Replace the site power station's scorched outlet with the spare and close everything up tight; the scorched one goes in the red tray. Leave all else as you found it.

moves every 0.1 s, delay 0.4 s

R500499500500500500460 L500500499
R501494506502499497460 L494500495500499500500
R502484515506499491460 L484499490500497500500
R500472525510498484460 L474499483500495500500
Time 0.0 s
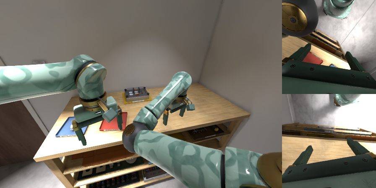C531 R543600355499600501415500448110e497573306 L468577311500600500415499448110e415518261

R495462533513496477464 L465499477500493500500
R487457536516494471500 L461499475500493500500
R477454535519492467500 L460500474500493500500
R469458529521491464500 L459500474500492500500
R465465522521490463500 L459499474499492500500
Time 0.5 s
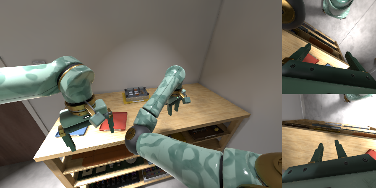C531 R543588365522596514420526446032e500578307 L457577304500600500418500442110e405518254

R465471517521488462500e528526500 L459499473499492500500
R467476513521488462500 L460500473500492501500
R470479510521488461500 L460500474500492501500
R474481508520487461500 L462499475499493500500
R477482508518487461500 L468499479499494500500
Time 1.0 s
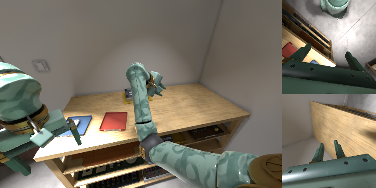C531 R527567379569551551468585458032e513592307 L435577289501600500428501431110e387518235

R479483508518487461500 L476499484500495501500
R480483508517487460500 L486500490
R480483507516487459500 L495500496499499500500
R480485508514487459500
R479487509512487458500
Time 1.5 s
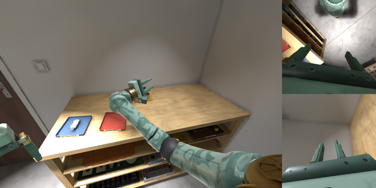C531 R512557384564474572543590494032e536599313 L417577277500600501437501422110e378520216

R478490509510488457500
R478494509508488456500
R479500510505489456500
R481506512503490455500
R484511512501491456500
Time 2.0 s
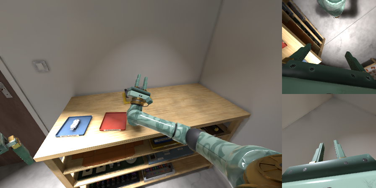C531 R501550389505427568591531527032e564591321 L415577276500600500438500422110e377520215

R489515511499492458500
R493518509497493460500
R498520507496494461500
R502520503495494463500
R506520500495494464500e516469498
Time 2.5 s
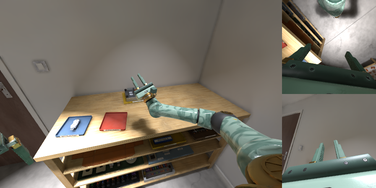C531 R491555395439448560579457543032e585572324 L415577276500600500438500422110e377520215

R509519496495493465500e513467498
R514517494495493466500e511473497
R519516491496493467500e509482496
R524514488497493467500e506487497
R528510485498492467500
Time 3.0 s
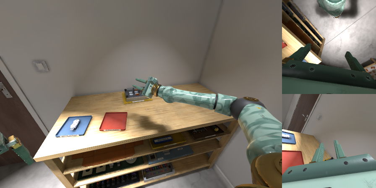C531 R493566397416506554530422555032e596555323 L415577276500600500438500422110e377520215

R533507483498490467500
R539504482499488467500
R544501481500487467500
R551498480501485467500
R558495480501483467500
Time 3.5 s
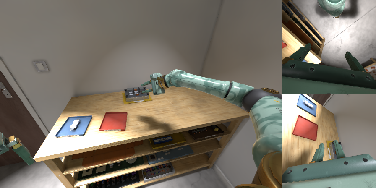C531 R507573390429558540472424559032e600547321 L415578277500600500438500422110e377520215

R565494479501481468500
R571494477500478469500
R574498476498476473500
R573502474496476477500
R571508471494475481500
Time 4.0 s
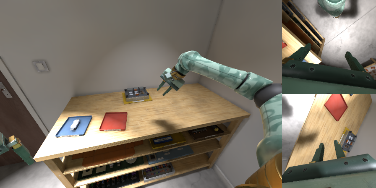C531 R532572380462588528424453545032e604543318 L415578277500600500438500422110e377520215

R569513467492475485500
R561516465492477490500e524506464
R552517466492480494500e520508466
R539515472493484496500
R526512478494488498500
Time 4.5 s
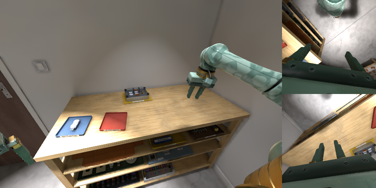C531 R575575364495599512400495500032e618543302 L415578277500600500438500422110e377520215

R515507486496493499500
R506503495498497499500
R501500499
hold
hold
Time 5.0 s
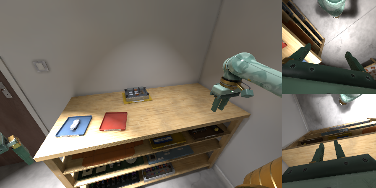C531 R594582350499600501404500473032e625545287 L415577276500600500438500422110e377520215

hold
R500501500 L500500500
R500505500e501495498 L500505500e499508502
R500513500e500490496 L499513500e497518503
R499520500e499491495 L499520500e496524503
R498525500e497492495 L499525500e495527504
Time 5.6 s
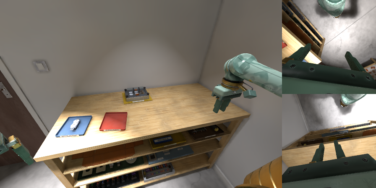C531 R595582350500600500404500473032e625545288 L415577277500600500438500422110e377520215

R500525500499500500500e496493496 L500525500e495527504
R501523499e495495497 L500523500e495525504
R501520499e494497497 L500520500e496523504
R500520499e493498497 L500519500e496523504
R499520499e492497498 L500520499e495524504
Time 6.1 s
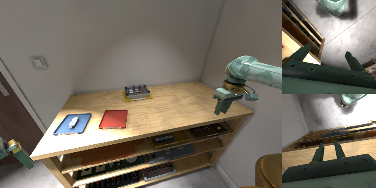C531 R596584348501600500404501473032e626533283 L416579274500600500438500422110e377522214

R500518499500500501500e491496498 L500519499e495523503
R501516499e489494498 L500517499e496521504
R501514499e486492498 L501513499e496520504
R500507499e487488497 Le497514502
Re492490498 L500500499
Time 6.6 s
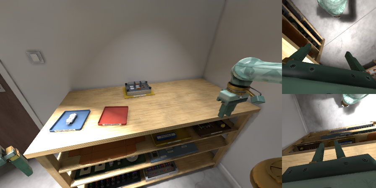C531 R598584344501600499404501473032e625520278 L419580271500600500438500422110e377524212

hold
R501500499
hold
hold
B501499501
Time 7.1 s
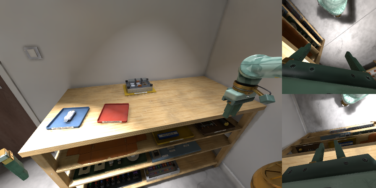C531 R600581341500600500404500473032e620508275 L420576268500600500438500422110e376525210

B504497505
B507493509
B511490513
B514488517
B517485521
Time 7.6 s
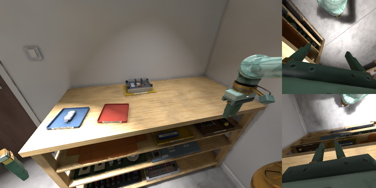C530 R600581342500600500404500473032e620508275 L420576268500600500438500422110e376525211

B520482525
B523480528
B525478530
B527477532
B528476535
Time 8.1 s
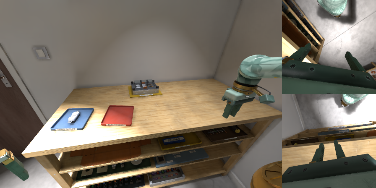C530 R600581341500600500404500473032e620508275 L420577268500600500438500422110e376525211

B529475536
B530474537
B531473537
B531473537
B531474537
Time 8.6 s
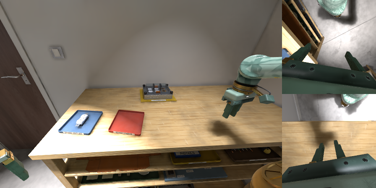C531 R600581341500600500404500473032e620508275 L420577268500600500438500422110e376525210

R500499499501500500500 B530475536
B528476535
B526477532
B524479530
B522481527
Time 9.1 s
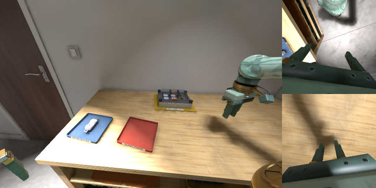C531 R600581341500600500404500473032e620508274 L420577268500600500438500422110e376525210

B520483524
B517485520
B514487517
B510490513
B507494508
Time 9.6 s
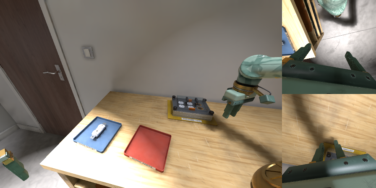C531 R600581341500600500404500473032e620508274 L420577268500600500438500422110e376525210

B503497504
hold
hold
hold
hold
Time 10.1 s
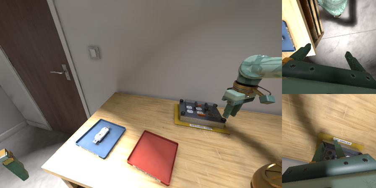C531 R600581341500600500404500473032e621508274 L420577268500600500438500422110e376525210

hold
Re504508499
Re510520500
Re513528499
Re512530500
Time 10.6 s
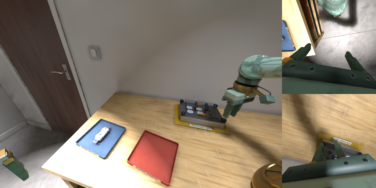C531 R600581341500600500404500473032e621508274 L420577268500600500438500422110e376525210

R500499500e510529501
Re509527501
Re507527503
R501500500e505526504
R500500500500500499500e503524505
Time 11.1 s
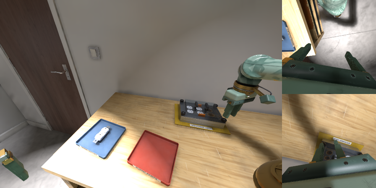C531 R600581341500600500404500473032e625518274 L420576268500600500438500422110e376525210

R500499500e502522505
Re502521503
Re501521504
Re500520505
R500500500500500500500e499518505
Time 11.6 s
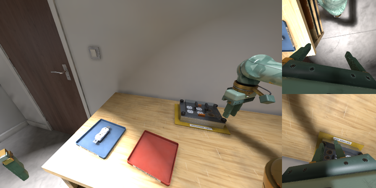C531 R600581341500600500404500473032e629536276 L420577268500600500438500422110e376525210

Re499514504
R500499500
hold
hold
hold
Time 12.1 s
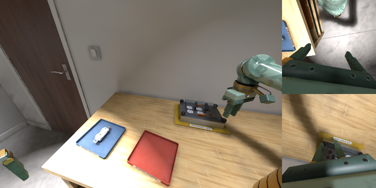C531 R600581341500600500404500473032e629546278 L420577268500600500438500422110e376525210

R506507508501501500500
R512513516501502500500
R513515518500502500500
R511513515
R506507509
hold
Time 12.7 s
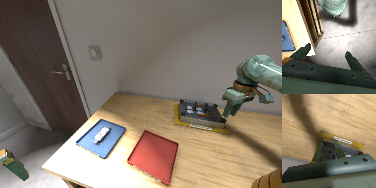C531 R601582343500600500404500473032e629546279 L420577268500600500438500422110e376525210

hold
hold
hold
R502508500
R502517500e501507497
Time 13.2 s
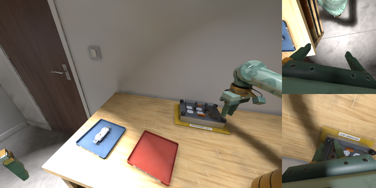C531 R606588349500600500403500475032e628547282 L420577268500600500438500422110e376525210

R501520499e500507499
R500517499e501505497
R500510499
hold
hold
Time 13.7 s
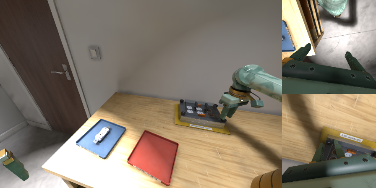C531 R606594349500600500403500475032e628549281 L420576268500600500438500422110e376525210

hold
R500500500500500500480
hold
hold
hold
R500499500500493500500
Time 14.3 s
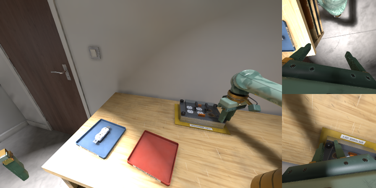C531 R606597349500600500403500475030e628550281 L420577268500600500438500422110e376525210

R500499500499479500500
R500499500499468500500
R500499500499464500500e500506501
R500499500500472501500
R499499500500487501500
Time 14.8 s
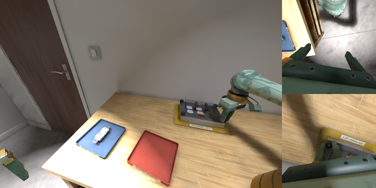C531 R606597349500600500408500461021e628550281 L420577268500600500438500422110e376525210

hold
hold
hold
R500499499500497500510
R500499499500494500500
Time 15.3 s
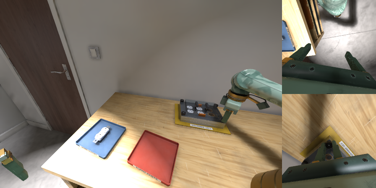C531 R606596349500600500430500429021e628551281 L421576267500600500438500422110e376525210

R500499500500494500500
R501500499500496500500
R507500496500507500500
R512499493500517501493e503501492
R506499492500514501500e503502492
R497500495e501501497
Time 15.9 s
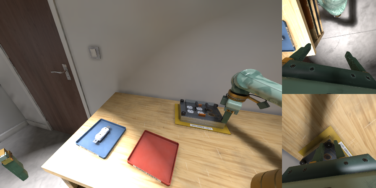C531 R606596349500600500435501424031e628551281 L421576267500600500438500422110e376525210

R486500507e497498510
R481500517
R487499516
R499499507
R513499493
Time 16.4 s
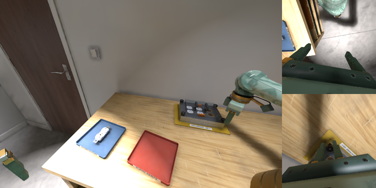C530 R608597347500600500423500436025e628552280 L420577268500600500438500422110e376525211

R520499482
R513499484
R501500492
R487500506e498499510
R481499517e494497521
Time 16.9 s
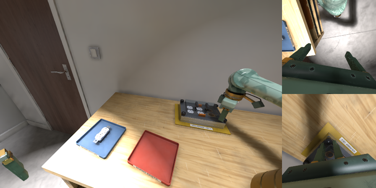C531 R607596350499600500424499436025e629551280 L421576268500600500438500422110e377525210

R487499516e495496518
R499499507e498498507
R513499493e504503491
R520499482e506507480
R513499483
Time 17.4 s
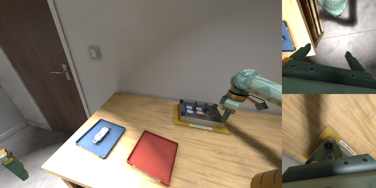C531 R604596351500600500423500436024e627550284 L420576268500600500438500422110e376525210

R501500492
R487500507
R480499517
R487499516
R499499507
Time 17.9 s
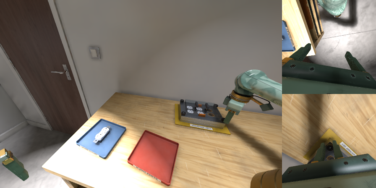C531 R609596347499600500424500436024e629552278 L420576268500600500438500422110e376525210

R513499493
R520500482500500500500e507507480
R513500483e505508483
R501500492
R487500507
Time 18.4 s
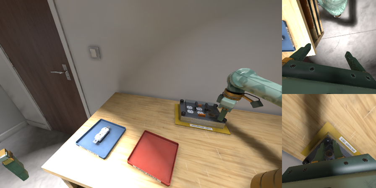C531 R605596352500600500424500435025e628550282 L421577268500600500438500422110e377525210

R480499517
R487499515
R499499507
R513499493
R520499483
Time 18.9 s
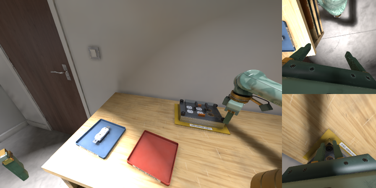C531 R607596348500600500423500436025e628551280 L420576268500600500438500422110e376525210

R513500483e506507483
R502500491
R494500503
R492499510
R494499508
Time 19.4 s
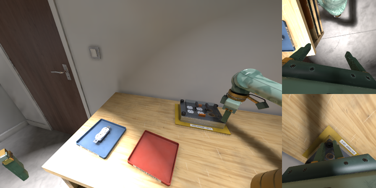C531 R609596348500600500424500436025e629552279 L421577268500600500438500422110e377525210

hold
hold
hold
R507499496
R512499493
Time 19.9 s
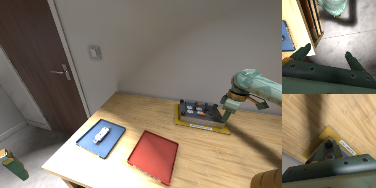C531 R606596349500600500424500435024e628551281 L420577268500600500438500422110e376525210

R507500492
R499500495
R487499506
R480499517
R487499516e495498518
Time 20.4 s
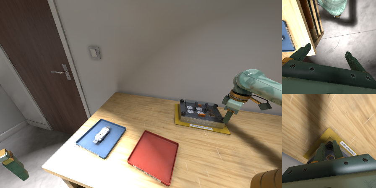C531 R609596347500600500424500435024e629551278 L420577268500600500438500422110e377525210

R499499507e498502506
R513499493e504504491
R520499482e506506480
R513500483
R501500492
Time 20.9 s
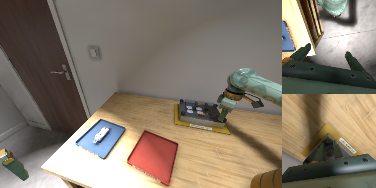C531 R604595352500600500424500436024e627550284 L421576267500600500438500422110e377525210

R487500507
R480499517
R487499516
R499499507
R513499493
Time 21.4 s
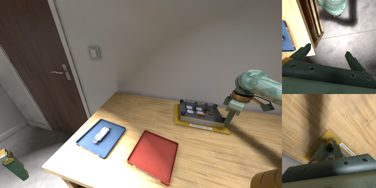C531 R608596347500600500423500436025e628551280 L420576268500600500438500422110e376525210

R520500482e507507480
R513500483e505508483
R501500492
R487500507
R480499517
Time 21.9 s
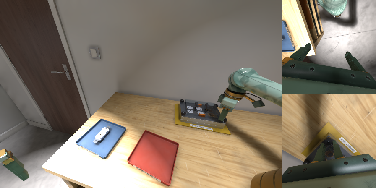C531 R607595350500600500424500435025e628551280 L421577268500600500438500422110e377525210

R488499515
R500499507
R514499493
R520500482
R513500484e506507482
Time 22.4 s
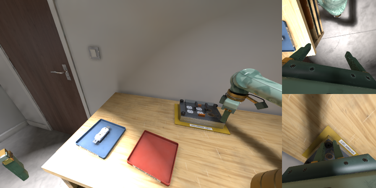C531 R604595351500600500424500435024e627550284 L420577268500600500438500422110e376525210

R500500493e502505493
R486500507e497499509
R480499516
R488500515
R500499507500501501500
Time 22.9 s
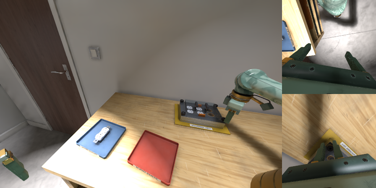C530 R609595347500600500424500435024e629551279 L420577268500600500438500422110e376525211

R507499496500508500500
R508500489500513500500
R505500491501510500500
hold
hold
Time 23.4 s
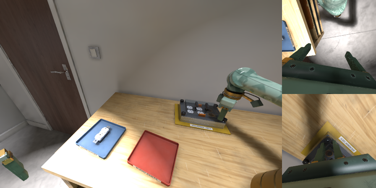C531 R605595352500600500422500437024e627550284 L421576268500600500438500422110e377525210

hold
R500499500500500500489
hold
hold
hold
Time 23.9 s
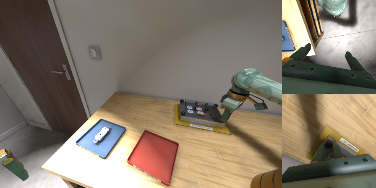C531 R606595349500600501415500447024e628550281 L420576268500600500438500422110e376525210

R500500500499492500500
R500499500499479500500e500504502
R500498499500472500500
R500497499500472500500
R501497500500479500500
R500499500500490500500
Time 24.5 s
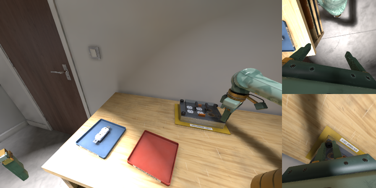C531 R606595350500600500421500439021e628550282 L420576268500600500438500422110e376525210

hold
hold
hold
R500491498500503500500
R500485497500508500500e501498500
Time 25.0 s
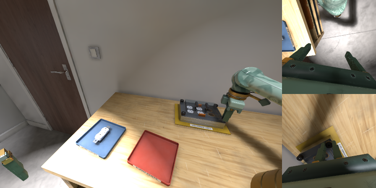C531 R606594349500600500448500415021e628551281 L421576268500600500438500422110e376525210

R498490493500517500500e501499497
R497498489500526500500e502500492
R497504486500533500500
R496508485500537501500
R496511485500538501500
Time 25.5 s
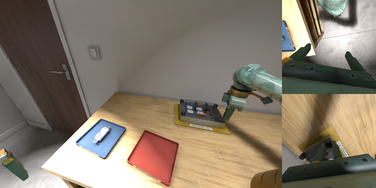C531 R606591348500600500436500423021e628551281 L420577268500600500438500422110e376525210

R496513485500538500500e504499485
R496516485500538500500e503502486
R496519486500536500500e503500486
R497523489500529500500
R498525492500520500500
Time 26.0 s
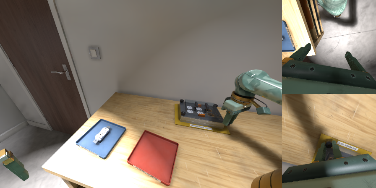C531 R604595341500600500404500474021e630549275 L420577268500600500438500422110e376525210

R499522496500510501500
R500516498
R500508499501500500500
hold
hold
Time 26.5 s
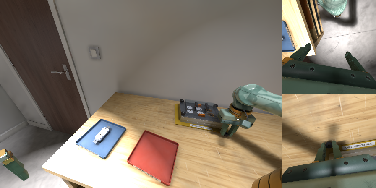C531 R602608335500600499404500527021e631549269 L420577268500600500438500422110e376525210

R500502500499500500511
R500501500
R500500500
R500495500e500504499
R500483500
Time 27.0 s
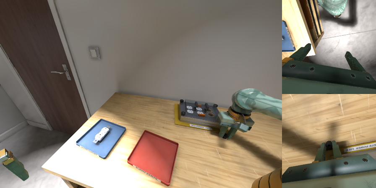C531 R602610335500600500404500528030e631549269 L420577268500600500438500422110e376525210

R501471502500502500500
R504461512500511500500
R506458523500521500500e496486522
R508466532500529500500e494489528
R510477538500534500500e491491533
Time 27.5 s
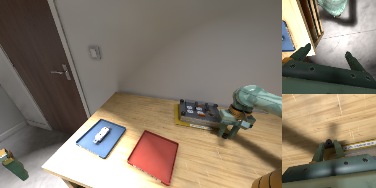C531 R602603336500600500404500529032e631548269 L420576268500600500438500422110e376525210

R511486540500537500500e488494536
R511492541501537499500
R511496541501537499500
R511499540501537499500
R511502539501536499500
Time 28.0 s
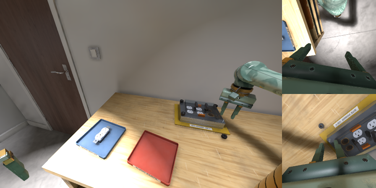C531 R607587353499600499434500575032e627542285 L420577268500600500438500422110e376525210

R510503537501533499500
R508503529501527499500
R506503520501519499500
R504501511501510499500
hold
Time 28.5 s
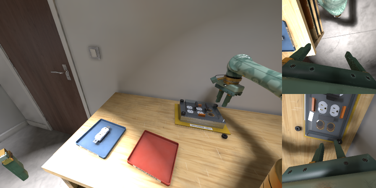C531 R613586374499600499495501600032e616543304 L420576268500600500438500422110e376525210

hold
hold
R500509501
R500518502
R500521501
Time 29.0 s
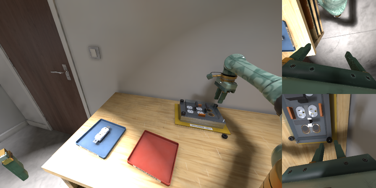C531 R615587380500600500513500599032e612544309 L420576268500600500438500422110e376525210

R501518500
R501510499
hold
hold
hold
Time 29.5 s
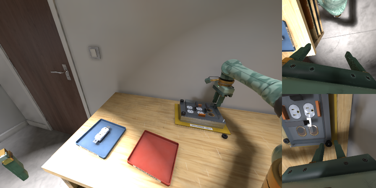C531 R615595381500600500513500599032e612546309 L420576268500600500438500422110e376525210

hold
hold
hold
R500499499
hold
hold
R500499500500500500480
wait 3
R500499500500498500500
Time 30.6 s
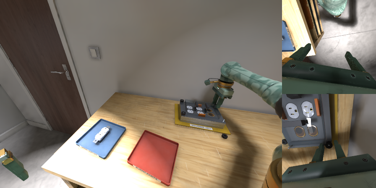C531 R615596380500600500513500599027e612546308 L420576268500600500438500422110e376525210

R500499500500486500500
R500499500500472500500
R500499500500465501500
R500499500500466501500
R500499500500479500500
R500499500500492500500
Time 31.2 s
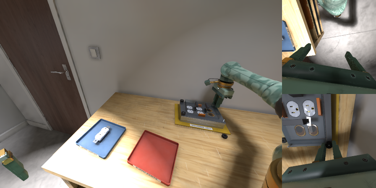C531 R615596380500600500498500600021e613546308 L420576268500600500438500422110e376525210

hold
hold
R500499500500497500510
R500499500500494500503
R500500500500494500500
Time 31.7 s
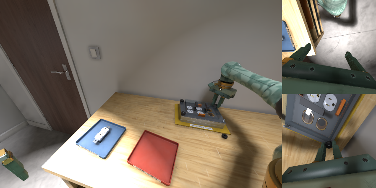C531 R615596380500600500460500592021e613546308 L420576268500600500438500422110e376525210

R499500499500496500500
R494500494500507500500
R490499491500517500500
R491499496500513500500
R498499503
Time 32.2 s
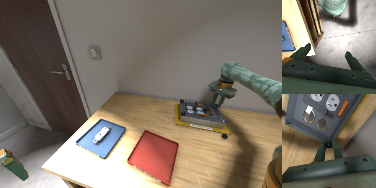C531 R615596381500600500453500588024e613546308 L420576268500600500438500422110e376525210

R511499510
R523499512e489499513
R518500505500500500500
R506500497
R490499490
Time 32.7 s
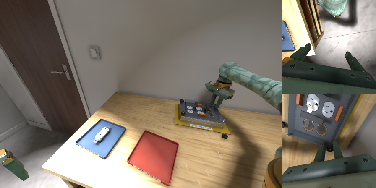C531 R612596380500600500468500595025e612546309 L420576268500600500438500422110e376525210

R478498488
R481498493
R493499502
R511499510
R523500512
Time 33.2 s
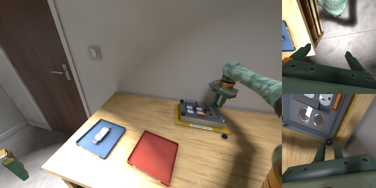C531 R615596380500600500468500595025e614545306 L420577268500600500438500422110e376525210

R518500505
R506500496
R490499490
R478499488
R481499493
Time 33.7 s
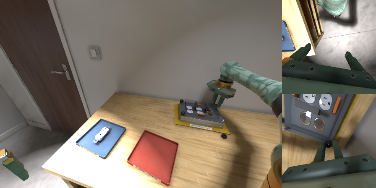C530 R617596382500600499468501595024e610546311 L420577268500600500438500422110e376525210

R493499502
R511499510
R523500512
R518500505
R506500496
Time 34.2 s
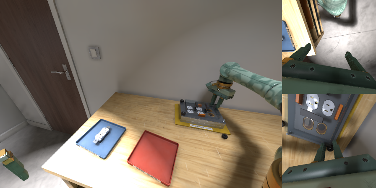C531 R611596379500600500468500595024e613545308 L420577268500600500438500422110e376525210

R490499490
R478498488
R481498493
R493499502
R510499510
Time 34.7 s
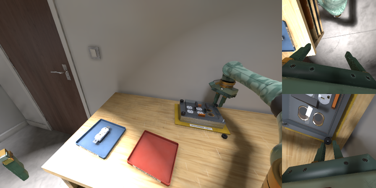C531 R618596381500600500468500595025e613545308 L420577268500600500438500422110e376525210

R522500512
R518500505
R506500496
R490499490
R478498488
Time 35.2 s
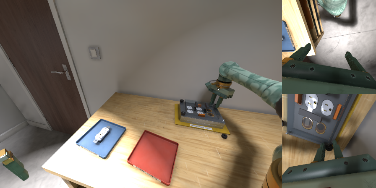C530 R615596381500600499468501595025e611546311 L420577268500600500438500422110e376525211

R481498493
R492499501
R505500505
R512500504
R510500501
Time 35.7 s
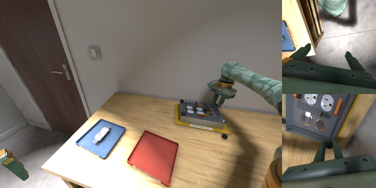C531 R612596379500600500468500595024e614545306 L420577268500600500438500422110e376525210

hold
R501499499
hold
R499499499
R494499495
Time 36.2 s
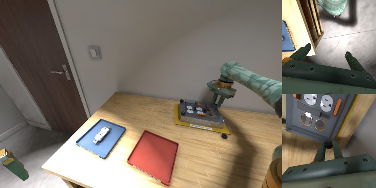C531 R615596380500600500468500595024e612546308 L420577268500600500438500422110e376525210

R489499492
R491499497
R497499503
R511500510
R522500512
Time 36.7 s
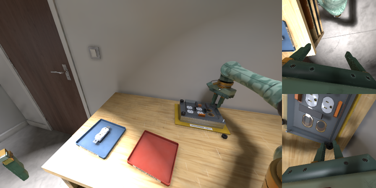C531 R613596379500600500468500595025e613545307 L420577268500600500438500422110e376525210

R518500506
R506500497
R490500490
R478499487
R481499494
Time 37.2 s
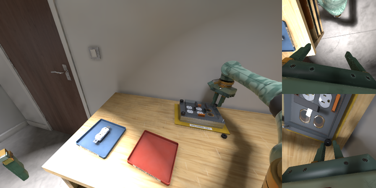C531 R618595382500600499468501595024e610546311 L420577268500600500438500422110e376525210

R493499503
R511499510
R523500511
R518500506
R506500497
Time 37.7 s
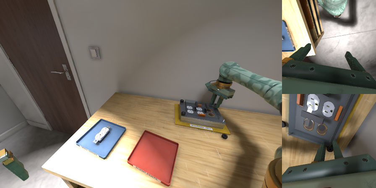C530 R612595380500600500468500595024e613546308 L420577268500600500438500422110e376525211

R490499490
R478498487
R481498493
R494499503
R511500511
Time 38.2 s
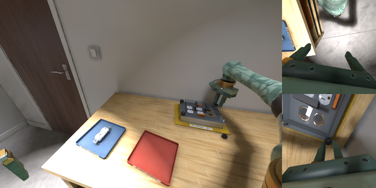C531 R616596380500600500468500595025e612546308 L420577268500600500438500422110e376525210

R522500512
R517500505
R505500496
R490499489
R479499487
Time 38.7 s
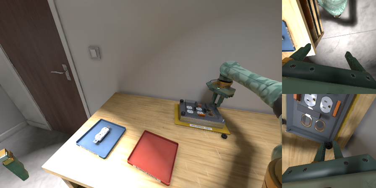C530 R617595382500600499468501595025e610546311 L420577268500600500438500422110e376525211

R482500494
R493499502500502500500
R505499506500508500500
R512500504500513500500
R509500501500510500500
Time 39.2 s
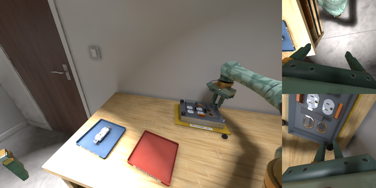C531 R612595379500600500468500595024e614545307 L420577268500600500438500422110e376525210

R504499499
hold
hold
R500500500500500500489
hold
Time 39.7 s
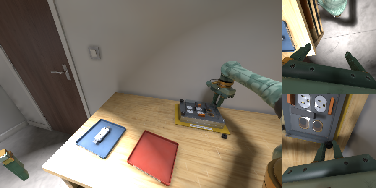C531 R615595381500600500482500598024e612546309 L420577268500600500438500422110e376525210

hold
hold
R500499500500498500500
R500499500500486501500
R500499500500475501490
R500498500500471500500
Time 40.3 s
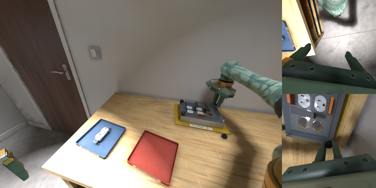C531 R615595381500600500482500598021e612546309 L420577268500600500438500422110e376525210

R500497500500474500500
R500498500500484500500
hold
hold
R500486500
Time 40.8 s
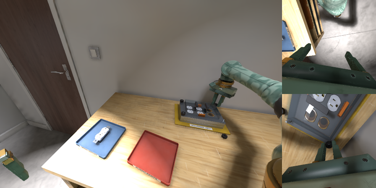C531 R615595381500600500444500583021e612546309 L420577268500600500438500422110e376525210

R499474499500499500500
R493473494500494500500
R486478488500488500500
R477485481500479500500
R469493474500471500500
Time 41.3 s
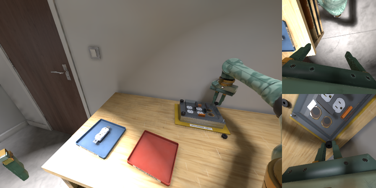C531 R615589381500600500440500580021e612545309 L420577268500600500438500422110e376525210

R464499469499466500500
R462502467499465501500
R461506468498465501500
R461509468498464501500
R461512468499464501500
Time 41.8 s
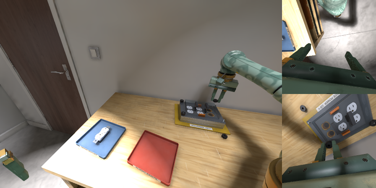C531 R601582370501600501411500546021e618542301 L420577268500600500438500422110e376525210

R462514467499464501500e504502494
R461517467499464501500
R461521468499465501500
R463527470499466500500
R467532473499469501500
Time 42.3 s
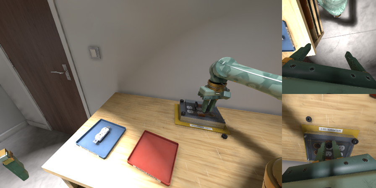C531 R580587352501600501402501481021e622541294 L420577268500600500438500422110e376525210

R476532480499478501500
R486529488500487501500
R494523494500494501500
R498515498
R500507499
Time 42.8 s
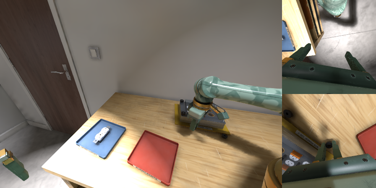C531 R562602338500600500428500430021e621543297 L420577268500600500438500422110e376525210

hold
hold
hold
R500501500499500499511
R500500500
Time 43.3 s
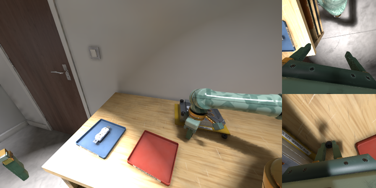C531 R560609336499600501432500427021e620543298 L420577268500600500438500422110e376525210

hold
R501495500
R501484502501499500500
R500473506501496500500
R499467520500486500500
R499465535499477500500
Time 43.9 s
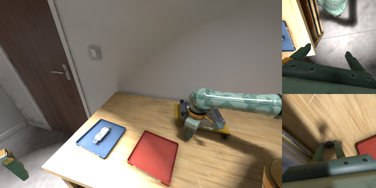C531 R560610336500600500432500426032e620544298 L420577268500600500438500422110e376525210

R499468545499471500500
R498472547500469500500
R498483539501474500500
R499493528501481499500
R500498514500490499500
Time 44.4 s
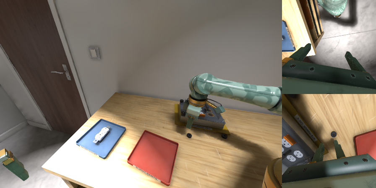C531 R560594348500600500453500412032e615544305 L420577268500600500438500422110e376525210

R500499504
R500500500501500500500
hold
hold
R500508498
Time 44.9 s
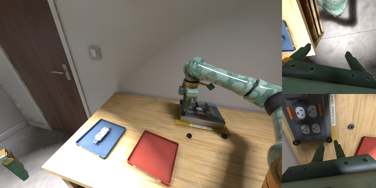C531 R559587363500600499487499401032e608546313 L420577268500600500438500422110e376525210

R500517497
R500521498
R500519499
R501511499
R501503499
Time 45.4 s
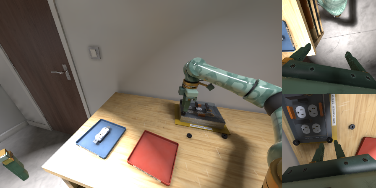C531 R559590363500600500487500401032e609547312 L420577268500600500438500422110e376525210

hold
hold
R500499500500500500480
hold
hold
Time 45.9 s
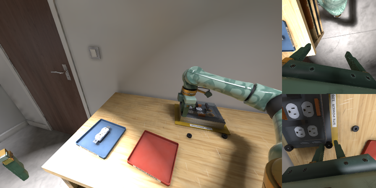C531 R559597362500600500487500401032e610548311 L420577268500600500438500422110e376525210

hold
R500499499500497500500
R500500499500485500500
R500500499500472500500e501496500
R500500499500466500500
R500500499500467500500
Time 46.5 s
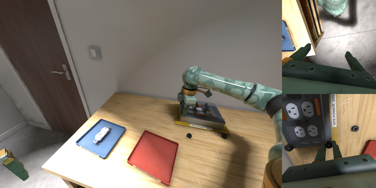C531 R559597362500600500487500401021e610548311 L420577268500600500438500422110e376525210

R500500499500479500500
hold
hold
hold
R500500499500497500510
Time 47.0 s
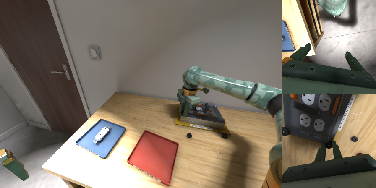C531 R559596362500600500534500406021e610547311 L420576268500600500438500422110e376525210

R500500499499494500503
R500500500500493500500
R501499501500495500500
R506499504500507500500
R511499507500518500500
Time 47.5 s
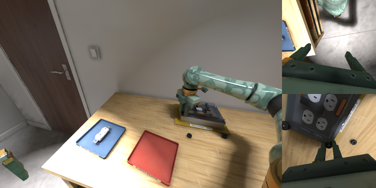C531 R559596362500600500543500410031e610547311 L420576268500600500438500422110e376525210

R510499503500514500500
R503499496
R489499489
R478499488
R480499493500500500500
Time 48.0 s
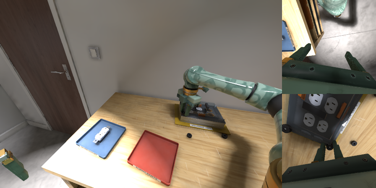C530 R561596364500600500536500407025e610547311 L420576268500600500438500422110e376525210

R492499502
R511500510
R523500511
R521500506
R508500498
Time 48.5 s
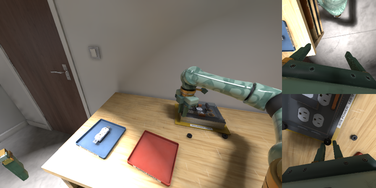C531 R556596361500600500532500405024e609547313 L421576268500600500438500422110e377525210

R489499490
R477498488
R481498494
R493499502
R511499509
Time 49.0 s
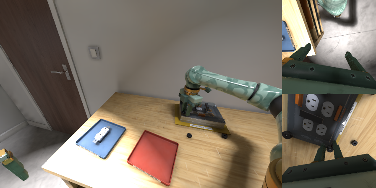C531 R562596363500600500531500405025e611547310 L420576268500600500438500422110e376525210

R522500511
R520500506
R508500497
R490500490
R478499488
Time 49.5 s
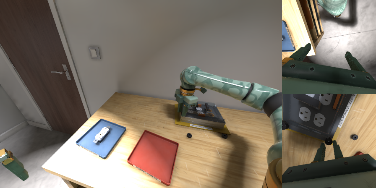C530 R559596363500600500532500405025e610547312 L420576268500600500438500422110e377525211

R480499493
R492499502
R511499509
R523500511
R520500506
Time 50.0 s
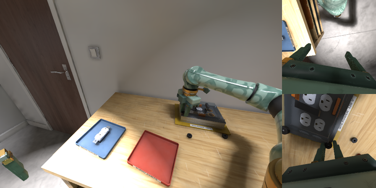C531 R557596361500600501532501405024e609547312 L420576267500600500438500422110e376525210

R508500497
R489499490
R477498488
R480498493
R491498501
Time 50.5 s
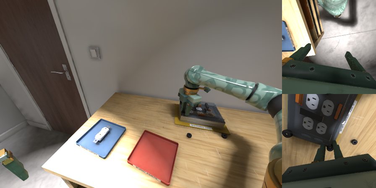C531 R562596363500600500532500405024e611547310 L420576268500600500438500422110e376525210

R505499504
R513500503
R511500502
hold
hold
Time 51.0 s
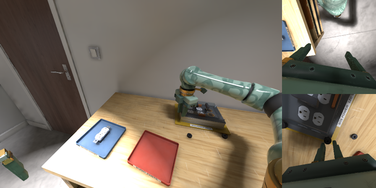C530 R556596362500600501532500405024e609548313 L421576268500600500438500422110e377525210

hold
R506499504
R511499508
R510499503
R504499496
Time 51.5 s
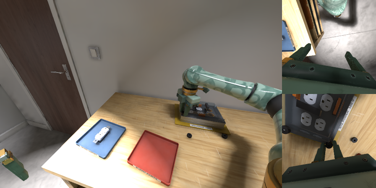C531 R559596362500600500532500405024e610547311 L420576268500600500438500422110e376525210

R489500490
R478499488
R480499493
R492499502
R511499509
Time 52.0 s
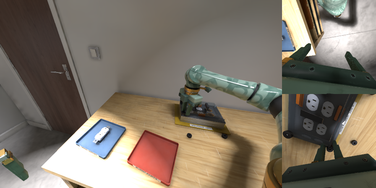C531 R562596363500600500531500405025e611547310 L420576268500600500438500422110e376525210

R523500511
R520500506
R508500497
R490500490
R477499488
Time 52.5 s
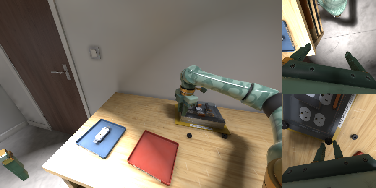C530 R559596363500600500532500405025e610547312 L420576268500600500438500422110e377525211

R480499493
R492499502
R511499509
R523500511
R521500506
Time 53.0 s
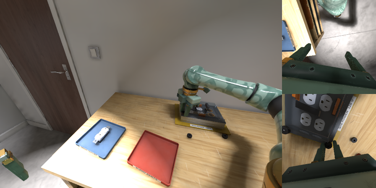C531 R556596361500600501532501405024e609548312 L420576267500600500438500422110e376525210

R508500498
R489500490
R478499488
R482499494
R494499503
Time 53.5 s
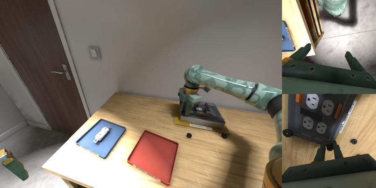C531 R562595364500600500532500405024e610547311 L420576268500600500438500422110e376525210

R511499510
R522500511
R519500505
R507500497
R489500490
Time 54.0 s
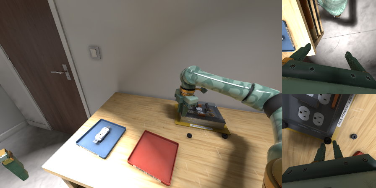C531 R556595362500600500532500405025e609548312 L420576268500600500438500422110e376525210

R477499488
R481499494e492500508
R493499502499501500500e494498506
R506499505500508500500
R512500503500513500500
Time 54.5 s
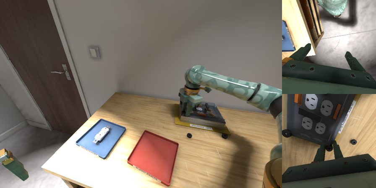C531 R559596362500600501532501405025e610548311 L420576268500600500438500422110e376525210

R509500501500510500500
hold
R501499499
hold
R500499500500500500489
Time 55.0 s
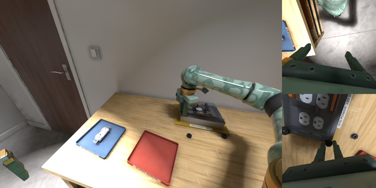C531 R558596362500600500521500402024e609547312 L420577268500600500438500422110e376525210

hold
hold
hold
R501500499500497500500
R501499500500486500500
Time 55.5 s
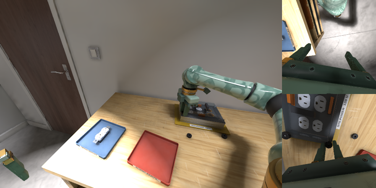C531 R559596363500600500518500402021e609547312 L420577268500600500438500422110e376525210

R500499500500475500490
R500498500500471500500
R501497500500474500500
R501498500500485500500
R500499500500495500500
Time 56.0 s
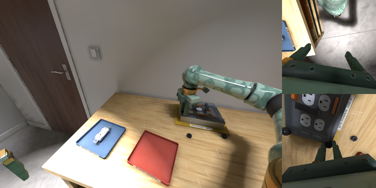C531 R559596363500600500538500407021e609547312 L420577268500600500438500422110e376525210

hold
hold
R500486500
R499474500501501500500
R491479499501507500500
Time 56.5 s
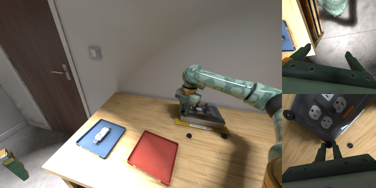C531 R559595363500600500560500420021e609547312 L420577268500600500438500422110e376525210

R480492497500514500500
R466508497500522500500
R455521496500530500500
R452530495500532501500
R455535495500530501500
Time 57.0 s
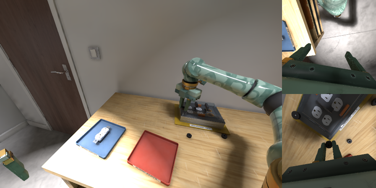C531 R556587362500600501553501415021e608546313 L420577268500600500438500422110e376525211

R465533496500524501500
R477528497501516501500
R489522498501508501500
R497515499500503500500
R500508500
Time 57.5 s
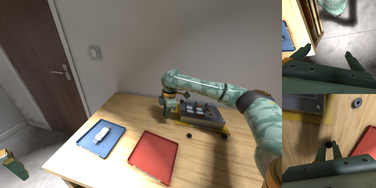C531 R531603360500600499499499400021e593553324 L420577268500600500438500422110e376525210

hold
hold
hold
R500502500500500500511
R500501500
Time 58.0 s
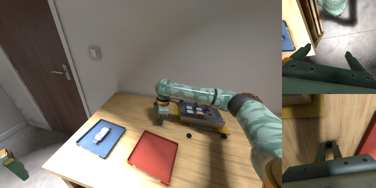C530 R528610360500600500491500400021e591555325 L420577268500600500438500422110e376525211

R500500500
R501495500
R502486501501502501500
R506478505500505500500
R517476514500515500500
R528476524500525500500
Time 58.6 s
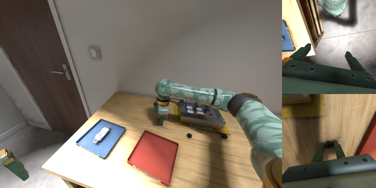C531 R528610360500600500491500400032e591555325 L420577268500600500438500422110e376525210

R537478530500532500500
R540481533500536500500
R541483535500537500500
R541485535501537499500
R540487533501536499500
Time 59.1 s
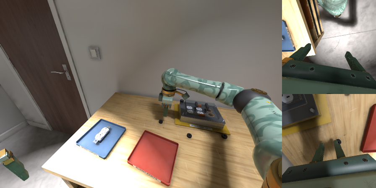C531 R537598368500600500464500407032e594551324 L420577268500600500438500422110e376525210

R537488531501534499500
R529491525501527499500
R521495518501519499500
R511498509501510500500
hold
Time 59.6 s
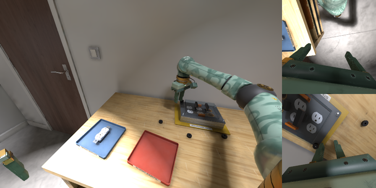C531 R560590387499600500412499452032e594546324 L420577268500600500438500422110e376525210

hold
R500499500500500499500
hold
hold
R500509500
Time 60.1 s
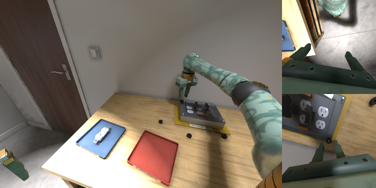C531 R567588393500600500403500475032e591545326 L420577268500600500438500422110e376525210

R500517501
R500520500
R500517500
R500510499
R500503499
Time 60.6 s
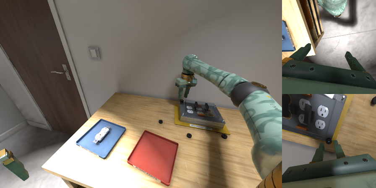C531 R567592394500600500403500475032e591546326 L420577268500600500438500422110e376525210

hold
hold
R500499500500500501480
hold
hold
R500499499
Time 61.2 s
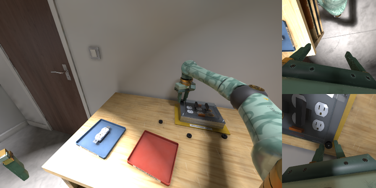C531 R567597393500600500403500475032e591548326 L420577268500600500438500422110e376525210

R500499499500492500500
R500499499500478500500e500499501
R500499499500468500500
R500499499500465500500
R500499499500472500500
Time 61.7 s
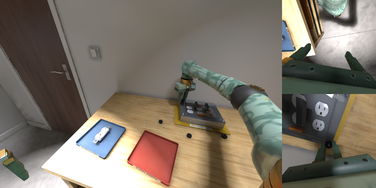C531 R567597394500600500404500470021e591548325 L420577268500600500438500422110e376525210

R500499499500487500500
R500499500500497500500
hold
hold
R500499499500497500510
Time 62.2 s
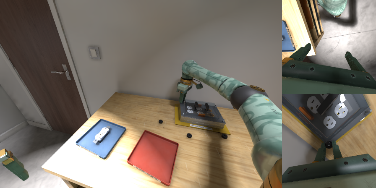C531 R567597393500600500429500429021e591548325 L420577268500600500438500422110e376525210

R500499499500494500500
R500499499500494500500
R502499499500496500500
R507500496500507500500
R512500493500517500493
R506499492500513500500
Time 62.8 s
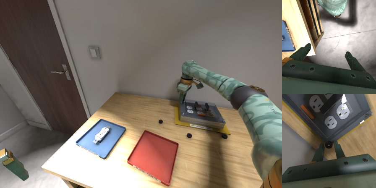C531 R567597393500600500434500425031e591549325 L420577268500600500438500422110e376525210

R496499494500505500500
R486499506
R481499517
R486499516
R498499507
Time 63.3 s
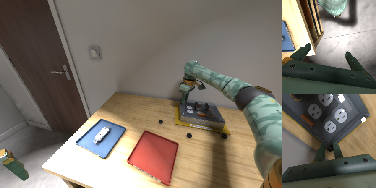C531 R570597391500600500424500435024e595548323 L420577268500600500438500422110e376525210

R513499493
R520499483
R513499484
R501500492
R487500506
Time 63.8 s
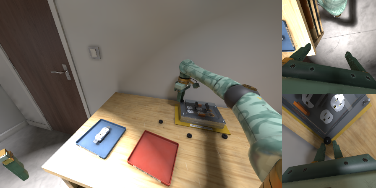C531 R566596396500600500424500435024e590549326 L421577268500600500438500422110e377525210

R480500516
R486499515
R499499507
R513499494
R520499483
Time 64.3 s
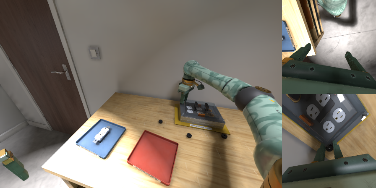C531 R568597392500600500424500435025e593549325 L420577268500600500438500422110e376525210

R513499483
R501499491e508497496
R487500506e488496508
R480499517
R486499516
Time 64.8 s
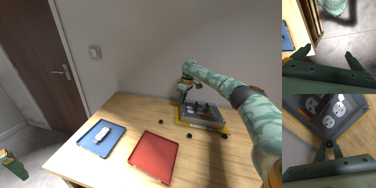C531 R569596393500600500424500435025e593549325 L420577268500600500438500422110e377525210

R499499507
R514499493
R520499482
R513500483
R501500492
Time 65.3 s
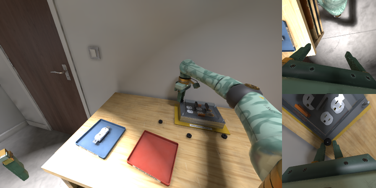C531 R565596396500600500424500435024e587548327 L420577268500600500438500422110e377525210

R486499506
R480499517
R486499516
R498499508
R507499497
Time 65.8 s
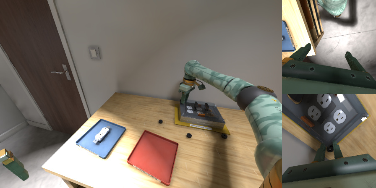C531 R569596391500600500424500435025e593548324 L420577268500600500438500422110e376525210

R509499489
R505500491
hold
R500499499
hold
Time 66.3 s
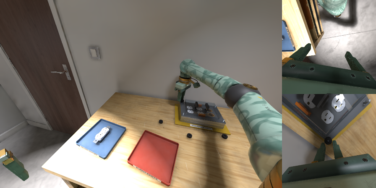C531 R567596395500600500424500435024e590548326 L420577268500600500438500422110e376525210

R502499499
R507500496
R512500493
R507499492
R499499494
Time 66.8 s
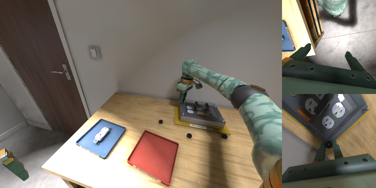C531 R567596393500600500424500435024e591548325 L420577268500600500438500422110e376525210

R487500506
R481500517
R486500516
R499499508
R514499494
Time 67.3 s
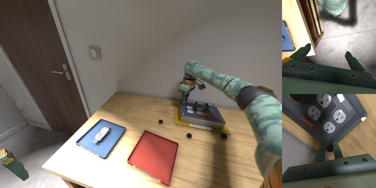C531 R569596391500600500424500435024e593548324 L420577268500600500438500422110e376525210

R520499482
R514499483
R501500492
R487500506
R480499516
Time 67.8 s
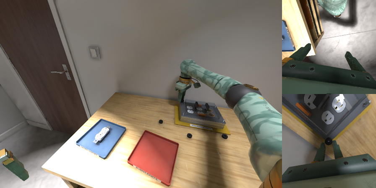C531 R568596394500600500424500435025e593548324 L421577268500600500438500422110e377525210

R487499515
R499499507
R513498494
R520499483
R514499483
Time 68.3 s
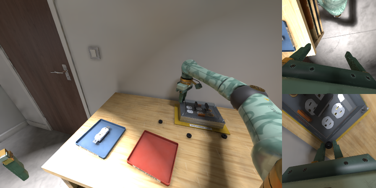C531 R565596395500600500424500435025e587548327 L420577268500600500438500422110e376525210

R502500491
R487500506
R480500517
R487499515
R499499507
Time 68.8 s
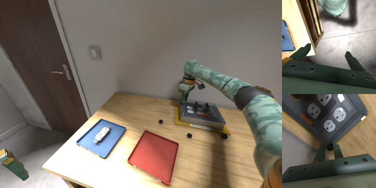C531 R570596391500600501424500435024e595548323 L420577268500600500438500422110e376525211

R514499493
R520499483
R514499483
R501500491
R487500506
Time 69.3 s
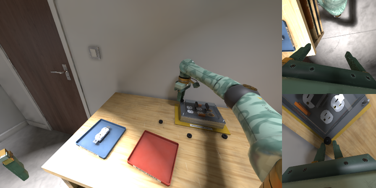C531 R566596396500600500424500435024e587548327 L420577268500600500438500422110e377525210

R480499517
R487499516
R499499507
R514499493
R520499483
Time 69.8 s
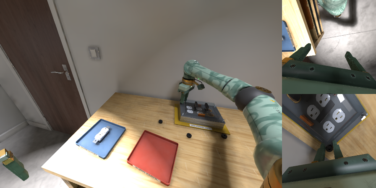C531 R567596393500600500424500435025e589549326 L420577268500600500438500422110e376525210

R513500483
R501500491
R488500506e489495507
R480499517e473497516
R486499516
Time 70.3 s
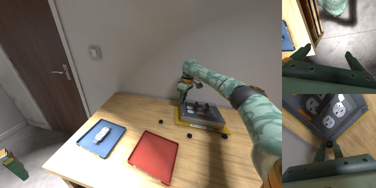C531 R570596392500600501424500435025e595549323 L420577268500600500438500422110e377525210

R499500507500501500500
R508499496500508500500
R509499490500513500500
R505499492500510500500
R501499496
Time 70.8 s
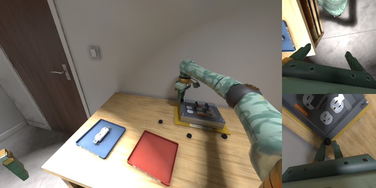C531 R565596396500600500424500435024e588548327 L420577268500600500438500422110e377525210

hold
hold
R500500500500500500489
hold
hold
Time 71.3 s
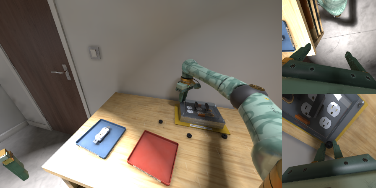C531 R568596393500600500416500446024e591548325 L420577268500600500438500422110e376525210

hold
hold
hold
R500499500500498500500
R501499500500486500500
R501498500500474500490
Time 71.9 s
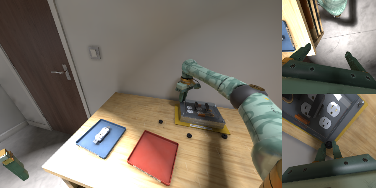C531 R567596393500600500416500446021e591548326 L420577268500600500438500422110e376525210

R500497500500471500500
R500497500500474500500
R500498499500485500500
R500499499500495500500
hold
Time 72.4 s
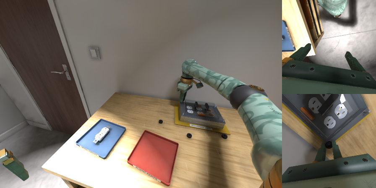C531 R568595394500600500436500423021e591548326 L420577268500600500438500422110e376525210

hold
R501486500
R500474499
R493477492500501500500
R486488483500501500500
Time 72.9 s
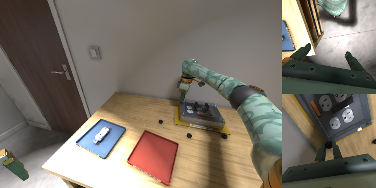C531 R567595393500600500448500415021e591549326 L420577268500600500438500422110e376525210

R478501471500502500500
R471512461
R466519456499502501500
R465524455499503501500
R466527457499503501500
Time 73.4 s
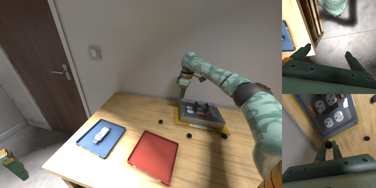C531 R563587389500600501447501415021e592546325 L420577268500600500438500422110e376525210

R468529460499503501500
R475528468
R482526477
R490521488
R497515496500501500500
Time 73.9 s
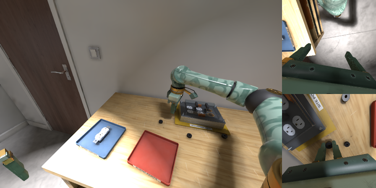C531 R545599366500600500443501418021e600548320 L420577268500600500438500422110e376525210

R500508499
hold
hold
hold
R500501499500500500540
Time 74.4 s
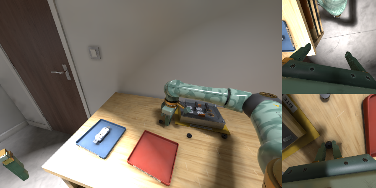C531 R538610358500600500441500419021e600552320 L420577268500600500438500422110e376525210

R500500499500500500540
R500499500500500500540
R501495500500500500519
R502483500500501500500
R506469501500504501500
R518459505500513500500
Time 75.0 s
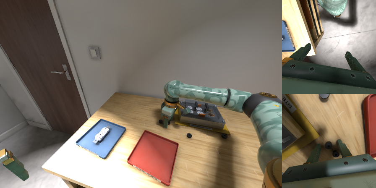C531 R538610357500600500441500419061e600552320 L420577268500600500438500422110e376525210

R531457509500522500500
R543464512500530500500
R550474514500536500500
R552483515500538500500
R553489515500538499500
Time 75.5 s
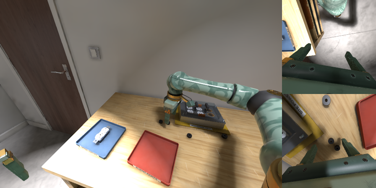C531 R544596359500600500431500428080e604547317 L420577268500600500438500422110e376525210

R551494514500537499500
R548497513500534499500
R539499511500527499500
R528500508501520499500
R514500504501511500500
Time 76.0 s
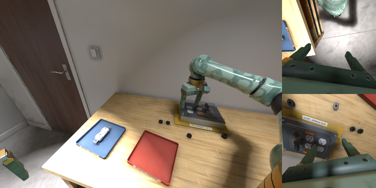C531 R571585367499600500401499489080e613544308 L420577268500600500438500422110e376525210

hold
hold
R500500499
R500502499
R500510500
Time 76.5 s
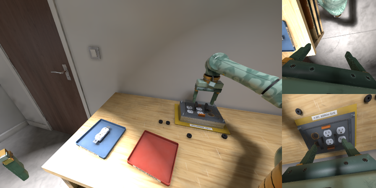C531 R587584372499600500404499527080e614544306 L420577268500600500438500422110e376525210

R500516500
R501512500
hold
hold
hold
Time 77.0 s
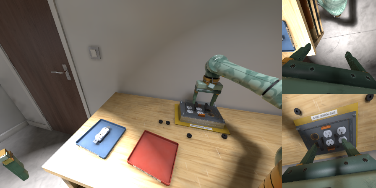C531 R587589372500600500404500527080e615544306 L420577268500600500438500422110e376525210

R500499499500500500475
hold
hold
hold
R500493500
R500480500
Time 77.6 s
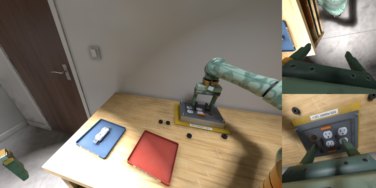C531 R587590371500600500404500527063e615544305 L420577268500600500438500422110e376525210

R508475497
R523479493
R539487489
R552493485
R560496483e517501475
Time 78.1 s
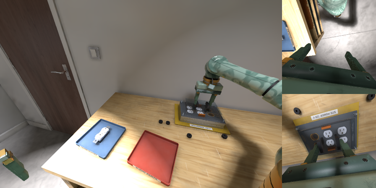C531 R587584371500600500404500527063e615543305 L420577268500600500438500422110e376525210

R562499482e514503477
R562503482e511503481
R562506482e509504483
R559508483
R554511485
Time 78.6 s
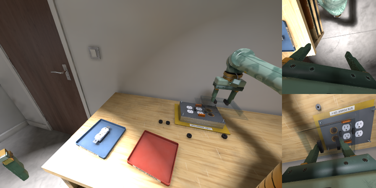C531 R613579364499600500404499527063e623543294 L420576268500600500438500422110e376525210

R542516488
R526521493
R512526497
R503532499
R500530499e502507498
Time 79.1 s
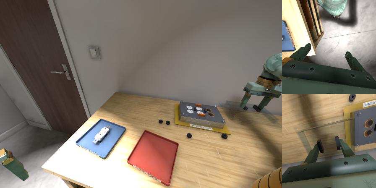C531 R644585355499600500404499527063e626545287 L420576268500600500438500422110e376525210

R500522499
R500512500500500500500
hold
R499501500
hold
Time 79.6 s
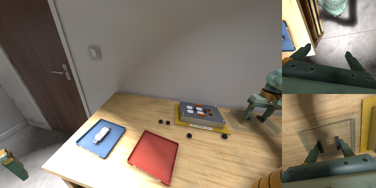C531 R649599354500600500404500527063e626547285 L420576268500600500438500422110e376525210

hold
R500501500500500500517
R500500500
hold
R500496499
R499487499
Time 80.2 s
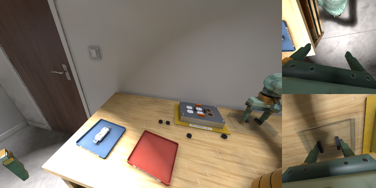C531 R649602354500600501404500527063e626548286 L420577268500600500438500422110e376525210

R496479501
R484481504
R470486508
R458490512
R449493515
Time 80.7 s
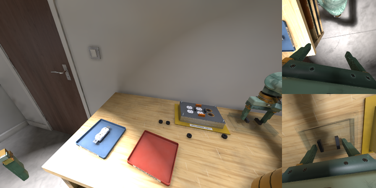C531 R649599354500600501404500527080e626547286 L420577268500600500438500422110e376525210

R444496515
R443498515
R442499516
R443500516
R445501515
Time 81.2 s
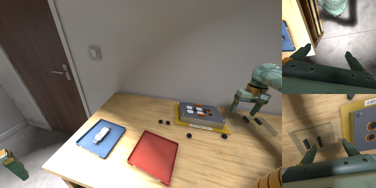C531 R628592360500600500404500527080e625545289 L420577268500600500438500422110e376525210

R449501513
R460501510
R472501508
R485500504
hold
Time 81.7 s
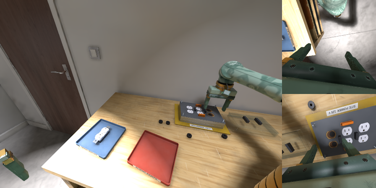C531 R597592369500600500404500527080e618544301 L420577268500600500438500422110e376525210

hold
hold
R501510499500500500497
R501519499
R501514499
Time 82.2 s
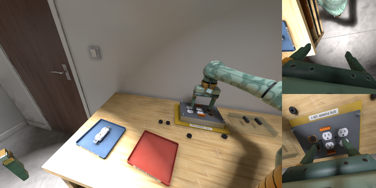C531 R587593372500600500404500527080e615544306 L420577268500600500438500422110e376525210

hold
hold
hold
hold
hold
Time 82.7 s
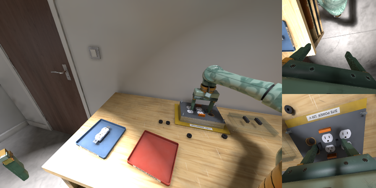C531 R587598371500600500404500527077e615545305 L420577268500600500438500422110e376525210

R501499499500500500475
hold
R500500500
hold
R500493500
R500482500
R494476501
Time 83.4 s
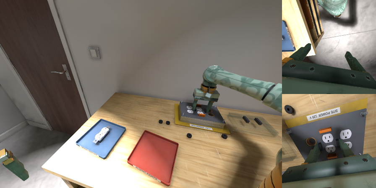C531 R587598371500600500404500527061e615545305 L420577268500600500438500422110e376525210

R484479503
R471486507500499500500
R457491510500498500500e480495523
R448495512500498500500e474493526
R444497513501498500500
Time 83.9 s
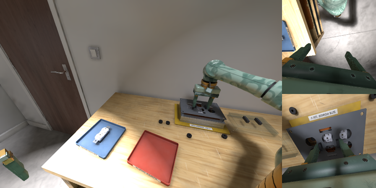C531 R584590372500600500404500527061e614544307 L420577268500600500438500422110e376525210

R443501513501498500500
R443503513500497500500
R443505513
R443507513501498501500
R448510512501498501500
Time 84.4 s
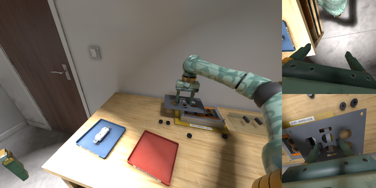C531 R556588379500600500403500524061e598541321 L420576268500600500438500422110e376525210

R455513510501498501500
R468517507
R484522503500499500500
R495527501
R499530500
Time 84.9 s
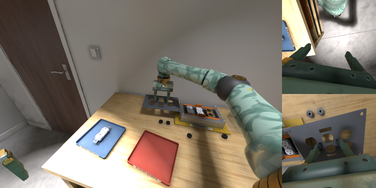C531 R529592385500600500402500520061e579542331 L420576268500600500438500422110e377525210

R501527500
R501519499
R500510499
hold
hold
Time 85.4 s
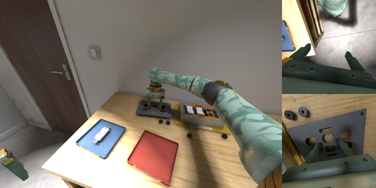C531 R522608387500600500402500519061e570549333 L420576268500600500438500422110e376525210

hold
R501502499500500500517
R501501499
R500500500
R500496500
R502487499500499500500
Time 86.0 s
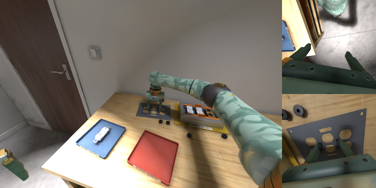C531 R522610387500600500402500519061e570550333 L420576268500600500438500422110e376525210

R506478497500496500500
R519477492500487500500
R533479486500478500500
R546483481500470500500
R553485477499464500500
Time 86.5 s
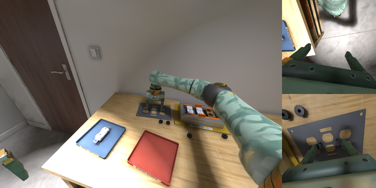C531 R522608387500600500402500518078e571549333 L420576268500600500438500422110e376525210

R555487475499462500500
R555489476499462500500
R555491476499462499500
R555492476499462499500
R553494476499463500500
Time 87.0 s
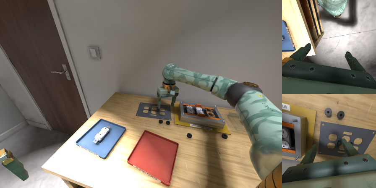C531 R541597379500600501404500473078e591546326 L420576268500600500438500422110e376525210

R550496478499466500500
R540500482499473499500
R528502488499481499500
R515502493499490499500
R505501497500497500500
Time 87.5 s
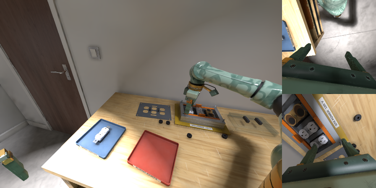C531 R574592365499600501451500413078e616544304 L420576268500600500438500422110e376525210

hold
hold
R500509500
R501518500
R501513499
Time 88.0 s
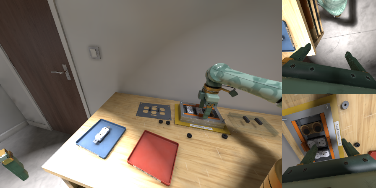C531 R584593360500600500473500404078e620543298 L420576268500600500438500422110e376525210

R500504499500499500500
hold
R500499500500500500500
R500499500500500500460
R500499500500500500460
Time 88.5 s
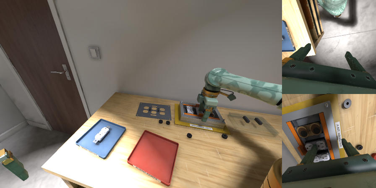C531 R584598360500600500473500404078e620543298 L420576268500600500438500422110e376525210

R500499499500500500460
R500500499500500500462
hold
hold
R500499499
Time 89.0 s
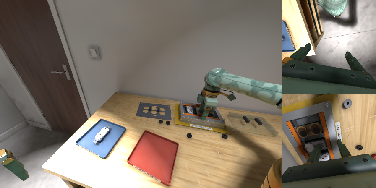C531 R584598360500600500474500404036e620543298 L420576268500600500438500422110e376525210

R500497499
R500494500
R500491500
R500491499
R500495499
R501498500
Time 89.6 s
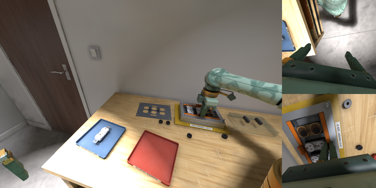C531 R584598360500600500474500404006e620543297 L420576267500600500438500422110e376525210

hold
hold
R500489499
R499481496500501500500
R496485487500504500500
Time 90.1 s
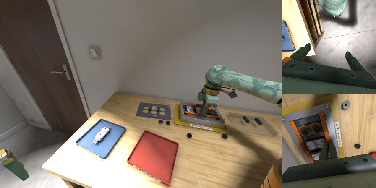C531 R584595360500600500474500404006e620543298 L420576268500600500438500422110e376525210

R493495477500507500500
R491508466500510500500e511501481
R489518459500511500500
R489526461499510501500
R490530466499509501500
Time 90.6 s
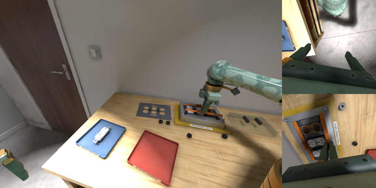C531 R583589356500600500470500405006e622542295 L420576268500600500438500422110e376525210

R494529479499506500500
R498525491
R499519497500501501500
R500513499
R500507500
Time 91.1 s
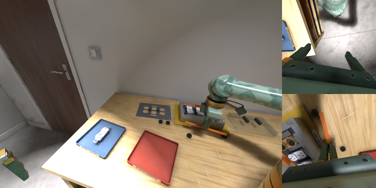C531 R577602338500600500453500412006e627542285 L420577268500600500438500422110e376525210

R500502500
hold
hold
R500501500500499500520
hold
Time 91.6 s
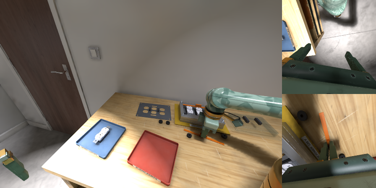C530 R577609337500600500451500413006e627543286 L420577268500600500438500422110e376525211

R500499500500500500500
R500496500
R501487500
R502478504
R504476515500498500500
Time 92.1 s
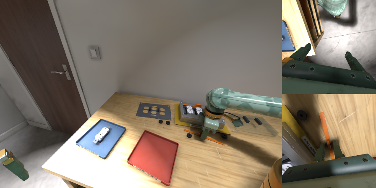C531 R577610337500600500452500412026e626542285 L420577268500600500438500422110e376525210

R507478527500496500500
R511482540500494500500
R513486548500493500500
R514489552500492499500
R515491552501492499500
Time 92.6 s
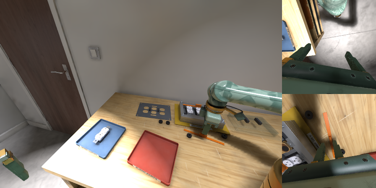C530 R578602340500600500453500412026e626542286 L420577268500600500438500422110e376525211

R514494550501493500500
R513496546501494500500
R510498537501495499500
R508499526501496499500
R505500514
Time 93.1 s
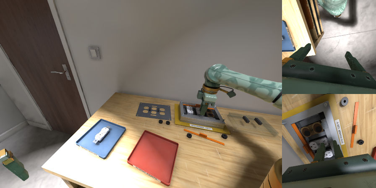C531 R586594368499600499466499406026e615544305 L420577268500600500438500422110e376525210

R502500504501499499500
hold
hold
R501509500
R501517500
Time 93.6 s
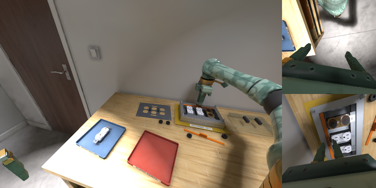C531 R590593383499600499473499404026e608546313 L420577268500600500438500422110e376525210

R501513499
hold
hold
hold
R500499500500500500474
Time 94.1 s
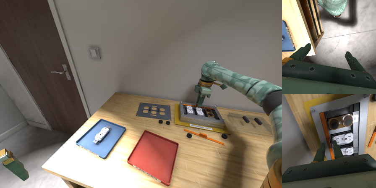C531 R590598383500600500473500404026e608547313 L420577268500600500438500422110e376525210

hold
hold
hold
hold
R500496500
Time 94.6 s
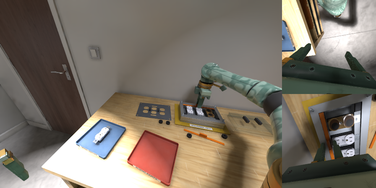C531 R590598383500600500473500404006e608547313 L420577268500600500438500422110e376525210

R500493500
R500490500
R500488499
R500495499
hold
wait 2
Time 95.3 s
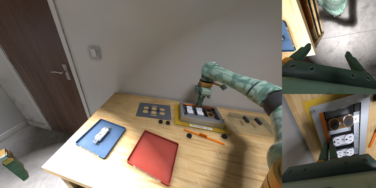C531 R590596383500600500473500404006e608546313 L420577268500600500438500422110e376525210

R488496492500501500500
R475493485500502500500
R464492477500503500500
R456493472500504500500
R452494469500505501500
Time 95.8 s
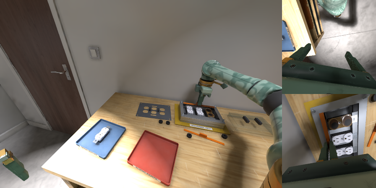C531 R589595382500600500473500404006e609546313 L420577268500600500438500422110e376525210

R450495469500505501500e498497503
R449498468500505501500e494495507
R449501468499505500500
R450505468499505500500
R450510469500505501500
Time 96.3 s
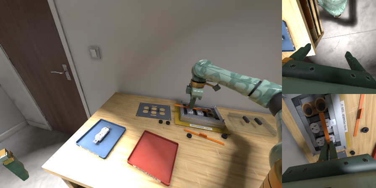C531 R567591369500600501466501406006e610545311 L420577268500600500438500422110e376525210

R454518471500504501500
R460525474499504501500
R472529482
R485528490500501501500
R494522496
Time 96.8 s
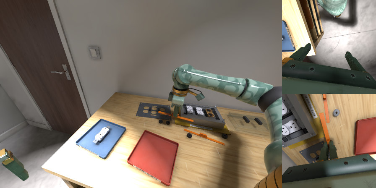C531 R543593353501600501459501409006e604544317 L420576268500600500438500422110e376525210

R499515499
R500508500
hold
hold
hold
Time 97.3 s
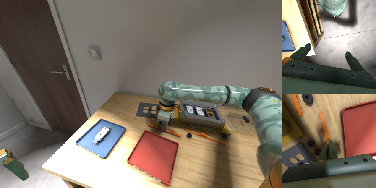C531 R529607345500600500455500411006e597549322 L420576268500600500438500422110e376525210

R501502499500500500537
R500501499
R500499500
R501495500
R502487500500501500500
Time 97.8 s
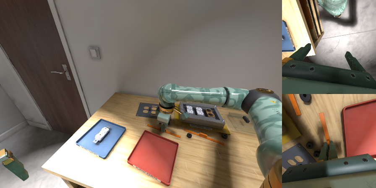C531 R530609345500600500455500411024e597550322 L420577268500600500438500422110e376525210

R504480501500502500500
R514480505500508500500
R526484508500515500500
R539488512500522500500
R549491515500527500500
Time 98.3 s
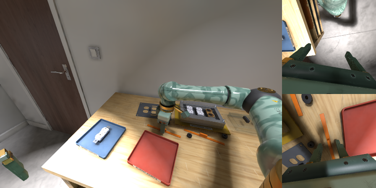C531 R530604345500600500454500411043e598548321 L420576268500600500438500422110e376525210

R553492517500529500500
R553494517500530500500
R554495517500530499500
R554496517500530499500
R554497517501530499500
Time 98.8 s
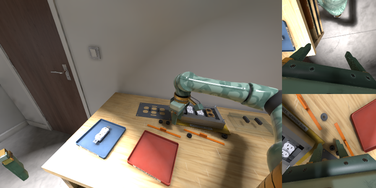C531 R552598353500600500421500439043e611545310 L420576268500600500438500422110e376525210

R554498517501530499500
R551499516500528500500
R547499515500526500500
R537499512500521499500
R526499508501515499500
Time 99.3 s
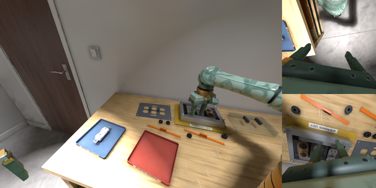C531 R582596362500600500400500492043e619544300 L420576268500600500438500422110e376525210

R513500504501508499500
R504500501
hold
hold
hold
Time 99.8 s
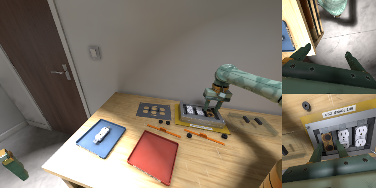C531 R600596368500600500404500527043e620544298 L420576268500600500438500422110e376525210

R500511500
R500522500
R500516499
R500505499
hold
hold
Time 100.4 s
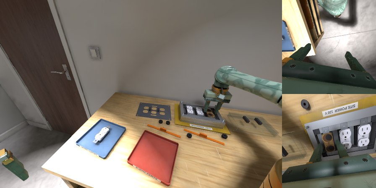C531 R600599368500600500404500527043e620544299 L420576268500600500438500422110e376525210

R500499500500500501479
hold
R500499499500500500500
hold
R500497500
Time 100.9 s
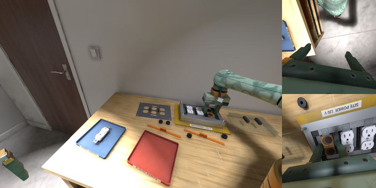C531 R600602368500600500404500527031e620544298 L420576268500600500438500422110e376525210

R500486500
R499475499
R492475494500499500500
R481482489500497500500
R466489482500495500500
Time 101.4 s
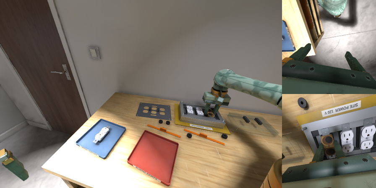C531 R600601368500600500404500527031e620544298 L420576268500600500438500422110e376525210

R454494475500494500500
R448497470499493500500
R445500468499492501500
R444502468499492501500
R444503469500492501500
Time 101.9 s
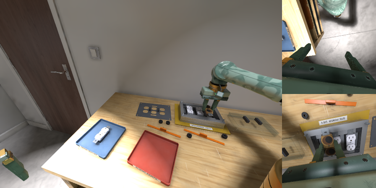C531 R589591362500600501402500521031e621543297 L420576268500600500438500422110e376525210

R444504469500492501500
R444504468499492501500e480503527
R443505468499492501500e474501531
R443506469500492501500
R444508469500492500500
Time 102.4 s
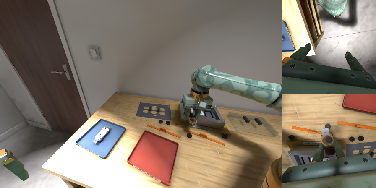C531 R556592343500600501400500505031e616544304 L420576268500600500438500422110e376525210

R445510469499493501500
R450511471499493501500
R456513474499494501500
R470517483500496501500
R484520491500498501500
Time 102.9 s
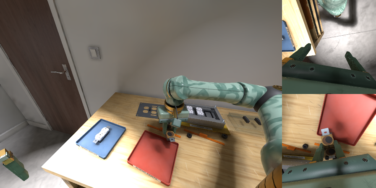C531 R525596326501600500400501491031e597546322 L420577268500600500438500422110e376525210

R494519496
R498515499
R500508500
R500502499
hold
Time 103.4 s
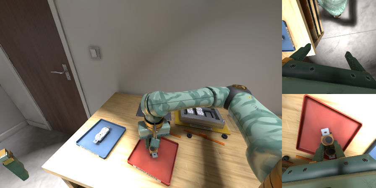C531 R512606319500600500401500484031e583551329 L420577268500600500438500422110e376525210

hold
R500501499500500500517
R500500499
R500499500
R500496500
R500487500
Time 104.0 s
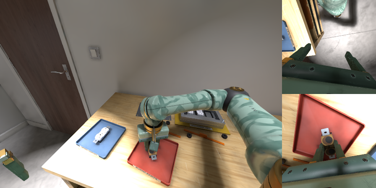C531 R511607319500600500401500484040e583552329 L420577268500600500438500422110e376525210

R498479500
R489480503500503500500
R476485508500507500500
R462491512500511500500
R452494515500514500500
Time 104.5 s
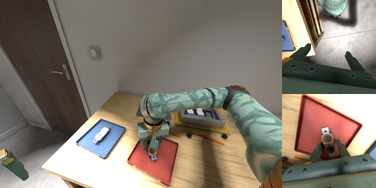C531 R511604319500600500401500485048e583550329 L420577268500600500438500422110e376525210

R446497517500515500500
R445499517501515500500
R444501517501516501500
R445502517500516501500
R447503516501515501500
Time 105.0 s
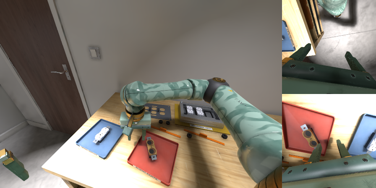C531 R490597326501600499400501506048e561545335 L420577268500600500438500422110e376525210

R451503515501514501500e452505490
R461503512501511501500
R472503509501508501500
R485501505501504501500
hold
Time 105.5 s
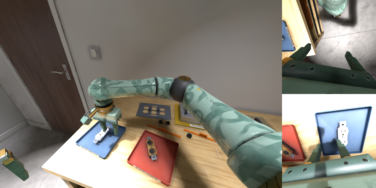C531 R460598335501600499406501534048e532544332 L420577268500600500438500422110e377525210

hold
hold
R502507498
R503514496
R502517497
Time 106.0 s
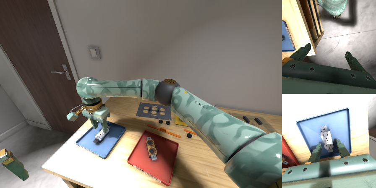C531 R453599337500600500409500541048e524545329 L420577268500600500438500422110e376525210

R501517499
R501510499
R501503499
hold
hold
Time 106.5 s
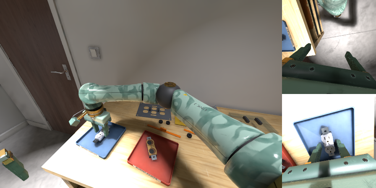C531 R453606336500600500409500541048e525549330 L420577268500600500438500422110e376525210

R500499500500500500474
hold
hold
hold
R501498500
R501488500
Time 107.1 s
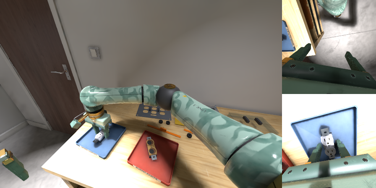C531 R453607336500600500409500541032e525549330 L420577268500600500438500422110e376525210

R504477500
R516477502
R530483506500499500500
R545486510
R556488512499498500500
R561490513
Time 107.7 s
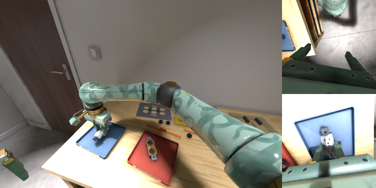C531 R454602336500600500409500541031e526546330 L420577268500600500438500422110e377525210

R562492513500498499500e557500501
R562493512
R562494512500498499500
R562495513499498499500
R562495513499498499500
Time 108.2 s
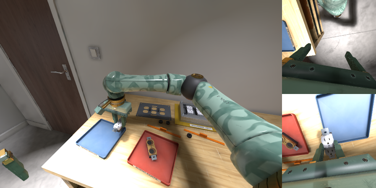C531 R482594343499600500408499538031e557542335 L420577268500600500438500422110e376525210

R562496513
R562496513500498499500
R562497513
R562498513500498499500
R562498513500498499500
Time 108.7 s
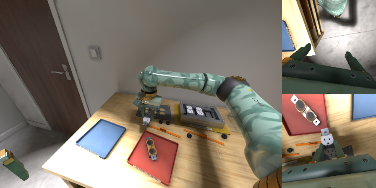C531 R516592350499600500406499535031e587542327 L420577268500600500438500422110e376525210

R563498513500498499500
R562499513
R562499513500498500500
R562500513
R561501513500499499500
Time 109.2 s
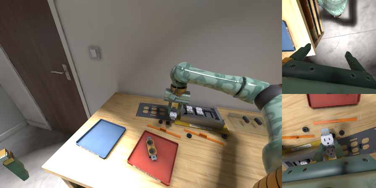C531 R549590357500600500405500532031e609544313 L420577268500600500438500422110e376525210

R558503513500498499500
R554505512
R543508509500499499500
R529510505500499499500
R514506503
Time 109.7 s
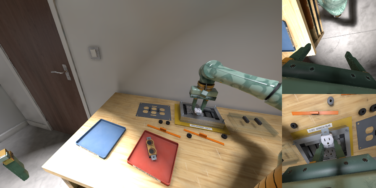C531 R580591364499600500404499529031e617544302 L420577268500600500438500422110e376525210

hold
hold
hold
hold
hold
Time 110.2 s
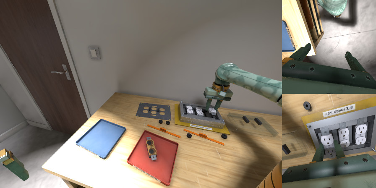C531 R600595368500600500404500527031e620544299 L420577268500600500438500422110e376525210

R500505499
R500511499
R500513500
R500512500
R500512499
R500511499
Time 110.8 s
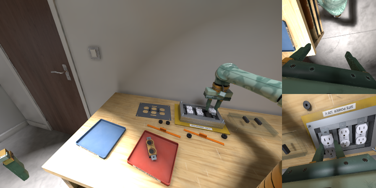C531 R600596368500600500404500527031e620544299 L420577268500600500438500422110e376525210

R500507500
hold
hold
hold
R500502500500500500510
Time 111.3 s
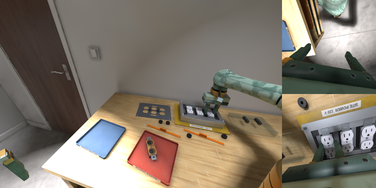C531 R600603368500600500404500527031e620544299 L420577268500600500438500422110e376525210

R500501500
hold
R500496499
R500487499
R497480499500498500500
R487482496500492500500
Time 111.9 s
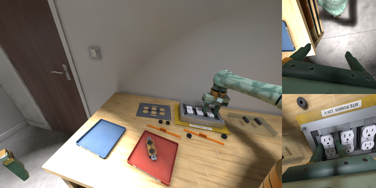C531 R600603368500600500404500527041e620544299 L420577268500600500438500422110e376525210

R474488491500485500500
R460493487500478500500
R451498484500473500500
R446501482500470500500
R445503482499469500500
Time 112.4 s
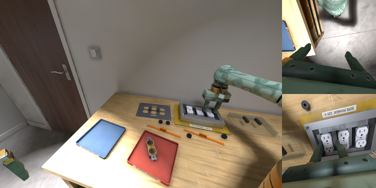C531 R596596367500600500402500518041e620544299 L420577268500600500438500422110e376525210

R445505482499469501500
R444506482499469501500
R445507482499469501500e481501524
R446508482500470500500
R448509484500471500500
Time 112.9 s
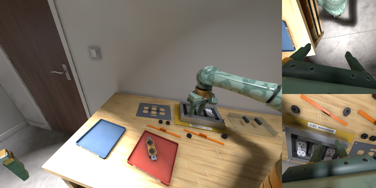C531 R568596358501600500406501465041e615545305 L420577268500600500438500422110e376525210

R452511484499474501500
R463511488500480501500
R476510491500486501500
R488506496500493501500
hold
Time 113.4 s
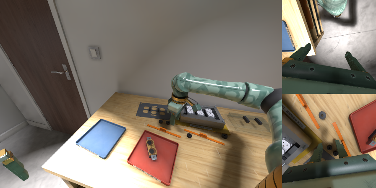C531 R538600348501600500440500420041e602546319 L420577268500600500438500422110e376525210

hold
hold
hold
R500499499500500500485
hold
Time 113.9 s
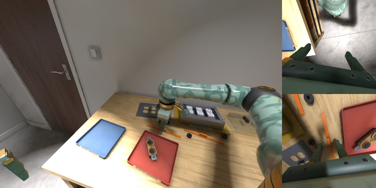C531 R529604345500600500455500410041e597548322 L420577268500600500438500422110e376525210

hold
R501500500
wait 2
R500501499
R500509499
R500516500
R500511500
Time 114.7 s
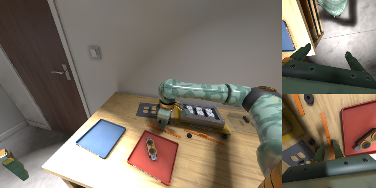C531 R529604345500600500455500411026e598547322 L420577268500600500438500422110e376525210

R500503499
hold
hold
R500500500500500500474
hold
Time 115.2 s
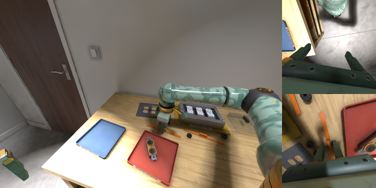C531 R529609345500600500455500411026e597549322 L420577268500600500438500422110e376525210

hold
hold
R501497500
R503484501
R507471504
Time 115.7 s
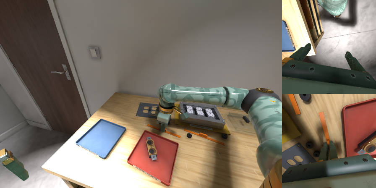C531 R529609345500600500455500411006e597549322 L420577268500600500438500422110e376525210

R520466512500499500500
R534467521500497499500
R545475527500496499500
R550485530500495500500
R553492532500495500500
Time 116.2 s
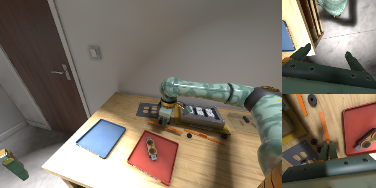C531 R534599348500600500456500410006e600546320 L420577268500600500438500422110e377525210

R554497532500495499500
R554501532500495499500
R553504532501495499500
R551506532501495499500
R548508530501496499500
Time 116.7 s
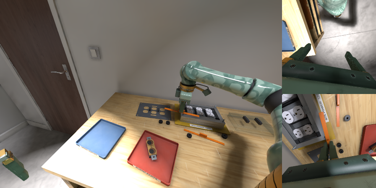C531 R558591363499600500463499407006e608544313 L420577268500600500438500422110e376525210

R538509523501497499500
R527508516501497499500
R514505508
hold
hold
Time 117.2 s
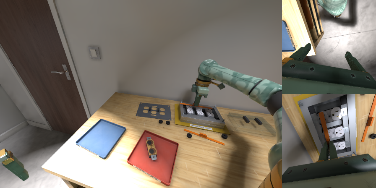C531 R586594380499600500472499404006e609545312 L420577268500600500438500422110e376525210

hold
R500505500
R501510500
R501512500
R501511499
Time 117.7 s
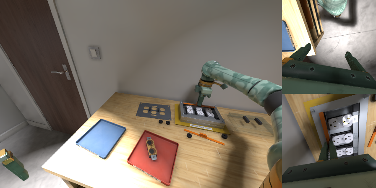C531 R590595383500600500473500404006e608546313 L420577268500600500438500422110e376525210

R501511499
R501509500
R501504500
R501499500
R501498499
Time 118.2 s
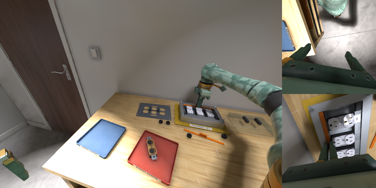C530 R590598383500600501473501404006e609547313 L420577268500600500438500422110e377525211

hold
hold
R500499499500500500500
hold
hold
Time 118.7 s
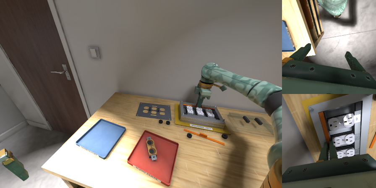C531 R590598383500600501473500404006e609546312 L420576268500600500438500422110e376525210

hold
R500499499500500500520
R501499499
hold
R501499500
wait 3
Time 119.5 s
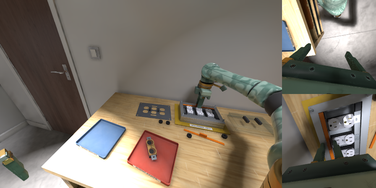C531 R590598383500600501473500404026e609546313 L420577268500600500438500422110e376525210

R500492499
R499482497500501500500
R496482487500502500500
R493489474499504500500
R490497460500506500500
R486503450500507500500
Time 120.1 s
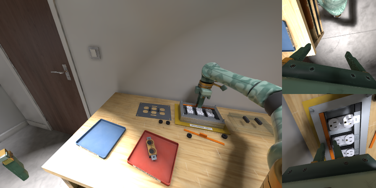C531 R590597383500600500473500404026e609546312 L420577268500600500438500422110e376525210

R485508445499508500500
R485513444499509500500
R485517446499508500500
R486519450499507501500e512497474
R489519461499505501500e508500481
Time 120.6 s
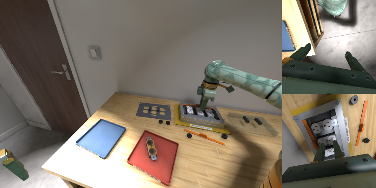C531 R584592364500600501464501407026e620543298 L420577268500600500438500422110e376525210

R493518474499504501500
R496512486
hold
hold
hold
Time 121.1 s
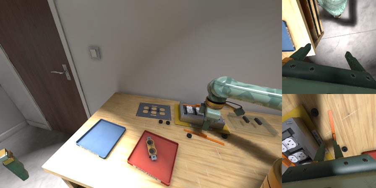C531 R577602339500600501452501412026e626542285 L420577268500600500438500422110e376525210

R499509500
R499518500
R500513500
hold
hold
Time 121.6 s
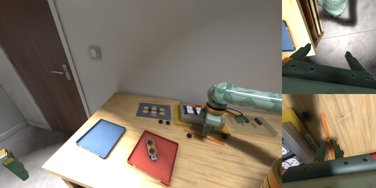C531 R577605337500600500451500413026e627542285 L420577268500600500438500422110e376525210

R500499500500500500474
hold
hold
hold
R500497499
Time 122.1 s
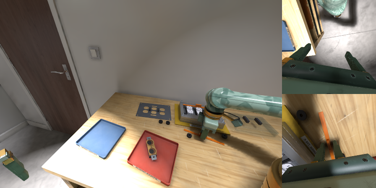C531 R577609337500600500451500413020e626542286 L420577268500600500438500422110e376525210

R501486500
R501474503500499500500
R504468514500495500500
R508467527500492500500
R512470538500489500500
R513476544500487499500
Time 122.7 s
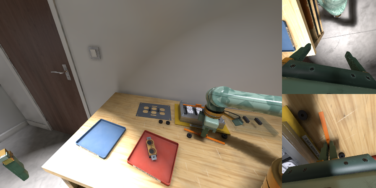C531 R577605337500600500451500413006e626541285 L420577268500600500438500422110e376525210

R511488539500489499500
R508501529501492500500
R505513515501496500500
R502520504
R500514500
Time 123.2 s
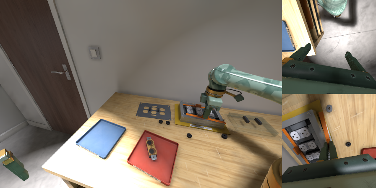C531 R582590355500600499468499405006e621542296 L420577268500600500438500422110e376525210

hold
hold
hold
R501505499
R501511499
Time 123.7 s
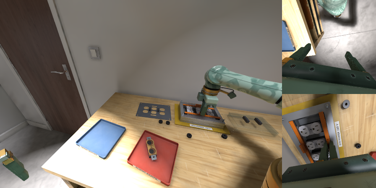C531 R584596361500600500473500404006e620543298 L420577268500600500438500422110e376525210

R500513500
R501512500
R501512499
R501511499
R501506499
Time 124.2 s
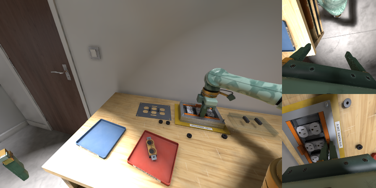C531 R584598361500600500473500404006e620543298 L420577268500600500438500422110e376525210

R501501499
R501499499
hold
hold
R501499500500500499540
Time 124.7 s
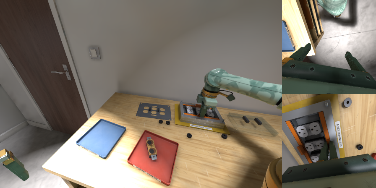C531 R584598361500600500473500404006e620543298 L420577268500600500438500422110e376525210

R501498500500501499540
R501498499500501500540
R499497500500501500536
R492491503500505500500
R483486507500511500500
R470489513500521500500
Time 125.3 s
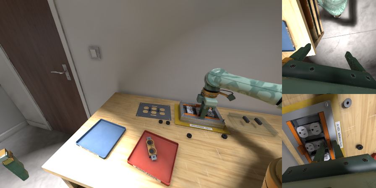C531 R584598361500600500472500404046e620543298 L420577268500600500438500422110e376525210

R458494518500529500500
R452500520500532500500
R450503521500534500500e467503534
R450506521501535500500e464501532
R450507521501535500500
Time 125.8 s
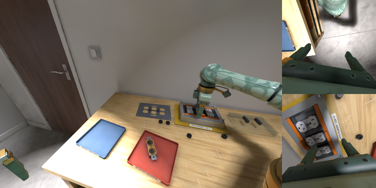C531 R574593365500600500450500413078e613545308 L420577268500600500438500422110e376525210

R451510520501535500500
R451511521501535500500
R452513521501533501500
R456515518501530501500
R467515513501524500500
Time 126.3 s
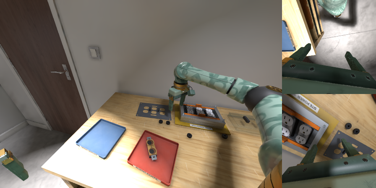C531 R546596376500600499408500461078e592547325 L420576268500600500438500422110e376525210

R478513509501516500500
R490508505501508501500
hold
hold
hold
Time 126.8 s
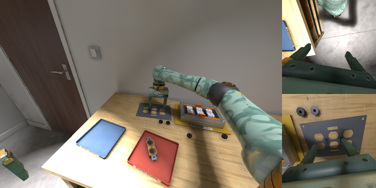C531 R524603386501600499401501515078e571549333 L420577268500600500438500422110e377525210

R500509500
R499517500
R500513499
hold
hold
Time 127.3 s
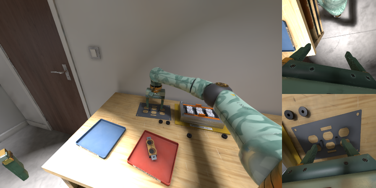C531 R522605387500600500402500519078e571550333 L420576268500600500438500422110e376525210

R500499500
hold
R500499500500500500474
R500499499
hold
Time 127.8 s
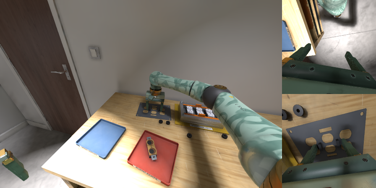C531 R522610387500600500402500519078e570552333 L420576268500600500438500422110e376525210

hold
R500497500
R500484500
R501470499
R502465499
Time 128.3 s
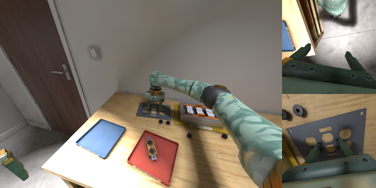C531 R522610387500600500402500519061e570552333 L420576268500600500438500422110e376525210

R505467498
R518474496
R533481492500501500500
R547485488500502500500
R556487486499502500500
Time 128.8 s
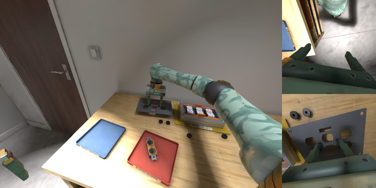C531 R523596387500600500402500519061e572546333 L420576268500600500438500422110e376525210

R559491485499502500500
R560494485499503499500
R560496485
R560498485500502500500
R559501486500503500500
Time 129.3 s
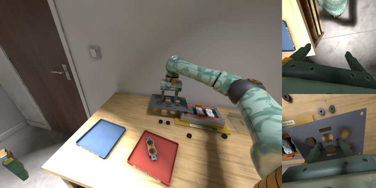C531 R545589381499600500402499521061e588543327 L420576268500600500438500422110e376525210

R554504487
R539509490
R524511493500501499500
R512507497
hold
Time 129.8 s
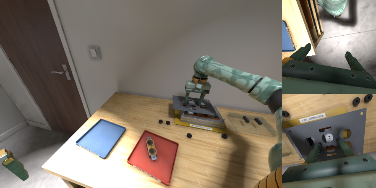C531 R580589373499600500403499526061e612544309 L420576268500600500438500422110e376525210

R500499499
hold
R500500500
R500505500
R500510499500501500500
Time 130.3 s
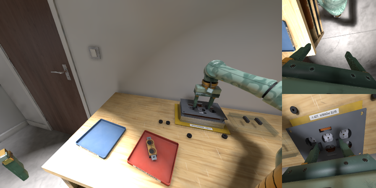C531 R587592371500600500404500526061e615544305 L420576268500600500438500422110e376525210

R500512499
R500511500
R500506501
R499502501
R498501499500500500500
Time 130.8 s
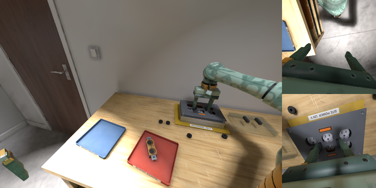C531 R587595371500600500404500527061e615544305 L420576268500600500438500422110e376525210

R498501497
R500501497
R502501497
R503501499
R503501501
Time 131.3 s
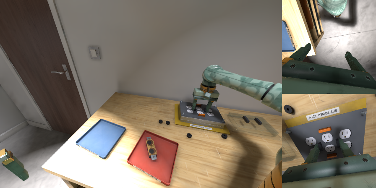C531 R587598372500600500404500527061e615545305 L420576268500600500438500422110e376525210

R501502501
R499503500
R499501498
hold
hold
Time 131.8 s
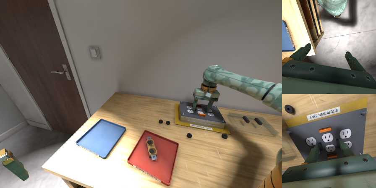C531 R587598372500600500404500527061e615545305 L420576268500600500438500422110e376525210

hold
R500501500500500500519
hold
R500499500
R500496499
R502488499
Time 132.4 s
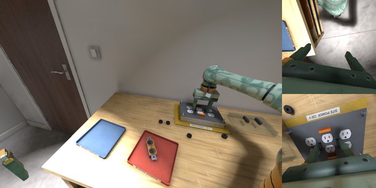C531 R587598371500600500404500527061e615545305 L420577268500600500438500422110e376525210

R505481498
R517483495
R530489491
R543496488
R552500485
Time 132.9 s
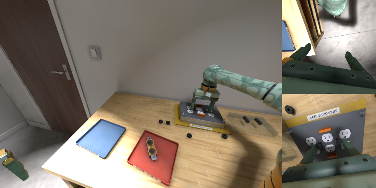C531 R587595371500600500404500527080e616544304 L420576268500600500438500422110e376525210

R556502484e514502477
R556504484e512505479
R556506484499500499500
R557507484
R555508484
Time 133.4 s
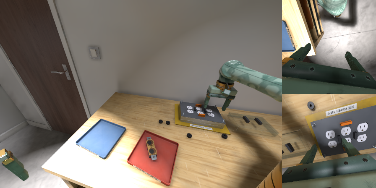C531 R609592365500600501404499527080e623544293 L420576268500600500438500422110e376525210

R550507486500500500500
R539505489
R528504492
R515502496
hold
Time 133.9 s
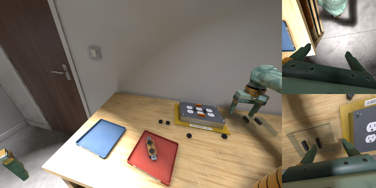C531 R639596357500600500404500527080e626545286 L420577268500600500438500422110e376525210

hold
hold
hold
hold
R500510500
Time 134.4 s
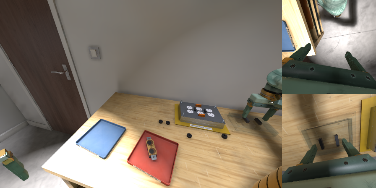C531 R649597354500600500404500527080e626545286 L420577268500600500438500422110e376525210

R500518500
R500512500500499500500
R500503500
hold
hold
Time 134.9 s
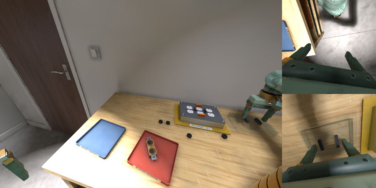C531 R649600354500600500404500527080e626545286 L420577268500600500438500422110e376525210

R500500500500500500474
hold
hold
hold
R500497499
R500484499e500502498
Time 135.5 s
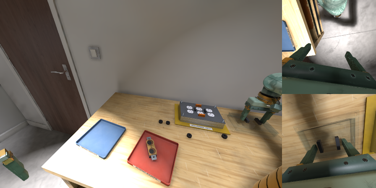C531 R649602354500600500404500526063e626546286 L420577268500600500438500422110e376525210

R500471500
R499465500
R496466501
R484473504
R470480508
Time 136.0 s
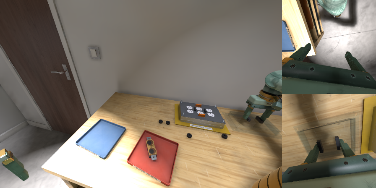C531 R649596354500600500404500526063e626545286 L420576268500600500438500422110e376525210

R456485512500500500500
R446489514
R442492516
R441494516
R440497516
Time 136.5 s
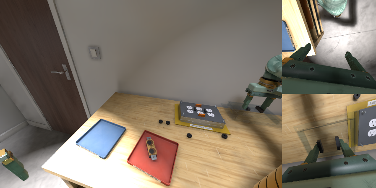C531 R637582358500600500404500526063e625543288 L420576268500600500438500422110e376525210

R441499516501500500500
R443502515
R448505513500500501500
R462509510
R477511506
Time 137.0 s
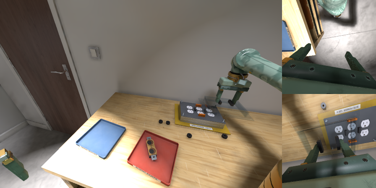C531 R605580367501600500404501527063e620542298 L420576268500600500438500422110e376525210

R490507502
R497502500
hold
hold
R501504499
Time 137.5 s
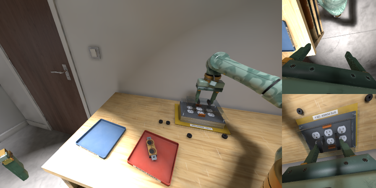C531 R587584371500600500404500527063e614544306 L420576268500600500438500422110e376525210

R501510499
R501512499
R501512499
R500507499
hold
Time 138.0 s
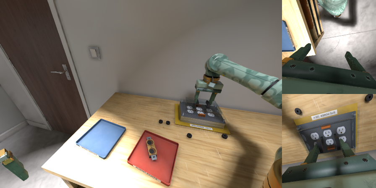C531 R587587371500600500404500527063e615544306 L420576268500600500438500422110e376525210

hold
R500501500500501500517
hold
R500499500
R500496499
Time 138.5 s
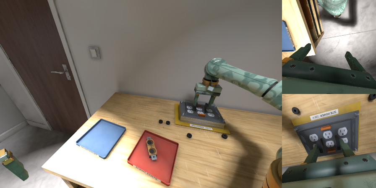C531 R587590371500600500404500527063e615544306 L420576268500600500438500422110e376525210

R499487499500499500500
R497479499500497500500
R487481496500491500500
R475488493500482500500
R463496489500473500500
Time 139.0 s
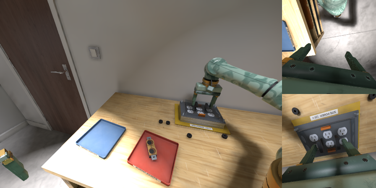C531 R587588371500600500404500527080e615544306 L420576268500600500438500422110e376525210

R455502487500468500500e493499510
R452507486500465500500
R450511485500464500500
R451518485499464500500
R452523486499465500500
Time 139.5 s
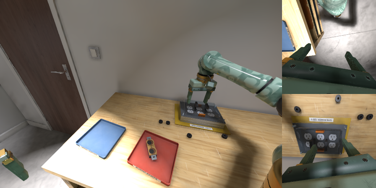C531 R571583367500600500401500488080e612544309 L420576268500600500438500422110e376525210

R457530487499469501500
R464534489500475501500
R477532493500484501500
R490526496500492501500
R497515498
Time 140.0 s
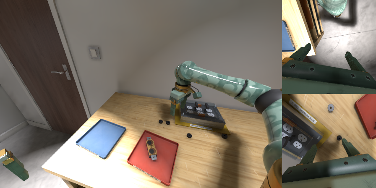C531 R545594359501600500429500429080e603548318 L420577268500600500438500422110e377525210

hold
hold
R501499500
hold
hold
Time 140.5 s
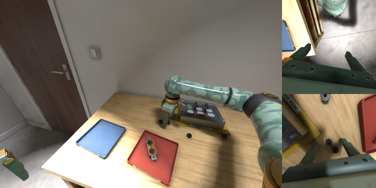C531 R538606357500600500442500419080e600553320 L420577268500600500438500422110e376525210

R500499500500500500460
R500499500500500500460
R500500500500500500473
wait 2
R500499499
R500504499
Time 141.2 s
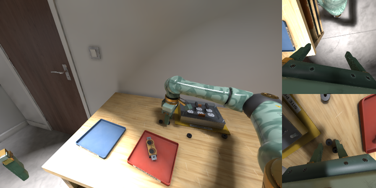C531 R538606358500600500441500419032e600553320 L420577268500600500438500422110e376525210

R500512500
R500513500
R500507500
hold
hold
hold
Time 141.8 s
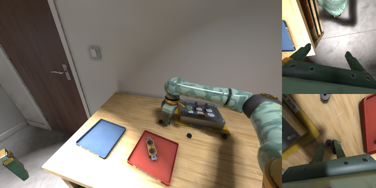C531 R538609358500600500441500419032e600554320 L420577268500600500438500422110e376525210

R501499500500500500480
hold
hold
hold
R502493501
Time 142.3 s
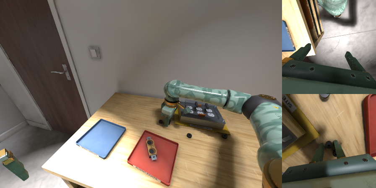C531 R538610358500600500441500419030e600554319 L420577268500600500438500422110e376525210

R505482506
R513474516500499500500
R524472528500497499500
R532473538500496499500
R536474544500496500500
R537476545500496500500
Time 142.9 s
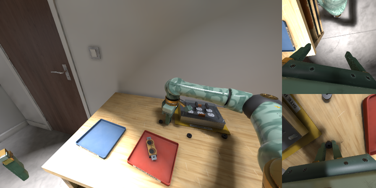C531 R540605360499600500442500419021e600552319 L420577268500600500438500422110e376525210

R537478545501497499500e485492510
R532482540501497499500
R525486531501497499500
R516492519
R507497508
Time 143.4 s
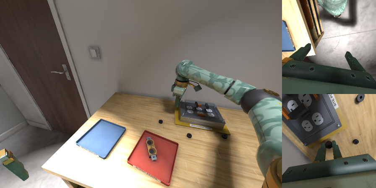C531 R558591382499600499448498415021e595548323 L420577268500600500438500422110e376525210

R502499501
hold
hold
R500509499
R499518499500499500500
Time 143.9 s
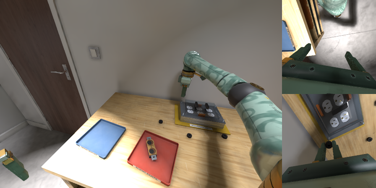C531 R568586394500600500450500413021e589546326 L420577268500600500438500422110e376525210

R499518499
R500513499500501500500
R500509499500504500500
R500507500500507500500
hold
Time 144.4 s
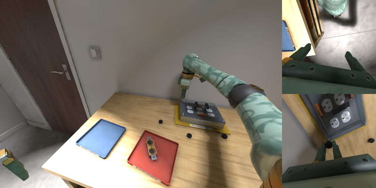C531 R567591393500600500451500413021e590549326 L420577268500600500438500422110e376525210

hold
hold
R500502499500504500500
R500504500500508500500
R500503500501510500500
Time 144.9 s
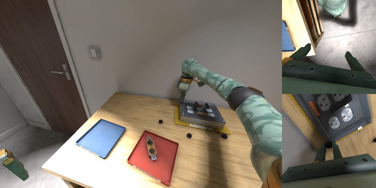C531 R567595394500600500445500417021e590550326 L420577268500600500438500422110e376525210

R500501500501510500500
R500501500500507500500
hold
hold
R500500500
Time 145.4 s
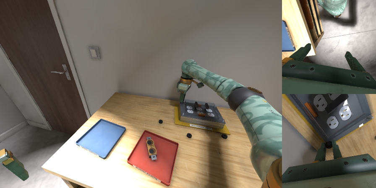C531 R567596394500600500435500424021e590550326 L420577268500600500438500422110e376525210

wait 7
R500500500500500500510
R500500500500503500503
R500501500500506500500
R500501500500506500500
R500500501500506500500
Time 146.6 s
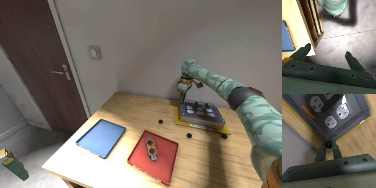C531 R567596394500600500432500426023e590550326 L420577268500600500438500422110e376525210

R498498506501505500500
R496497510501503500500
R494497506
R496498498
R505500485500500500500
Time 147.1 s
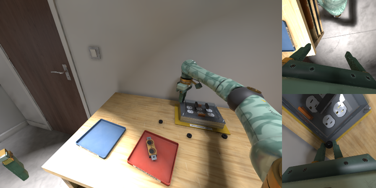C531 R567596395500600500425500434024e589550327 L420577268500600500438500422110e376525210

R514500478
R513499484
R507499498
R495499514
R486500522
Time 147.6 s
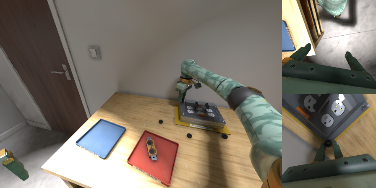C531 R568596391500600501424501435025e593550324 L420577268500600500438500422110e376525210

R487500514
R494500500
R505500485
R514499477
R513499485
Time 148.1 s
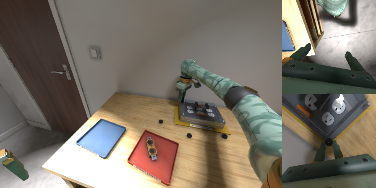C531 R566596396500600499424500435024e586550328 L421577268500600500438500422110e377525210

R507499498
R495499514
R486500522
R487500514
R494500500
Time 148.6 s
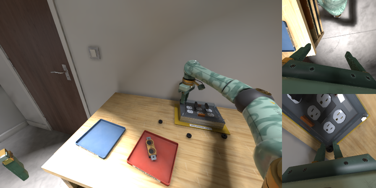C530 R570596391500600500424500435024e594550324 L420576268500600500438500422110e376525211

R505499485
R514499478
R513499485
R507499498
R496499513
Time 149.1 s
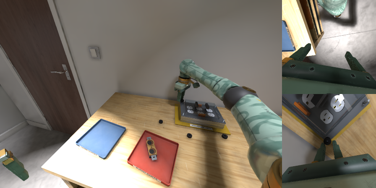C531 R565596395500600500424500435025e587550327 L420577268500600500438500422110e376525210

R486500522
R487500515
R494500500
R505499485
R514499477
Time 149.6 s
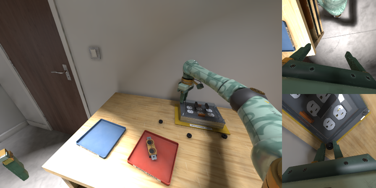C530 R568596394500600500424500435025e592551325 L420577268500600500438500422110e376525211

R513499485
R506499499
R495500514
R487500522
R488500514
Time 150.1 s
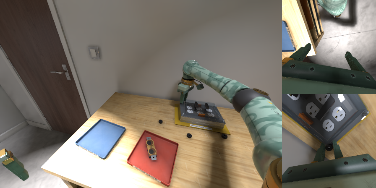C531 R569596391500600501424500435024e593551324 L420576268500600500438500422110e376525210

R494500500
R504499485
R514499477
R513499485
R507499497
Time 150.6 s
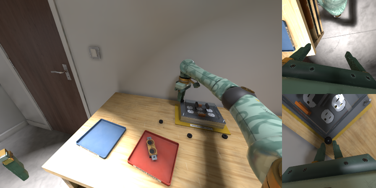C531 R565597396500600500424500435024e587551327 L420577268500600500438500422110e376525210

R498499507
R491500510
R493500506
hold
hold
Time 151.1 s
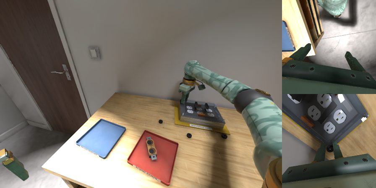C531 R569596392500600500424500435024e593551324 L420577268500600500438500422110e376525210

R497499507
R494500513
R494499508
R496499498
R505500484
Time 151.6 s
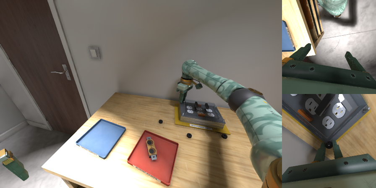C530 R567597395500600500424500435024e589551327 L420577268500600500438500422110e376525211

R514500477
R513500485
R507499498
R496499514
R486500522
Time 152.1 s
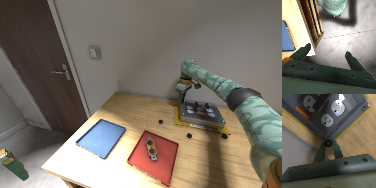C531 R567597393500600500424501435025e590551326 L420577268500600500438500422110e376525210

R487500514
R494500500
R505500485
R514499478
R514499484
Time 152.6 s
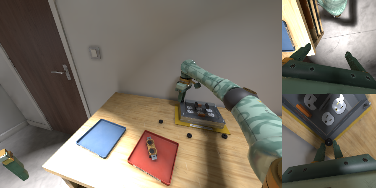C531 R566597396500600499424499435024e586551328 L421577268500600500438500422110e377525210

R509499497
R496499513e484497509
R486500522
R485501517
R491501503
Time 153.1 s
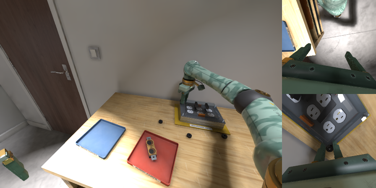C530 R570597391500600500424500435024e594551324 L420577268500600500438500422110e376525211

R504499486
R515498477
R517499482
R510499496499497500500
R499500507499479500500
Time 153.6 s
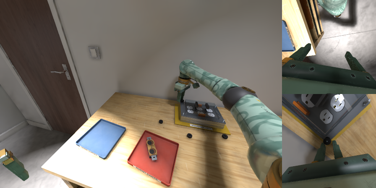C531 R565597395500600500424500435025e587551327 L420577268500600500438500422110e376525210

R492500510500463500500
R492500508500473500500
R496500503500490500500
hold
hold
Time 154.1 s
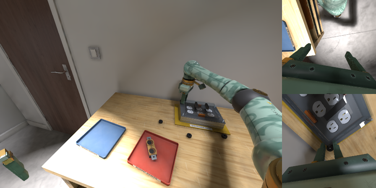C531 R568597393500600500446500416024e592551325 L420577268500600500438500422110e376525210

R501499501501501500488
hold
R501499501
hold
R501499501500502500500
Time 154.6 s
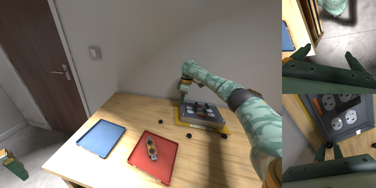C531 R567597393500600500454500411021e590552326 L420577268500600500438500422110e376525210

R501499501500510500500
R501499501501519500500
R501499501501524500500
R501499501501523500500
R501499501500515500500
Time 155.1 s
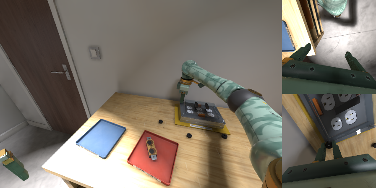C531 R567597393500600500452500412021e590552326 L420577268500600500438500422110e376525210

hold
hold
R501499501501502500510
R501498501501502500509
hold
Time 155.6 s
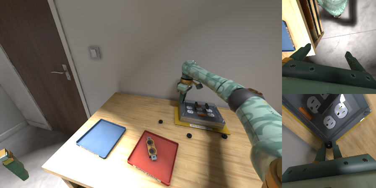C531 R567597393500600500428499431021e591551326 L420577268500600500438500422110e376525210

R500496499
R500487498500501500500
R502478496500502500500
R509477486500507500500
R516481474500513500500
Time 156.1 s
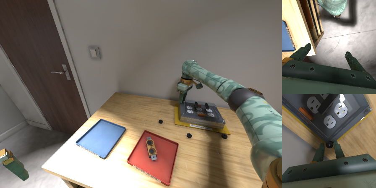C531 R568596394500600500426500432030e591551325 L420577268500600500438500422110e376525210

R524486461500519500500
R529491453500523500500
R530495449499525500500
R530499448499526500500
R530504449499525500500
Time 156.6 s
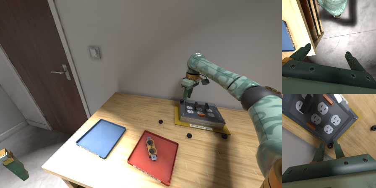C531 R574586383500600501415500447030e603546318 L420577268500600500438500422110e376525210

R530508449499525501500e530491449
R530513450499525501500e525494448
R528519452499524500500
R524527458499520500500
R520532466499516501500
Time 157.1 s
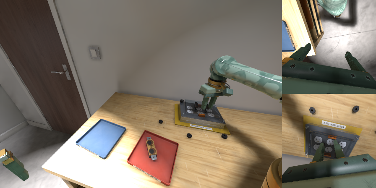C531 R588586358500600501401501487030e620542298 L420577268500600500438500422110e376525210

R512531479499510501500
R506525490500505500500e502506490
R502514496
hold
hold
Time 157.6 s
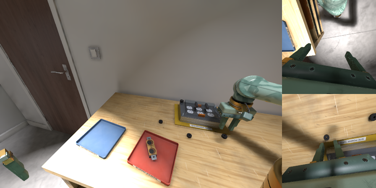C531 R602601336500600500403500526030e630539270 L420577268500600500438500422110e376525210

hold
R500509500500500500503
R500516500
R500511500
hold
hold
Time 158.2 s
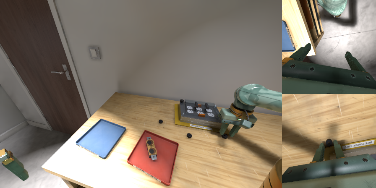C531 R602605335500600501404500527030e631541269 L420576268500600500438500422110e376525210

hold
hold
hold
R500500499500500500479
hold
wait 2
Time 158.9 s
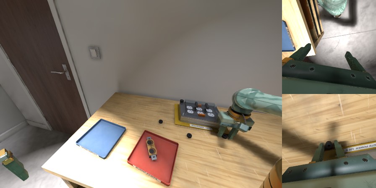C531 R602609335500600500404500527033e631541270 L420576268500600500438500422110e376525210

R500494501500498500500
R501483502500494500500
R502477505499486500500
R503477509499475500500e499503507
R503479512500467500500e499507508
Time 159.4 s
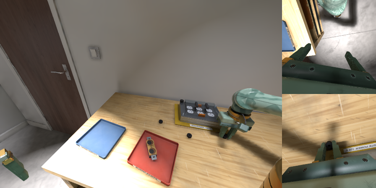C531 R602608335500600501403500526021e631541270 L420576268500600500438500422110e376525210

R504480514500464500500e498506511
R504481514500463500500e497505514
R503482514500462500500e497504513
R504483514500462499500e497502512
R504484514500463499500e496503515
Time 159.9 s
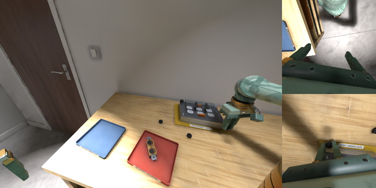C531 R603597340500600500401500485021e630541272 L420577268500600500438500422110e376525210

R503486512500468500500e497504511
R503490508500476500500
R502494505500485500500
R500497502500494500500
hold
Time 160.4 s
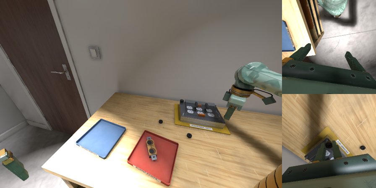C531 R605588347500600500435500424021e629544279 L420577268500600500438500422110e376525210

hold
R501512500500500500500
R501522500
R501520500500503500500
R501512499501507500500
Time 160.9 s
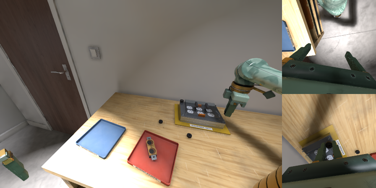C531 R606586349500600500451500413021e628544282 L420577268500600500438500422110e376525210

R500505499
R500502500500502500500
hold
hold
R500502500500504500500
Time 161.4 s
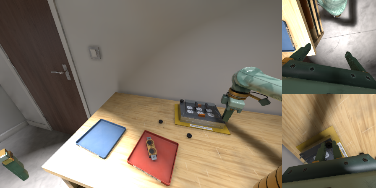C531 R606594349500600500446500416021e628545281 L420577268500600500438500422110e376525210

R500504500500508500500
R500503500500510500500e500503500
R500501500501510500500
R500502500501506500500
R500502500500502500500
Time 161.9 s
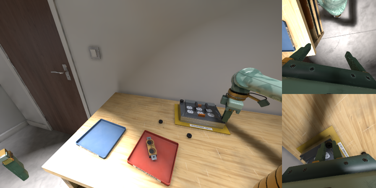C531 R606595350500600500440500420021e628545281 L420577268500600500438500422110e376525210

hold
hold
R500500500
hold
hold
hold
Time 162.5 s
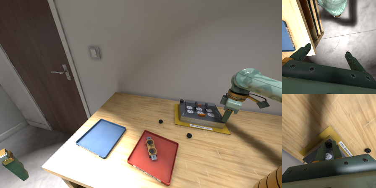C531 R606595349500600500433500426021e628545281 L420576268500600500438500422110e376525210

R500501500500503500510
R500501501500506500500
R500501500501507500500
R499500501501507500500
R498499506500505500500
R496498511500503500493
R493499506
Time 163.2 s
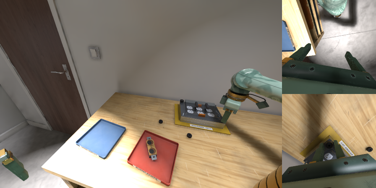C531 R606596350500600500428500431031e628545281 L420576268500600500438500422110e376525210

R496499497
R505500485
R514499478
R513499484e505503483
R507499498
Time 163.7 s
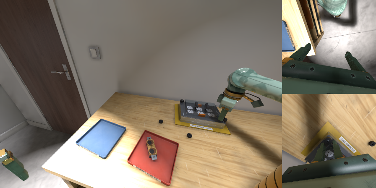C531 R604595351500600500424500435024e627544283 L420576268500600500438500422110e376525210

R496500513
R486501521
R487501514
R493500501
R504500486
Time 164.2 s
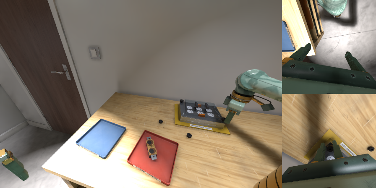C530 R608595349500600500424500435025e629545280 L420576268500600500438500422110e376525211

R514499478e507503478
R513499484
R507499497
R496500513
R486501522
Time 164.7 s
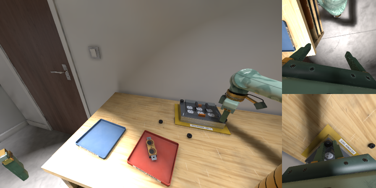C531 R607596347500600501424501435025e629545278 L420577268500600500438500422110e376525210

R487500514
R493500501
R504500486
R514499478
R513499484e505503483
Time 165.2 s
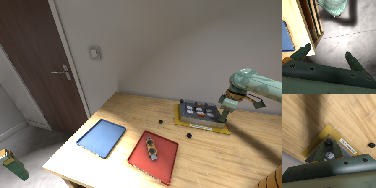C531 R605596352500600500424500435024e627544284 L420577268500600500438500422110e377525210

R507499497
R496499514
R486500522
R487500514
R493500501
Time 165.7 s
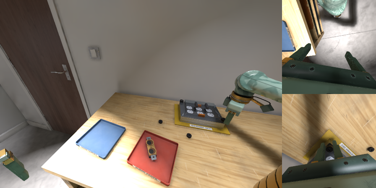C530 R609596347500600501424500435024e629545278 L420577268500600500438500422110e376525211

R504500486
R514499477e507503477
R514499484
R507499498
R496500513
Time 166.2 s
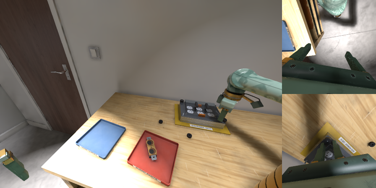C531 R605596350500600501424501435025e628544281 L420577268500600500438500422110e376525210

R486501521
R487500515
R493500501
R504500485
R514499478e507503478
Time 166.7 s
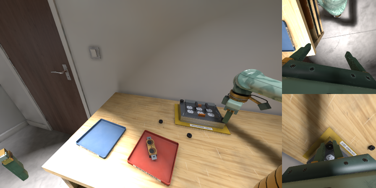C530 R606596351500600500424500435025e628544283 L421576268500600500438500422110e377525211

R513499484
R507499496
R498500506
R491501510
R493500506
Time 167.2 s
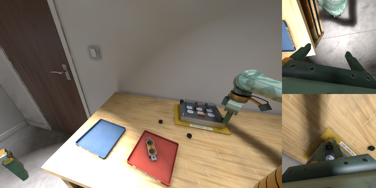C531 R608596347500600501424501435024e629545278 L420576268500600500438500422110e376525210

hold
hold
hold
R498500508
R495500513
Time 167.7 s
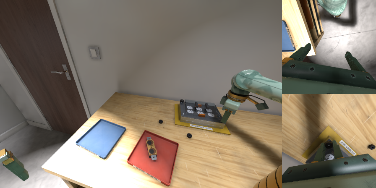C531 R606596349500600500424500435024e628545280 L420577268500600500438500422110e376525210

R493500507
R496499498
R505499486
R514499478
R513499484e505503483
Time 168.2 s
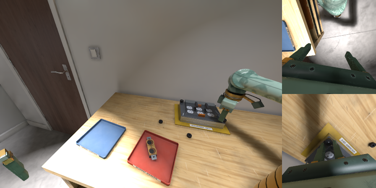C530 R605596352500600500424500435024e627545283 L420577268500600500438500422110e377525211

R507499498
R496500514
R486501522
R487500514
R493500501
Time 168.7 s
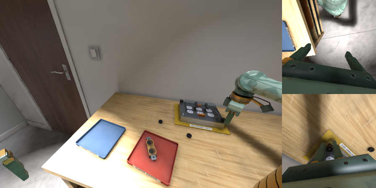C530 R609596347500600501424501435024e629545277 L420577268500600500438500422110e376525211

R504500486
R514499478e507503477
R515499482
R509499496499500500500
R497499513
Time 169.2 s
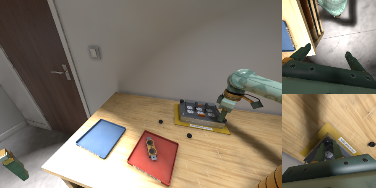C531 R605597350500600501424500435025e628544281 L420577268500600500438500422110e376525210

R486501522
R485501517
R491501504501497500500
R501500494501479500500
R509498490500464500500e504507489
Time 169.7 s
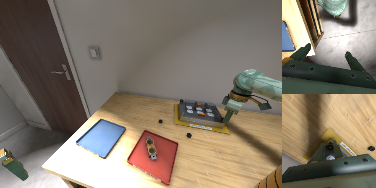C530 R607596350500600499424500434025e628545280 L420576268500600500438500422110e376525211

R508499493500473500500
R503500498500490500500
hold
hold
R500500499500500500488
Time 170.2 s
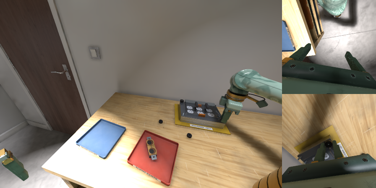C530 R606597350500600500453500412024e628546281 L420577268500600500438500422110e376525211

hold
hold
hold
R500500499500502500500
R500500499500510500500
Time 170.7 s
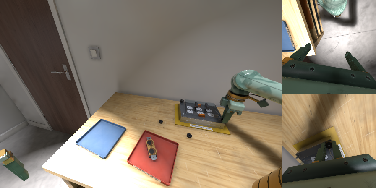C531 R606597349500600500454500411021e628546281 L420577268500600500438500422110e376525210

R500500499500519500500
R500500499500523500500
R500500500500522500500
R500500500500514500500
R500500500500506500500
hold
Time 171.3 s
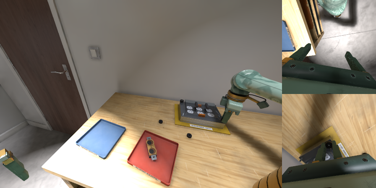C531 R606597349500600500436500423021e628545281 L420577268500600500438500422110e376525210

hold
R500499499500502500510
R500499499500502500509
R500498500
R500496500
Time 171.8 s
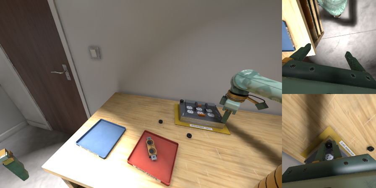C531 R606597350500600500427500431021e628544281 L420577268500600500438500422110e376525210

R500487500
R499477500500499500500e500500500
R492477500500497500500
R482483502500495500500
R467490505500491500500
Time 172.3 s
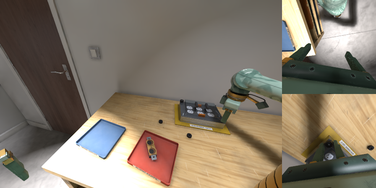C531 R606594349500600500426500432030e628544281 L420577268500600500438500422110e376525210

R454494506500488500500
R446499507500486500500
R444502507500485500500
R443504507500484501500
R442506508500484501500
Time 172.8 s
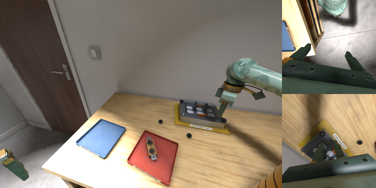C531 R593585351500600500436500423030e625543288 L420577268500600500438500422110e376525210

R443509508500484500500
R443511507500485500500
R444513507500485501500
R446516506500485501500e468504529
R450521506500486501500
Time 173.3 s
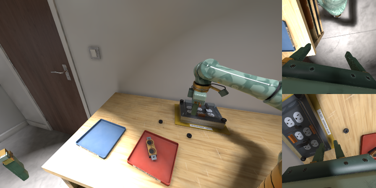C531 R561589356501600500462500408030e613544308 L420577268500600500438500422110e376525210

R457524506501488501500
R471525504501492501500
R485522502500496501500
R495513500
hold
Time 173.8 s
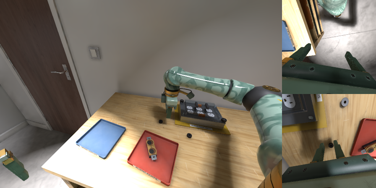C531 R533599359500600500488500401030e595548323 L420577268500600500438500422110e377525210

R501500500501500500500
hold
hold
hold
hold
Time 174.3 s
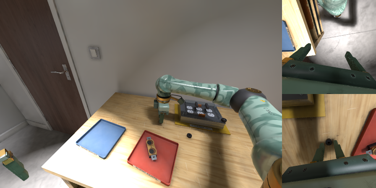C531 R528605360500600500491500400030e592551325 L420577268500600500438500422110e376525210

R501507500500500500503
R501515499
R500511499
hold
hold
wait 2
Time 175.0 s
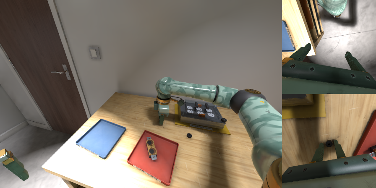C531 R529609360500600500491500400033e592552325 L420577268500600500438500422110e376525210

R501500500500500500479
hold
hold
hold
R503492500500498500500
R508480500500494500500
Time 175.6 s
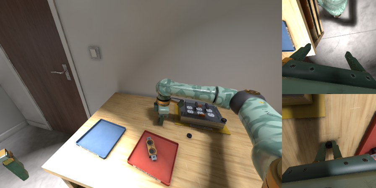C531 R529609360500600500491500400021e592552325 L420577268500600500438500422110e376525210

R520470501500485500500
R536465502500474500500
R547465503499467500500
R550469504499465499500
R544475504500468499500
R534482502500475499500
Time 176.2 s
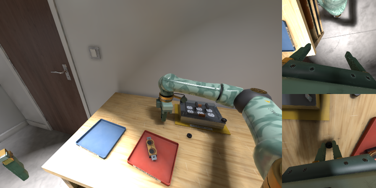C531 R535600360500600500509501400021e599548321 L420577268500600500438500422110e377525210

R522489501500484499500
R510496501
R502499500
hold
R500500499500500500500
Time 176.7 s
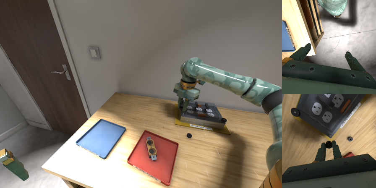C531 R558586362500600500560500420021e609545312 L420577268500600500438500422110e376525210

hold
hold
R500512500
R500523500
R501521499500504500500
R501512499500507500500
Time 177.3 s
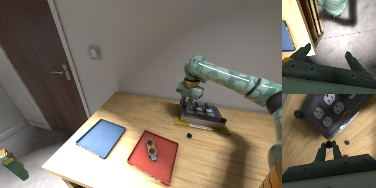C531 R559586362500600500563500422021e609545312 L420577268500600500438500422110e376525210

R500505499500505500500
hold
R500500500
hold
hold
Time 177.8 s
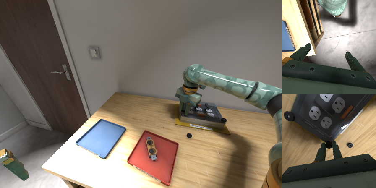C531 R559594362500600500557500418021e610546311 L420577268500600500438500422110e376525210

R500502499500504500500
R500504500500508500500
R500503500500510500500
R500501500500510500500
R500501500500506500500
hold
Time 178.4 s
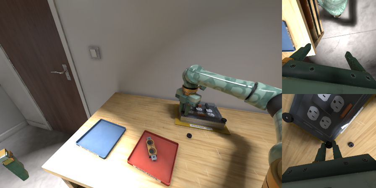C531 R559595362500600500553500416021e610546311 L420577268500600500438500422110e376525210

R500501500500501500500
hold
hold
R500500500
hold
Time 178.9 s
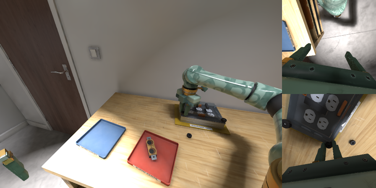C531 R559596362500600500544500410021e610547312 L420577268500600500438500422110e376525210

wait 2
R500501500500503500510
R500501500500506500503
R500501500500506500500
R499500499500506500500
R493499499500505500500
R487498500501503500500
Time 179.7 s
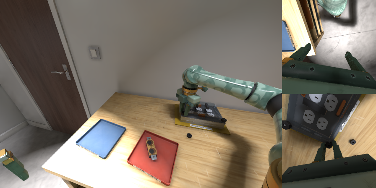C531 R559596362500600500540500409031e610547312 L420577268500600500438500422110e376525210

R491499497
R499499495
R514499498
R525499504
R520499507
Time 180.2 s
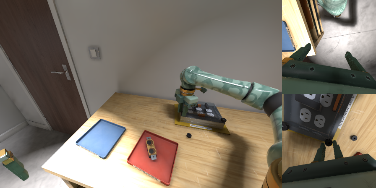C531 R556596362500600500532500405024e608547313 L420577268500600500438500422110e376525210

R505499506
R486500501
R475500495
R480500493
R495500493
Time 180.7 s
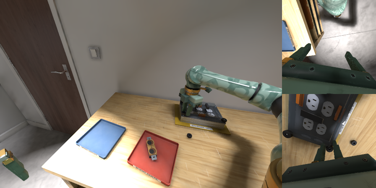C531 R562596364500600500532500405024e610546311 L420576268500600500438500422110e376525210

R514500498
R526499504
R520499507
R505499506
R486499501
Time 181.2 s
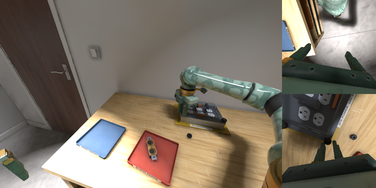C531 R558596361500600501533500405025e610547311 L421577268500600500438500422110e377525210

R475500495
R480500492
R495500493
R514500499
R526499504
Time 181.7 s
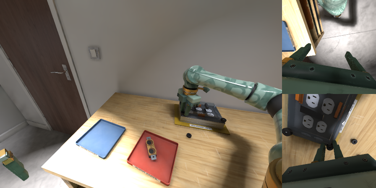C530 R557596362501600500533500405025e608547313 L420577268500600500438500422110e376525211

R520499507
R505500506499501500500
R486500501
R475500495
R480500492
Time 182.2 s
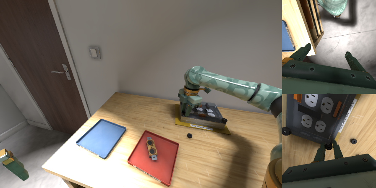C531 R562596363500600501533501405024e611546310 L420577268500600500438500422110e376525210

R495500493
R514500498
R526499504
R520499507
R505499506
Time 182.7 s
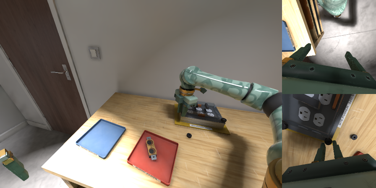C531 R556596361500600500532499405024e609547312 L420577268500600500438500422110e377525210

R486499501
R475500495
R480500492
R495500493
R514500498
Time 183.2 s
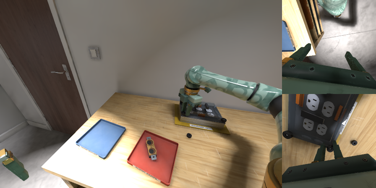C531 R560596363500600499532499405025e609547312 L420577268500600500438500422110e376525210

R526499504
R520499507
R506499506
R494499501
R488500495
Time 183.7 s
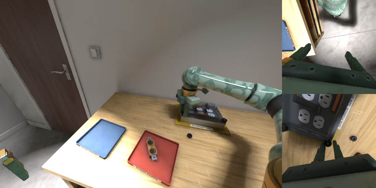C531 R561596362499600500532500405024e611547310 L420577268500600500438500422110e377525210

R490500495
hold
hold
hold
R493499499
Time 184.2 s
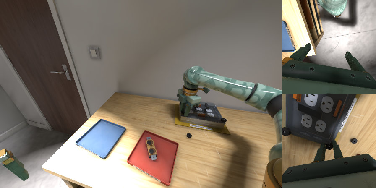C531 R559596362500600500532500405024e610547311 L420577268500600500438500422110e376525210

R486499499
R490500496
R499500495
R515500498
R526499504
R520499507
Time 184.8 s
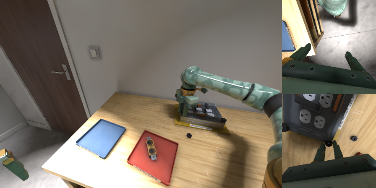C530 R556596362500600499532499405024e608548313 L420577268500600500438500422110e376525210

R505499506
R486499501
R475500495
R480500492501500500500
R495500493
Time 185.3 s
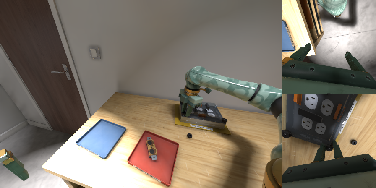C531 R562597363499600500532500405024e611547310 L420577268500600500438500422110e376525210

R514500498
R526499504
R521499507
R507499507
R487499501
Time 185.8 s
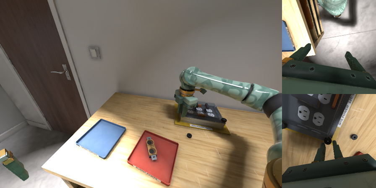C531 R557597361500600500532500405024e610547311 L420577268500600500438500422110e377525210

R475500495e491499510
R479500492
R492499492500497501500
R505500498500479501500
R513499504500463501500
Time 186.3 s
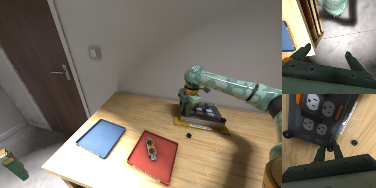C531 R559597363500600500532500405024e608547312 L420576268500600500438500422110e376525210

R509499504500472500500
R502500502
R500500500
hold
hold
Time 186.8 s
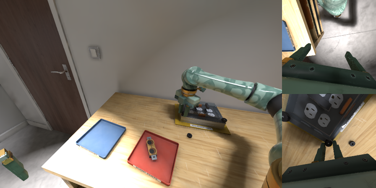C531 R558596362500600500559500419024e610547311 L420576268500600500438500422110e376525210

hold
R500499500500500500488
hold
hold
hold
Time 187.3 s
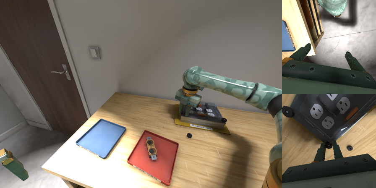C531 R559596362500600500565500424024e610547311 L420576268500600500438500422110e376525210

R500499499500505500500
R500499499500514500500
R500499499500521500500
R500499499500524500500
R500499499500519500500
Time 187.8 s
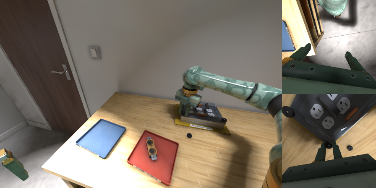C531 R559596362500600500563500423021e610547311 L420576268500600500438500422110e376525210

R500499499500510500500
hold
hold
R500499500500501500510
R500498500500500500509
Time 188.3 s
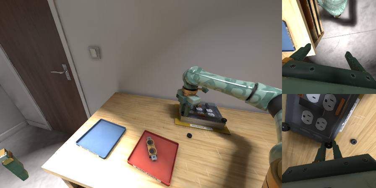C531 R559596362500600500536500407021e610546311 L420576268500600500438500422110e376525210

hold
R501496499500501500500
R501488498500502500500
R500480496500504500500
R500484490500511500500
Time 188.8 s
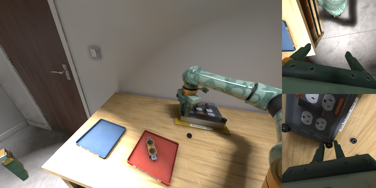C531 R559596362500600500536500407030e610546311 L420576268500600500438500422110e376525210

R501493484500520500500
R502501477500528500500
R501506472500533500500
R501510470500536500500
R502514470500537500500
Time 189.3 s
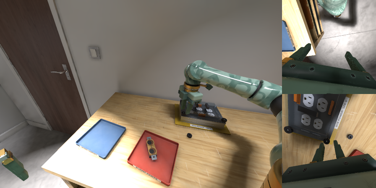C531 R559590359500600500523500403030e611545310 L420576268500600500438500422110e376525210

R501518471500535501500
R501521474499532501500
R501522480499525500500
R501521487500516500500
R500512493500508500500
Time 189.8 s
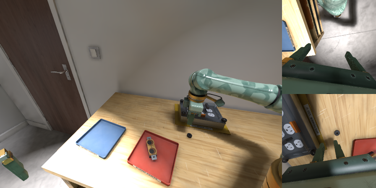C531 R560596342500600501454501411030e619543300 L420576268500600500438500422110e376525210

R500503497
hold
hold
R500508500500499501503
R500516499
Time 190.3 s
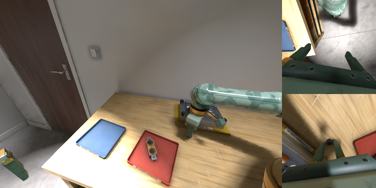C531 R560605336500600500432500427030e621543297 L420576268500600500438500422110e376525210

R501512499500500500500
hold
hold
hold
hold
hold
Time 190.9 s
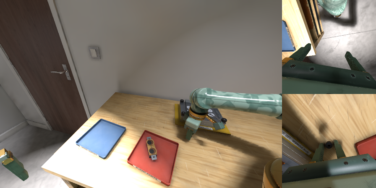C531 R560609336500600500432500427033e620543298 L420576268500600500438500422110e376525210

R500499499500500500479
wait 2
R500500500
R501493501500501500500
R503479503500503500500
R511469509500510500500
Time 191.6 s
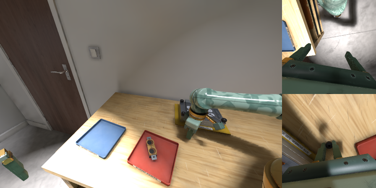C531 R560609336500600500432500427021e620543298 L420576268500600500438500422110e376525210

R523464518500521500500
R532466525500529500500
R537472529500533499500
R539478531500535499500
R540482532500536499500e499502503
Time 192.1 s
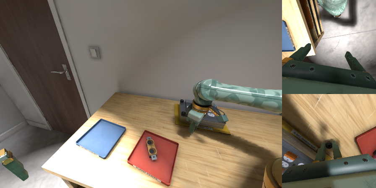C531 R564599339500600500424500435021e621542296 L421576268500600500438500422110e377525210

R540486532501536499500e497503506
R540489532501536499500e495503509
R540492532501536499500
R539495532501536499500
R538497531501535499500
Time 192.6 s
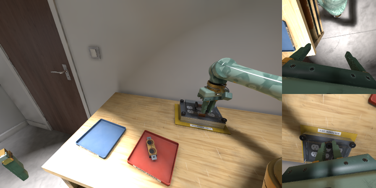C531 R586585357499600499400499501021e622541295 L420576268500600500438500422110e376525210

R538500530501534499500
R532505526501528499500
R523510519501520499500
R513510511500512498500
R505505504500505498500
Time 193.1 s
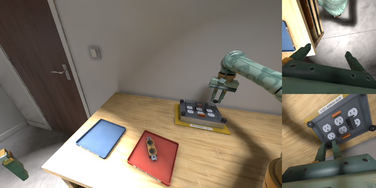C531 R606582373499600499419499558021e617543302 L420576268500600500438500422110e376525210

R501501500501501499500
hold
R500500500500500500500
hold
hold
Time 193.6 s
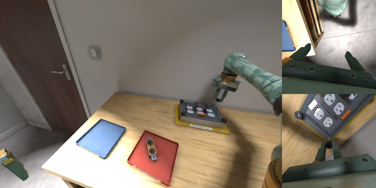C531 R615586380500600500437500578021e612545309 L420576268500600500438500422110e376525210

hold
R500511500
R500522500500501500500
R501520500500504500500
R501511500500507500500
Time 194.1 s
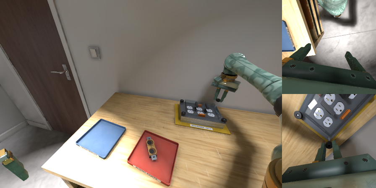C531 R615586380500600500437500578021e612545309 L420576268500600500438500422110e376525210

R500505499
hold
hold
hold
R500501500501504500500
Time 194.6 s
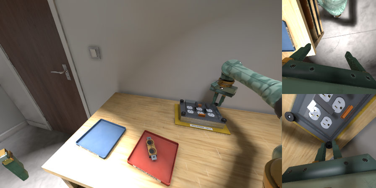C531 R615594380500600500443501582021e612546309 L420576268500600500438500422110e376525210

R500504500501508500500
R500503500500510500500
R500502500500511500500
R500502500500507500500
hold
hold
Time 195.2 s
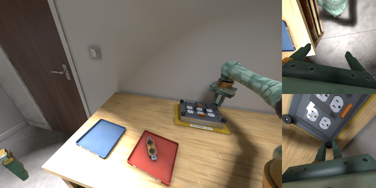C531 R615595380500600500449500586021e613546308 L420576268500600500438500422110e376525210

R500500500
hold
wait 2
R501501500500503500510
R501502500500506500503
R500502500500507500500
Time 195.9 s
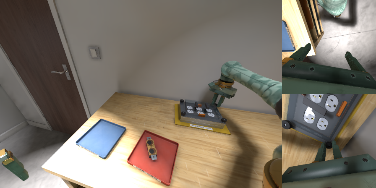C531 R615595380500600500457500590021e613546308 L420576268500600500438500422110e376525210

R501500499500506500500
R508498499500505500500
R513497500500503500500
R510497503
R501498505
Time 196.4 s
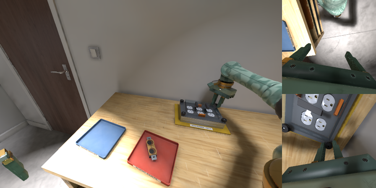C531 R615596380500600500464500593024e613546308 L420576268500600500438500422110e376525210

R485499501
R475500495
R480500492
R494500493
R514500498
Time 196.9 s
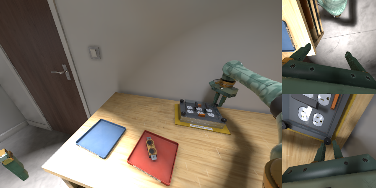C531 R617595382500600500468500595025e611547310 L420576268500600500438500422110e376525210

R525499504
R519499507
R505499507
R486499502
R474500495
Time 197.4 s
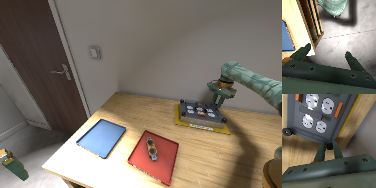C531 R616595380500600500468500595024e613546308 L420576268500600500438500422110e377525210

R479500492
R494500493
R514500498
R526500504
R519500507
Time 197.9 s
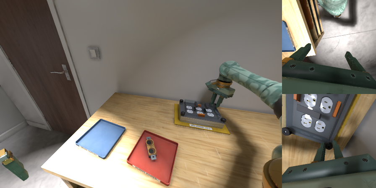C530 R612595380501600500468500595024e612546309 L420576268500600500438500422110e376525211

R504499506
R486499502
R475499495
R480500492
R494500493
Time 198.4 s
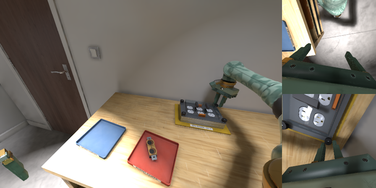C531 R618595381500600500468500595024e612547309 L420576268500600500438500422110e376525210

R513500498
R525499504
R519499507
R505499507
R486500502
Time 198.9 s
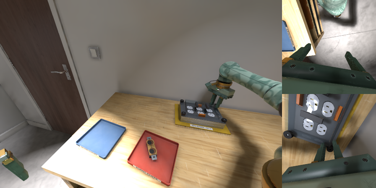C531 R613595379500600500467500595024e614546307 L421576268500600500438500422110e377525210

R474500495
R479500492
R494500493
R514500498
R526500504
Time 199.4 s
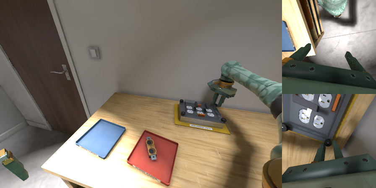C530 R613596381501600500468500595024e612547309 L420576268500600500438500422110e376525210

R519499507
R504499506
R485500501
R475500495
R480500492
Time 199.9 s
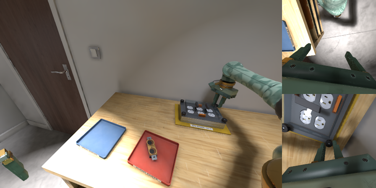C531 R618596381500600500468500595024e612547309 L420576268500600500438500422110e376525210

R493500493
R506500499
R512499504
R509499504
hold
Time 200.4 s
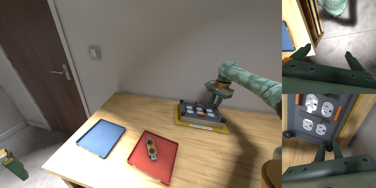C531 R611596379501600500468500595024e614546307 L421576268500600500438500422110e377525210

hold
hold
R508500499
R514500500
R510500503
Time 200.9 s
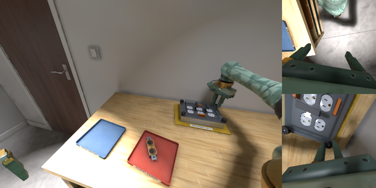C531 R615596380500600500468500595024e613547308 L420576268500600500438500422110e376525210

R502499505
R485499501
R475500495
R479500492
R494500492
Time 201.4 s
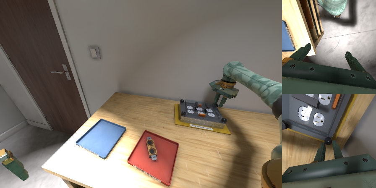C531 R618596382500600500468500595024e611547310 L420576268500600500438500422110e376525210

R514500498
R526499505
R520499507
R504499506
R485499501
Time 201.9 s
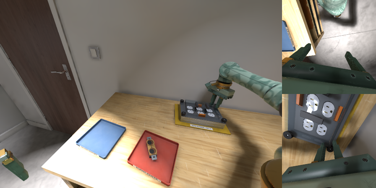C531 R613596379500600500467500595025e614546307 L421576268500600500438500422110e377525210

R475500495
R480500492
R494500493
R514500498
R526499504
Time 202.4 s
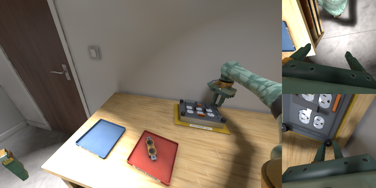C530 R613596381501600500468500595024e612547309 L420576268500600500438500422110e376525210

R520499507
R505500506
R485500502
R475499495
R480499492
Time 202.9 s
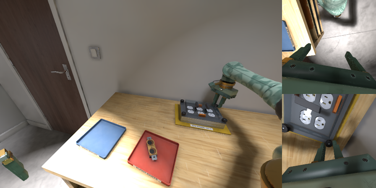C531 R618596381500600500468500595024e612547309 L420576268500600500438500422110e376525210

R495500493
R514500498
R525499504
R519499507
R506500506500497500500
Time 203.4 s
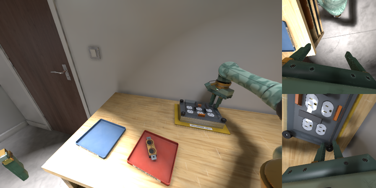C531 R612596379501600500468500595024e614546307 L421576268500600500438500422110e377525210

R494500501500479500500
R488499495500464499500
R492499495500473499500
R497499497500490500500
hold
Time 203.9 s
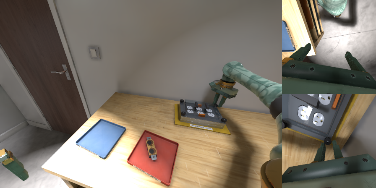C531 R617596382499600500455500589024e611548310 L420576268500600500438500422110e376525210

R500500500
R501500500500500500488
hold
hold
hold
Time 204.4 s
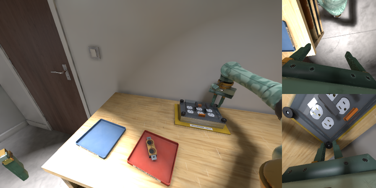C531 R614596380500600500435500576024e613547308 L420576268500600500438500422110e376525210

R500499500500502500500
R500499500500510500500
R500499500500519500500
R500499500500523500500
R500499500500522500500
R500499500500514500500
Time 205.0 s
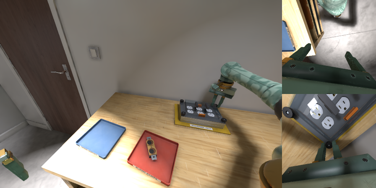C531 R615596380500600500437500577021e613547308 L420576268500600500438500422110e376525210

hold
hold
R499499500500514500500
R499499500500528500500
R499499500501533500500
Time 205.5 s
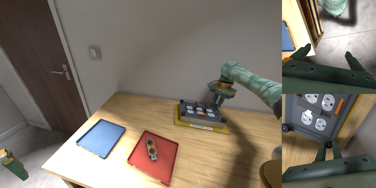C531 R615596380500600500464500593021e612547309 L420576268500600500438500422110e376525210

R500499500501531500500
R500499500500519500500
R500499500500508500500
hold
hold
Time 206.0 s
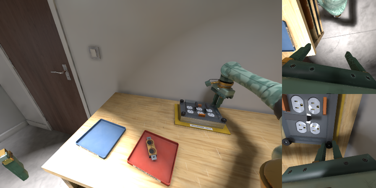C531 R615596380500600500506500600021e612547308 L420576268500600500438500422110e376525210

R500499499500501500510
R500498499500501500509
hold
R500496500
R501488499
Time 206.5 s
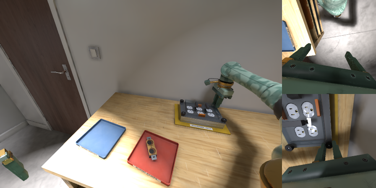C531 R615596380500600500512500599024e612547309 L420576268500600500438500422110e376525210

R501480495
R502478484
R504478472
R506480459
R507482450500500500500
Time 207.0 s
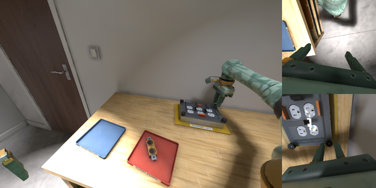C531 R615592380500600500513500599030e612547308 L420576268500600500438500422110e376525210

R507484446e523476447
R506485445e517479449
R506488448e512483450
R506490452e508486454
R505492461e504490464
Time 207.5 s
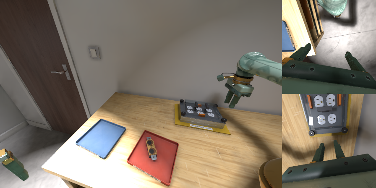C531 R618581358501600501513499599030e626534286 L420576268500600500438500422110e376525210

R503494472e502493475
R501498485
hold
hold
hold
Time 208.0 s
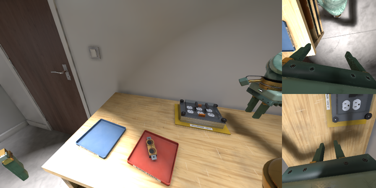C530 R620576336500600501513499599030e630528266 L420576268500600500438500422110e376525210

hold
hold
hold
hold
hold
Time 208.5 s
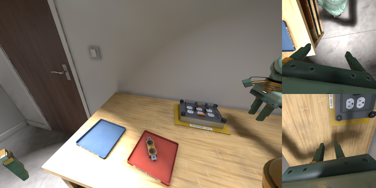C531 R620576334500600500513500599030e630528262 L420577268500600500438500422110e376525210

hold
hold
hold
hold
hold
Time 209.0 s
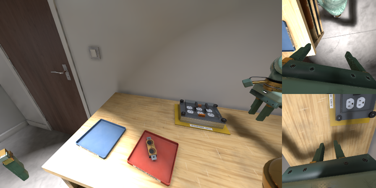C531 R620576334500600500513500599030e630528263 L420577268500600500438500422110e376525210

done
